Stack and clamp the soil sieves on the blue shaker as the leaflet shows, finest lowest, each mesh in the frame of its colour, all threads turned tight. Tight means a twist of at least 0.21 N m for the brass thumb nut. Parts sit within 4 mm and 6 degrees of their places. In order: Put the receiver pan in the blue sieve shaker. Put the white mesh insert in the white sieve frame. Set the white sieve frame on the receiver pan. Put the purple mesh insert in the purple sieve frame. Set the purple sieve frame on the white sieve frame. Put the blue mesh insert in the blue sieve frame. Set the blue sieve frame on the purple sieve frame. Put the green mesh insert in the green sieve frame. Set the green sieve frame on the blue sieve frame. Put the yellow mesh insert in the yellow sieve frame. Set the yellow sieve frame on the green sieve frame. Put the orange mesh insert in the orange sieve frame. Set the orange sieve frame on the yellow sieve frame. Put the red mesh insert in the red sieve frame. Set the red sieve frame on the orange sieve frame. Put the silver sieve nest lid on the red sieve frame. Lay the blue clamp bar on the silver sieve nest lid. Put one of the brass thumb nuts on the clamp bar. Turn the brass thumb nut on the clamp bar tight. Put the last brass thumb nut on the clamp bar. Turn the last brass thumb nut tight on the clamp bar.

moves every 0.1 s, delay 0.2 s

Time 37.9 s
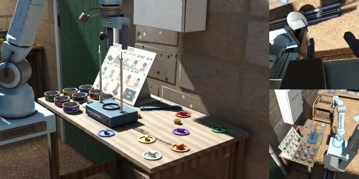C516 R484558566500600500560500420072e416499612

hold
R500497500
R500491500e500491500
R500483500e500482500
R500476500e500477500
R500474500e500478500
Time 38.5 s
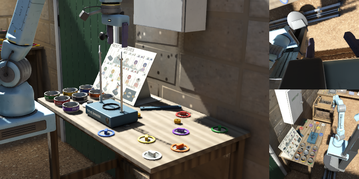C516 R484554566500600500560500420072e416495612

R500475500e500478500
R500479500e500479500
R500480500e500479500
R500484500e500479500
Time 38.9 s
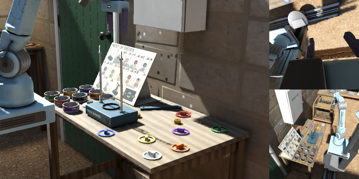C516 R484543566500600500560500420072e416486612

R500492500e501485500
hold
R500500500
hold
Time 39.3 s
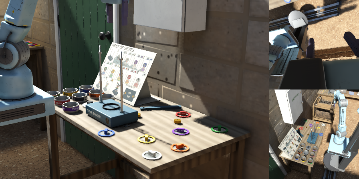C516 R484539566500600500560500420072e416480612

hold
R495507512500498500460
R490516525501496500460
R485523537501494500460
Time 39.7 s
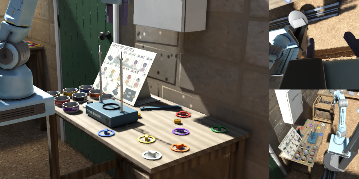C516 R483540567500600500561500421072e415479612

R484526542500493500460
R482527545500492500465
R482527545500492500500
R482528544500492500500
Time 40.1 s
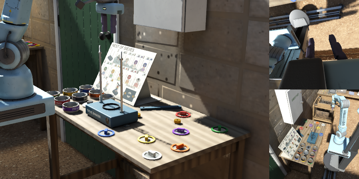C516 R476551585500600500569500427022e404476617

R483527544500493500500
R482528545500493500500
R482528545500492500500
R482527543500492500500
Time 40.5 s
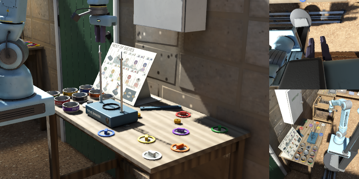C516 R468563604500600500577500436016e396474620

R482527543500492500500
R482527544500493500500
R483527544500493500500
R483528544500492500500
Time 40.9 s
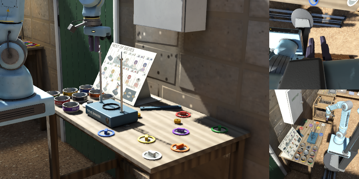C516 R460575623500600500584500445016e394474622

R483528544500492500500
R483527543501493500500
R482527543501493500500
R482528544500492500500
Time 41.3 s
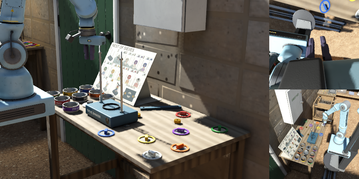C516 R452587642500600500589500455016e399475627

R483527544500493500500
R483528545500493500500
R483527543500493500500
R483528544501492500500
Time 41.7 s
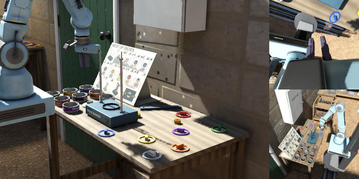C516 R444600661500600500594500465016e408478638

R483528544501492500500
R483527544500493500500
R484527544500493500500
R484528545500492500500
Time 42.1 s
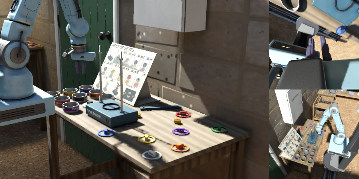C516 R436612680500600500597500476016e414485656

R485528545501492500500
R485528545501492500500
R486528545500493500500
R486528545500493499500
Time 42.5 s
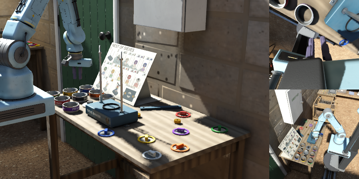C516 R429624700500600500599500488016e415496675

R486527545500492499500
R486527545501492500500
R486528545501492500500
R486528545500492500500
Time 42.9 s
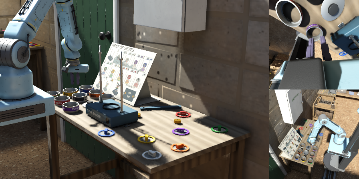C516 R422638722500600500600500501016e412509691

R487527544500493500500
R490523536501494500500
R492517527501496500500
R495509516500497500500
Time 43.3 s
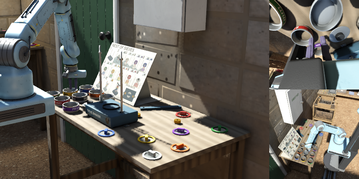C516 R416649738500600500599500511016e408522704

R498504507
R500501502
hold
hold
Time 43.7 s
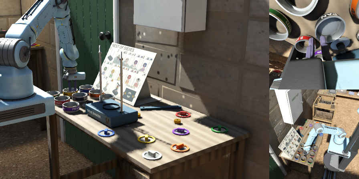C516 R415651742500600500599500513016e407526706

hold
R500506499
R500513498
R500519499
R500521500
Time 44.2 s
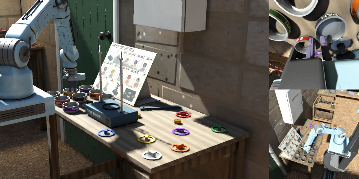C516 R415654741500600500599500513016e408528707

R500515500
R501506500
R501501500
R500501500
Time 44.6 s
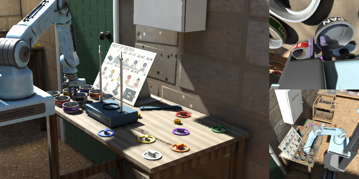C516 R416660741500600500599500513016e408533709

R500501500500500500484
R500500500
hold
hold
hold
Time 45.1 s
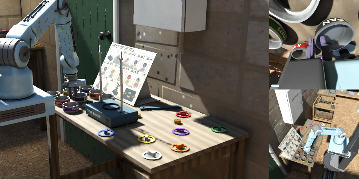C516 R416660741500600500599500513016e408533710

hold
hold
hold
hold
hold
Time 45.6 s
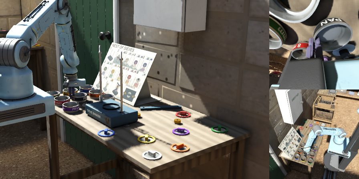C516 R416660741500600500599500513003e408533710

hold
hold
R500490500
R500480498
R501474491500499500500
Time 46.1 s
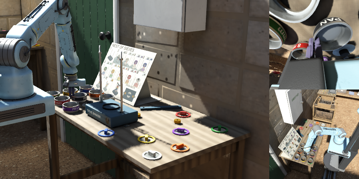C516 R416660741500600500599500513003e408532709

R503473482500498500500
R507478468500497500500
R509484457500496500500
R510489451500495500500
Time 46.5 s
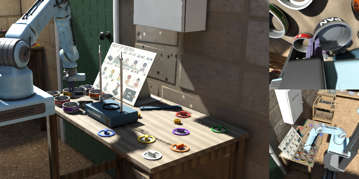C516 R417649736500600500599500515003e410521702

R510491451500495500500
R511492450500495500500
R512493450500495500500
R512495451499494500500
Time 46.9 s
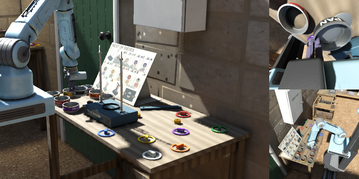C516 R421644715500600500598500522003e416512693

R514496451499494499500
R517496452500494499500
R519496453500494500500
R525496455500492500500
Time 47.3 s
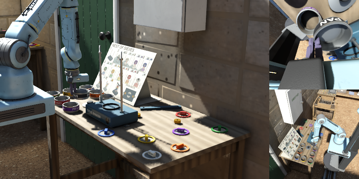C516 R427642694500600500595500530003e423508685

R531496461500491500500
R537496468499490500500
R545497475499489500500
R548497485500489500500
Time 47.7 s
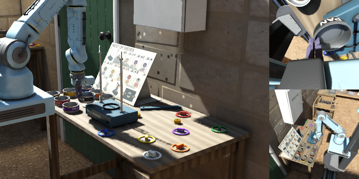C516 R439640675500600500591500542003e436507672

R548497491500489499500
R540497496500491499500
R530497499500493500500
R517498499500496500500
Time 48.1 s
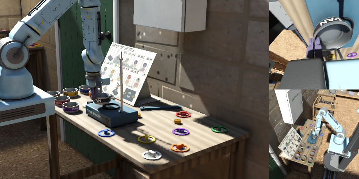C516 R461639669500600500582500557003e449508655

R508499499
R503500501
hold
hold
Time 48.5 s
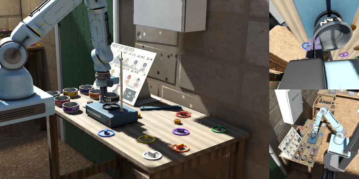C516 R466638669500600500580500560003e452508650

hold
R498507502
R497515504501499500500
R498515504
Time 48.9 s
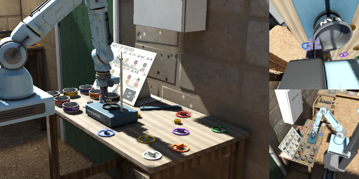C516 R466640670500600500580500560003e452509652

R500510501
R500508500
R500508500
R499506500
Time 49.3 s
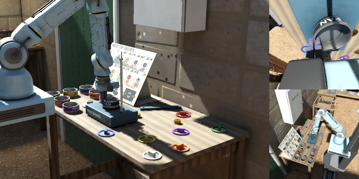C516 R466645670500600501579499561003e454513656

hold
hold
R500500500500500500500
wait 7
R500500500500500500510
R500500500500500500508
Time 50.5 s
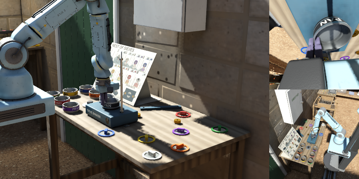C516 R466646670500600501580499561003e454514657

hold
hold
R500497500
R500488500
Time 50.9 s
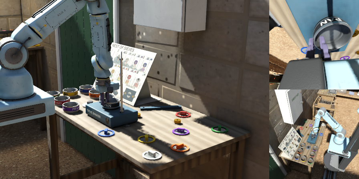C516 R466646670500600501580499561014e454514657

R499478498500500500508
R495474489500499500500
R491476477500498501500
R489482463500497501500
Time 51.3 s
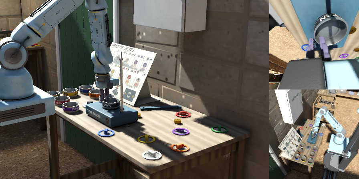C516 R465638668501600500579499561021e451507651

R490488453500496500500
R495494448500496500500
R503498446499497500500
R514502448499498500500
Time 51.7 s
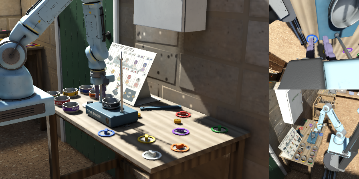C516 R461632650500600501576499565022e448501637

R522504451
R529507454
R532509456
R535511459
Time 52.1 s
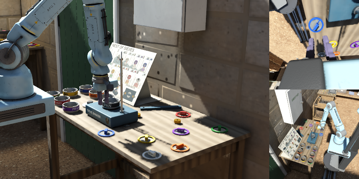C516 R470634628500600500575500567022e452503617

R536513460
R537514461500501500500
R536514462
R536515461500501500500
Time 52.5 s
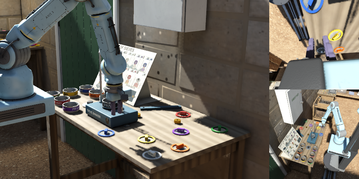C516 R486639611500600500575500566022e457512596

R536516460500502500500
R536516461500502500500
R535516463
R534517462500502500500
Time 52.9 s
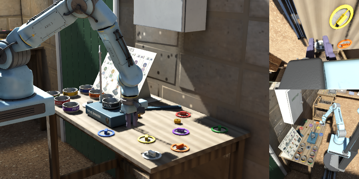C516 R502646594500600500577500564022e459525580

R534517463
R528513470500502499500
R520509479
R512505488
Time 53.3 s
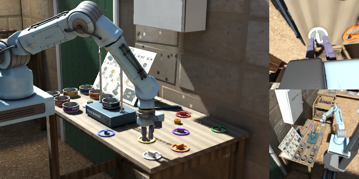C516 R515653579499600500578500562022e462539572

R505503495
hold
R500500499
hold
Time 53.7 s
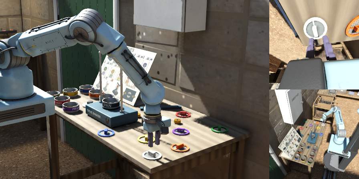C516 R518654576500600500578500562022e463543570

hold
R498507501500502500500
R496515502500504500500
R497520502
R499520501
R500513500
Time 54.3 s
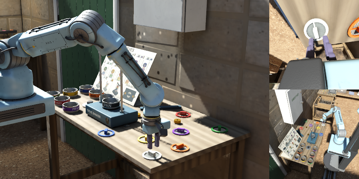C516 R517658576500600500581500559022e464546571

R500506500
hold
hold
R500500500500500500485
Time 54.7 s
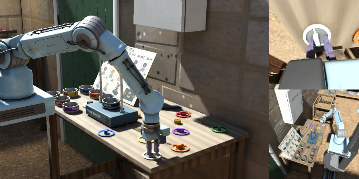C516 R517663576500600500581500559022e465549571

hold
hold
hold
hold
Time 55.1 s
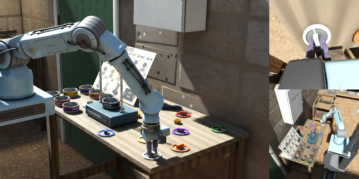C516 R517663576500600500581500559011e465548571

hold
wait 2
R500490500
R500480502
R500476511500502500500
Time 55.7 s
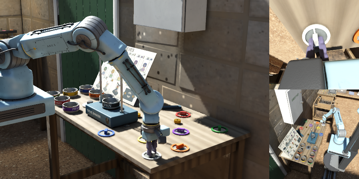C516 R517662576500600500581500559011e465547571

R500478522500503500500
R499484536500504500500
R499490547500505500500
R500494554500506501500
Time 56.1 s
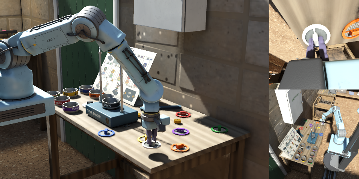C516 R517652588501600500584499555011e464538576

R500495555500506501500
R499495555500506500500
R499494555500506500500
R499492554500506500500
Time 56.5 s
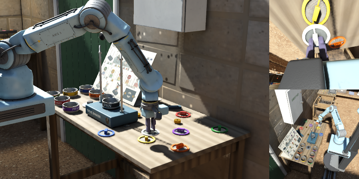C516 R517650608500600500588500548011e469534592

R499491553500506500500
R499490554500505500500
R499490552500505500500e502494533
R498489554500505500500e500494534
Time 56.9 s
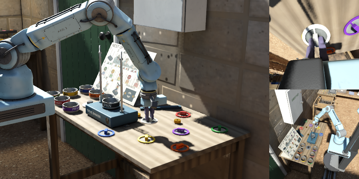C516 R516646632500600500591500541011e471530609

R496490554500505500500e499495536
R493491554500505500500e498495537
R491491554500505499500e497496536
R489493552500504499500e495496535
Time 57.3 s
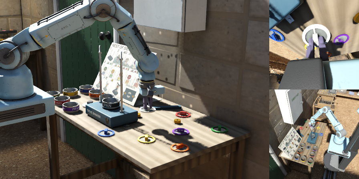C516 R514642655500600500594500533011e471528624

R486495553500504500500e494498537
R482498550500504500500
R478500550501504500500
R475502547501504500500
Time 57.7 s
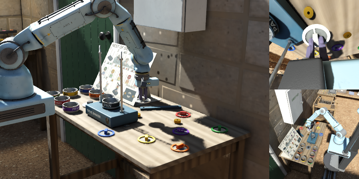C516 R508640678500600500596500527011e468527640

R472504546500503500500
R470506544500503500500
R469508543500503500500
R468508542500503500500
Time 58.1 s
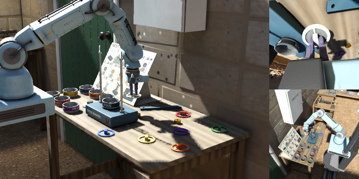C516 R494642700500600500598500522011e463527655

R468508542500503500500
R467508542500503500500
R466508542500503500500
R466508541500503500500
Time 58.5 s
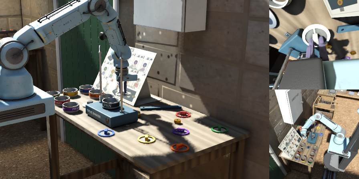C516 R481645716500600500598500518011e456529671

R467508539500503500500
R471506533500503500500
R478504524
R488503514501501500500
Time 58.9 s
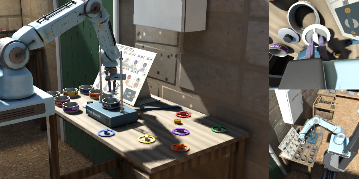C516 R467648732500600500599500513011e448533684

R495502506
R498500501
hold
hold
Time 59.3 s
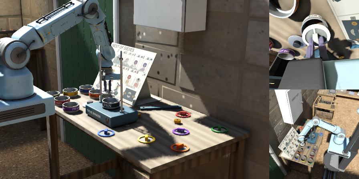C516 R463649736500600500599500512011e446534687

R501500500
R500501500
R499507501
R498513501
R499520501
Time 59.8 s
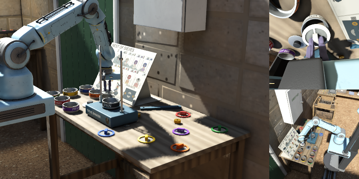C516 R463650736500600500599500512011e446534688

R500524500
R501521500
R500514500
R500506500
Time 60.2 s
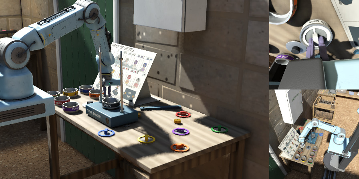C516 R463660736500600500599500512011e447541690

R500502500
hold
hold
R500500500
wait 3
R500500500500500500510
R500500500500500500505
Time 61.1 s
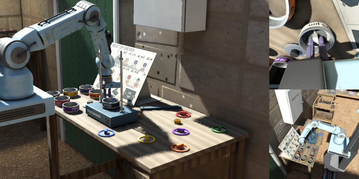C516 R463661736500600500599500512011e447542691

hold
hold
R500496500
R499484500
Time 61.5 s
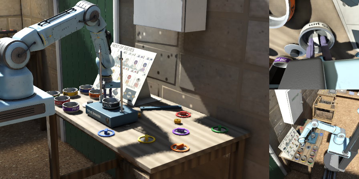C516 R463661736500600500599500512016e447542691

R495477499
R487482499
R480492499
R478500498
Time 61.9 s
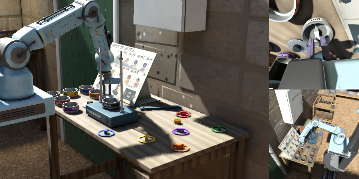C516 R460653736500600501599500512016e445536690

R481507498
R490514499
R498517500
R502513500
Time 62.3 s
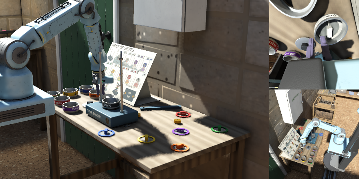C516 R453656735500600500599500512016e441535693

R502506500
hold
R501501500
R500501500499500500484
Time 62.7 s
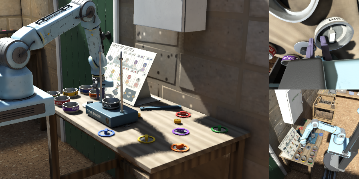C516 R453660735500600500599500512016e442538693

R500500500
hold
hold
hold
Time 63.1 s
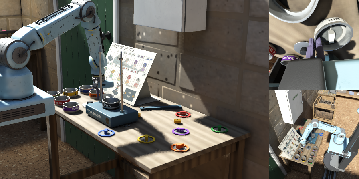C516 R454660735500600500599500512003e442538694

hold
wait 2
R500490500
R499480499
R494472491501499500500
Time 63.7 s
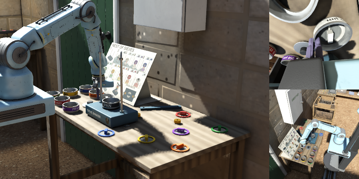C516 R453658735500600499599500512003e442537693

R488471482501498500500
R480474470500496500500
R474479460499494500500
R472483456499494500500
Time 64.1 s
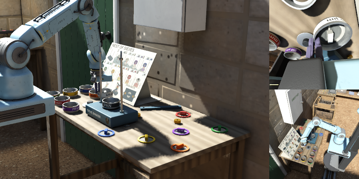C516 R450648730500600501599500514003e438524687

R472485454500493500500
R475487453500493500500
R477488451500493500500
R482489448500493500500
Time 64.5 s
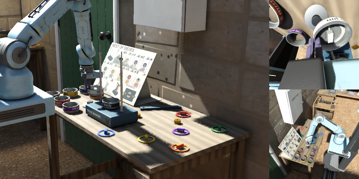C516 R438641711500600500597500524003e431511682

R489490447499492500500
R502491447499491500500
R515491451500491500500
R528492461500491500500
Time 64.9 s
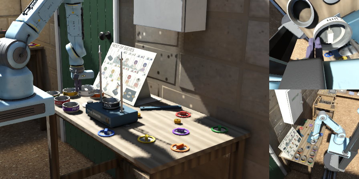C516 R432636688500600500594500535003e426503676

R538494470499490500500
R545495481499490500500e536500452
R547496489500490500500e533504455
R543497494500491500500e527506462
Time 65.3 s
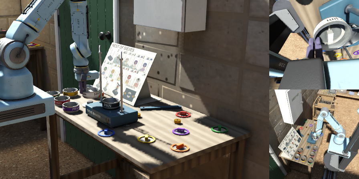C516 R446633673500600500588500548003e439501659

R536498497500493500500e520507471
R525498499500495500500
R513498499
R506499500
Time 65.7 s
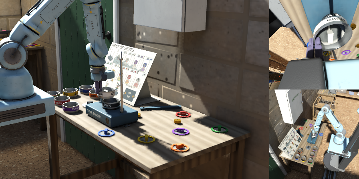C516 R463632670500600500581500558003e449504645

R502500500501499499500
R500500500
R499500500500500500500
hold
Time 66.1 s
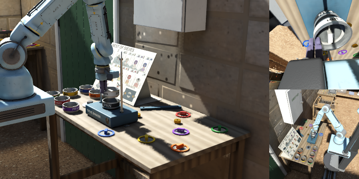C516 R465632670500600500580500560003e449504644

hold
R500505500
R501511500
R501512500
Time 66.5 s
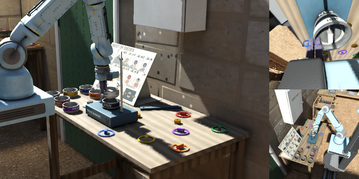C516 R465632670500600500580500560003e450505645

R500510500
R500509500
R500508500
R500504500
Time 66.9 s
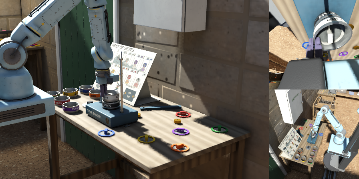C516 R465637670500600500580500560003e452508649

hold
R500501500
hold
R500501500500500500510
R500501500500500500508
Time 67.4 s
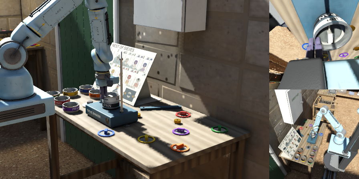C516 R465638670500600500580500560003e452509650

hold
hold
R500498500
R500488500
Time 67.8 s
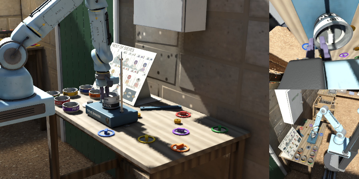C516 R465639670500600500580500560014e452509650

R499477498500500500508
R497473490499499500500
R494478481499497500500
R491486466498495499500
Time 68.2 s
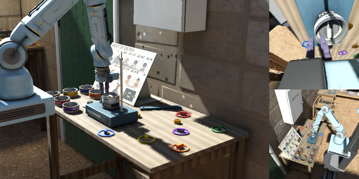C516 R465631669500600499580500560022e449503644

R491494454498493498500
R496500451498492498500
R503503449497492498500
R515506452497492498500
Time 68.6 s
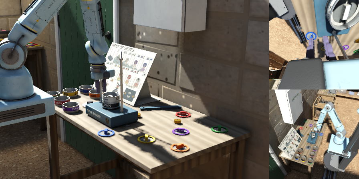C516 R462627651503600497574500568022e444497636

R526509458498491498500
R537512468498492498500
R545513478498493498500
R549514487498493498500
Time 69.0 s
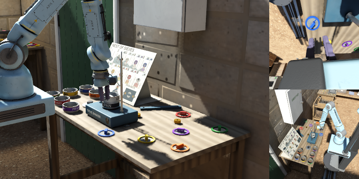C516 R473631633507600494564500576022e449500627

R550514492498493498500
R551514496498494498500
R551514498499495498500
R552514499499494498500
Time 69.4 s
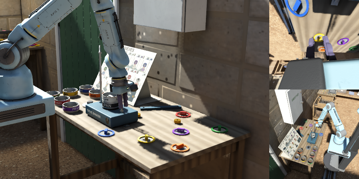C516 R494637629510599492557501582022e459511617

R551514500499494497500
R550514502499494497500
R552514502499494497500
R552514502499494498500
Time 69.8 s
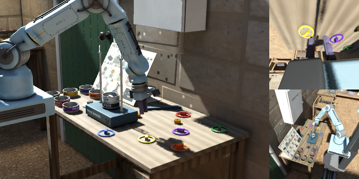C516 R516643629514599492550500587022e468524612

R550514502499494498500
R550514502499494497500
R550514503499494497500
R540512503500495498500
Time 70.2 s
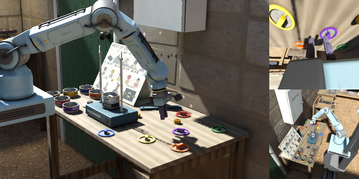C516 R538650630517598492542500591022e476541610

R529508502500496499500
R518504501
R509502502
hold
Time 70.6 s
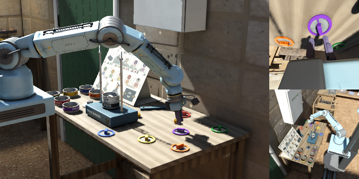C516 R551653631519598492537500593022e480554612

hold
hold
R499508503500497500500
R498516506500496500500
R499521506500497500500
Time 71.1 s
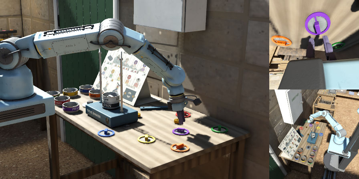C516 R552654631519598492536500593022e480556612

R500520502
R500514500
R500506500
hold
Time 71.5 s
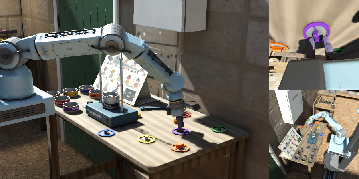C516 R551663633519598493533500594022e481562614

hold
R500500500500500500485
hold
hold
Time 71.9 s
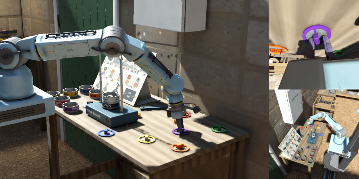C516 R552663633520598493533500594020e481562614

hold
hold
hold
hold
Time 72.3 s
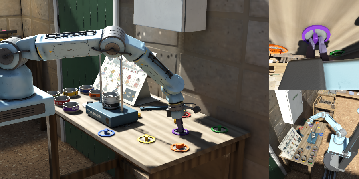C516 R552663633520598493533500594011e481562614

hold
R500490500
R498480500
R488474498500502500500
R476476496500503500500
R462481494500505500500
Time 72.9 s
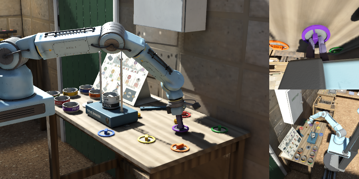C516 R550656632520598493534500594011e480554613

R452487493500507500500e486457495
R446491493500508500500e485459502
R445494494500508501500e485462511
R445495496500507501500
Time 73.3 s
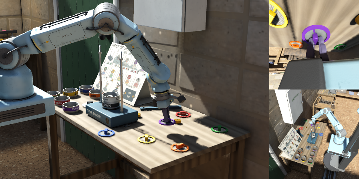C516 R527649629519598491543500590011e474535612

R446496496500507500500
R450496497500507500500
R455498499500506500500
R460499500500505501500
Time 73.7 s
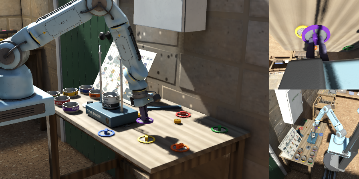C516 R507647628518598490551499586011e467522623

R464498502500505501500
R468499502500505500500e485501562
R468499504499504500500e485504556
R461499507499505500500
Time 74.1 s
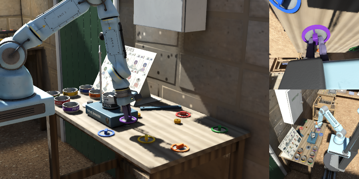C516 R491647628517598489557499582011e461518648

R453498513500506500500
R450498522500506500500
R453499528500506500500
R457500534500506500500
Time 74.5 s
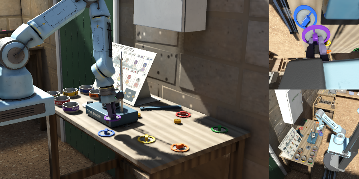C516 R470646635516598487565499576011e451520670

R460500539500506501500
R462500542500505501500
R466501542500504500500
R467501545500504500500
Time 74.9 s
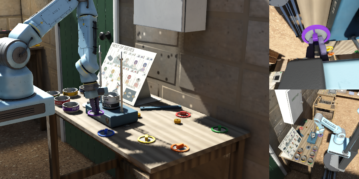C516 R455645649515598486570500571011e436519686

R467501546500505501500
R469501544500504501500
R470502545500504500500
R470503548500503500500
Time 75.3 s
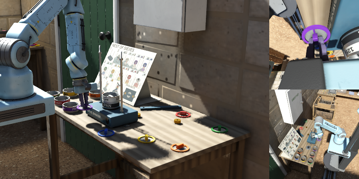C516 R441646668514598485575500567011e420517695

R471503548500503500500
R473503548500503500500
R473504548500503500500
R478504540500503500500
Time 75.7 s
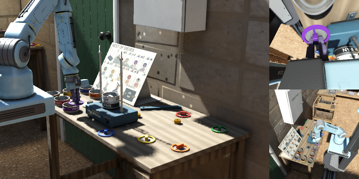C516 R426647691513598484578500562011e406516700

R485503529
R491502518501501500500
R496501510
hold
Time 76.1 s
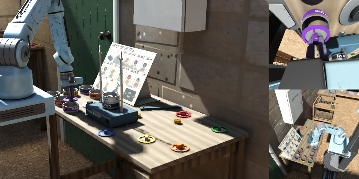C516 R420649702513598483580500560011e399518703

R500500500
hold
hold
R502506496
R503514494
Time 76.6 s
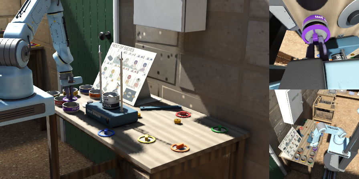C516 R420649703513598484580500560011e399518703

R502521495
R501524498
R500520500
R500515500
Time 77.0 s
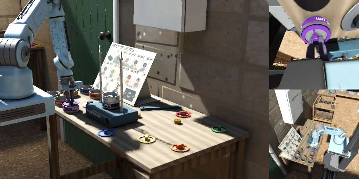C516 R421657701513598484580500560011e400525708

R500507500
hold
hold
R500500500
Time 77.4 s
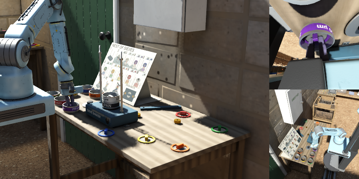C516 R420660701513598484580500560011e401529710

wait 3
R500500500500500500510
R500500500500500500505
hold
hold
R500495500502500502500
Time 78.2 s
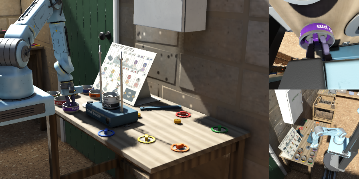C516 R420660701513598484580500560016e401529710

R499484500506500505500
R497478497510500507500
R490484492511500508500
R483492489509500507500
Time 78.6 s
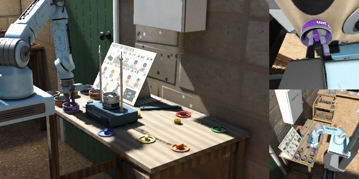C516 R420655700507599492580500560016e408522704

R481500487
R484507489
R491515494500500501500
R499517499
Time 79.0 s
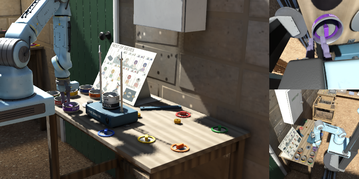C516 R413654695500600500580500560016e410521702

R502513501
R502506501
R502502501
hold
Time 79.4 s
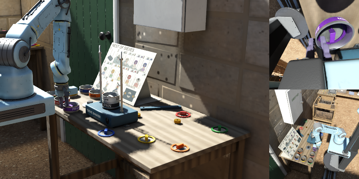C516 R413659695500600500580500560016e412526705

hold
R499500500500500500484
hold
R500500500
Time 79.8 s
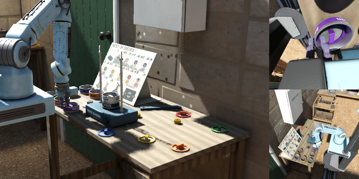C516 R413660695500600500580500560013e412527705

hold
hold
hold
hold
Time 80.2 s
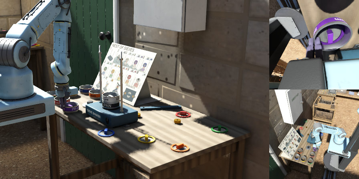C516 R413660695500600500580500560002e412527705

hold
R500490500
R501479499
R505469494
R511463489
R519464482500501500500
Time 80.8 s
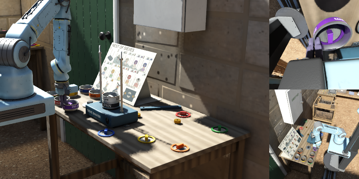C516 R413654695500600500580500560002e412518700

R526466475
R530471471500501500500
R532473470500501500500
R534476470
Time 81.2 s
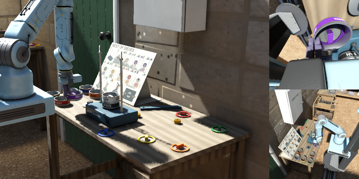C516 R423638687500600500580500560002e420504682

R538479471500501500500
R542483475
R546486481
R548490489500499499500
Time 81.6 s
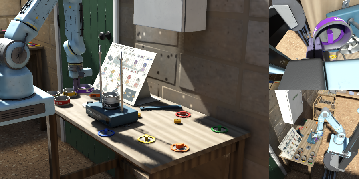C516 R438629674500600500581500558002e431496660

R548493494
R541496498500499500500
R531498500500499500500
R518499502
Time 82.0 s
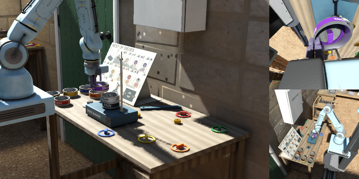C516 R458625670500600500581500559002e441497646

R507500502
R502500500
hold
hold
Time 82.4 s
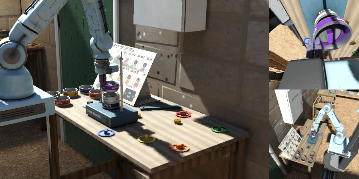C516 R465625670500600500580500560002e444498644

hold
R501506500
R502512500
R501512500
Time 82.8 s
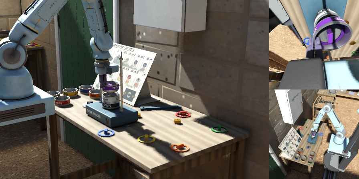C516 R465626670500600500580500560002e444499644

R500510500
R500509500
R500509501
R500505500
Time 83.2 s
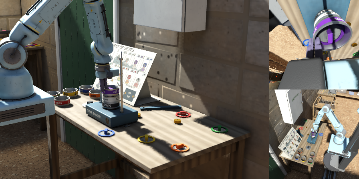C516 R466631670500600500580500560002e447502647

hold
hold
R500500500
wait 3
R500500500500500500510
R500500500500500500508
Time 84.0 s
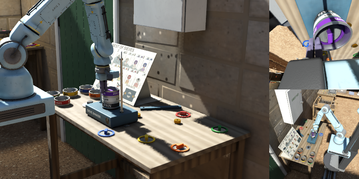C516 R466632670500600500580500560002e447503648

hold
hold
R500496500
R500484500
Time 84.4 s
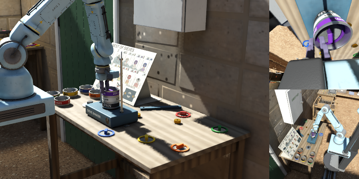C516 R466632670500600500580500560014e447503648

R499476498500500500508
R496475494500501500500
R492483487500504500500
R486495477500508500500
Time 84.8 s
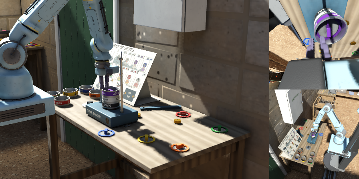C516 R465623669500600500581500559022e443497643

R484508469500511501500
R487518465500513501500
R493525462500515500500
R500529463500516500500
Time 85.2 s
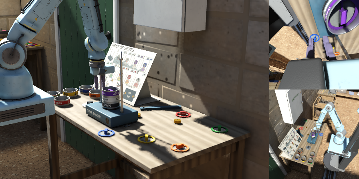C516 R459625657500600500589500546022e442496640

R507532465500516500500
R512533467500516500500
R515533469500516500500
R517533470499515500500
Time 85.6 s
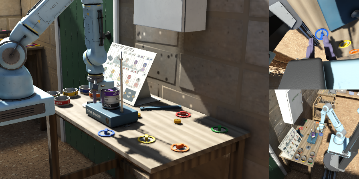C516 R462639642500600501597500524022e453506639

R517530473499513499500
R513523479500511499500
R509516485500508500500
R505508493500504500500
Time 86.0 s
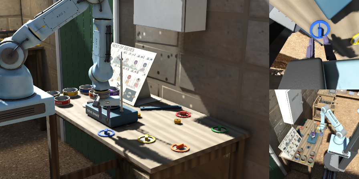C516 R469652629500600500600500502022e464518633

R502504498
hold
hold
hold
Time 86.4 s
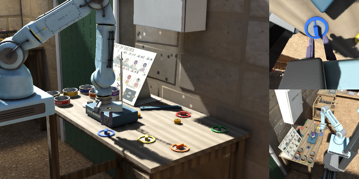C516 R470654628500600500600500500022e466521631

R500507503500504500500
R500515505500507500500
R500520504
R500520501
R500513499
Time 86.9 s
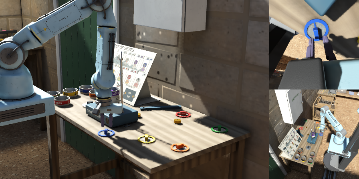C516 R470658630500600500600500494022e469526634

R500506500
hold
hold
R500500500500500500485
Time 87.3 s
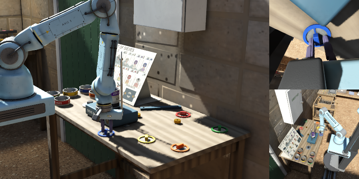C516 R470663630500600500600500494022e471530635

hold
hold
hold
hold
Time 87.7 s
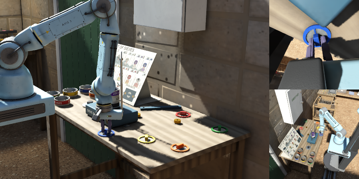C516 R470663630500600500600500494011e471530635

hold
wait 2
R500490500
R498480501
R492474507
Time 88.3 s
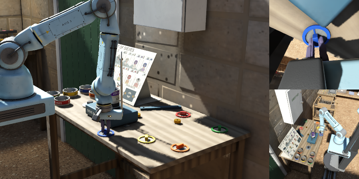C516 R470662630500600500600500494011e470528635

R486474516500501500500
R477477527500502500500
R470482534500502500500
R467487539
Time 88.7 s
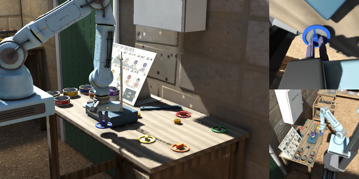C516 R464651636500600500600500493011e462517640

R467490541500501500500
R469491543500502500500
R471492544
R472493545
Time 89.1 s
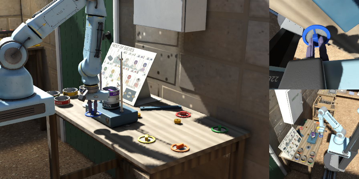C516 R449646654501600500600499490011e451513659

R474495546
R476497548
R480498548
R482499551
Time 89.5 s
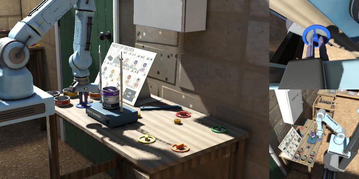C516 R438643673501600500599499490011e438510675

R484500553500499500500
R488502552500498500500
R492502553501498500500
R496502552501498501500
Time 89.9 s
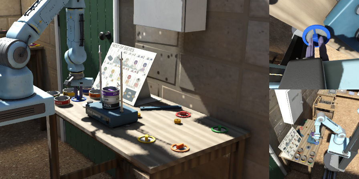C516 R431643693500600500600500491011e424511687

R498502554500497501500
R499503553500497500500
R500503554500496499500
R501503553500496500500e484518521
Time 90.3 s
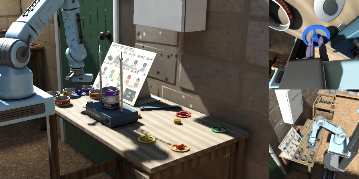C516 R429644716500600500600500495011e417515695

R501503553501496500500e487520520
R501504554501496500500e490523519
R501504554500496500500e492525518
R501504554500496500500e493528518
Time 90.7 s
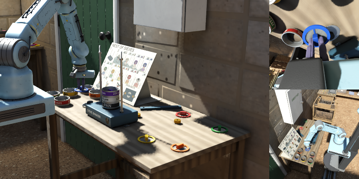C516 R429646739500600500600500501011e411524704

R501503554501496500500e494531518
R501503553501496500500e496534517
R501503553501495499500e497538517
R501503543500496499500
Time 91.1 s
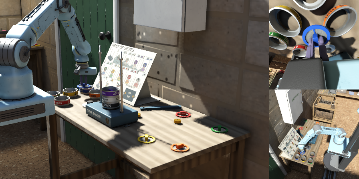C516 R429648762499600500600501507011e409537711

R501502531500498500500
R501501519501499500500
R500501509501499500500
R500500504
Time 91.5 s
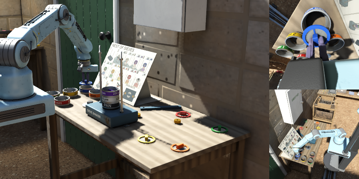C516 R429649778500600500599500511011e408550716

hold
hold
hold
R500506500
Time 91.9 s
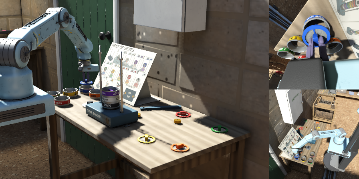C516 R429649780500600500599500512011e408551716

R501514500
R501522501
R501524501
R500521500
R500514500
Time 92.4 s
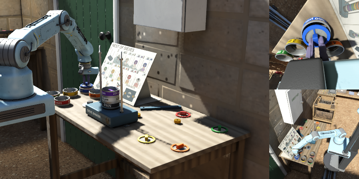C516 R430656780500600500599500512011e409557717

R500507500
hold
hold
R500500500500500500510
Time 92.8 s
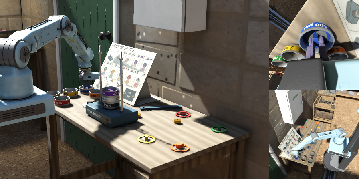C516 R430661780500600500599500512011e409560718

R500500500500500500505
hold
hold
R499494500
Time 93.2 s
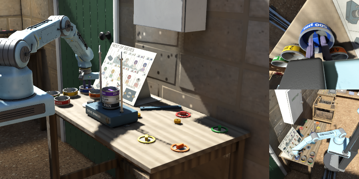C516 R430661780500600500599500512016e409560718

R499482499
R494478499
R485484498
R478494498
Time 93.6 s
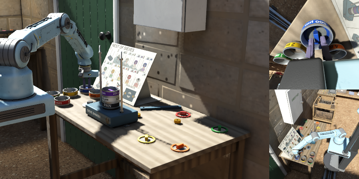C516 R429655780500600500599500512016e408555717

R477501498
R484508498
R492516499
R499517499
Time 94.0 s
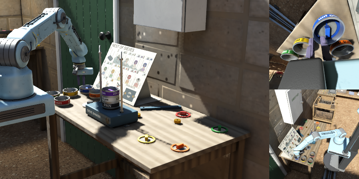C516 R420655779500600500599500512016e403551718

R502511500
R503505501
hold
hold
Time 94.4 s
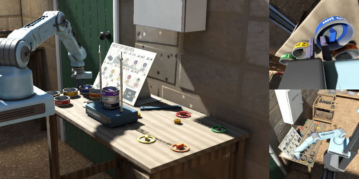C516 R420660779500600500599500512016e403555718

R500499500500500500484
R500500500
hold
hold
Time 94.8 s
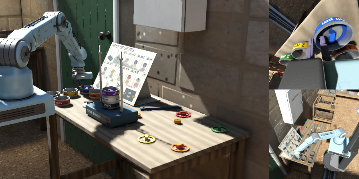C516 R420660779500600500599500512005e403556718

hold
hold
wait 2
R500490500
R500480498
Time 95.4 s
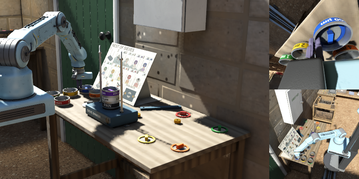C516 R420660779500600500599500512003e403556718

R500472489500499500500
R501472478500498500500
R502474465500498500500
R503478455500497500500
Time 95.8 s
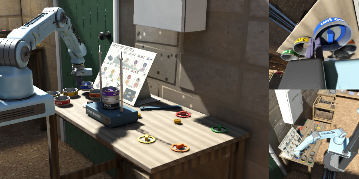C516 R420652776500600500599500513003e404544715

R503481450500496500500
R503482449499496500500
R503484450499496500500
R504485450500496500500
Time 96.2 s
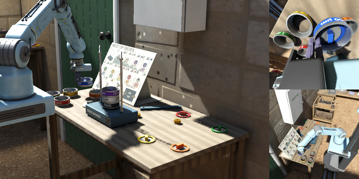C516 R422641754500600500598500518003e407525706

R504485448500497500500
R503485449499497500500
R503486448499496500500
R504487449500496500500
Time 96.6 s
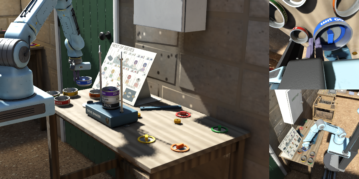C516 R424635732500600500597500523003e410511694

R505487448500496500500
R506486449500496500500
R507487450499495500500
R508487449499495500500
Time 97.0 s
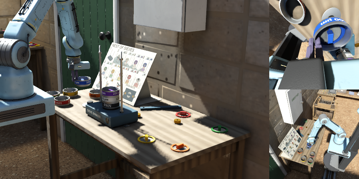C516 R426630712500600501596500528003e414501682

R510486449500495500500
R513486451500495500500
R519486453500494500500
R525487458499493500500
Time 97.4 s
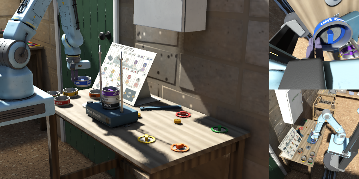C516 R430624691500600500593500536003e419493667

R535489465499491500500
R543492475500490500500
R550495485500490499500e524504475
R551497491500490499500e524507482
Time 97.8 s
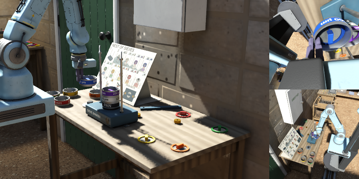C516 R445618673500600500588500548003e427490651

R542499496500491500500e521508487
R531500498500494500500e515508491
R518499500500497499500
R508499500500498499500
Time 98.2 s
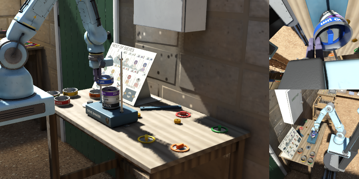C516 R462618670500600500581500558003e436493645

hold
hold
hold
R500507500
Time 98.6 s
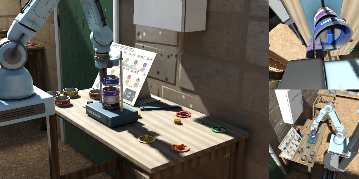C516 R466617670500600500580500560003e437494644

R500513500
R500513500
R500510500
R500509500
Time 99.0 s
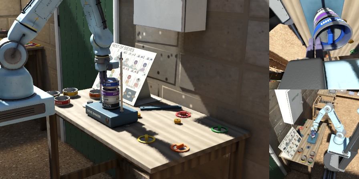C516 R465622670500600500580500560003e439496646

R500508500
hold
R500501500
hold
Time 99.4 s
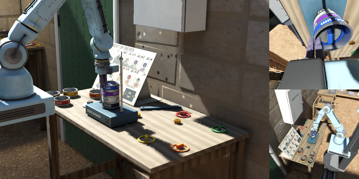C516 R465625670500600500580500560003e441498648

hold
R500500500
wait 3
R500500500500500500510
R500500500500500500508
hold
hold
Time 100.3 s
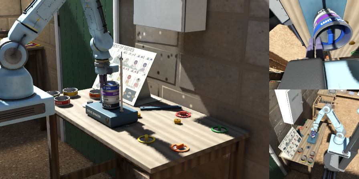C516 R465625670500600500580500560013e441498648

R500496500
R500485500
R501476502500502501500
R503476506501507501500
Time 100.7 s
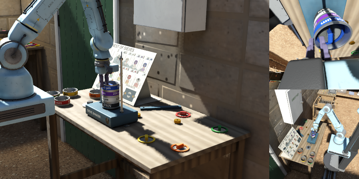C516 R465622670500600500580500560014e440496647

R506482510502512501500
R509490514502515501500
R511496517502517501500
R512500520503518501500
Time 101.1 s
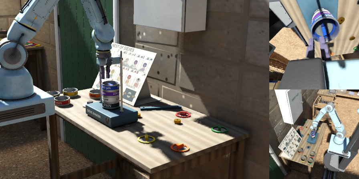C516 R468614674499600502588500547014e436493644

R513503523504519501500
R515506526504518501500
R519511531504516501500
R525516535505513501500
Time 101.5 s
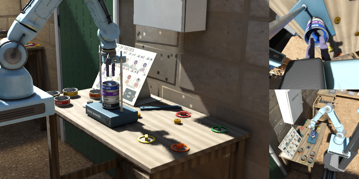C516 R473615684499600507598500522014e439497648

R530522533506507501500
R535529527507500501500
R536531516507495500500
R532528506505493500500
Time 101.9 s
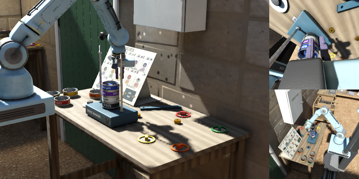C516 R485624698498599515599501510014e451509654

R522519500502494500500
R511510499
R503502499501499499500
hold
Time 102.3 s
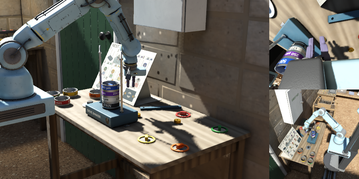C516 R495633699496598519598501518014e460520652

R500500500
B500499500
B500494500
B500485500
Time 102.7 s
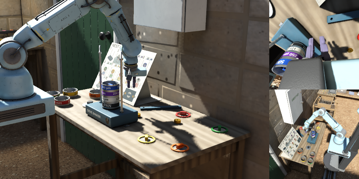C516 R495633699497598520598500518014e460520651

B500476500
B500467500
B500460500
B500453500
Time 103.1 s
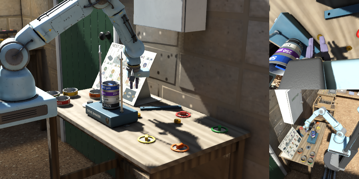C516 R501633692497598520598500518014e466520644

B500446500
B500442500
B500438500
B500436500
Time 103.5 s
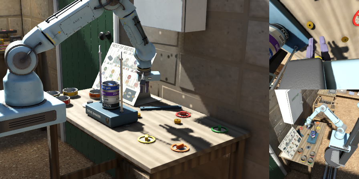C516 R515633674497598520598500518014e480520626

B500434500
R500500500 B500431500
B500432500
B500433500
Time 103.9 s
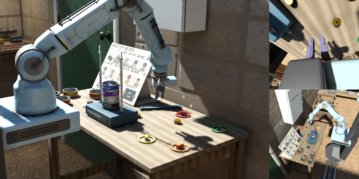C516 R532633651496598520598500518014e497520603

B500435500
B500441500
B500445500
B500451500
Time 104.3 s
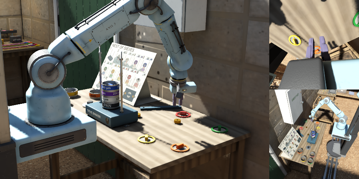C516 R550633626496598520598500518014e514520580

B500457500
B500465500
B500473500
B500481500
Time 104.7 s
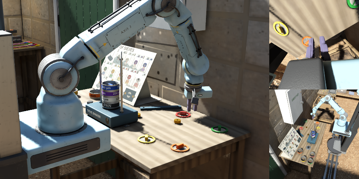C516 R560633613496598520598500518014e525520565

B500490500
hold
hold
hold
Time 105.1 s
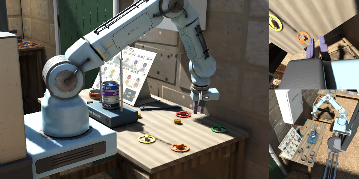C516 R563633609496598520598500518014e528520561

hold
hold
R508506510501504500508
R517512521502508500500
R526518529504512501500
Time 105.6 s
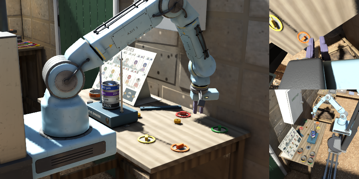C516 R563633609497598520598500517014e529521562

R531520531506514500500
R535522532508515500500
R536522533508515499500
R535521532508514499500
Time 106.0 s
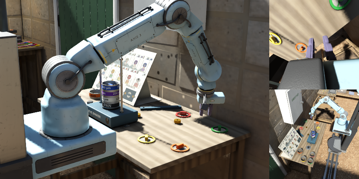C516 R575641622500596527600500499022e534536568

R534521532507514498500
R528518525505511498500
R520512518503508499500
R513507511502505499500
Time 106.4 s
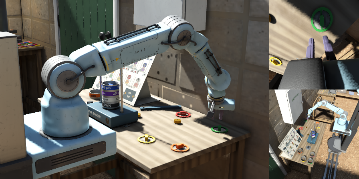C516 R589651636508593536598500479022e537553575

R506504505501503499500
R502501502
hold
hold
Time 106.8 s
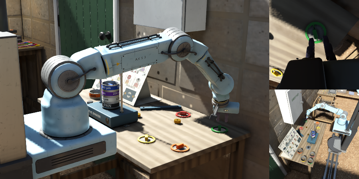C516 R594653640511592538596500472022e537558578

hold
R498508504500497500500
R496517507500494500500
R497523506
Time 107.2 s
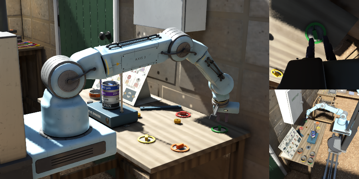C516 R594654640511592538596500474022e537559578

R499520502
R500513500500500500500
R500506500
hold
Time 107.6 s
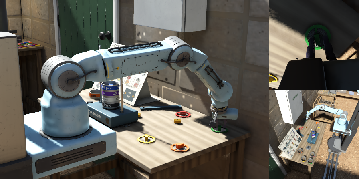C516 R593663642509592538597500477022e538567579

hold
R500500500500500500485
hold
hold
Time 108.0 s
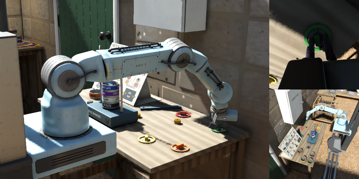C516 R593663642509592538597500477019e538568579

hold
hold
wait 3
R500490500
R499479500
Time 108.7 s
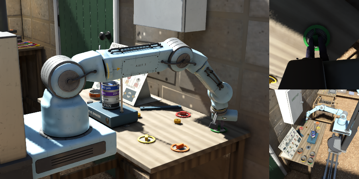C516 R593663642509592538597500477011e538568579

R494469500
R485466501500499500500
R470471502500498500500
R457479502500498500500
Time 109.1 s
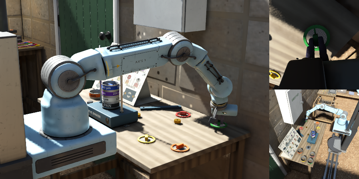C516 R591653642509592538597500477011e536555578

R455489502500498501500
R465496501
R480499501
R493500501500499500500
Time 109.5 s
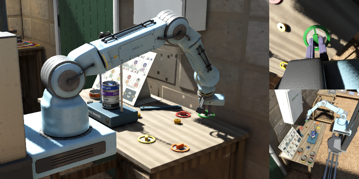C516 R574645643508592539598500480011e532540578

hold
hold
R500499500 B500501500
B500506500
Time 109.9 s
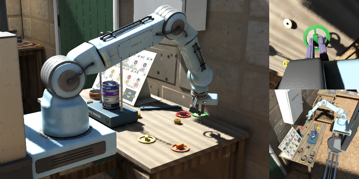C516 R571645643507592539598500481011e531539578

B500516500
B500529500
B500540500
B500549500
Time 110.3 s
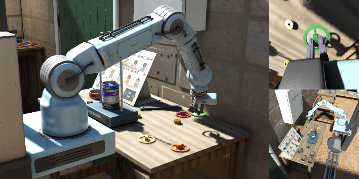C516 R569645646507592539598500481011e527539583

B500556501
B500561501
B500562500
B500564500
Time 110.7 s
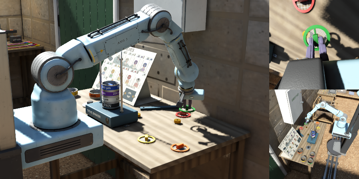C516 R555645664507592539598500481011e513539602

B500562500
B500556501
B500549500
B500542500
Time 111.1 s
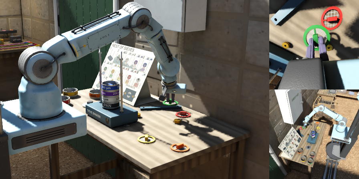C516 R539645686507592539598500481011e497539623

B500533500
B500522501
B500509500
hold
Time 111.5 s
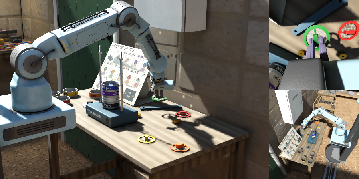C516 R528645699507592539598500481011e488539635

hold
hold
hold
hold
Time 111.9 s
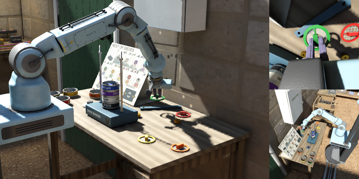C516 R528645700507592539598500481011e488539635

R487496505500497500500
R473492512500493500500
R462489517500490500500
R456487520499488500500
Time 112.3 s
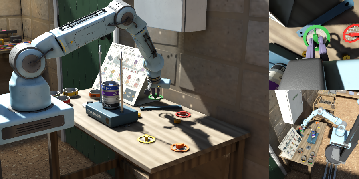C516 R522643702505592539599500486011e486537636

R454487524499487500500
R454487527500488500500
R456490529500489500500
R456490531500489500500
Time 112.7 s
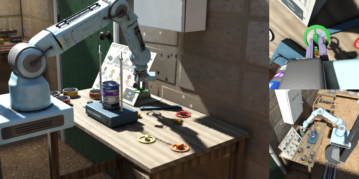C516 R503638712499592539600500504011e479530642

R457491532500489501500
R457491533500489501500
R457493531500490500500
R455495530500490500500
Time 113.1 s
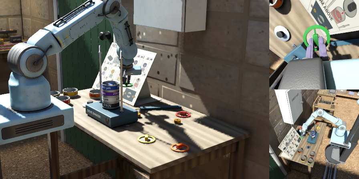C516 R484634726492592538598501521011e470528651

R454497526501491500500
R452499524501491500500
R450502520500492500500
R448505516500493500500
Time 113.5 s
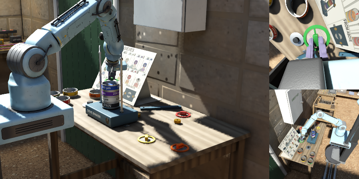C516 R464633737486592537594500534011e461529660

R447507512500493500500
R447508510500493500500
R447511508500494500500
R448512507500495500500
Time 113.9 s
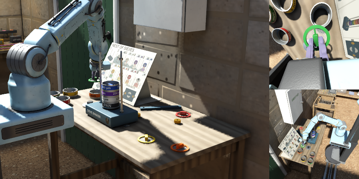C516 R438636743482592535589500545011e449529667

R448512506500495500500
R448512506500494500500
R447513506500494500500
R447513506500495500500
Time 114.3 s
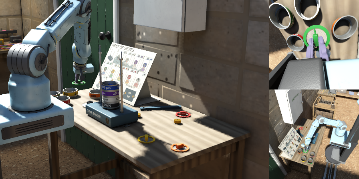C516 R418641745480592534586500552011e436531674

R447513506500496500500
R450512506500496500500
R459510505500496500500
R470507504500497500500
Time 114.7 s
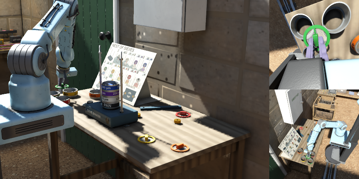C516 R395646748478592532582500557011e421536681

R483504503
R492502501501499500500
hold
R499500500
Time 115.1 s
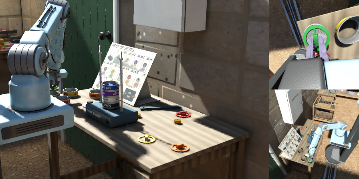C516 R386649749477592531580500560011e415538682

hold
R500500500
hold
hold
hold
R501500500
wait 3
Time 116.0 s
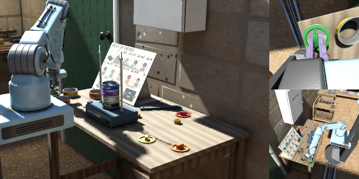C516 R386649749477592532580500560011e415538682

R500506498499500500500
R499514496
R499522497
R500524499
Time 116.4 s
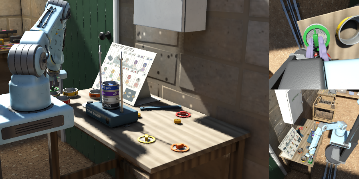C516 R386653748476592531580500560011e415540683

R501520500
R500514500
R500507500
hold
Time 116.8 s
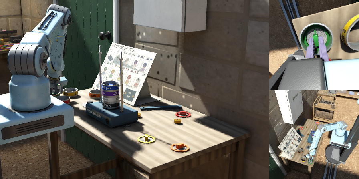C516 R386660748476592531580500560011e415547685

hold
R500501500500500500510
R500501500500500500505
hold
hold
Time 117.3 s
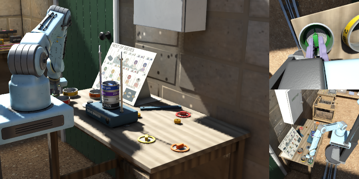C516 R386660748476592531580500560016e415547685

R500493500498500498500
R500481499493500495500
R495476496488500491500e462481496
R488484491485500489500e452489497
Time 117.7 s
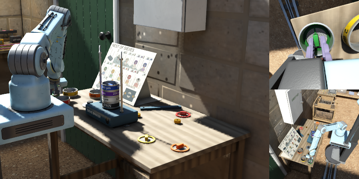C516 R386659748478593529580500560016e412544685

R481493488484500489500
R482501486484500488500
R486509489488500490500
R492517495
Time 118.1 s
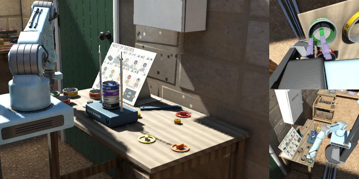C516 R381653744493599508580501560016e393543684

R500517500
R503511501
R501505501
hold
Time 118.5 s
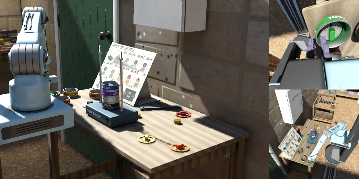C516 R379659742500600500580500560016e389549685

hold
R500500500500500500484
hold
hold
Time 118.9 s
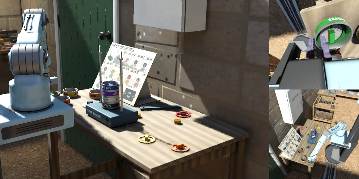C516 R379660742500600500580500560016e389549685

hold
hold
hold
hold
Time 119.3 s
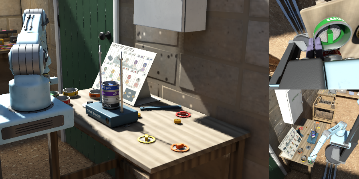C516 R379660742500600500580500560003e389550685

hold
R500490500
R501480499
R506471492
R512467483
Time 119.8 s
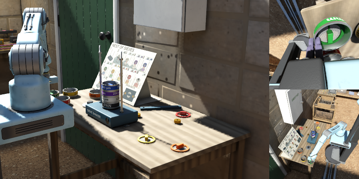C516 R379656742500600500580500560003e389546684

R520468473
R525472466499501500500
R526476463
R528477461
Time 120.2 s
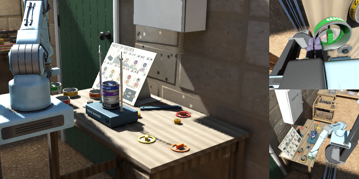C516 R388641729500600500580500559003e394529678

R528478460
R529478461
R529479462500501500500
R530479461
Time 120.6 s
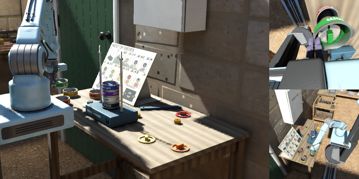C516 R399633715500600500580500559003e403513669

R530481462
R531481462
R531481463499501500500
R532482463
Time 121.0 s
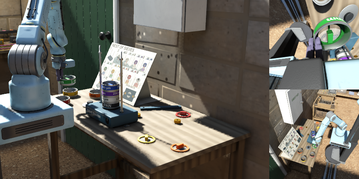C516 R412624698500600500581500559003e412501658

R533483464500501500500e516480472
R535483464e516481471
R536484466e519484471
R539486470e521487472
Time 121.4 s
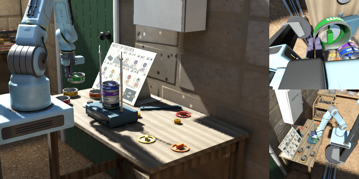C516 R427616683499600500582500557003e420492645

R543488475e523492476
R546491481e525496480
R549494489500499499500
R549497495500498499500
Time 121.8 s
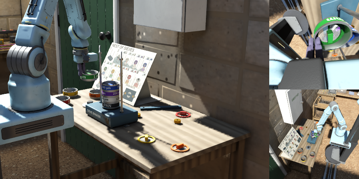C516 R448611671499600500582500558003e431488634

R541499498500498500500
R531500500500498500500
R518499501
R508499501
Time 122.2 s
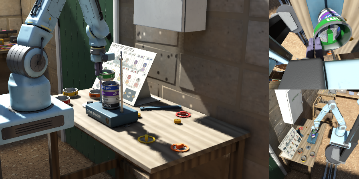C516 R465610670499600500580501560003e441490632

hold
hold
hold
hold
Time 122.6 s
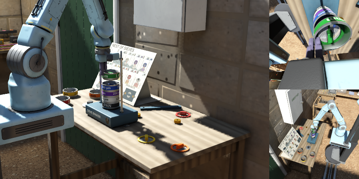C516 R466610671500600500580500560003e442491632

R500500500
R500503499
R499508499
R499511499
R499511499
R500510500
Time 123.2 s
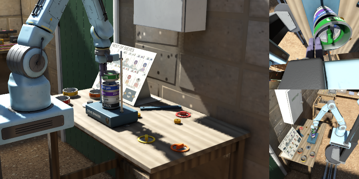C516 R465613670500600500580500560003e443492633

R500509500
R500506500
R500503500
hold
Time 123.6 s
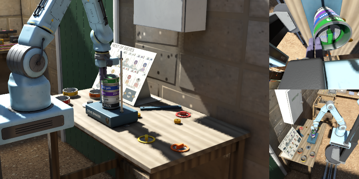C516 R465617670500600500580500560003e444494636

R500500500
hold
R500500500500500500510
R500500500500500500508
hold
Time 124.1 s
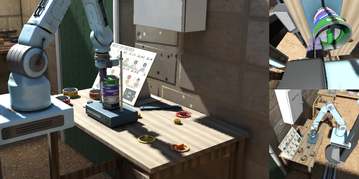C516 R465617670500600500580500560005e444494636

hold
R500493500
R500481500
R497475496500501500508
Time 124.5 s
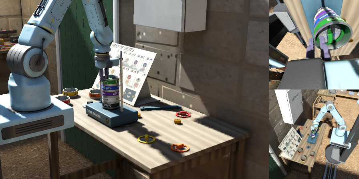C516 R465616670500600500580500560014e444494635

R494478490
R489489480501503501500
R485502469503506502500
R486513460504508503500
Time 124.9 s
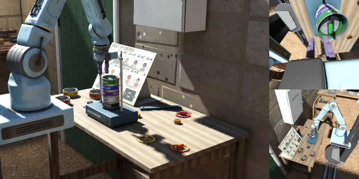C516 R462608664499600502582500557022e439488627

R492521456504509503500
R503526458503509502500
R516528462503510502500
R526528468503510501500
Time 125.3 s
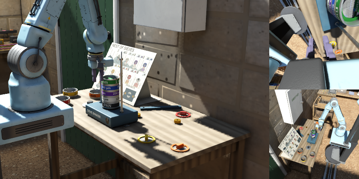C516 R460616648496600507588500547022e446488620

R533528470503509501500
R536526475502508501500
R539527476502509501500
R539526478502509500500
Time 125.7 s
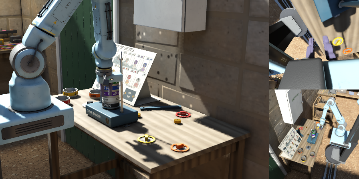C516 R473628635496599512594500534022e466497612

R539525479503508500500
R540526479503508501500
R541526479503509501500
R541526480503509500500
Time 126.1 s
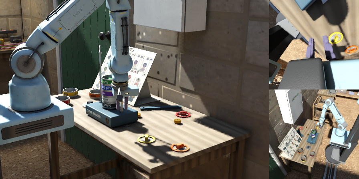C516 R490639626496599516597500522022e482509600

R541526480503508500500
R536523482502507500500
R528517486501506499500
R518511491500504499500
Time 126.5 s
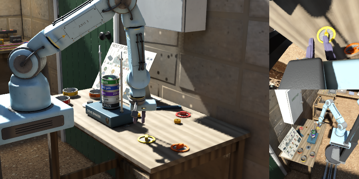C516 R509651617498598520600500509022e492522588

R509506496
R504502499500501500500
hold
R500500500
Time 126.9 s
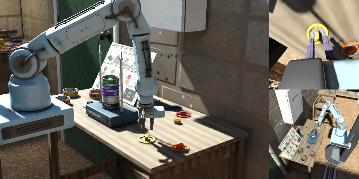C516 R513653615499598521600500506022e494526585

hold
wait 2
R499507498500501500500
R498515496
R499521496500501500500
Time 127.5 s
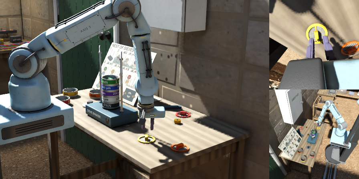C516 R513654615499598521600500506022e495526585

R500521498
R500513500
R500506500
R500501500
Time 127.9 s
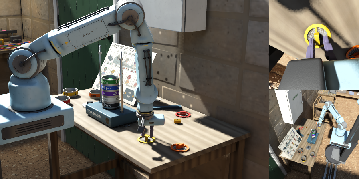C516 R512662614499598521600500505022e498533585

hold
R500500500500500500485
R500500500
hold
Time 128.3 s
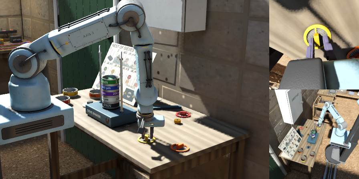C516 R512663614499598521600500505018e498534585

hold
hold
hold
hold
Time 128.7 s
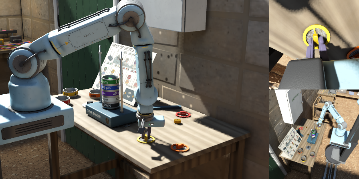C516 R512663614499598521600500505011e498534585

hold
R500490500
R498480501
R490474506500499500500
R480474514500498500500
R469478523500497500500
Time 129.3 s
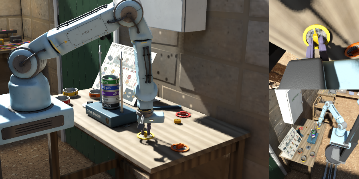C516 R509654616499598521600500506011e495527585

R460483528500497500500
R456488530500497500500
R455490531500496500500
R456492532500496501500
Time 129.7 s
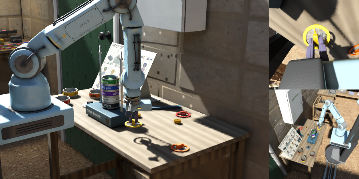C516 R494648626498598520600500510011e489517597

R455494532500496501500e488493536
R454495531500497500500
R454496530500497500500
R453497530500496500500
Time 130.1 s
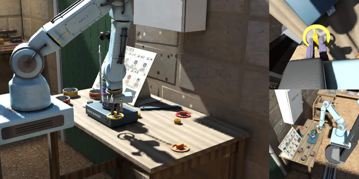C516 R475645639497598520599500515011e483514613

R452497530500496500500
R454498530500497500500
R455498531500496501500
R456499534500495501500
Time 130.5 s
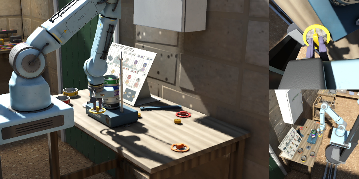C516 R454643652496598520598500520011e473513632

R460499537501495500500e467500538
R464499542501494500500e464499535
R469499546500493500500e459498533
R475499550500493500500e458498529
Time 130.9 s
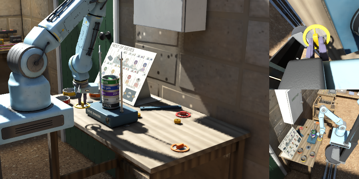C516 R436643668494598520596500528011e459513649

R480499551500493500500e459499526
R484499553500492500500
R485500555500492500500
R486501554501493500500
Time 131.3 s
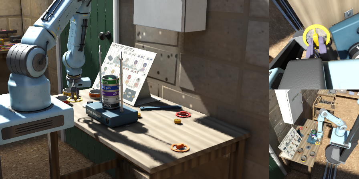C516 R426643693491598519592500540011e440513661

R487501554501494500500
R488502554500494500500
R487503554500494500500
R488503554501495500500
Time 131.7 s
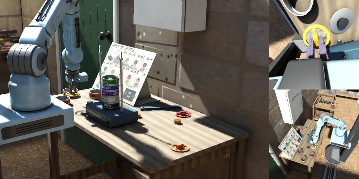C516 R421644714490598518588501548011e424518670

R488504554501495500500
R488505555500495500500e474531520
R488505554500496500500e476534519
R487505554501496500500e482538518
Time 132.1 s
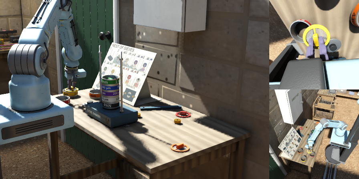C516 R414646740488598517583501555011e413530679

R489506550501497500500e488541516
R491505543501497500500
R493504534
R497502521501499500500
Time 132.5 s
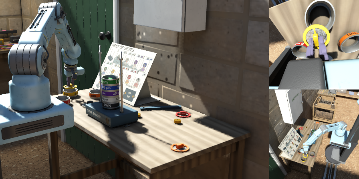C516 R410648758487598516581501559011e407547686

R498502510
hold
R500500501500500500500
hold
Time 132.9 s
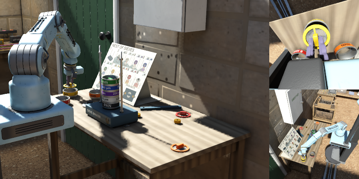C516 R408649764487598517580500560011e406553687

hold
R500506500
R501514499
R501522499
R500525500
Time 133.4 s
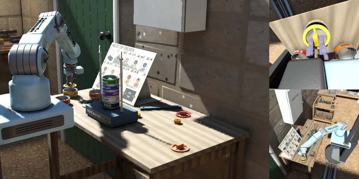C516 R409650764487598517580500560011e407555688

R500521500
R500514500
R500506500
R500502500500500499500
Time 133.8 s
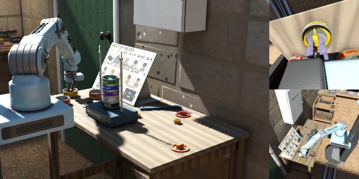C516 R409660763487598517580500560011e407562689

hold
hold
R500501500500500500510
R500501500500500500505
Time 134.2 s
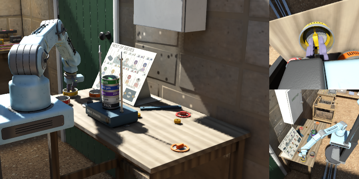C516 R409661763488598517580500560011e407562689

hold
hold
hold
hold
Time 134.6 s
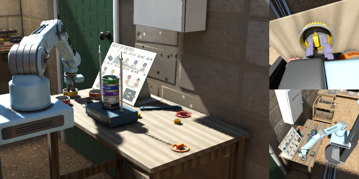C516 R409661763487598517580500560016e407562689

R500493500497500498500
R500482499492500495500
R495478496490500492500
R488484491489500491500
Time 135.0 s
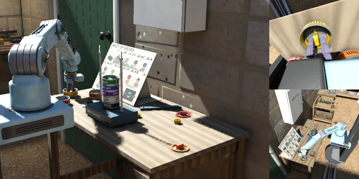C516 R409657763491599512580500560016e405562689

R483493487491500494500
R481502486495500497500
R486509490
R492517495
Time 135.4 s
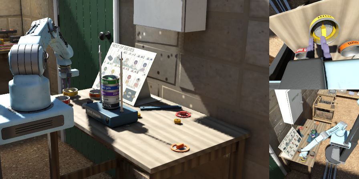C516 R403654758500600500580500560016e396560688

R500517499
R502511501
R502505502
hold
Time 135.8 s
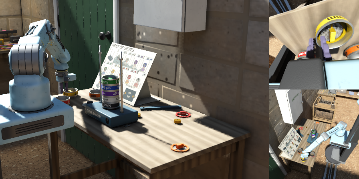C516 R401659757500600500580500560016e395564689

hold
hold
R500500500500500500484
hold
hold
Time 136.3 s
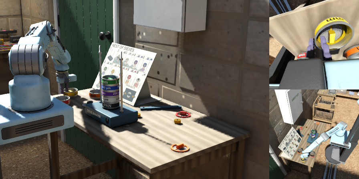C516 R401660758500600500580500560016e395565689

hold
hold
hold
hold
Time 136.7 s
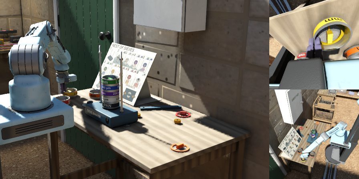C516 R401660758500600500580500560002e395565689

hold
R500490500
R500479498
R503470490
R507467479
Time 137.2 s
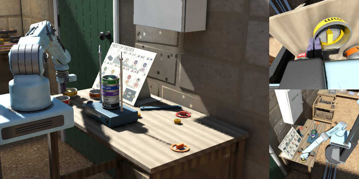C516 R401657758500600500580500560002e395561688

R511466468500501500500e497444485
R514470460
R515474455500501500500
R515475454500501500500
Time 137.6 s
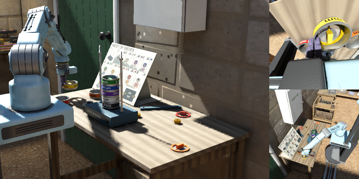C516 R405644747500600500580500559002e395539682

R516475454500501500500
R516476455499501500500
R516477454499501500500
R516477453500501500500e508464474
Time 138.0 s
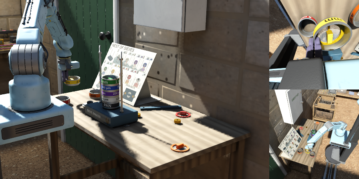C516 R412633728500600500581500558002e399519673

R517478453500501500500
R518479455499501500500
R519479455499501500500
R519478455500501500500
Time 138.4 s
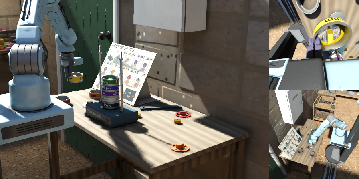C516 R419623708500600500582500557002e404504661

R520478454
R522479456
R526479458499501500500
R530479462
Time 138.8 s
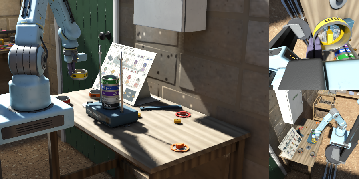C516 R429613686500600500583500556002e410492646

R536481468500499499500e514486473
R543485474500498499500e517491480
R549490484500498500500e522498490
R550494494500497500500
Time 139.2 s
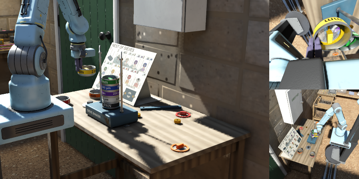C516 R442605673500600500583500556002e418485635

R543498498500497500500
R532500500500498500500
R518500500
R508500501500499499500
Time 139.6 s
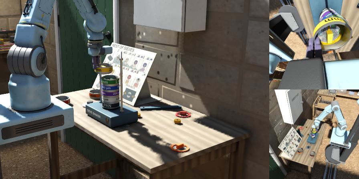C516 R462603670499600500581500559002e427487635

R503500500
hold
hold
hold
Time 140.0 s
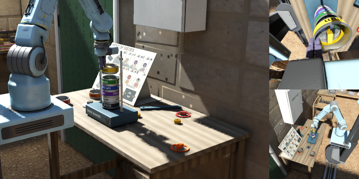C516 R465603670500600500580500560002e428488635

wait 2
R500506500
R501512500
R501513500
R500509500
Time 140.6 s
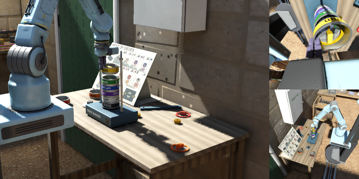C516 R465605670500600500580500560002e430489637

R499508499
R500508500
R500506500
hold
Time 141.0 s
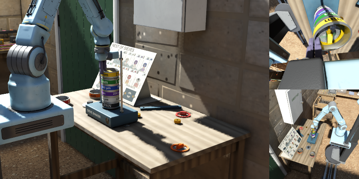C516 R465610670500600500580500560002e432491639

hold
hold
R500500500500500500500
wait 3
R500500500500500500510
R500500500500500500508
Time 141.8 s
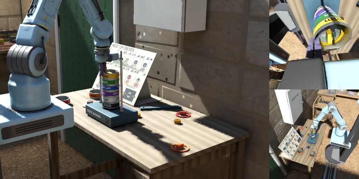C516 R465611670500600500580500560002e431491639

hold
hold
R500499500
R500490500
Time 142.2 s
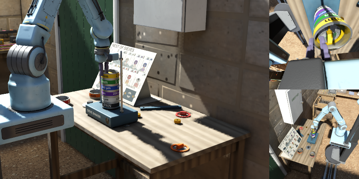C516 R465611670500600500580500560014e431491639

R500479499500500500508
R496476493501502501500
R490483485501506501500
R485495472502511501500
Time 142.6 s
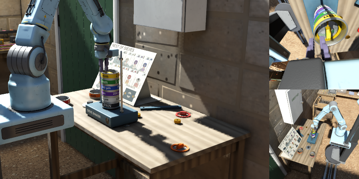C516 R465604669500600500580500559022e429487634

R482507461502514501500
R489514456502517502500
R499517459503518502500
R511520463503518501500
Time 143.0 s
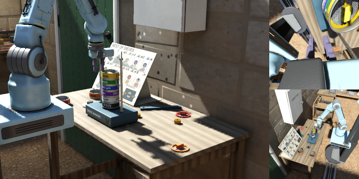C516 R459606652498600504592500539022e427483626

R521520466502518500500
R529521469502518500500
R535522470502519501500
R539522472502518501500
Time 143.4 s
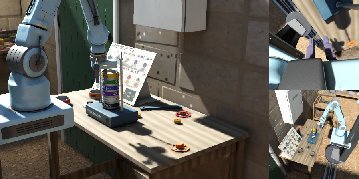C516 R467614639499600508599500516022e442486621

R541522473502518500500
R542521474502518499500
R543522475502518499500
R544522476502517499500
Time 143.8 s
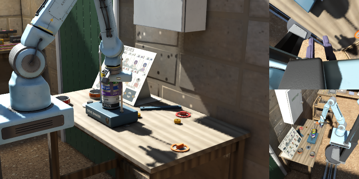C516 R484623627501599511599500488022e462494612

R543521477502517499500e531523484
R543521477502517499500e528523486
R544521477502517499500e527524486
R545521477502517499500e526525486
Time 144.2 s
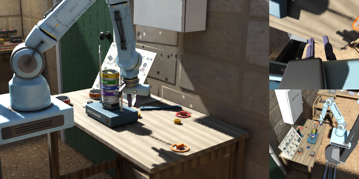C516 R503633617505599513593500463022e476504604

R544520478502517498500
R544521478502517498500
R545522477502517498500
R545522478501517498500
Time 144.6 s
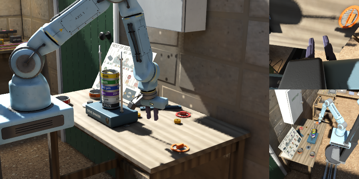C516 R523642607510598515581500441022e487515599

R544520478501517498500
R537517482501514499500
R528513486501511499500
R518508492500507499500
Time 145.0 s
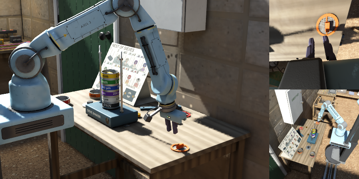C516 R541651598515598513564501423022e495528598

R509504496
R503501499500501500500
hold
hold
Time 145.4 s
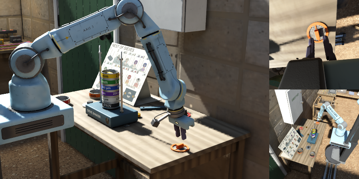C516 R546654596517598513559500419022e497532599

hold
hold
hold
R499500501
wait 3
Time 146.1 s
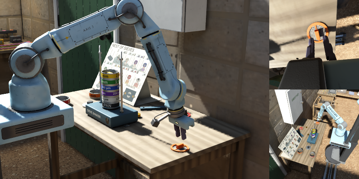C516 R546653596516598513559501419022e497532599

R499508499499496500500
R499517498499493500500
R499522498500495500500e508517491
R500520498e507516493
R500514500e505511496
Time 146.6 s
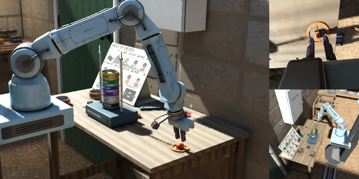C516 R546658596516598513564500423022e499536596

Re502504498
R499501500
hold
R500500500500500500485
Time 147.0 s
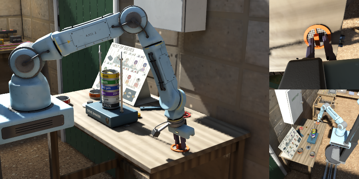C516 R545663596516598513564500423022e501539595

hold
hold
hold
hold
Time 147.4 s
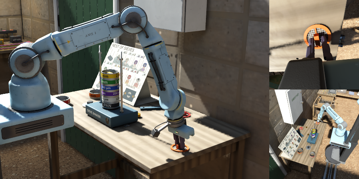C516 R545663596516598513564500423011e501539595

hold
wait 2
R500490500
R499481502500499500500
R496476511500496500500
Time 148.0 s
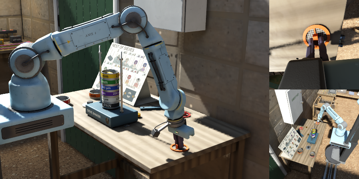C516 R545663596516598513564500423011e500538595

R493477522500493500500
R488481537500490500500
R484487547500487500500e488486529
R483491553500485500500
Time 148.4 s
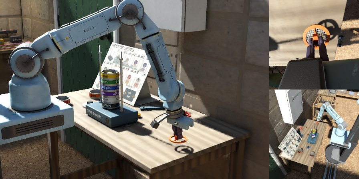C516 R543653602515598514569500428011e496529601

R483493552500485500500
R482493552500484500500
R482494553500484500500
R482494553500484500500
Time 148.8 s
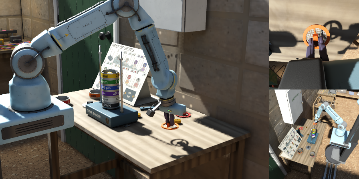C516 R536649624512598517583500445011e490526614

R481495551500485500500
R480495552500485500500e484498534
R480495551500485500500e483500534
R479496550500485500500e482500531
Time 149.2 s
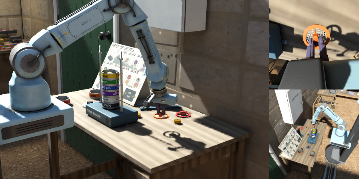C516 R527646647507598519594500466011e484524628

R478496549500485500500e482502529
R477496550500485500500e481502529
R475497549500485501500e481503529
R473497549501485500500e480503528
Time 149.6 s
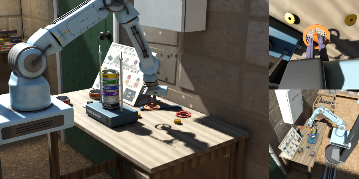C516 R518644669503598520599499489011e475525642

R473497547501486500500e479504526
R471496548500487500500e477505526
R470497548500487500500e477505525
R469497546500487500500
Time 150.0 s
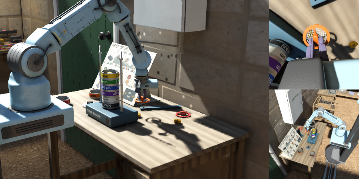C516 R504643693497598521599500513011e466526653

R468498546500488500500
R467499545500489500500
R467499543500489500500
R466500544500489500500
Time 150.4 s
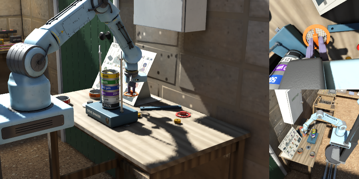C516 R490642712494598519595500530011e456529664

R465503542500490500500
R464504541501491500500e474516521
R462505541501491500500
R462506539500492500500
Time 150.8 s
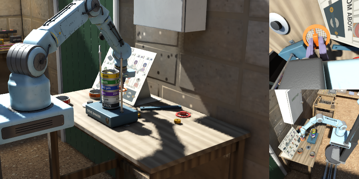C516 R476643728491598518590500544011e445536673

R462507538500493500500
R460509538500493500500
R460509537500493500500
R468508529501495500500
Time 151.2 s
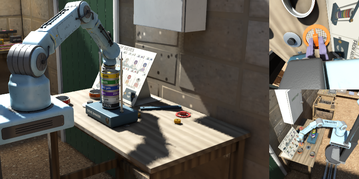C516 R460646745489598517584500554011e435545681

R476506522501497500500
R487503512500498500500
R493502506
R499500502
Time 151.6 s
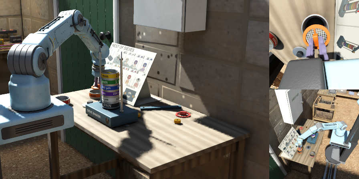C516 R446649757488598516580500560011e428553685

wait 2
R500500500
R500501500
R501506500
R501512500
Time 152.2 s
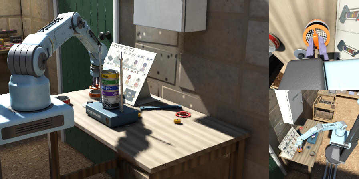C516 R446649757488598516580500560011e428554685

R501520500
R500524500
R500521500
R500514500
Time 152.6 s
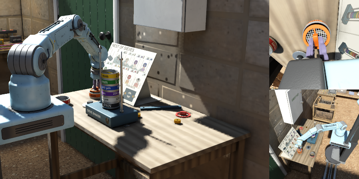C516 R446655757488598516580500560011e429560686

R500506500
hold
R500500500
hold
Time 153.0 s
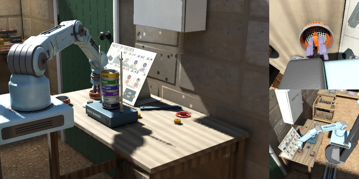C516 R446661757488598517580500560011e429563686

R500500500500500500510
R500500500500500500505
hold
hold
R500498500
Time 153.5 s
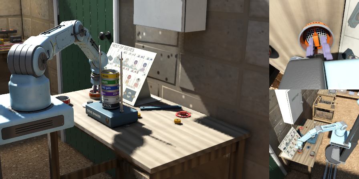C516 R446661757488598516580500560016e429563686

R499489499495500497500
R498479497490500493500
R491480494489500491500
R486489489490500492500e471492504
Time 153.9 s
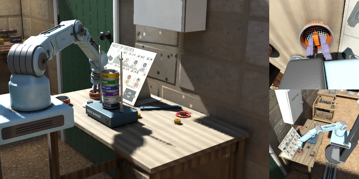C516 R446658757491599512580501560016e426561687

R482498486493500495500e474491503
R482504488e480490500
R490512493
R497517498
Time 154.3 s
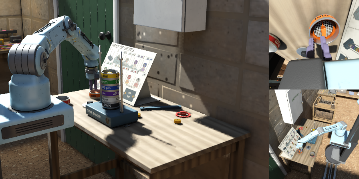C516 R439654752500600500580500560016e415557688

R501515500
R502508501
R502503501
hold
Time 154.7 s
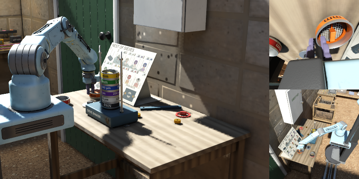C516 R438660751500600500580500560016e415561688

hold
R500500500500500500484
hold
hold
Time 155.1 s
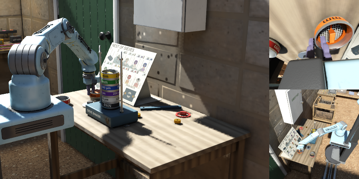C516 R439660751500600500580500560016e416562688

hold
hold
hold
hold
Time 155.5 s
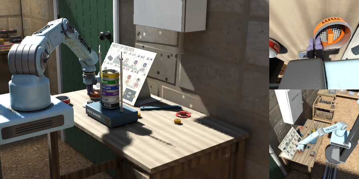C516 R439660751500600500580500560003e416562688

hold
R499490500
R500479499
R505467494
R511460488
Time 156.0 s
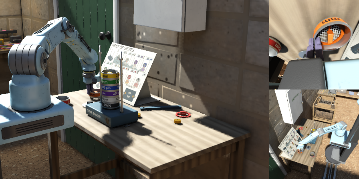C516 R439656751500600500580500560003e415558688

R517456481
R521459476
R523460473
R524462472e508461482
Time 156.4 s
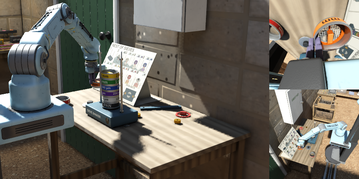C516 R446638744500600500580500560003e418540683

R523462472e508463481
R524462471e510464478
R525463470e510466477
R525465469e510469477
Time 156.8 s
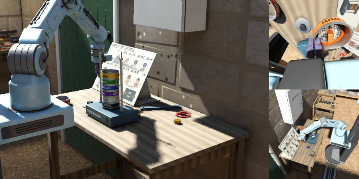C516 R457620730500600500580500560003e422523674

R524465468e509469475
R523465467e509471474
R521467465e507472473
R520470461500500500500e505472471
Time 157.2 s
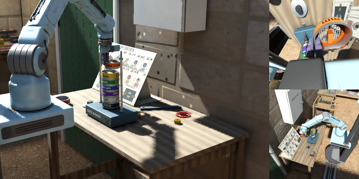C516 R466607718500600500580500560003e426509663

R514474458e502472470
R508478454e500472468
R500486451e496473468
R494493449
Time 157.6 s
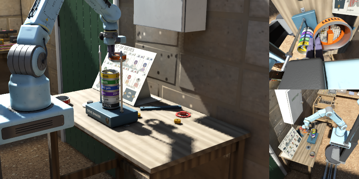C516 R473595700500600500580500560003e427497650

R487501449
R483506452
R485508461
R489507472
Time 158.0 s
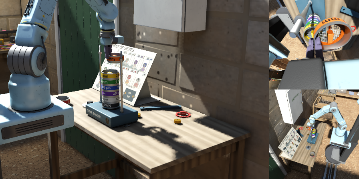C516 R469595679500600500580500560003e425488637

R494505484
R497502493
hold
hold
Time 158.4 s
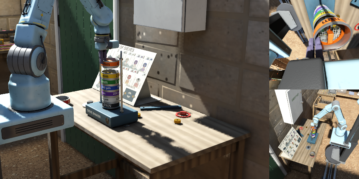C516 R465597670500600500580500560003e424485633

hold
R500505500
R499511499
R499512499
R499510500
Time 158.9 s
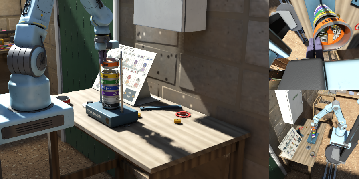C516 R465598670500600500580500560003e425486634

R500509501
R500508500
R501505500
hold
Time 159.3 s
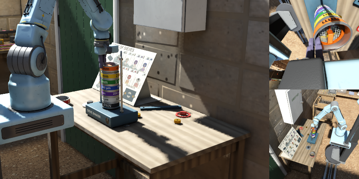C516 R465603670500600500580500560003e427488636

R500500500
hold
R500501500500500500510
R500501500500500500508
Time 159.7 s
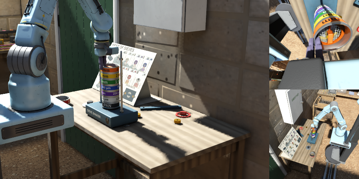C516 R465603670500600500580500560003e427488636

hold
hold
R500497500
R500487500
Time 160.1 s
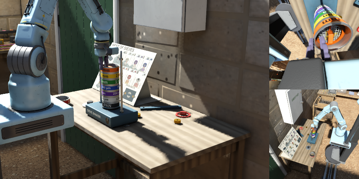C516 R465604670500600500580500560014e427488637

R501476500501500501500e490491487
R508472501502501501500
R518476504502502502500
R534487506504505503500
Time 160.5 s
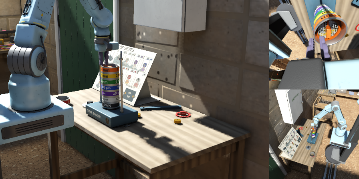C516 R467595670500600501580500559014e424485632

R546499509505507504500
R550512511506510504500
R549523514506512503500
R541532516506513502500
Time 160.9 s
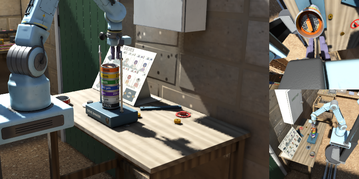C516 R484594674495600508586500551014e436489634

R537538517506514502500
R533543518506516502500e534535522
R530545518506516502500
R526546518506516501500
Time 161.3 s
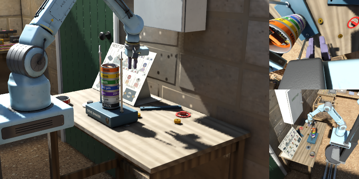C516 R502612682494598519596501529014e451503643

R525546517506517500500
R521540515505515500500
R516531512503511500500
R508517507501506500500
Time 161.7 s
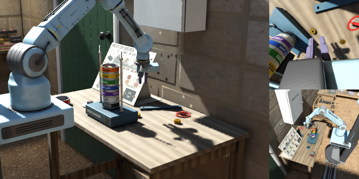C516 R511628688497596527600501509014e464518649

R502506503
R500501500500501499500
R500500500
hold
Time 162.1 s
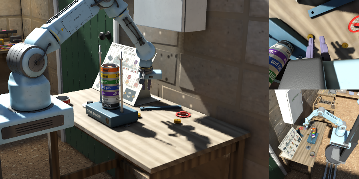C516 R514633690499596528600500504014e466522650

hold
hold
B500496500
B500484500
B500468500
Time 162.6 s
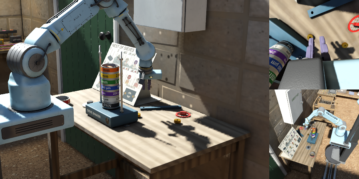C516 R514633690499596528600500503014e466522650

B500458500
B500457500
B500467500
B500484500
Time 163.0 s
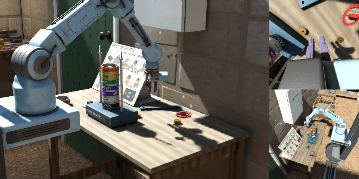C516 R523633677499596528600500503014e476522638

hold
hold
hold
hold
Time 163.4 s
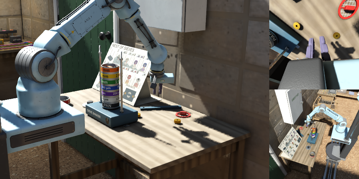C516 R525633674499596528600500503014e478522634

hold
R512508506501503500528
R525516512502506500500
R535523517504508500500
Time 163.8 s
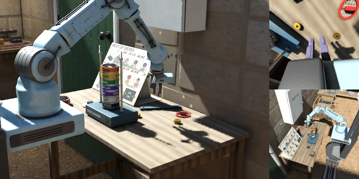C516 R529635676500596529600500500017e479524635

R540525520505509499500
R544528521506510499500
R542528521506510499500
R535524517505510499500
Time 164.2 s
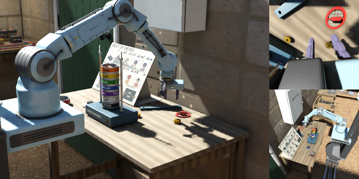C516 R546646684504594535599500487042e488541638

R526518514503508499500
R516509508
R508504503501502500500
R503502501
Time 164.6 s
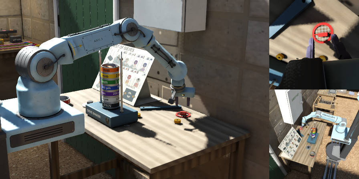C516 R555653689508592538598500478042e492557639

hold
hold
R500499500
hold
hold
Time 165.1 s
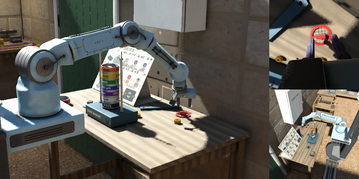C516 R556653690508592538597501477042e493558638

R500509498500497499500
R500518497500494499500e504515499
R500523497
R500520500
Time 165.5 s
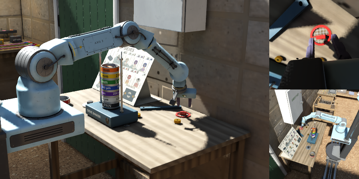C516 R556656689508592538598500480042e494561638

R500513500
hold
hold
R500500500500500500483
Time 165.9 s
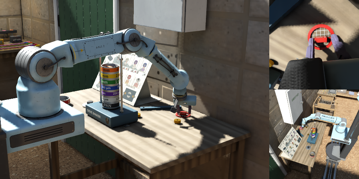C516 R556663689507592539598500483042e495566638

hold
hold
hold
hold
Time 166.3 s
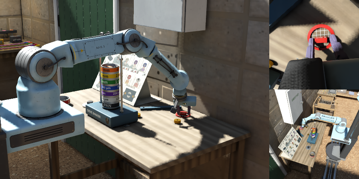C516 R556663689507592539598500483030e495566638

hold
R500500500500500500491
hold
hold
hold
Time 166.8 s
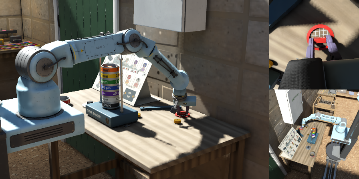C516 R556663689507592539598500483029e495566638

R500490500
R499480500
R495470500500499500500
R488467499499498500500
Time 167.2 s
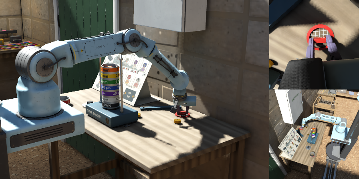C516 R556660689507592539598500483029e494562638

R475469499500497500500
R463479498500495500500
R462488498500495501500
R468495498500496501500e489478501
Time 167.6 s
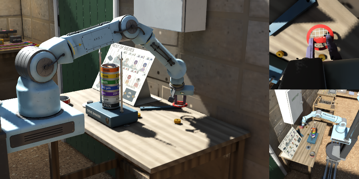C516 R546647688506592539599499487029e489545638

R482499499e493490503
R494500500e497497502
hold
hold
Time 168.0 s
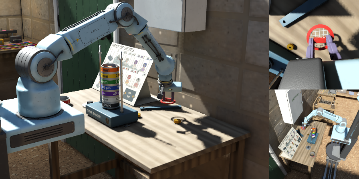C516 R537645688504592539600500491029e486539638

B500501500
B500510500
B500525500
B500539500
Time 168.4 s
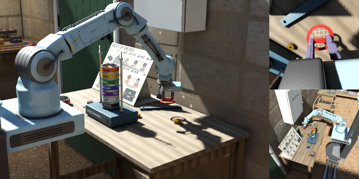C516 R537645688504592539600500491029e486539639

B500543500
B500539500
B500525500
hold
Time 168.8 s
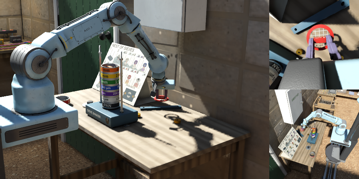C516 R527645701504592539600500491029e475539652

hold
hold
hold
hold
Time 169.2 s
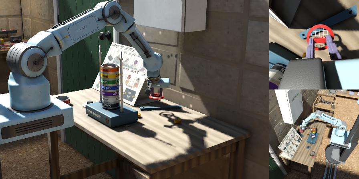C516 R525645703504592539600500491029e474539654

hold
R489492504
R477483510
R467476515
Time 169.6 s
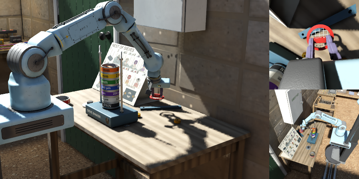C516 R525645704504592539600500490029e473538654

R462475518
R459475523
R459479528
R462485532500501500500e464491520
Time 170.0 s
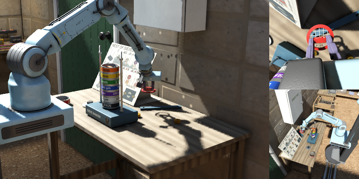C516 R510635710504592539600500490029e462526657

R463490534500502500500
R460494536500502500500
R459498534500503500500
R457502528500504500500
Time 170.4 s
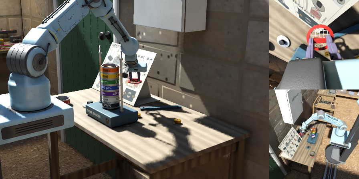C516 R493629724504592539599500489029e446524666

R453505523500505500500
R450508516500505500500
R449510511500505500500
R448511505500505500500e465498509
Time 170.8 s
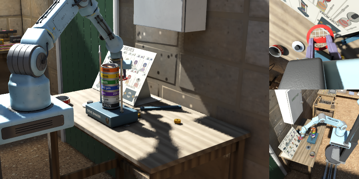C516 R474630735507592539598500483029e431524672

R449511501500504500500e466497506
R450511497500504500500e471497503
R450512494499505501500e475496501
R448512493499505501500e479497501
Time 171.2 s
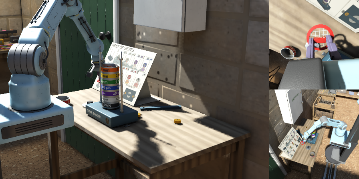C516 R449635737510592538597500475029e417523675

R450512492500504500500e484498500
R450514492500504500500e490500500
R450515492500504500500e493503502
R449516491500504500500e490506504
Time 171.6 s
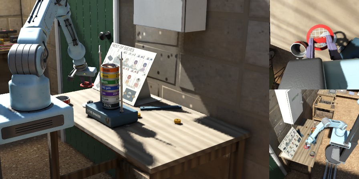C516 R427641733512592537595500468029e410522675

R452515492500504500500e483508505
R461512494500504500500e481507505
R472509495500503500500e484506504
R483505497e490504502
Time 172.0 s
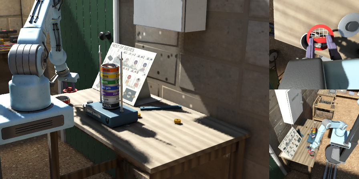C516 R409646730514592536593500463029e404525677

R491502499e495502501
R498501500
hold
hold
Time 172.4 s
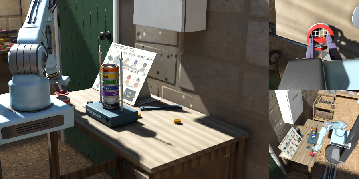C516 R402648729515592536592500461029e401526677

hold
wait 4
R500506498
R500513497
R500521498
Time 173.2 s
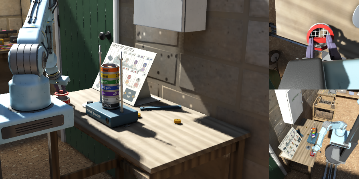C516 R402649728515592536592500461029e402527678

R500524500
R500521500
R500513500
R500506500
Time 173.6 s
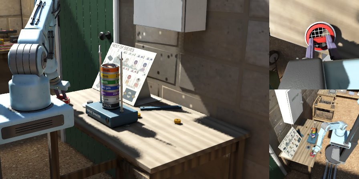C516 R402658728515592536592500461029e406534681

hold
hold
R500500500
R500500500500501500510
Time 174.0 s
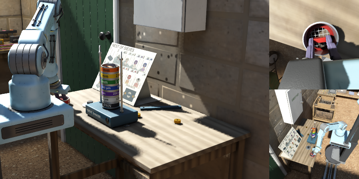C516 R402660728515592536592500461029e406536682

R500500500500501500507
hold
hold
R500498500
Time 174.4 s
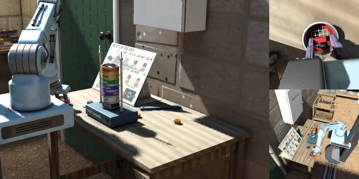C516 R402660728515592536592500460036e406536682

R500487500
R500476499499499500479
R499471498498495501500e490474487
R500475496496490501500e487476487
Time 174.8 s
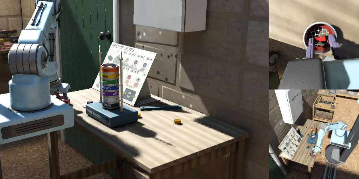C516 R402653728515592536592500462024e404531680

R501484495494487502500
R498491496495486502500
R498495496495485501500
R501496494494484501500
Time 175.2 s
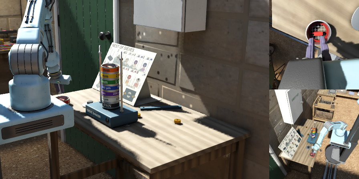C516 R402647726507595531597500478015e395524676

R498497494494482500500
R501499495494482500500
R501500495494482500500
R499500495495481500500
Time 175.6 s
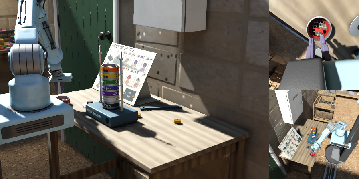C516 R402646724499597523600500506015e388524674

R500501495495481499500
R500501496495482499500
R499502496496482499500
R500502495496482498500
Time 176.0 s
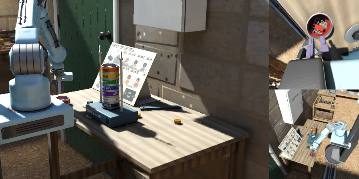C516 R402646722495599515595500531015e389525675

R499502495496482498500
R498502496496482498500
R500503496496482497500e494504501
R500503496497481497500e493504501
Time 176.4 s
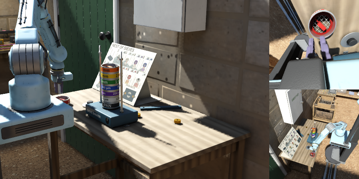C516 R401647720494600508583500556015e389526676

R499503496497481497500e496503501
R500503496497482497500e499503501
R499504496498482498500e500502501
R499504496498481498500
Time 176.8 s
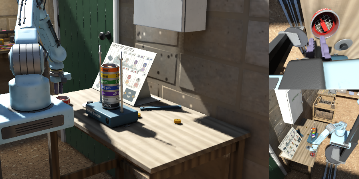C516 R402648718498600502564500577015e388527676

R500503496499483498500
R500502497500487499500
R500501498500492500500
R500501499500495500500
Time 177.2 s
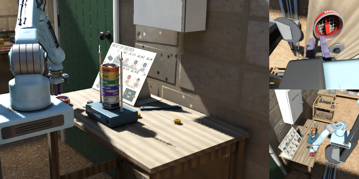C516 R401650716500600500542500591015e388528677

hold
hold
R500508499
R500517499
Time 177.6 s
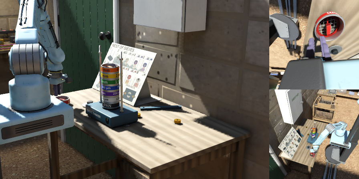C516 R401650716500600500539500592015e389527677

R500523500
R500522500
R500514500
R500506500
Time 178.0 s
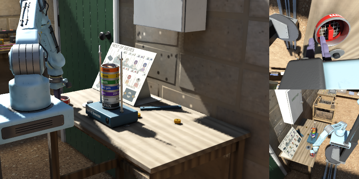C516 R401658716500600500539500592015e390534680

hold
hold
R500500500500500500485
hold
hold
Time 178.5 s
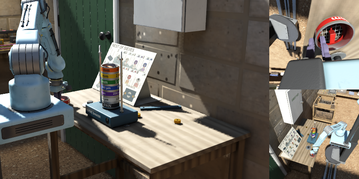C516 R401660716500600500540500592015e390535681

hold
hold
hold
hold
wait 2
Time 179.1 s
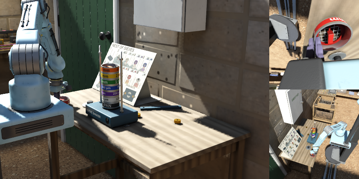C516 R401660716500600500540500592004e390535681

hold
R500490500
R501479499
R506468493500502500500
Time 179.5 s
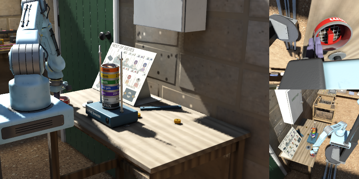C516 R401659716500600500539500592003e390534680

R512461486500504500500e502465482
R518458478500506500500e505461478
R521459472500508500500
R523462469499509500500
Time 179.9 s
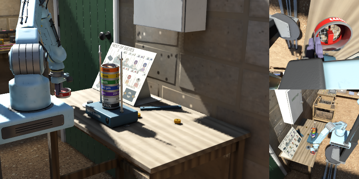C516 R406643711500600500544500590003e392520673

R524462467499509500500
R523462467500508500500
R523462468500507500500
R522462469499507500500
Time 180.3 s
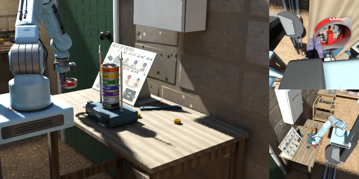C516 R417624695500600500557500582003e398503660

R522461469499508500500e504471464
R524460470500508500500e503472462
R525461472500507500500
R528462474500507500500
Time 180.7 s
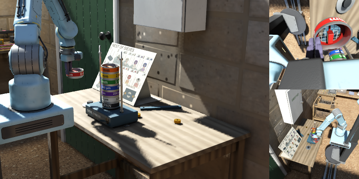C516 R427607682500600500566500575003e401490645

R532463475500507500500
R538468479499507500500
R543474483499508500500
R549483488500507499500
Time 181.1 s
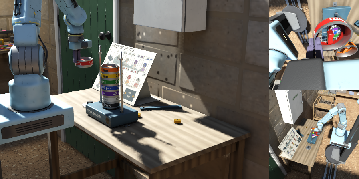C516 R442592673499600500573501568003e406482630

R551491492500506499500e517505508
R544498497500505500500
R532501500500504500500
R519501500
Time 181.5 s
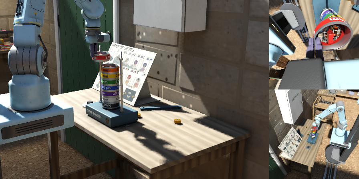C516 R460589670499600500579501562003e413483631

R509500501500501499500
hold
hold
R500500499
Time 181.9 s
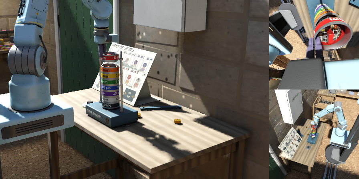C516 R465589670500600500580500560003e416484633

hold
hold
hold
R500506501
R501512501
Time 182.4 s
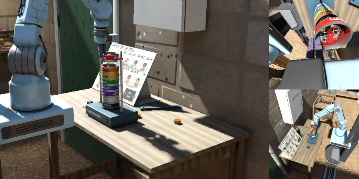C516 R465589670500600500580500560003e416484633

R501513501
R500509501
R500508500
R500508500
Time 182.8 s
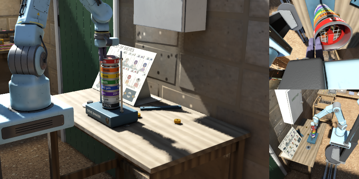C516 R465595670500600500580500560003e417486636

R500505500
hold
hold
hold
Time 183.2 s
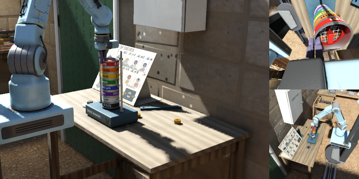C516 R465596670500600500580500560003e418487638

R500501500500500500510
R500501500500500500508
hold
hold
R500498500
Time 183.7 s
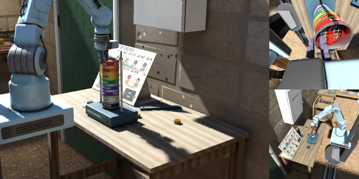C516 R465597670500600500580500560014e418487638

R500487500
R499477500
R493476500500502500500
R486486502500506500500
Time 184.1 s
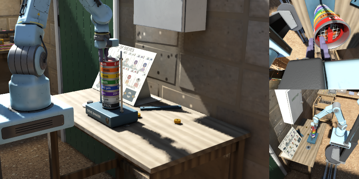C516 R465591670500600500580500560014e416485634

R475503505500510500500e483499500
R465519507500514500500e481504511
R461530510499516500500e481508518
R461535511500516501500e482512524
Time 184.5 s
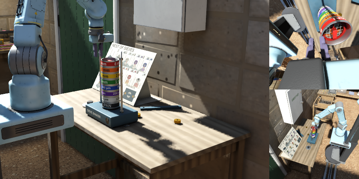C516 R455592672500600500588500548014e410484633

R464538511500515501500e484516527
R468539510500515500500
R475536509500513500500
R482529507500510500500
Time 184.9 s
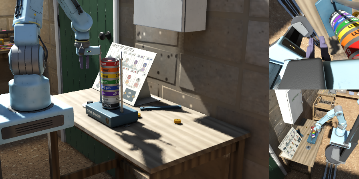C516 R439608676500600500596500526014e403491645

R491516504
R497505501500502500500
hold
hold
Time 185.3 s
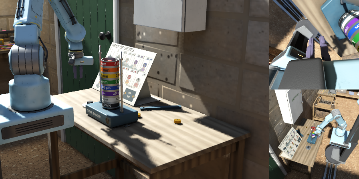C516 R434616678500600500599500516014e401495651

hold
B500509500
B500523500
B500539500
R499500501 B500548500
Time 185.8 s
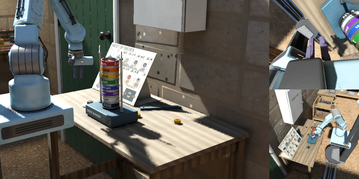C516 R433616680500600500599500517014e399495654

B501550500
B501545500
B500533500
B499517500
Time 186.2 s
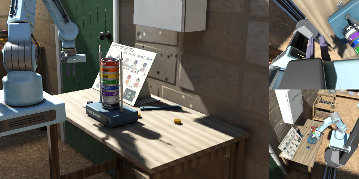C516 R421616696500600500599500517014e387495670

hold
hold
hold
hold
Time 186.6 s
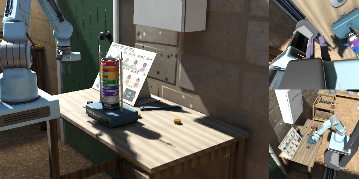C516 R417616701500600500599500517014e384495674

hold
hold
R506511507500500500526
R512523514
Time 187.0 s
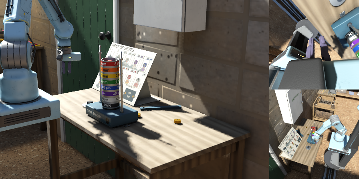C516 R417616701500600500599500517014e384495674

R519534519500501500500
R522539520
R523541521501502500500
R523541521e523538529
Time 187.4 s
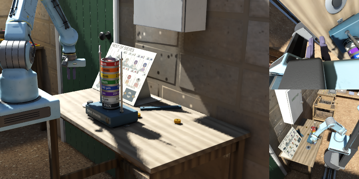C516 R424629708500600500599500516014e393506686

R524542521500502499500e521541528
R523541521500502499500e521541524
R519533516e517533517
R513524511501501500500
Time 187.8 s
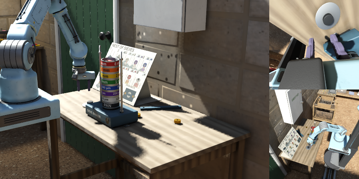C516 R434647717500600499599500513040e402523697

R508514507
R504506504500501500500
hold
hold
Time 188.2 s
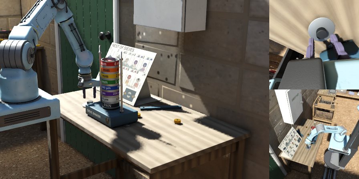C516 R438655721500600500599500512040e406530701

R501500500
hold
R500501500
R500507498
R501513496
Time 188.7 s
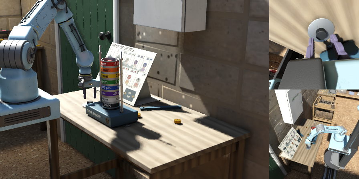C516 R438655721500600500599500512040e406531701

R501517497
R500516499
R500511500
R501505500
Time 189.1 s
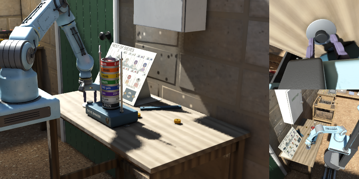C516 R438662720500600500599500512040e409535702

hold
hold
R499500500500500500460
hold
hold
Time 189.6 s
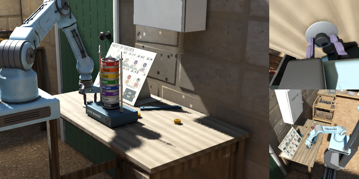C516 R438662720500600500599500512040e410536702

hold
hold
hold
hold
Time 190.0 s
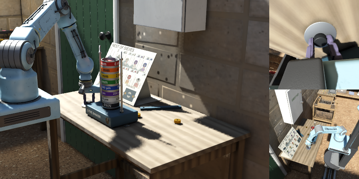C516 R438663720500600500599500512030e410536702

hold
R500490500
R500479499
R498465495500502500500
R494457490500505500500e480465485
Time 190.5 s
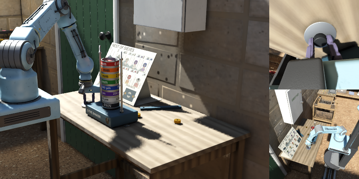C516 R438658720500600500599500512030e408533701

R491452485500508500500e475460481
R488452481500510500500e475460478
R489453478500510500500e476461475
R489452476500511500500
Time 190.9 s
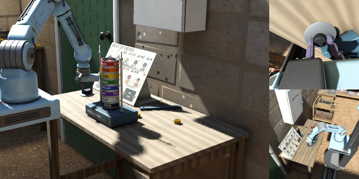C516 R436641715500600500600500503030e399516693

R490452474499511501500
R493455474499511501500
R498456472499510500500
R502456470500509500500
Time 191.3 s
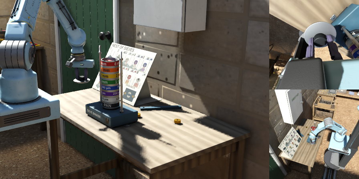C516 R431620704500600500599500487030e390500679

R508458469500509500500e490473463
R514459469499508500500
R521461470499507500500
R529465473500506500500
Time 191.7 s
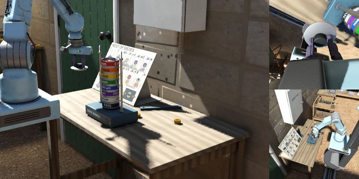C516 R433602692500600501596500473030e386487663

R538471477500505500500
R544476482499504500500e518498495
R549484488499504500500e522506509
R551491493500503500500e527510516
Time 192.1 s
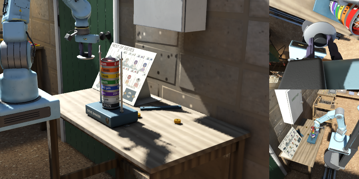C516 R447587681500600500594500465030e392483654

R543497496
R532500498500501499500
R518500500500501499500
R508500501
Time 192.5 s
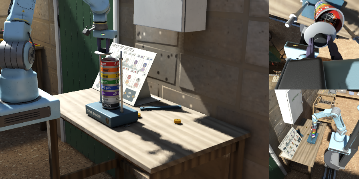C516 R467584678500600500592500462030e402487660

R502500500
hold
hold
R501507500
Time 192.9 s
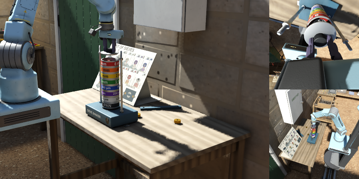C516 R470584678500600500592500461030e404488661

R502514499
R502514499
R500510500
R500509500
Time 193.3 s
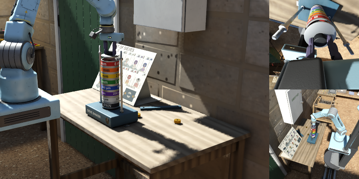C516 R471589678500600500592500461030e406489663

R500509500
hold
hold
hold
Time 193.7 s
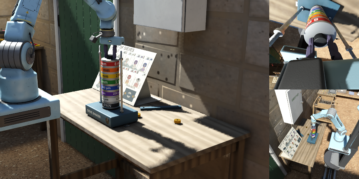C516 R471592678500600500592500461030e407490664

R500500500
hold
hold
hold
R500500500500500500510
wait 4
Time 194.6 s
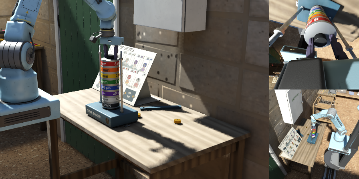C516 R470592678500600500592500461040e407490664

R500494500
R499486501500500500496
R505480505500498500500
R513478510499494500500
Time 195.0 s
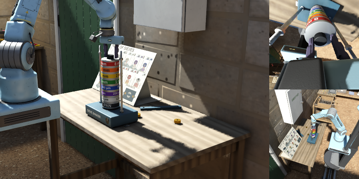C516 R470589678500600500592500461040e406489663

R524486517498489501500
R530497522497485501500
R530509522497482501500e525521521
R525516518498482500500
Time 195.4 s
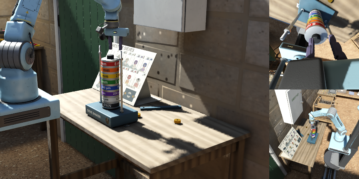C516 R479583685499600497597500475036e411492665

R521520513499482500500
R520524510499481500500
R518527508498481499500
R516527508498481499500
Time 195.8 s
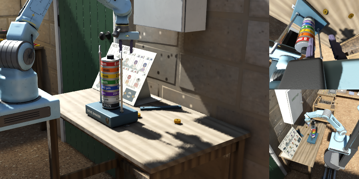C516 R489591691500600494600501503036e421500672

R514527506499481499500
R515529504499481499500
R515529504499482499500e517519508
R514528504499482499500
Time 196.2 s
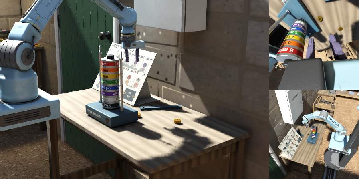C516 R496604694503600492595500531036e429508675

R514529504499481499500
R514527503499482499500
R514528502499481499500
R514527502499481499500
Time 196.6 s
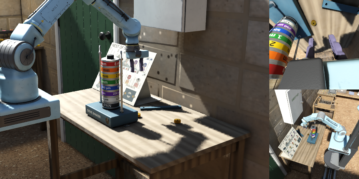C516 R502618696506599491581500559036e437516677

R514525502499482499500
R515525503500481499500
R516524503500481499500
R516524503499482498500
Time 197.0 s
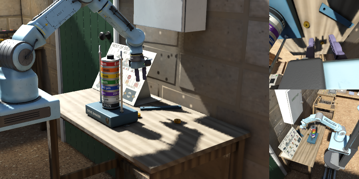C516 R508627697509599492564500577036e445523677

R515524503499482498500e515520501
R515522504500482499500e515519499
R517522504500481499500
R518523505500481498500
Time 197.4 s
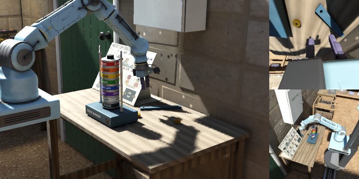C516 R515638698513599494540500592036e452531677

R517522506500482498500
R517521507500481498500
R517521508500481499500
R517521510500481499500e519525490
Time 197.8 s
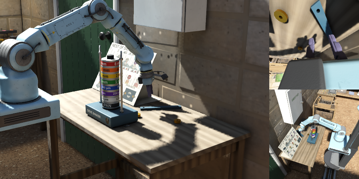C516 R522647701516599498513500599036e460541675

R514518509500484499500e518522489
R511513507500488500500e514517488
R506508505500493500500e510512492
R503504503500497500500e505505494
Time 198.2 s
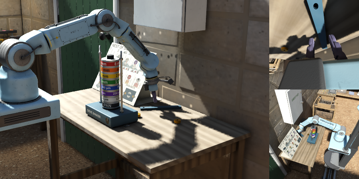C516 R528655704517599502489500599036e467550670

R501501501
hold
hold
R500500500
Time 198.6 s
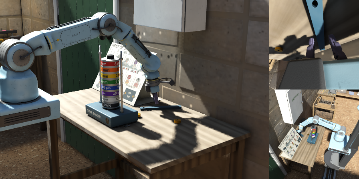C516 R529656705517599502486500599036e468552669

R500501500
R501507500
R502514501
R502517501
R501517500
R500511500
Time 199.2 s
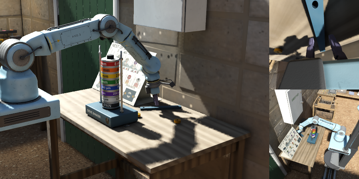C516 R529660705517599502486500599036e469557669

R500506500
hold
hold
R500500500500499500464
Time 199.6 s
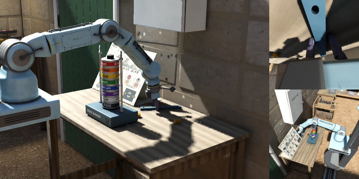C516 R529664705517599502486500599036e470559670

hold
hold
hold
hold
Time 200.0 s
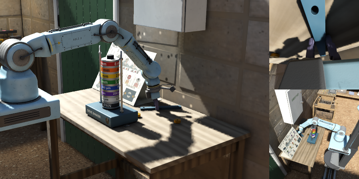C516 R529664705517599502485500599026e470559669

hold
hold
hold
R500491500
R499479499501501500500
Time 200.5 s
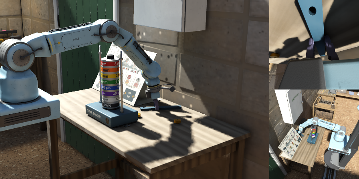C516 R529664705517599502486500599025e470559669

R499466494501503499500
R497460487500506500500
R493456482500510500500
R489455478500513500500
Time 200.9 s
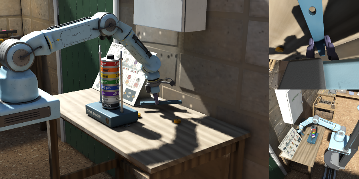C516 R529649702517598502492500600025e468547667

R484455480500514500500e479453496
R480456484500515500500
R476455486500516500500
R475457487500515501500
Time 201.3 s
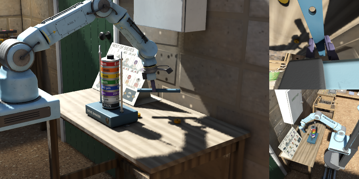C516 R523632694518598499511499599025e460527665

R474458487499515501500
R474458487499516500500
R473458487500516500500
R473458486500516500500
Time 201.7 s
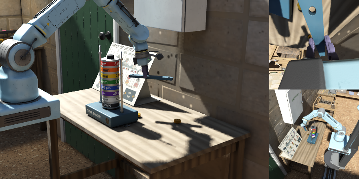C516 R512614688517598494533500594025e447510662

R473458486500517500500e465470493
R472459487500517501500
R471459486500517501500
R471461485499516500500
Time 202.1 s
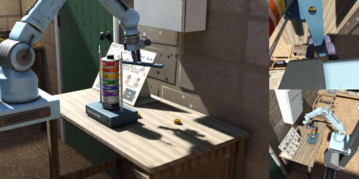C516 R500596682515599491556499583025e433497658

R470462485499516500500
R470463485500516500500
R476470487500513500500
R482478491500509501500
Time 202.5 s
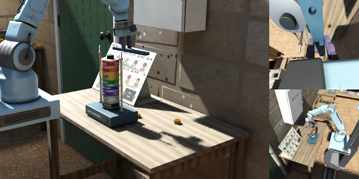C516 R487579675512599488574499568025e419486649

R490488496499505501500
R496494498499503500500
R499498500
hold
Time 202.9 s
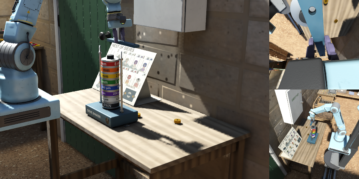C516 R482573673510599486580500560025e414483645

hold
R492504503
R483509508
R474508512
R471504513e484496501
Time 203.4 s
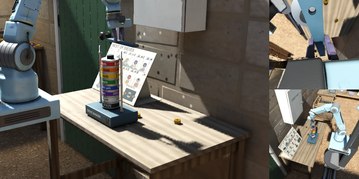C516 R479575674510598486580500560025e412482645

R476503510
R484504507
R493504504
R497503502
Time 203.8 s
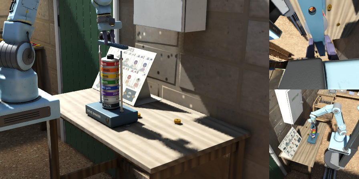C516 R469577678511598486580500560025e407481646

hold
hold
hold
R500501500500501500500
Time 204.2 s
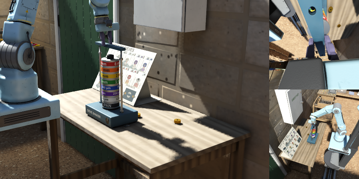C516 R468578679511598486580500560025e407481646

R501503500
R501505499
R500505500
R499504500
hold
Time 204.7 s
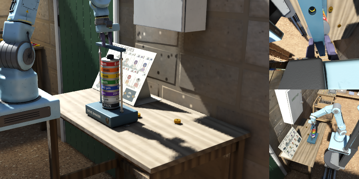C516 R468580679510599486581500559025e408482647

hold
hold
R500504500
R500509500
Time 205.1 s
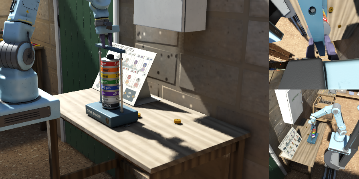C516 R468580679510599486581500559025e408482647

R500512500
R501511500
R500508500
R500506500
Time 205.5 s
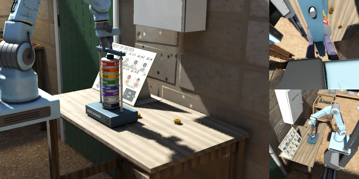C516 R468585679510599486581500559025e410483650

R500503500
R500501500
hold
hold
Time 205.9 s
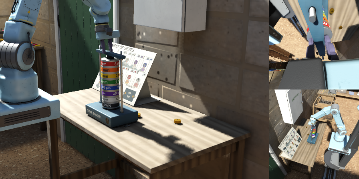C516 R468587679510598486581500559025e410484651

R500501500500500500510
hold
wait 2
R499495499
R498486499
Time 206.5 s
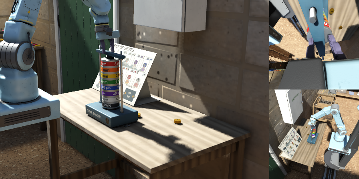C516 R468587679510598486581500559035e410484651

R501479501
R505477506501500501500
R512485514
R520498522502500501500
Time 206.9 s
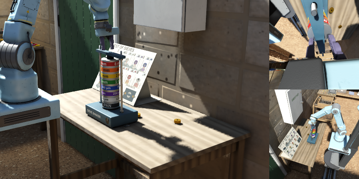C516 R469579680510599487580500559035e409482647

R525514528503500502500
R526527527
R523536523502500501500e525526531
R519541519502500501500e524526528
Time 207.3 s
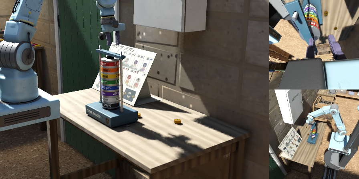C516 R478584690508599489581500559035e417488656

R517545515502500501500e525527525
R515546512502500501500e525527521
R513546510502500501500e525527518
R512548509503500501500e526529516
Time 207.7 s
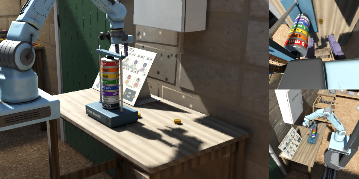C516 R485600697506599492581500559035e427500668

R513548508
R512547507502499501500
R510542507
R508535505
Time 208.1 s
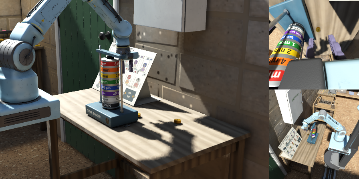C516 R490621700504600494580500559035e439513674

R505523504501500500500
R502509501
hold
hold
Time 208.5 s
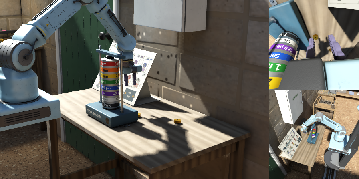C516 R493634702503600496580500560035e444521677

hold
hold
hold
B500494500
B500483500
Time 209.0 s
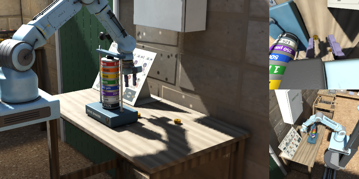C516 R493634702503600496580500560035e444521677

B500470500
B500460500
B500451500
B500444500
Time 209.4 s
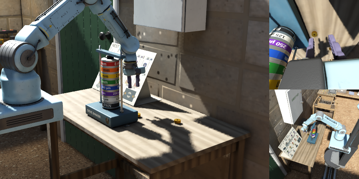C516 R501633691503600496580500560035e451521668

R501500499 B500439499
B500437499
B500437500
B500440500
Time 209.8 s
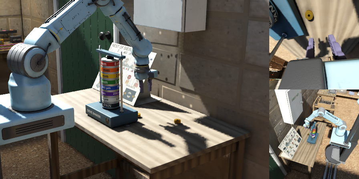C516 R515634673503600496580500560035e466521647

B500446500
B500453500
B500462500
B500473500
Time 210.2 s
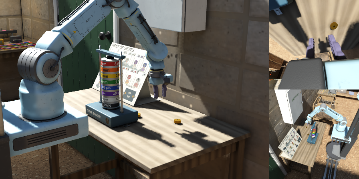C516 R530634653503600496580500560035e481521628

B500485500
hold
hold
hold
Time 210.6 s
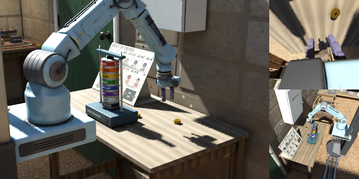C516 R535633647503600496580500560035e486521621

hold
hold
hold
R504508504500500500505
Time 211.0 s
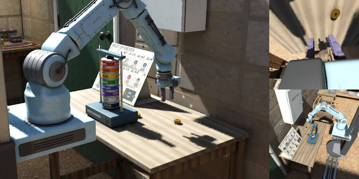C516 R534633647503600496580500560035e485521622

R510517508
R515526513501500501500
R517531515502500502500
R519534516502500502500
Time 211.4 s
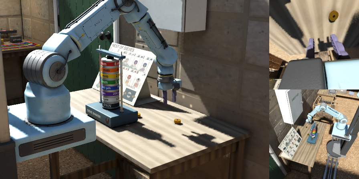C516 R538640651503600496580500560040e489528624

R518533516502500501500
R514526513502500501500
R510517509
R506510505
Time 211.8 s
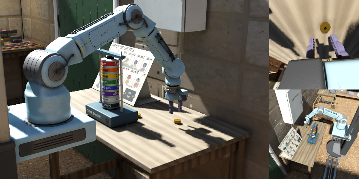C516 R545654657500600499580501560040e497544626

R503505503
hold
hold
hold
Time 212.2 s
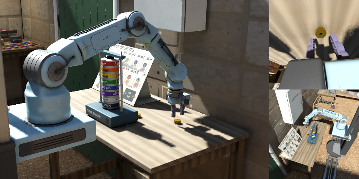C516 R547656659500600499580500560040e498547626

hold
hold
hold
R499500500
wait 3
R501506500
R502513499501500500500
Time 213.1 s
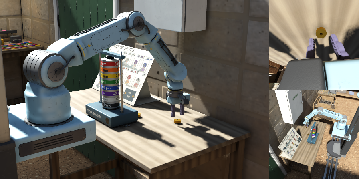C516 R546656659500600499580500560040e498547626

R501518499
R500517500
R499512501
R500506500
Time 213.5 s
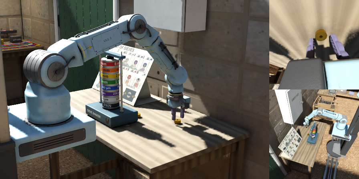C516 R547662658500600500580500560040e499552626

hold
hold
R500500500500500500460
hold
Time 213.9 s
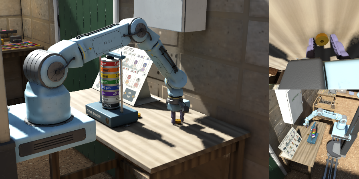C516 R547664658500600500580500560040e500553626

hold
hold
hold
hold
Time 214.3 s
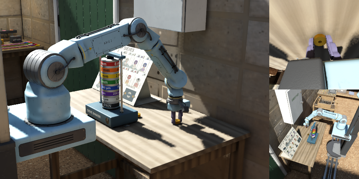C516 R547664658500600500580500560029e500553626

hold
hold
R500490500
R499479501e493484502
R494467503500498500500
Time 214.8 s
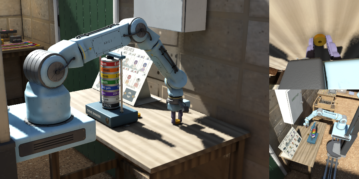C516 R547663658500600500580500560029e500552626

R485460506499496500500
R478457508500495500500
R473456511500494500500
R470458512500493500500
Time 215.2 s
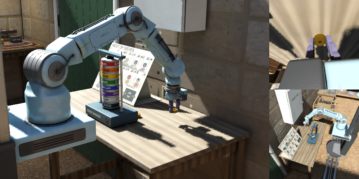C516 R541647661500600500577500564029e493538627

R468459514499492500500
R468460513499492501500
R468459514500492501500
R467459513500492500500e471471497
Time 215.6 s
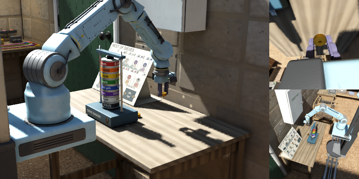C516 R528629666500600500570500572029e482522626

R468461513500493500500e470474497
R467461514500493500500
R467460514500492500500
R466461514500492500500
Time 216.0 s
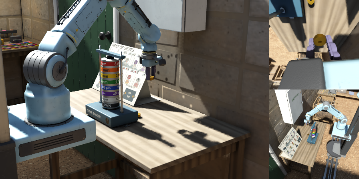C516 R514611672500600500561500579029e469510624

R466463514500492501500
R465464513500492501500
R464464514500492500500
R462465514499491500500
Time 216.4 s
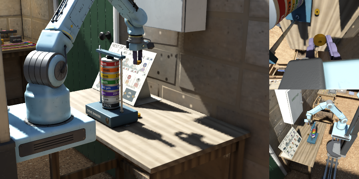C516 R499595678500600501551500586029e459501619

R462468514499491500500
R459470514500491500500
R456473514500491500500
R454478514500491500500e477493498
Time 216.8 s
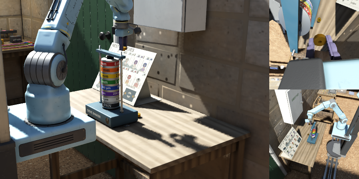C516 R482581684500600500539500592029e450495616

R454484514500491500500e478495500
R461492512500492500500e484498502
R471499509500493500500e489501503
R484502505500496501500e494501503
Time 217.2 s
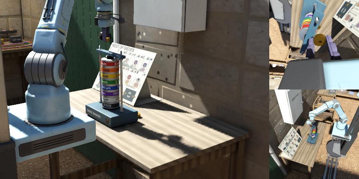C516 R462573690501600500525500597029e441493615

R492501503
hold
hold
hold
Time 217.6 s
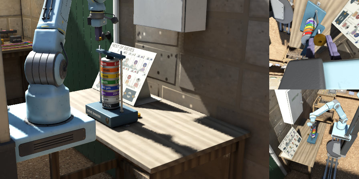C516 R458574691500600500523500597029e439493616

hold
R501501499
R501503499
R502505499
R502506499
R502505499
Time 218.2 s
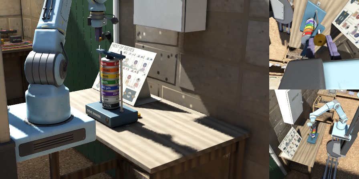C516 R459575690500600500523500597029e439493616

R502504499
R502505499
R501505500
R500504500
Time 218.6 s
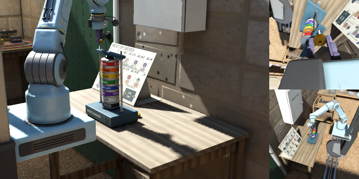C516 R459577690500600500523500597029e440494617

R500503501
R500503501
R500504500
R500505499
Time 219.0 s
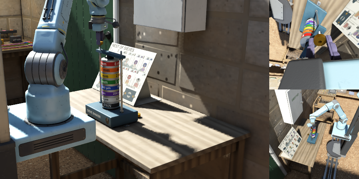C516 R460579690500600500523500597029e440494618

R500505500
R500506500
R500506500
R500505500
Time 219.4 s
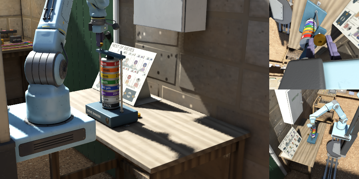C516 R460581690500600500523500597029e440495618

hold
hold
R500500500500503500505
R498500501500522500500
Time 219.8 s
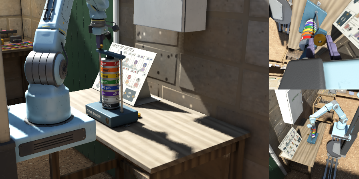C516 R459583690500600500523500597029e440495619

R495501502500543500500
R495501504500554500500
R495501505500558500500e479506508
R497501506500558500500e478507510
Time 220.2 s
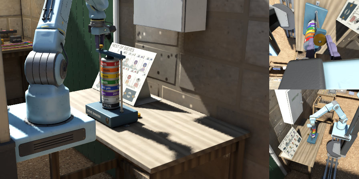C516 R458583691500600500561500579029e436496620

R498501507500558500500
R500501507500557500500
R501501507500555500500
R502501506500543500500
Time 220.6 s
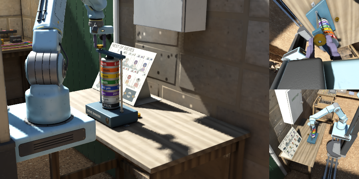C516 R457583694500600500600500506029e428499624

R502501504500528500500
R502501503500521500500
R502501502500519500500e493506505
R502501502500519500500
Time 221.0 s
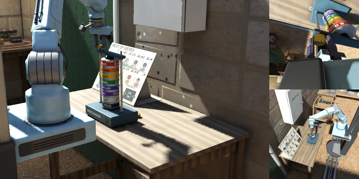C516 R457583696501600500587500451029e424502627

R502501502500520501500
R504501503500533501500
R506501504500548500500
R507501503500556500500e484515512
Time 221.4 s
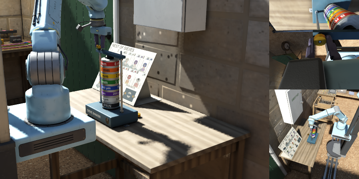C516 R458583696500600500568500426029e421504629

R508501502500558500500e483516512
R508501500500558500500e484516512
R508501499500558500500e485517511
R507501497500556500500e485517510
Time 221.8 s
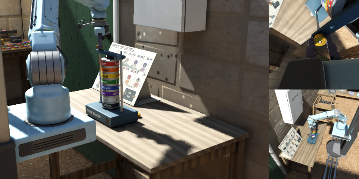C516 R461583697500600500481500402029e414511634

R506501496500557501500e485518510
R505501495500558501500
R504501494500558500500
R502501494500557500500
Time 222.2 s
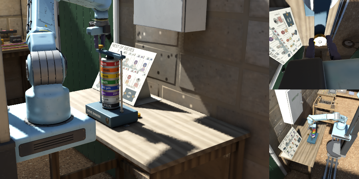C516 R463583696500600500419500441029e407518638

R501501494500554500500
R500501496500537500500
hold
hold
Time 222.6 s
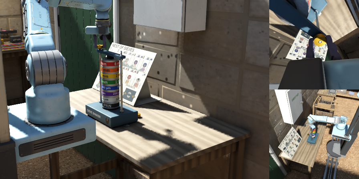C516 R464583693500600500401500517029e402525641

R500501501500500500500
hold
R501501501500500500510
R502501500
R503500499500497500500
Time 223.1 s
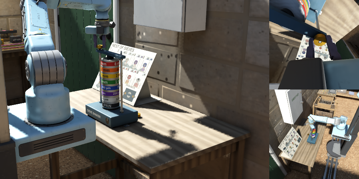C516 R464583693501600500403501522033e401526641

R502499502500478500500e507493498
R502500507500455500500
R500500509500444500500
R497499508500442500500
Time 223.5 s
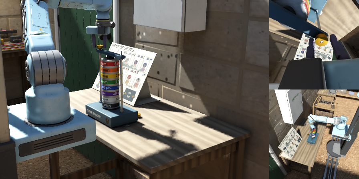C516 R465583694500600500400500500039e405522640

R494499508500441500500e515483492
R493500507500442500500
R492501505500443500500
R491500503501442500500
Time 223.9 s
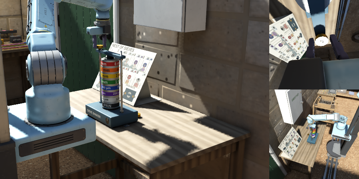C516 R463583697500600500435500424039e412515636

R491499501501441500500
R491500499500441499500e511486490
R491500497500443499500e510488490
R491500496500443500500e512487489
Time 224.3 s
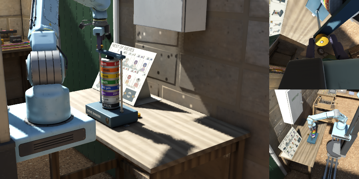C516 R460583698500600500517500401039e418507632

R493499494500443500500
R495500492500443500500
R496500491500443500500
R498500490500441500500
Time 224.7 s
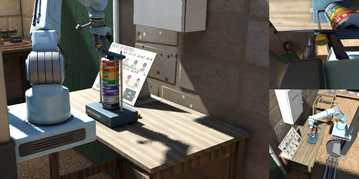C516 R456583696500600500586500448039e424502627

R500500490500441499500e515490488
R503500490501442499500e515491489
R504500492500445500500e517492490
R506500492500445500500e519494492
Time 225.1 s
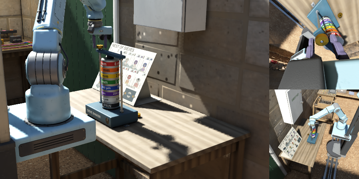C516 R456583692501600500595500533039e431497621

R507500494500445500500e519496493
R508500496500445500497e519497494
R509500498500444500500e519499496
R509500499500445500494
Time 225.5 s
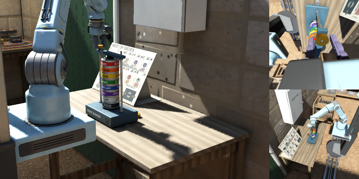C516 R459583689500600500530500595039e440495618

R509500501500444500500
R508500504500446500500
R505500504500458500492
R501500503499480500500
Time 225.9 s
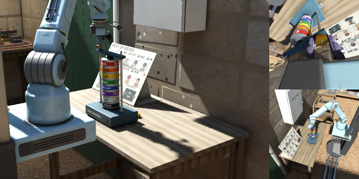C516 R462583690500600500450500586034e448496617

R499501500499497500500
R499501499500506500500
R497501498500518500500
R495501497500534500490
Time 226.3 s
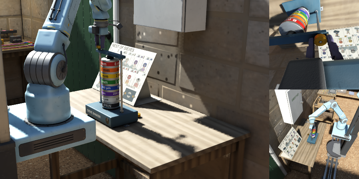C516 R463583691500600500437500577031e450496618

R494501498500546500500e482498502
R493501498500553500500e479499503
R492501500500555500500e480500504
R493501501500556501500e481501505
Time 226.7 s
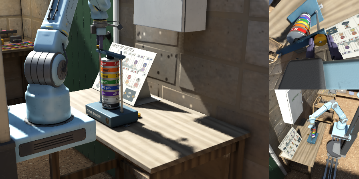C516 R461583690501600500494500600031e443496618

R493501503500557501500
R494501504500557500500
R495501506500559500500
R497501507500559500500
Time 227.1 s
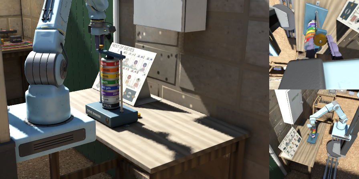C516 R458583691500600500570500571031e435496620

R498501507500558500500e480508511
R500501507500558500500e480510512
R502501507500559500500e482511512
R503501507500559501500e484512512
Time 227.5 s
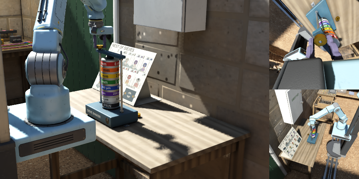C516 R456583694500600500600500503031e427499624

R505501506500559501500e484513512
R506501505500559501500
R507501504500560501500
R508501502500558500500
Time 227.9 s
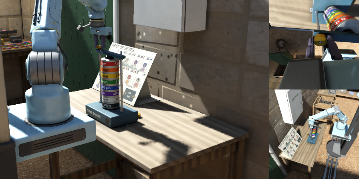C516 R458583697500600500567500426031e420505629

R508501500500557500500e485515511
R508501498500557501500e484517511
R508501497500559501500
R507501495500559500500
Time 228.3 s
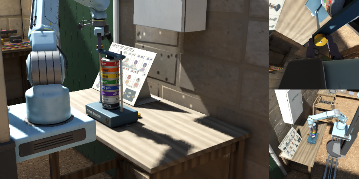C516 R461583698500600500476500403031e414511634

R506501494500559500500
R504501493499559501500
R503501492499558501500e482522511
R501501492500559501500
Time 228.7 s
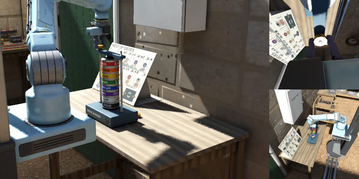C516 R463584696500600500416500446031e407518638

R500501493500549500500
R499501496499527500500
R500500499499508500500
hold
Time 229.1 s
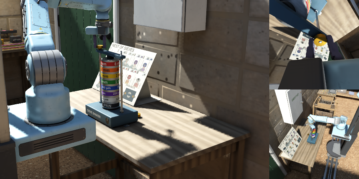C516 R464584693501600500402500519031e401526641

R500500500500500500500
hold
hold
R501500500500500500510
R503500500500496500508
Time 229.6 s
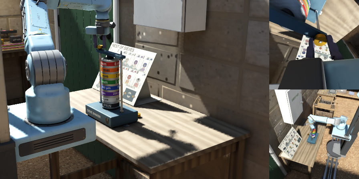C516 R464584693500600500402500522031e401526641

R503500503500476500500
R502500507500454500500
R499500509500444500500
R497500509500442500500e517483492
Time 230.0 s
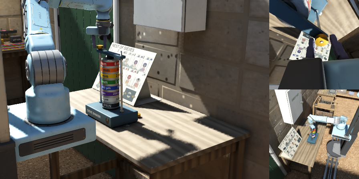C516 R465584694500600500401500487039e405522640

R495499508500442500500e515485492
R493499507500443500500e514484491
R492499505501442500500e514483490
R491500503501442500500e513484490
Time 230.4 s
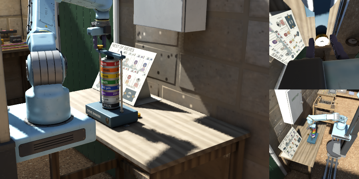C516 R462584698500600500455500411039e412515636

R490500500500442500500
R491500499500443499500
R491500497500441499500
R492500495500443500500
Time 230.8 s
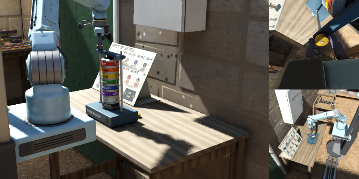C516 R459584698500600500529500404039e418507632

R493500493500443500500e512487488
R495500492500442500500
R496500491500442500500
R499500490500443500500
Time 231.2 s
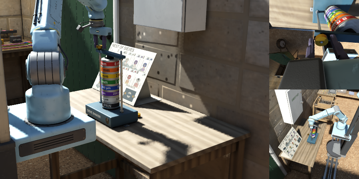C516 R456584696500600500592500461039e424502626

R500500490500443500500
R502500491501442500500e516491489
R505500492501443500500
R506500492500444499500
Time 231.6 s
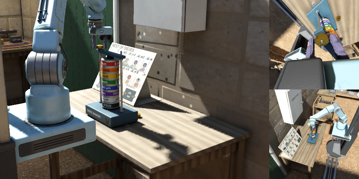C516 R456584692500600500590500544039e432497621

R507499494500444499500
R508500496500445500497
R509501498500445500500
R509500500500445500495e517501497
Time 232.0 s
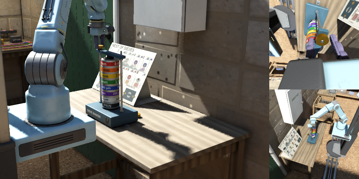C516 R459584689500600500527500596038e440495618

R508500502500445500500e516502499
R507500504499445500492e517504501
R505500504500460500500
R503501502500482500500
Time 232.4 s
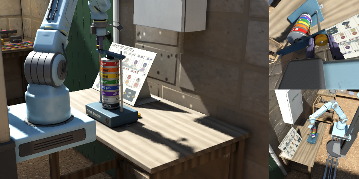C516 R462584691500600500442500581029e448496618

R501501500500499500500
R500501499500508500500
R499501499500520500495
R497501498500536500500
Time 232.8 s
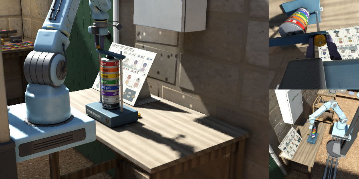C516 R462584691500600500441500581029e449496618

R495501498500547500500
R494501498500553501500
R494501500500555501500e480500504
R494501501500556500500e478501506
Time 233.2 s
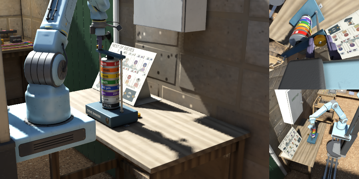C516 R460584690500600500506500600029e444496618

R495501502499558500500e479502507
R495501503499557500500e481504507
R496501504499558500500e481506508
R497501505499559500500e481507509
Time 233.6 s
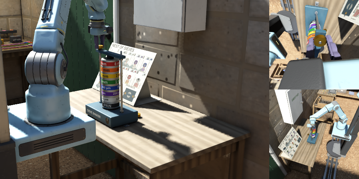C516 R457584692500600500572500570029e435496621

R498501505499558500500e481508510
R500501506499559501500e481510511
R501501506500559501500
R502501505500559501500
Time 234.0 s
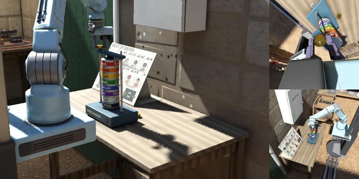C516 R457584695500600500598500480029e427500625

R504501505499560501500
R505501504499559501500
R506501503500559501500e482515512
R506501502500560500500
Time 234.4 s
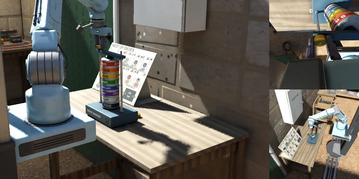C516 R458584697500600500557500418029e421505629

R506501500500559500500
R506501499500560501500
R506501498500558501500
R506501497500559501500e483519511
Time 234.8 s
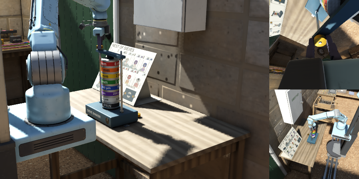C516 R462584697500600500463500407029e414511634

R505501496500558501500e482521511
R504501495499559500500e482521510
R502501494499558500500e482521510
R501500494500559500500e482523510
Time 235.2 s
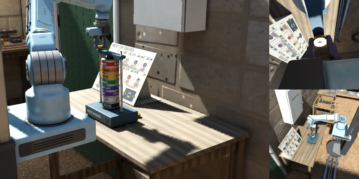C516 R464584695500600500409500457029e407519638

R500500495500547500500
R500500498500524500500
hold
R501500501500501500500
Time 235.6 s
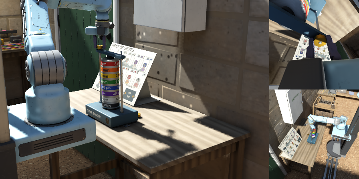C516 R464584693500600500402500521029e401526641

hold
hold
R502500501500500500510
R504500501500496500500
R504500504500476500500
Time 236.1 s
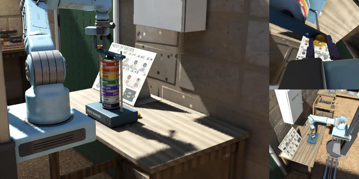C516 R464584693500600500402500522030e401526641

R501500508501454500500
R499499509501444499500
R497499509500442499500e516482492
R495499508500442500500e515485493
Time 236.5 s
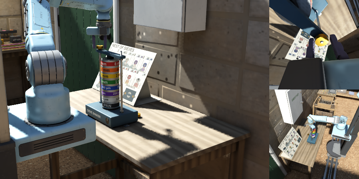C516 R465584695500600500403500477039e407520639

R493500507500441500500
R492500505500442500500
R491500503500443500500
R490500501501442500500
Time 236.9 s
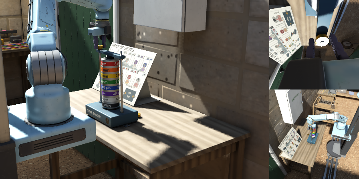C516 R462584698500600500455500411039e414513635

R490500499501442500500e511485489
R491499496500442500500e511486489
R492500495500442499500e512486488
R493500493500442499500e514486487
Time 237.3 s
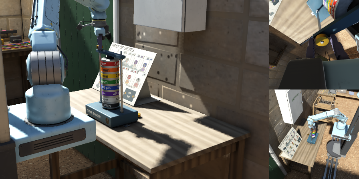C516 R458584698500600500549500413039e419506631

R494500492500443500500e515487488
R497500491500441500500e516487488
R499500490500441500500e517488488
R500500490500442500500e517489488
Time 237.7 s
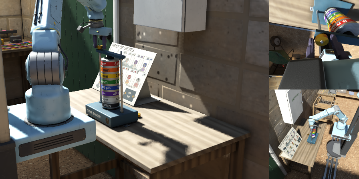C516 R456584695500600500598500481039e426500625

R502500491500442500500
R505500492500443500500
R506500493500445500500
R507500494501446500500
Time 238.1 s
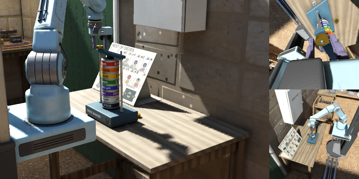C516 R456584691500600499578500563039e434496621

R508500496501445500497
R509500497500444500500e517500496
R509500500500446500494e516501497
R508500502500445500500e518503499
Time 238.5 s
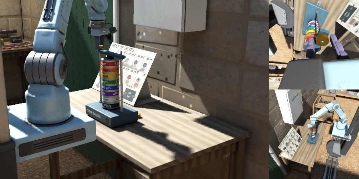C516 R459584689500600500518500598037e442495618

R508500504500445500492e518504500
R504500504500459500500
R502500501499482500500
R500501500499498500500
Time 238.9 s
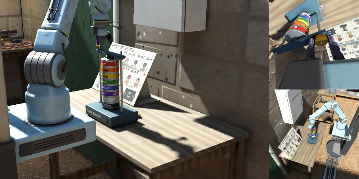C516 R463584691500600501438500578031e449496618

R499501499500507500500
R497501499500520500490
R495501498500536500500
R494501498500547500500
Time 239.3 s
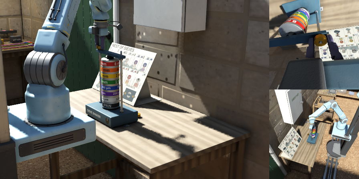C516 R463584691500600500441500581031e448496618

R493501499500552500500
R493501500500554500500
R493501502500555500500e479501505
R494501503500556500500e478502507
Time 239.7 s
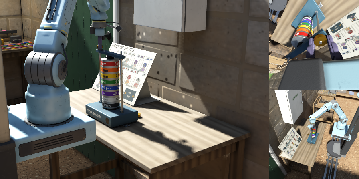C516 R460584690500600500508500600031e442496619

R494501504500556500500e480504507
R496501505500557500500e481505508
R497501506500557500500e482507509
R498501507500559500500e482508511
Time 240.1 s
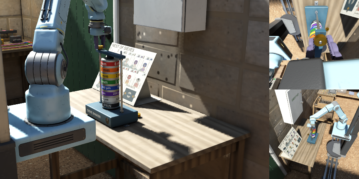C516 R457584692500600500585500552031e433497621

R500501507500559501500e482510511
R502501507500558501500
R503501506499558501500
R505501505499558501500
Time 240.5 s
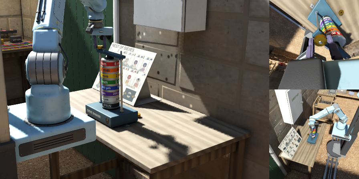C516 R457584695500600501595500468031e425501626

R506501504500558501500
R507501503500559500500e483515513
R507501502500558501500e483516513
R508501500500558501500e485516512
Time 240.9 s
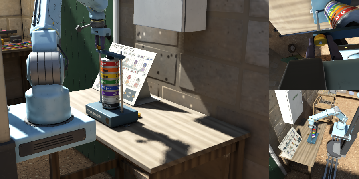C516 R458584697500600500547500412031e419506631

R508501498500559501500
R507501497499558500500
R506501495499558500500
R505501494500558501500
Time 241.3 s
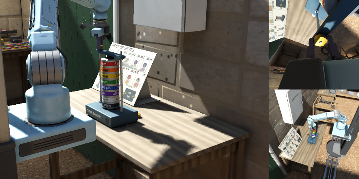C516 R462584697500600500463500407031e412513635

R504501493500558501500e483520510
R502501493499558501500e482523511
R501501492499558501500e482524510
R500501494500547501500
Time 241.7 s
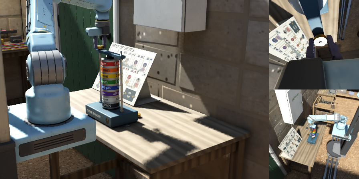C516 R464584695500600500402500479031e405521639

R499501497500525500500
hold
hold
R501500500500499500510
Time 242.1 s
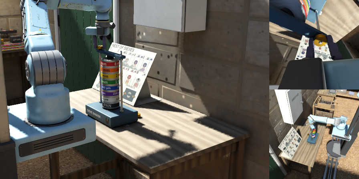C516 R464584693500600500402500522031e401526641

R503500500500495500508
R503500503500476500500
R502500507500454500500
R500499509500443500500
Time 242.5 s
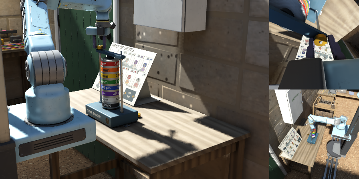C516 R465584693500600500401500516039e403524641

R497500509500442500500
R494500508500443500500e515484493
R493500507500443500500e513486492
R492499505501442500500e513485491
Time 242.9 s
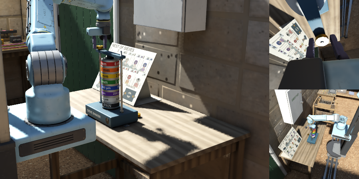C516 R464584697500600500429500430039e411516637

R492500503501441500500
R490500501500442499500
R490500499500442499500
R491499497500441500500
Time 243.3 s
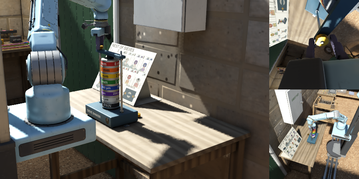C516 R460584699500600500497500400039e417510633

R493499495500442500500
R493500493500443500500e512487488
R494500492500442500500e512487488
R496500491501442500500e514487488
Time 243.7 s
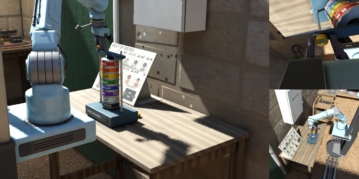C516 R456584697500600500581500441039e423503628

R499500490501443500500
R500500490500442500500
R503500491500443500500
R505500492500442500500
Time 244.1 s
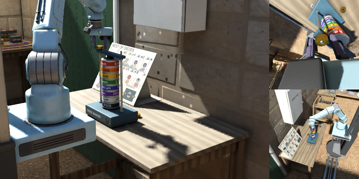C516 R455584693500600500597500524039e430498623

R506500492500442500500
R507500494501443500500e516496493
R508500496501445500497
R508500498500444500500
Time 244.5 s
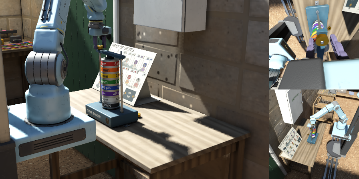C516 R458584690500600500554500584039e439495619

R510500500500444500494
R509500502500444500500
R507500504500447500487
R504501505500461500500
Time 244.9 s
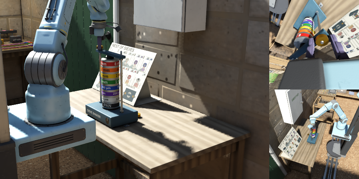C516 R461584689500600500475500597036e447496617

R503501502500483500500
hold
hold
R499501499500521500495
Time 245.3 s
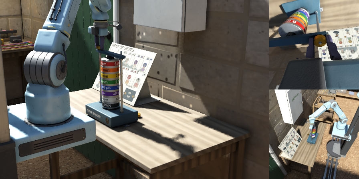C516 R462584691500600500434500575029e451497618

R497501498500540500500e484498502
R496501498500549500500
R495501498500549500500
R495501499499548500500
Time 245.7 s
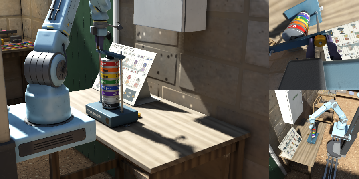C516 R461584690499600500466500594029e446496618

R495501500499548500500
R496501501499548500500
R496501502499549500500e481502506
R496501502499549500500e480503507
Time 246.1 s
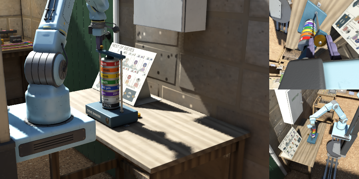C516 R459584691499600500534500594029e440496619

R497501503499548500500e482504507
R498501503499549500500
R498501503499546500500
R499501502499536500500
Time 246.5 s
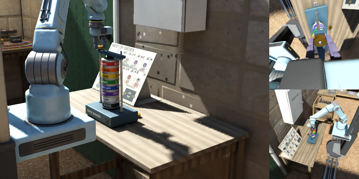C516 R457584692500600501587500549029e432497622

R500501501499523500500
R500501500499518500500
R500501500499517500500
R500501500499517501500
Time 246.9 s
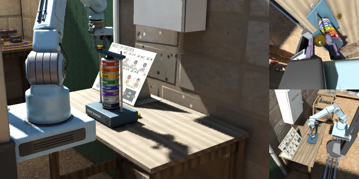C516 R457584694500600501600500505029e429499624

R500501500499518501500
R500501501499529501500e489506506
R501501503499541500500
R502501503499547500500
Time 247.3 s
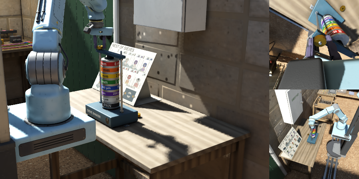C516 R457584695500600500596500471029e426501626

R503500503500547501500
R502500502500536501500
R501500500500523501500
R500500500500517501500
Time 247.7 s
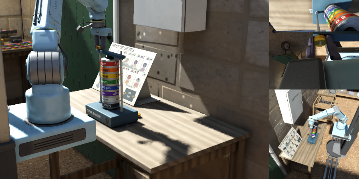C516 R458584697500600500565500424029e421504629

R500500500500516501500
R500500500500516501500e492506504
R500500500500519501500
R502500500500530501500
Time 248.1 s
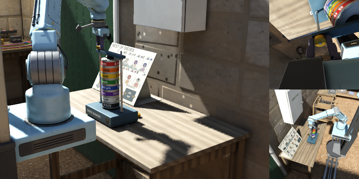C516 R459584697500600500541500409029e419506631

R503500500500541501500
R504500500500547501500
R504500499499547501500
R504500498499547501500
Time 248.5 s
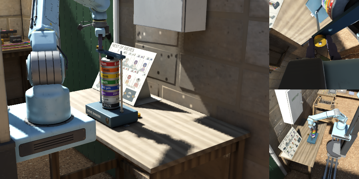C516 R461584697500600500496500400029e415510633

R504500498500548500500e485516509
R503500497500547500500e484517509
R503500497500546500500
R501500498500535500500
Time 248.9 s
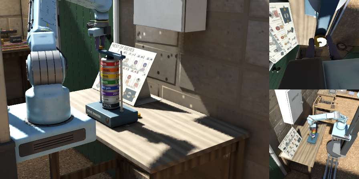C516 R463584696500600500432500426029e410516637

R500500499500522500500
R500500500500516500500
R500500500500515500500
R500500500500516500500
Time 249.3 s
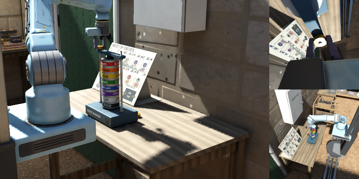C516 R464584695500600500406500467029e406520638

R500500500500516500500
R500500500500516500500
R500500500500516500500
R500500500500515500500
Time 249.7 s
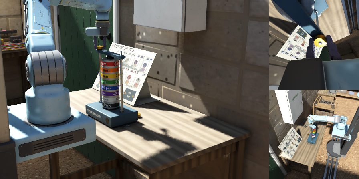C516 R464584694500600500400500490029e404522639

R500500500500515500500
R500500500500516500500
R500500500501515500500
R500500501501510500500
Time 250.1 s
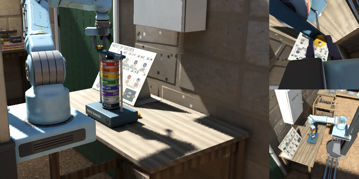C516 R464584693500600499401500510029e402524640

hold
R500500501500499500500
hold
hold
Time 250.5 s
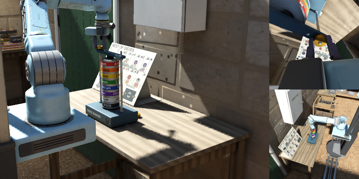C516 R464584693500600500402500521029e402525640

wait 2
R500500500500500500490
R500500500501501500500
R500500500501502500500
R500500500500503500500
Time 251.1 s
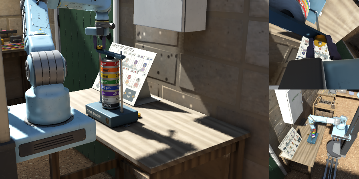C516 R464584693500600500402500521029e401525640

hold
hold
R500500500500502500500
hold
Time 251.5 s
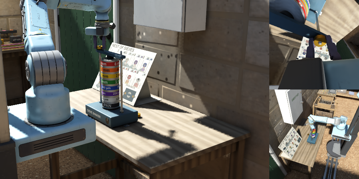C516 R464584692500600500403500524029e401525640

R500500500500503500500
hold
hold
R500500500500502501500
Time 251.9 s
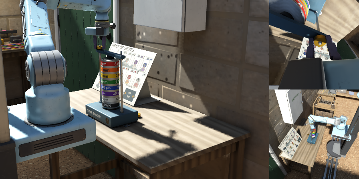C516 R464584692500600500404500526029e401526641

R500500500500503501500
R500500500500503501500
R500500500500503501500
hold
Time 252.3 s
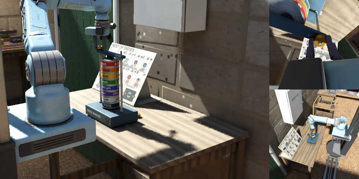C516 R464584692500600500404500528029e401526641

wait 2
R501500500500502501500
R501500500500503501500
R500500500500503501500
hold
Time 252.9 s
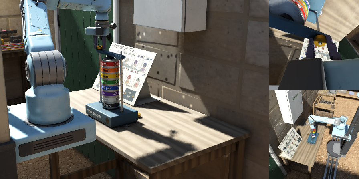C516 R464584692500600500405500530029e401526641

hold
R501500500500502501500
R501500500501503501500
R501500500501504500500
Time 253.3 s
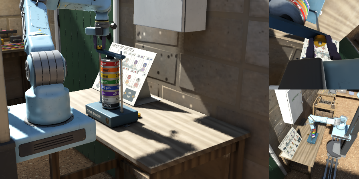C516 R464584692500600500405500532029e401527641

hold
R501500500500502500500
hold
hold
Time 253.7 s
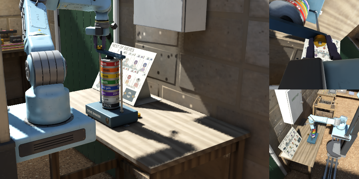C516 R463584692500600500406500535029e400527641

R501500500500502501500
R501500500500503501500
R501500500500503500500
R501500500500503500500
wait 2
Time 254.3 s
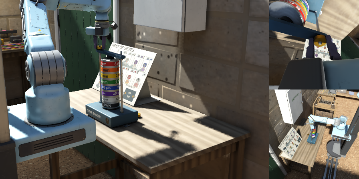C516 R463584692500600500407500537029e400527641

R501500500500502500510
hold
hold
hold
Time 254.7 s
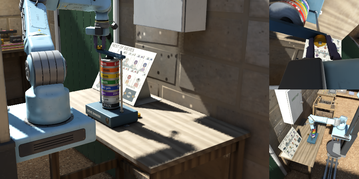C516 R464584692500600500408500538037e400527641

R500493500
R502481499
R504475499500497500500
R507478499500491501500
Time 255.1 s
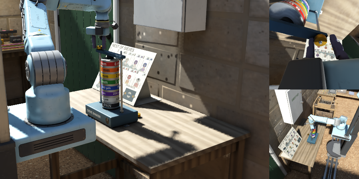C516 R464582692500600500408500539039e401525640

R509485500499486501500
R511492500498484500500
R512497500498482500500
R513499500498481500500
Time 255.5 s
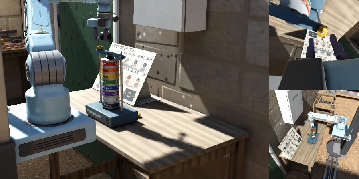C516 R467574692499600499403499525039e407519638

R513500500498482500500
R512501501498482500500
R513502500498481500500
R513502500498481499500
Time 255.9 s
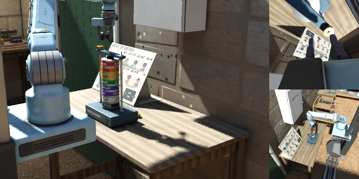C516 R473574692500600495400500494039e414517638

R513503500498481499500
R512503501499482500500
R513503500499482499500
R514503500499481499500e510501502
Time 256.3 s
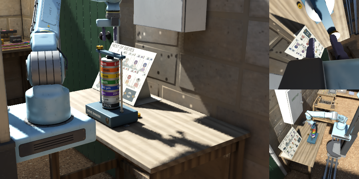C516 R479575692502600493406500466039e420516638

R513503500498481499500
R514504501498482499500
R513504501499482499500
R513504500499481499500
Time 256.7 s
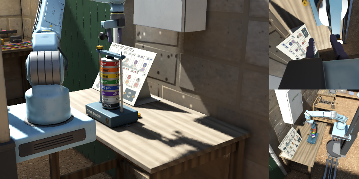C516 R484576692505599491417500444039e425516639

R513504500499481499500
R513504501499482498500
R513505501500482498500
R512505501500481499500
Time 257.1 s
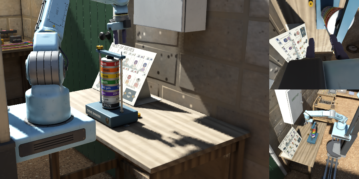C516 R490578692509599492436500423039e429515639

R513505500499482499500
R512506501499482498500
R511506501500481498500
R512506501500481498500
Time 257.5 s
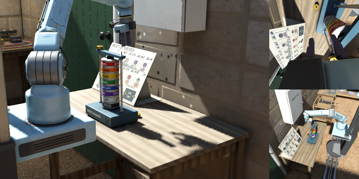C516 R496581693514599494463500407039e433515638

R512506501500482499500
R512507501500482499500
R512507500500482498500
R511507500500482498500
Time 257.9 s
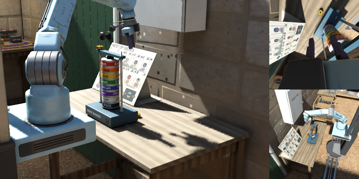C516 R500583693516599498487500401039e437514637

R510507501500481499500
R511508501500481499500e509500498
R511509501501482498500
R510509501501482498500
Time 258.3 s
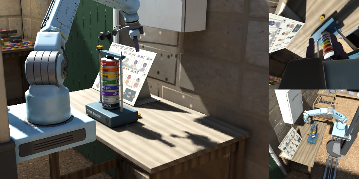C516 R505586694518598503515500401039e442513636

R510508500501481498500
R510509500501481499500
R508511500501481499500
R508511499501482498500
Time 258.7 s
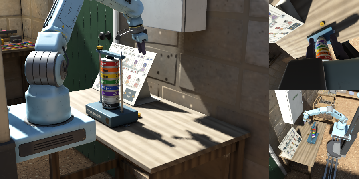C516 R510590694519598509542501409039e447512634

R507511499501481498500
R507511499501481499500
R506512499501482499500
R505512499501482499500
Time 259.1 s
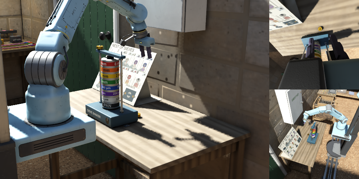C516 R513595694517597516566501425039e453511632

R504513498501481499500
R504514497501481499500
R503515497501482499500
R502515497502482499500
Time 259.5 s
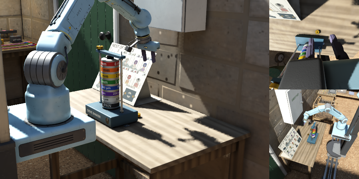C516 R515601693513597521584500446039e461511629

R501516496502481499500
R501516496502481499500
R499517496501482500500
R499518496501482500500
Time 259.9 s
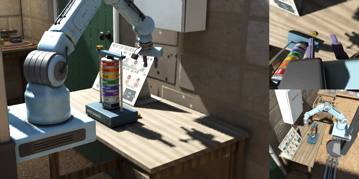C516 R516607692508596526596500471039e469512626

R498518496502481500500
R497519495502481500500
R497520494502482500500
R496520494502482500500
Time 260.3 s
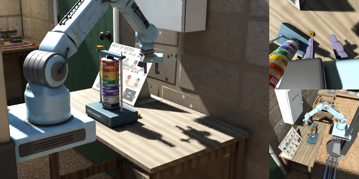C516 R515615690500595530600501499039e478515622

R495520494502481500500
R494520494502481500500e519512495
R495516495502486501500e514510496
R498508498
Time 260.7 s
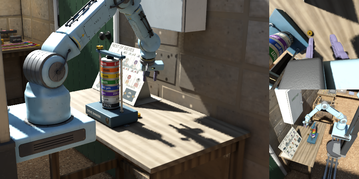C516 R513624687491595531596500527039e487520620

hold
R499500500500500500500
hold
R499505498500496500500
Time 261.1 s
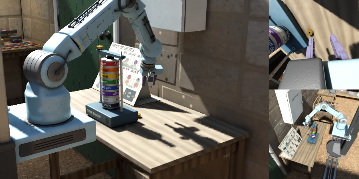C516 R512627686488594532593500536039e489522619

R496514496501488500500
R494521494502483501500
R493523492502481501500
R492523492502482501500
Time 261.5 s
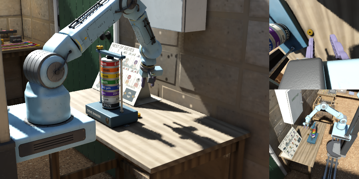C516 R511631685484594531589500547039e493526618

R491524493501482501500
R491524493501481501500
R491524492501481501500
R491524491501482501500
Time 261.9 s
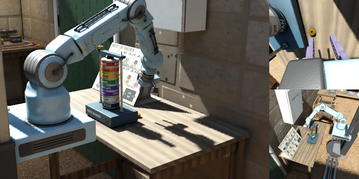C516 R508641682474593527572500569039e500534617

R490524492501482501500
R491521493500483501500
R494517494500487501500
R496511497500492500500
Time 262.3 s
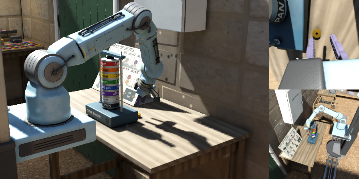C516 R503652678466592520550500586039e504543617

R498506498500496500500
R499502499500498500500
R500501499
hold
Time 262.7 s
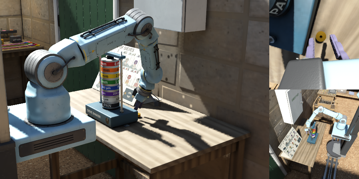C516 R502656677464592516540500592039e505546618

hold
R500505500
R500512501
R500517501
R500517500
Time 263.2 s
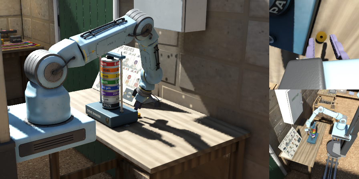C516 R502657677464592516540500592039e505548618

R500512500
R500506500
hold
hold
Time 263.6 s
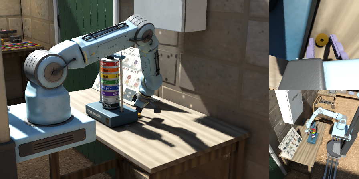C516 R502663677464592516540500592039e506552619

R500500500500500500461
hold
hold
hold
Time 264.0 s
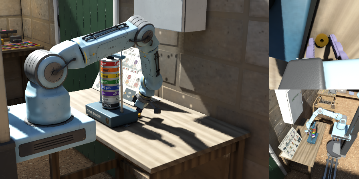C516 R502664677464592516540500592031e506552619

hold
hold
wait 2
R500490500
R501479500
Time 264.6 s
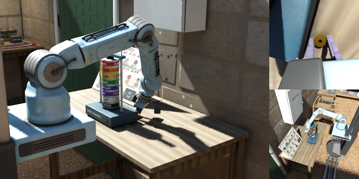C516 R502664677464592516540500592030e506552619

R504465502
R507456504500499500500e492469495
R508449505500498500500e489466495
R506448504500497500500
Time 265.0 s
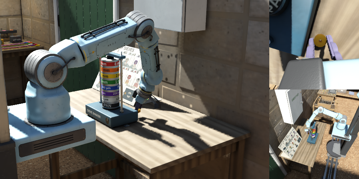C516 R503653678464592516540500592030e504542617

R502447501
R498446497500498500500
R493448493500497500500
R491448491
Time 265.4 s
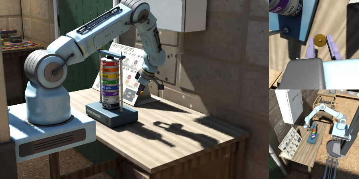C516 R505627678464592515537499593030e499527613

R490448490500498501500
R490448490500498501500
R489449489499497500500
R487450488499497500500
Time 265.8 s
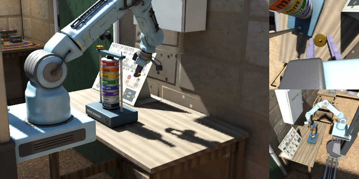C516 R501604674463592514533499594030e492511604

R486451485500497500500
R484453482
R479459478500497500500
R476465474500497501500
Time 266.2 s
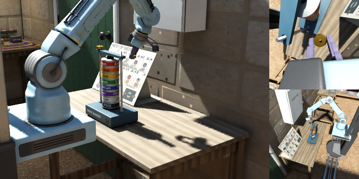C516 R496586669463592512530499595030e483498595

R477479474499497501500
R482493479
R489500487500499500500
R495500493
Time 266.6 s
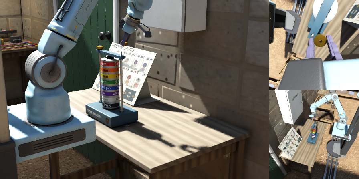C516 R486573658462592510526500597030e474489586

hold
hold
hold
hold
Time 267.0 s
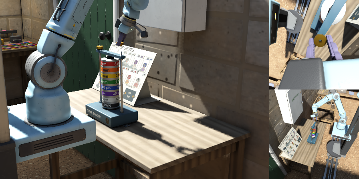C516 R484573656462592510526500597030e473488584

R500502500
R501504500
R501505499e500501504
R502505499
R501505499
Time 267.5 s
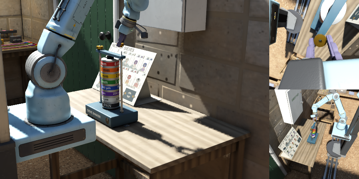C516 R485575655462592510526500597030e473488585

R502505499
R502505499
R501505500
R500505500
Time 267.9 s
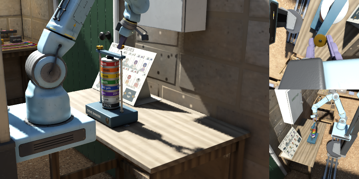C516 R485577655462592510526500597030e474488585

R500504500
R499502500
R499502501
R499504500
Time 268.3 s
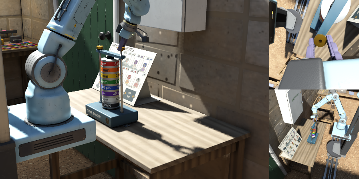C516 R485579655462592510526500597030e475489586

R499506500
R500506500
R500506500
R500506500
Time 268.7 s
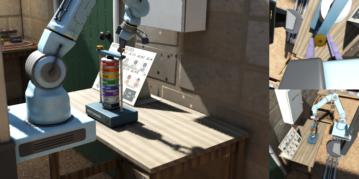C516 R485581655462592510526500597030e475490587

R499505500
hold
hold
R500500500
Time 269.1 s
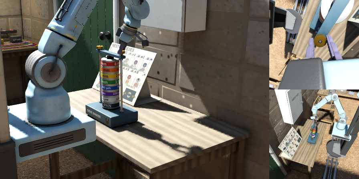C516 R485582655462592511526499597030e476490587

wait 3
R500500500500500500510
R500500500500500500509
hold
hold
R500500500499500498500
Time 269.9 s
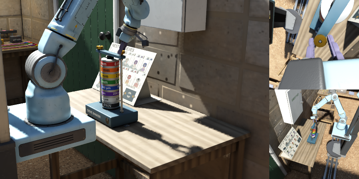C516 R485582655462592511526499597039e476490587

R500501498496500488500
R500502497494499479500
R499501497493499475500
R502501498494496476497
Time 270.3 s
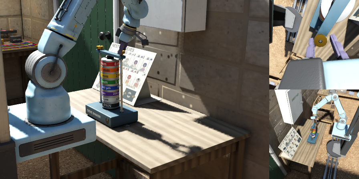C516 R485583655473596507526500597039e470487589

R505500499498480485500
R506500500500464494496
R508501501500457499500
R505501502499459500492
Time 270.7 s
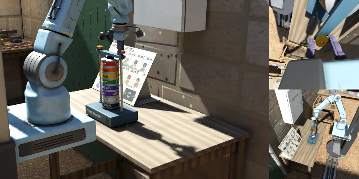C516 R486583654500600500506500600035e464485590

R503500503500475500500
R500501501500492500500
R499501500500504500494
R498500499500513500500
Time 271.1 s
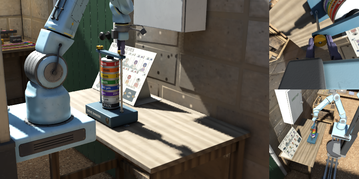C516 R488583655500600501460499592029e467487590

R496501499500528500500
R494501499500541501500
R493500500500550501500
R493500501500552501500
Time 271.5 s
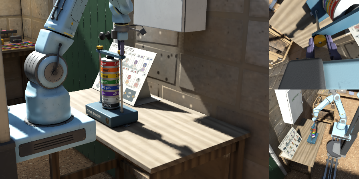C516 R487583655500600501488499599029e464486591

R493500502500552500500
R494500503500553500500
R495500505500554501500
R495500505500555501500
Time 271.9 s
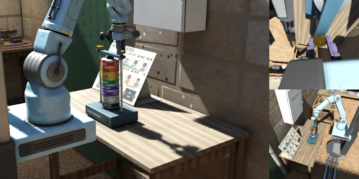C516 R485583656500600500561500580029e459485593

R497500506500555500500
R498500507500556500500
R499500507500555501500e488502512
R501500507500556501500
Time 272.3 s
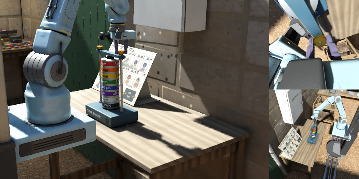C516 R483583659500600500599500511029e454485597

R502500506500557500500
R503500505500557501500
R504500505500558501500
R505500503500559501500
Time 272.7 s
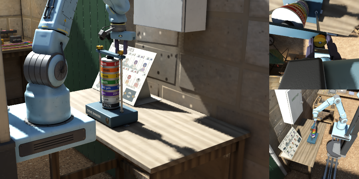C516 R484583661500600500575500434029e450487602

R506500502500559501500
R506500501500558501500
R506500499500558501500
R505500498500558501500
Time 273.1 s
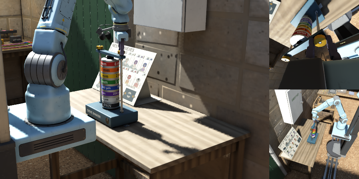C516 R487583662500600500497500400029e446488607

R505500496500558500500
R504500495500558501500e485504510
R503500494500559501500
R501501494500559500500
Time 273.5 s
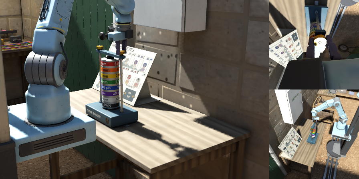C516 R490583661500600500416500445029e441490610

R500501494500557501500
R498501494500557501500
R498501495500547501500
R498500498500525501500
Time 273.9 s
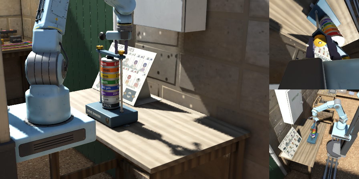C516 R490583658500600500404500529029e433492615

hold
hold
R501500500500499501510
R503500500500495501500
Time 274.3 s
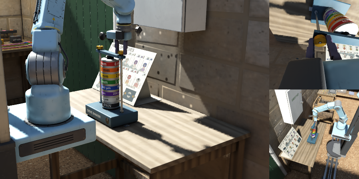C516 R490583657500600500413500550029e431493616

R504500502500476500500
R504500506500454500500
R502500508500443500500
R500500509500442500500
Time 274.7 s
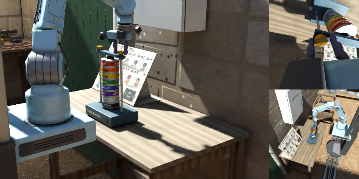C516 R491583658500600500401500516039e435492614

R497499509501443500500
R495500509501442500500
R494500507500441500500
R493500506500442499500
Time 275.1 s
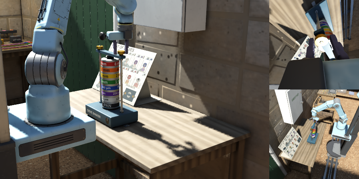C516 R491583661499600500417500444039e442490610

R491500504500443499500
R490500501500443500500
R491500499500442500500
R491500498500442500500
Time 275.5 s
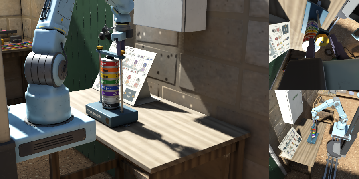C516 R487584664500600500489500401039e447488607

R491500496500441500500
R492500494500443500500
R495500492500444500500
R496500492500444500500
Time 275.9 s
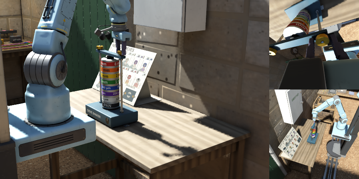C516 R483584662500600500569500428039e450486602

R498500491500444500500
R499500491500445500500
R501500491500446500500
R503500492500447500500
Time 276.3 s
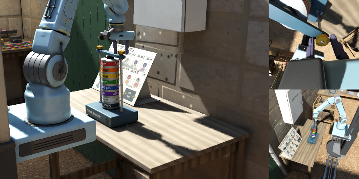C516 R482583659500600500600500502039e454485597

R505500492500447500500
R506500493500446500500
R507500495500447500497
R508500497500448500500
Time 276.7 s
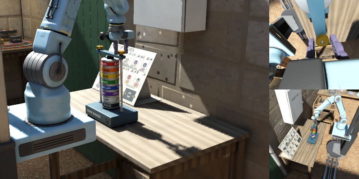C516 R484583655500600500561500580039e459485592

R509500498500446501496
R508500501500446501500
R507501502500450500492
R504501502500470500500
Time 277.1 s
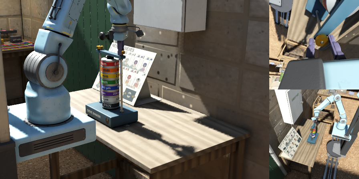C516 R487583654500600500496500600034e466486590

R500501500
R499501499500503500494
R498501499500513500500
R496501499500528500500
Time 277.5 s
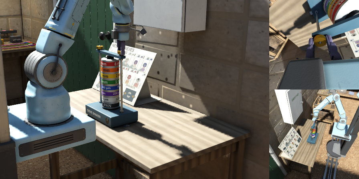C516 R488583655500600501460500592029e468487589

R494501499500542500500e485496506
R493501500500550501500e483496507
R493501501500553501500
R493501502500553500500
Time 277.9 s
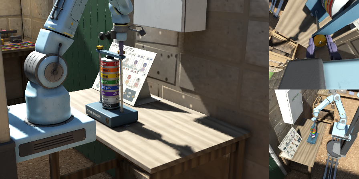C516 R487583655500600500506500600029e463486592

R494500503500553500500
R494500504500555501500
R495500505500555500500
R497500506500556500500
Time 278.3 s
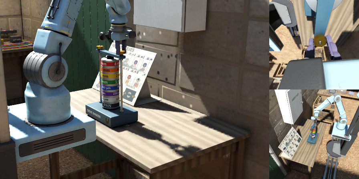C516 R484584657500600500575500567029e457485594

R498500506500555501500
R499500506500556501500
R501500506500557501500
R502500506500557501500
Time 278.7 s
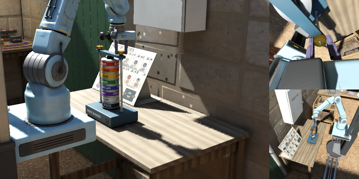C516 R483584660500600500598500481029e453486599

R503500505500558501500
R504500504500560501500
R505500503500559501500
R506500502500559501500
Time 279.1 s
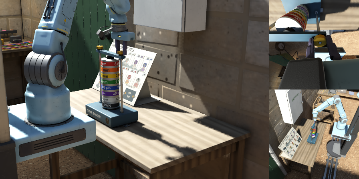C516 R485584662500600500560500420029e449487603

R506500500500558501500e488504512
R506500499500559501500
R506500497500559501500
R505500496500559501500
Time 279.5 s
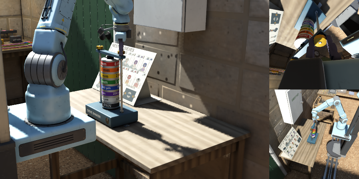C516 R488584662500600500477500403029e445489608

R504501495500558501500
R502501494500558501500
R501501493500559501500
R500501493499558501500
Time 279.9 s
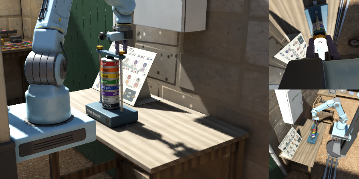C516 R490584660500600500411500455029e439490611

R498501493499558501500
R498501495500548501500
R498501497500525500500
hold
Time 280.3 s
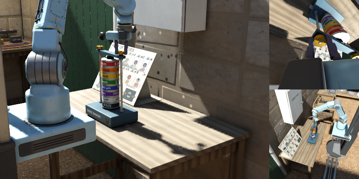C516 R490584657500600500410500544029e432492615

R500501500500501501500
hold
hold
R501500500500499500510
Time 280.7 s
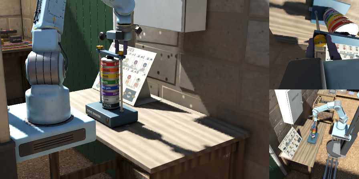C516 R490584657500600500413500550029e432492616

R502500499500495500500
R504500502500475500500
R504500506500454500500
R503500509500445500500
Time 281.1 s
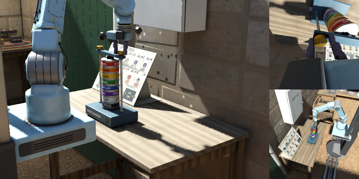C516 R491584657500600500410500543039e434492615

R500499510501443500500
R497499509501441500500
R495500508500441500500
R494500508500441499500
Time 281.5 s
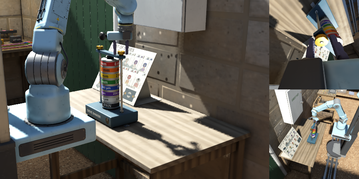C516 R491584661500600500407500464039e441490611

R493500506500443499500
R491500503500442500500
R490500501500442500500
R490500500500441500500
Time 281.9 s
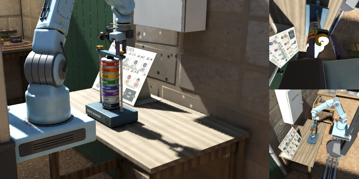C516 R488584663500600500468500405039e446489608

R491499498500442500500
R492500496500443500500
R493500493500443500500
R494500492500442500500
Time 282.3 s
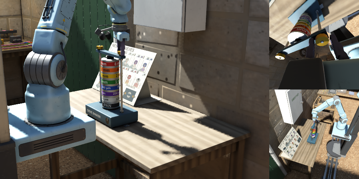C516 R484584663500600500551500414039e450487603

R496500492500444500500
R498500492500445500500
R499500491500444500500
R501500490500446500500
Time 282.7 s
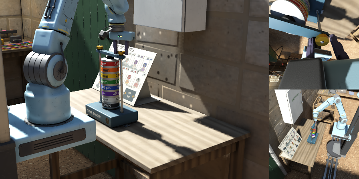C516 R482584660500600500598500482039e454485598

R503500491500447500500
R505500492500447500500
R506501494500447500500
R507501496500448500497
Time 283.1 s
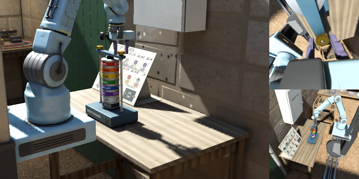C516 R483584656500600500581500559039e458485593

R508500497500447500500e511502494
R509500498500447501496e511503495
R508500501500445501500e514504495
R507500502500450500492
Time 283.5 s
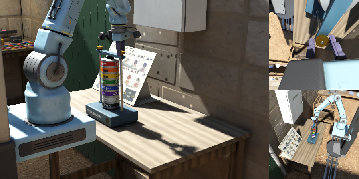C516 R486584654500600500516500599035e463486591

R504500502500470500500
R501501501
R499501499500503500495
R498501499500513500500
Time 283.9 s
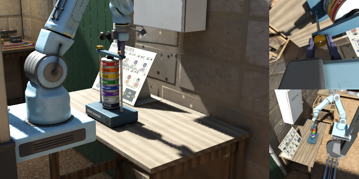C516 R488584655500600500460500592029e467487590

R496501499500528500500
R494501499500542500500
R493501500500549500500
R493501501500552501500
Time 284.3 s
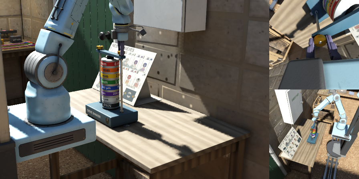C516 R487584655500600500488500599029e464486591

R493501502500553501500
R494501503500554500500
R494501504500554500500
R495501505500555500500
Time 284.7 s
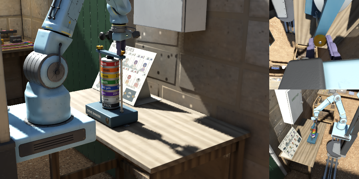C516 R484584656500600500568500574029e459485594

R496501506500556500500
R498501506500555501500
R499501506500557501500
R501501506500556501500
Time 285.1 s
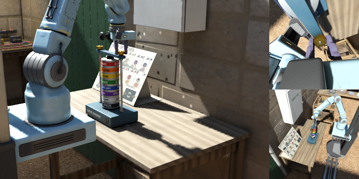C516 R483584659500600500599500511029e454486597

R502501506500557501500
R503501505500558501500
R504501504500558501500e488504513
R505501503500559501500
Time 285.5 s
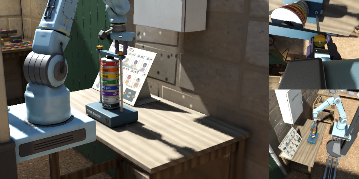C516 R484584661500600500575500434029e450487602

R506501502500558501500
R506501500500559501500
R506501499500559501500
R506501497500559501500
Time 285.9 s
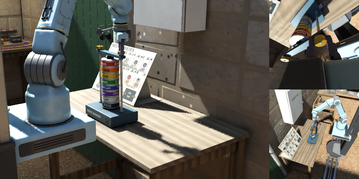C516 R487584662500600500488500401029e446488607

R505501496500559501500
R504501495500558501500
R503501494500558501500
R501501493500558501500
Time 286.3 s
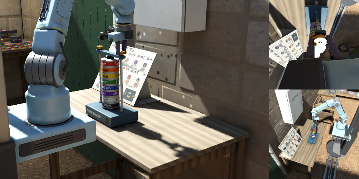C516 R490584661500600500422500437029e441490610

R500501493499558501500
R498501493499559501500e479507513
R498501494499548501500
R498501497500525500500
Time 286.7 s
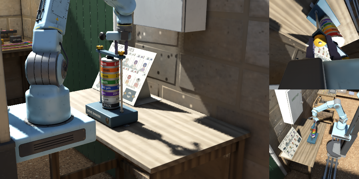C516 R491584658500600500402500517029e434492615

R499501499500507500500
hold
hold
R501501500500499500510
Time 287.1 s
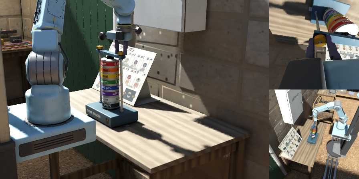C516 R490584657500600500413500549029e431493616

R502500499500495500500
R504500502500475500500
R504500506500454500500
R503500509500444500500
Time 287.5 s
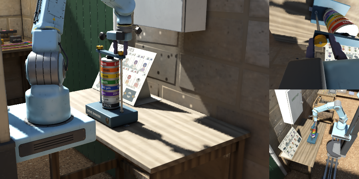C516 R491584657500600500406500535039e433492615

R500500510501443499500
R497499509501443500500
R495499508500443500500
R494500507500443499500
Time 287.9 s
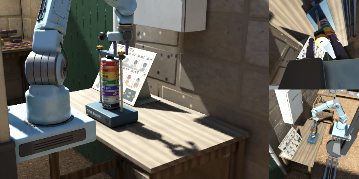C516 R491584661500600500412500453039e441490611

R493500506500442499500
R491500503500442500500
R491500502500442500500
R491500500500442500500
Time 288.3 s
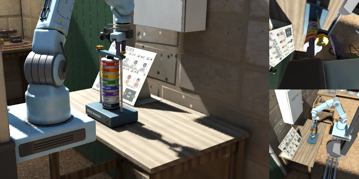C516 R487584663500600500489500401039e446489608

R490500498500442500500
R491500495500442500500
R492500493500443500500
R495500493500443500500
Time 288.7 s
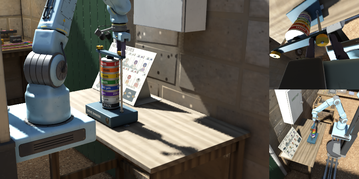C516 R483584662500600500569500428039e450487603

R496500492500443500500
R498500491500443500500
R499500490500444500500
R502500491500446500500
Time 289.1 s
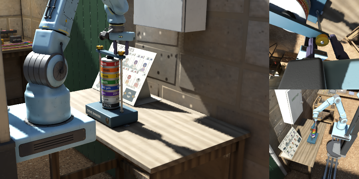C516 R482584659500600500600500494039e454486598

R503500492500446500500
R505500493500447500500
R506500494500447500500
R507500495500447500497
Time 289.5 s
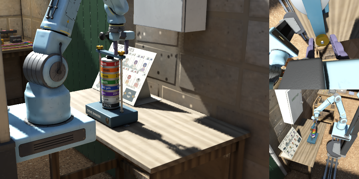C516 R483584656500600500574500568039e458485593

R508501496500446500500
R509501498500446500494
R509500501500446501500
R506500502500453501492
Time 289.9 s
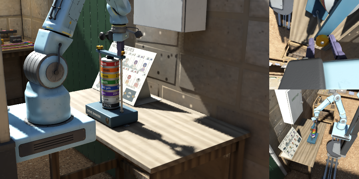C516 R487584654500600500503500600034e464486590

R503500503500472500500
R501501501500492500500
R499501499500504500495
R498501499500514500500
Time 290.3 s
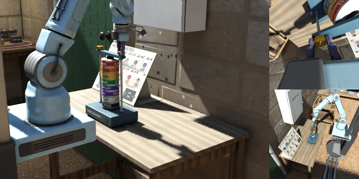C516 R488584655500600501460499592029e468487590

R496501499500530500500
R494501499500543500500
R493500500500551500500
R493500501500553500500
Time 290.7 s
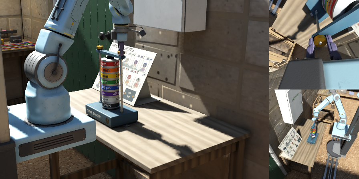C516 R486584655500600500507500600029e465486591

R494500502500553500500
R494500503500553500500e484498510
R495500504500554500500
R495500505500556500500
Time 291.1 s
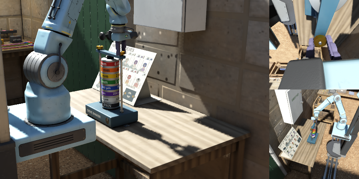C516 R484584656500600500569500573029e459485594

R497500505500556501500
R498500506500556501500
R499500506500556500500
R501500506500556501500
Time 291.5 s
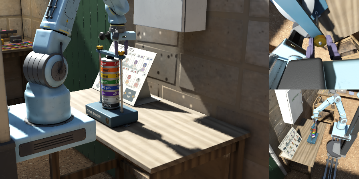C516 R483584659500600500600500499029e454486598

R502500505500557501500
R503500505499559501500
R504500504499559501500
R505500503500559501500
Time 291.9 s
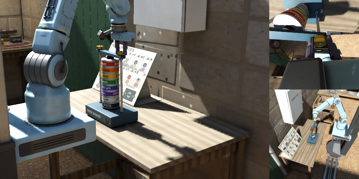C516 R485584662500600500558500418029e450487602

R506500501500559501500
R506500500500559501500
R505500499500559501500e486504512
R505500497500559501500e485505512
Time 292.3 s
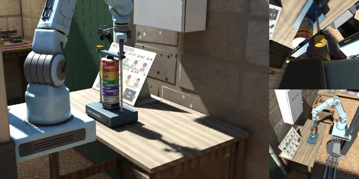C516 R488584662500600500486500401029e447488607

R504500496500559500500e486504510
R504500495499559501500
R502501494499559501500
R501501493500559501500
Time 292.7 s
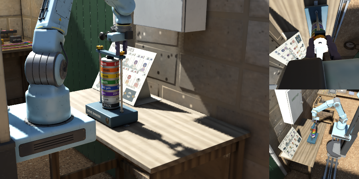C516 R490584661500600500415500447029e441490611

R499501493500558500500
R498501493499558501500
R498501495499545501500
R498500498500522500500
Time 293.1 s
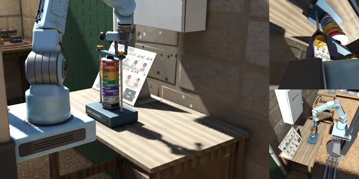C516 R490584657500600500405500531029e434492615

hold
hold
R501500500500499500510
R503500500500495500500
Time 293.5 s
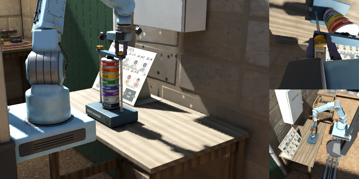C516 R490584657500600500413500549029e432493616

R504500503500476500500
R504499506500454500500
R502499508501443500500
R500500509501443500500
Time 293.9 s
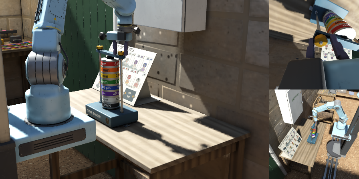C516 R491584658500600500401500516039e436492614

R497500510500443499500
R496500509500442499500
R494500507500442500500
R493499505500443500500
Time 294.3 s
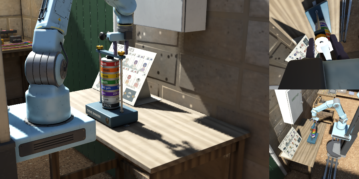C516 R490584662500600500424500435039e442490611

R491500504500441500500
R490500502500442500500
R491500499500443500500
R491500497500442500500
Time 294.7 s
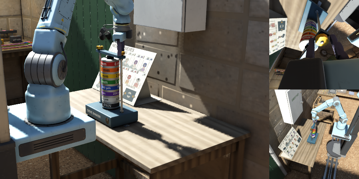C516 R487584664500600500500500400039e447489607

R491500495500442500500
R492500494500441500500
R494500493501442500500
R496500492500443500500
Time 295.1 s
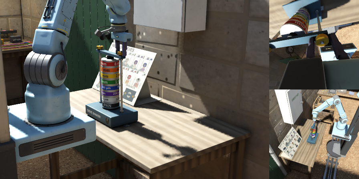C516 R483584662500600500577500436039e451487602

R498500491500443500500
R500500491500445500500
R502500491500447500500
R503500492500448500500
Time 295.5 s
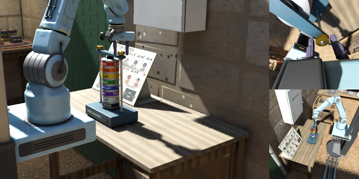C516 R482584658500600500599500515039e455485597

R504500492500447500500
R506500493500446500500
R507500495500447500497
R508501497500448500500
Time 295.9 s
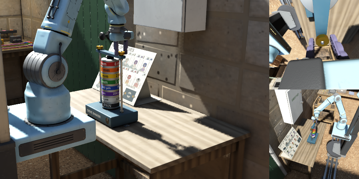C516 R484584655500600500550500586039e460485592

R509501499500447500494
R509500501500445500500
R506500502500453501492
R503500502500473501500e506503500
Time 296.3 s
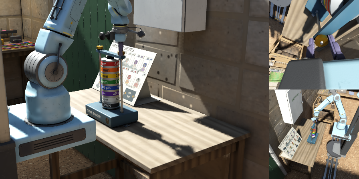C516 R488584655500600500474500597032e466486590

R501501501
R500501500500499500494
hold
hold
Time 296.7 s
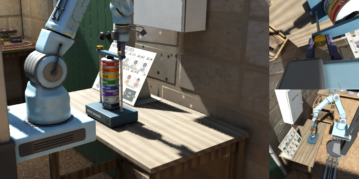C516 R488584655500600500459500591029e468487590

R497501499500521500500
R495501498500540500500
R493500499500548500500
R493500500500548500500
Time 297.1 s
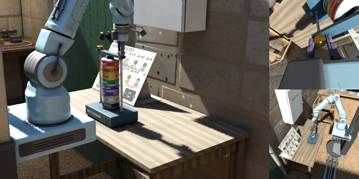C516 R487584655500600500486500599029e466486591

R493500501500549500500
R494500502500548500500
R494500503500547500500
R495500503500549500500
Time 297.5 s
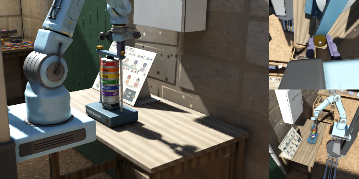C516 R485584656500600500553500585029e461485593

R496500504500549500500
R496500505500549500500
R497500505500548500500
R498500505500549500500
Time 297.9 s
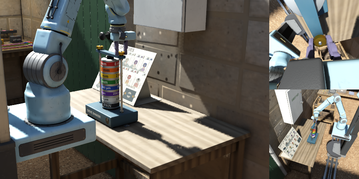C516 R483584658500600500595500531029e456485596

R499500505500548501500
R500500505500547501500
R500500503500535501500
R500500502500524501500
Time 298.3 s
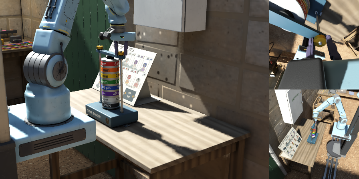C516 R484585660500600500593500463029e453486600

R500500501500518501500
R500500501500518500500
R500500501500517500500
R500499501500517501500
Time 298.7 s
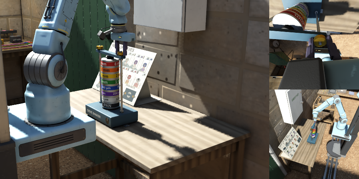C516 R484585661500600500578500437029e451487601

R500499501500517501500
R500499501500517500500
R500499501500517500500
R500499501500517500500
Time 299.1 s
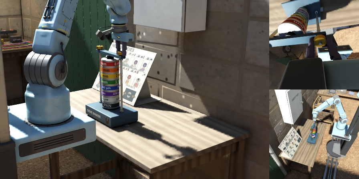C516 R485585662500600500561500420029e450487603

R500499501500516500500
R500499501500517501500
R500499501500517501500e494501505
R500499500500516500500
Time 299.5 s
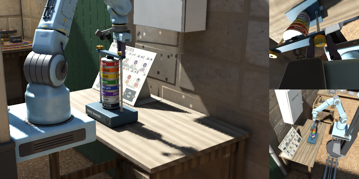C516 R486585662500600500540500409029e449487604

R501499500500517500500
R499500500500494500500
hold
hold
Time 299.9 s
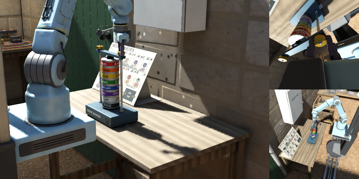C516 R486585662500600500530500405029e448488605

hold
hold
R500500500500501500490
R500500500500503500500
R500500500500504500500
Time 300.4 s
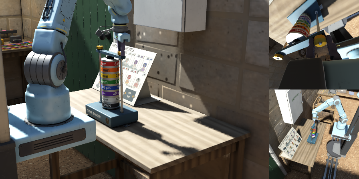C516 R486585662500600500535500406029e448488605

R500500500500504500500
hold
hold
R500500500500502500500
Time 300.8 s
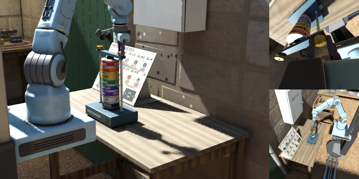C516 R486585662500600500531500405029e448488605

hold
R500500500500503500500
hold
hold
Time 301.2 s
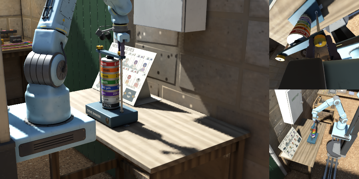C516 R486585662500600500529500404029e448488605

R500500500500502500500
R500500500500503500500
R500500500500503501500
hold
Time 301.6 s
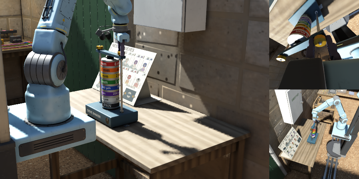C516 R486585662500600500527500404029e448488605

R500500500500502500500
hold
hold
R500500500500502500500
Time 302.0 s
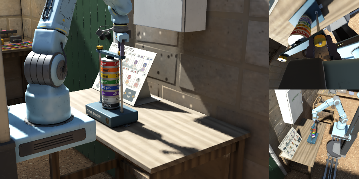C516 R486585662500600500525500403029e448488605

hold
R500500500500503500500
hold
R500500500500502500500
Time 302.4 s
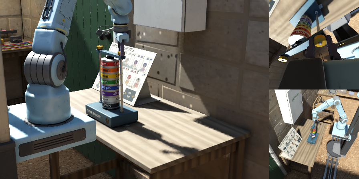C516 R486585662500600500524500403029e448488605

hold
hold
R500500500500502500500
hold
R500500500500503500500
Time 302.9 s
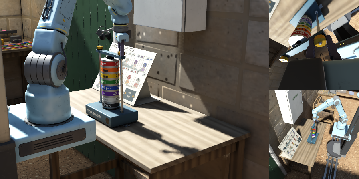C516 R486585662500600500522500402029e448488605

hold
R500500500500502500500
hold
hold
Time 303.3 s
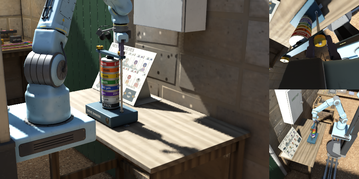C516 R486585662500600500520500402029e448488606

R500500500500502501500
R500500500500503501500
R500500501500503500500
R500500501500503500500
hold
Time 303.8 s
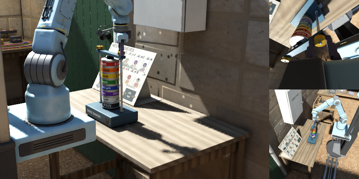C516 R486585662500600500518500402029e448488606

hold
R500500500500501500510
hold
hold
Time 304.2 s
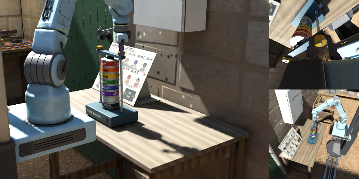C516 R486585662500600500516500401031e448488606

hold
R500493501
R500481502
R498471499500499500521
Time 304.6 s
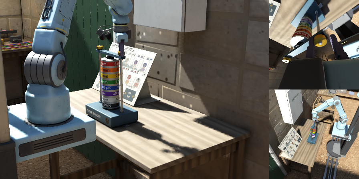C516 R486584663500600500516500401039e447488605

R496467493500496500500
R494471486500491500500
R491478481500487500500
R488486478500484500500
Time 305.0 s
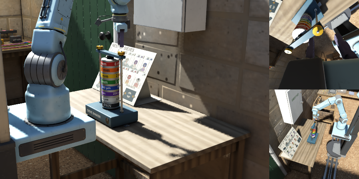C516 R485571660500600500522500403060e445483598

R486491477500483500500
R487495477500484500500
R488497477500484500500
R489499480500485500500
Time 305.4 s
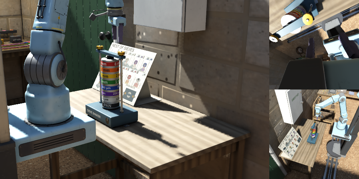C516 R479566649500600500548500412060e441479587

R491499485500488500500
R494500490499493500500
R498500495499497500500
R499500499
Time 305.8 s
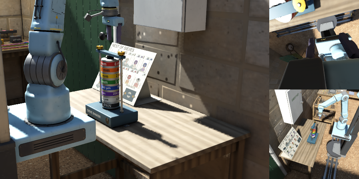C516 R476566643500600500560500420060e439476580

hold
hold
R500500500
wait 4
R500500500500499500500
hold
hold
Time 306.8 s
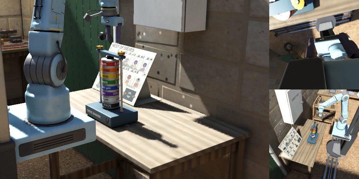C516 R476566643500600500561500421060e439476580

hold
hold
hold
hold
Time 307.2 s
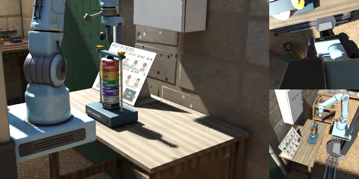C516 R476566643500600500561500421060e439476580

hold
hold
hold
hold
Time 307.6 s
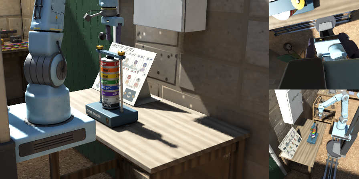C516 R476566643500600500561500421060e439476580

done
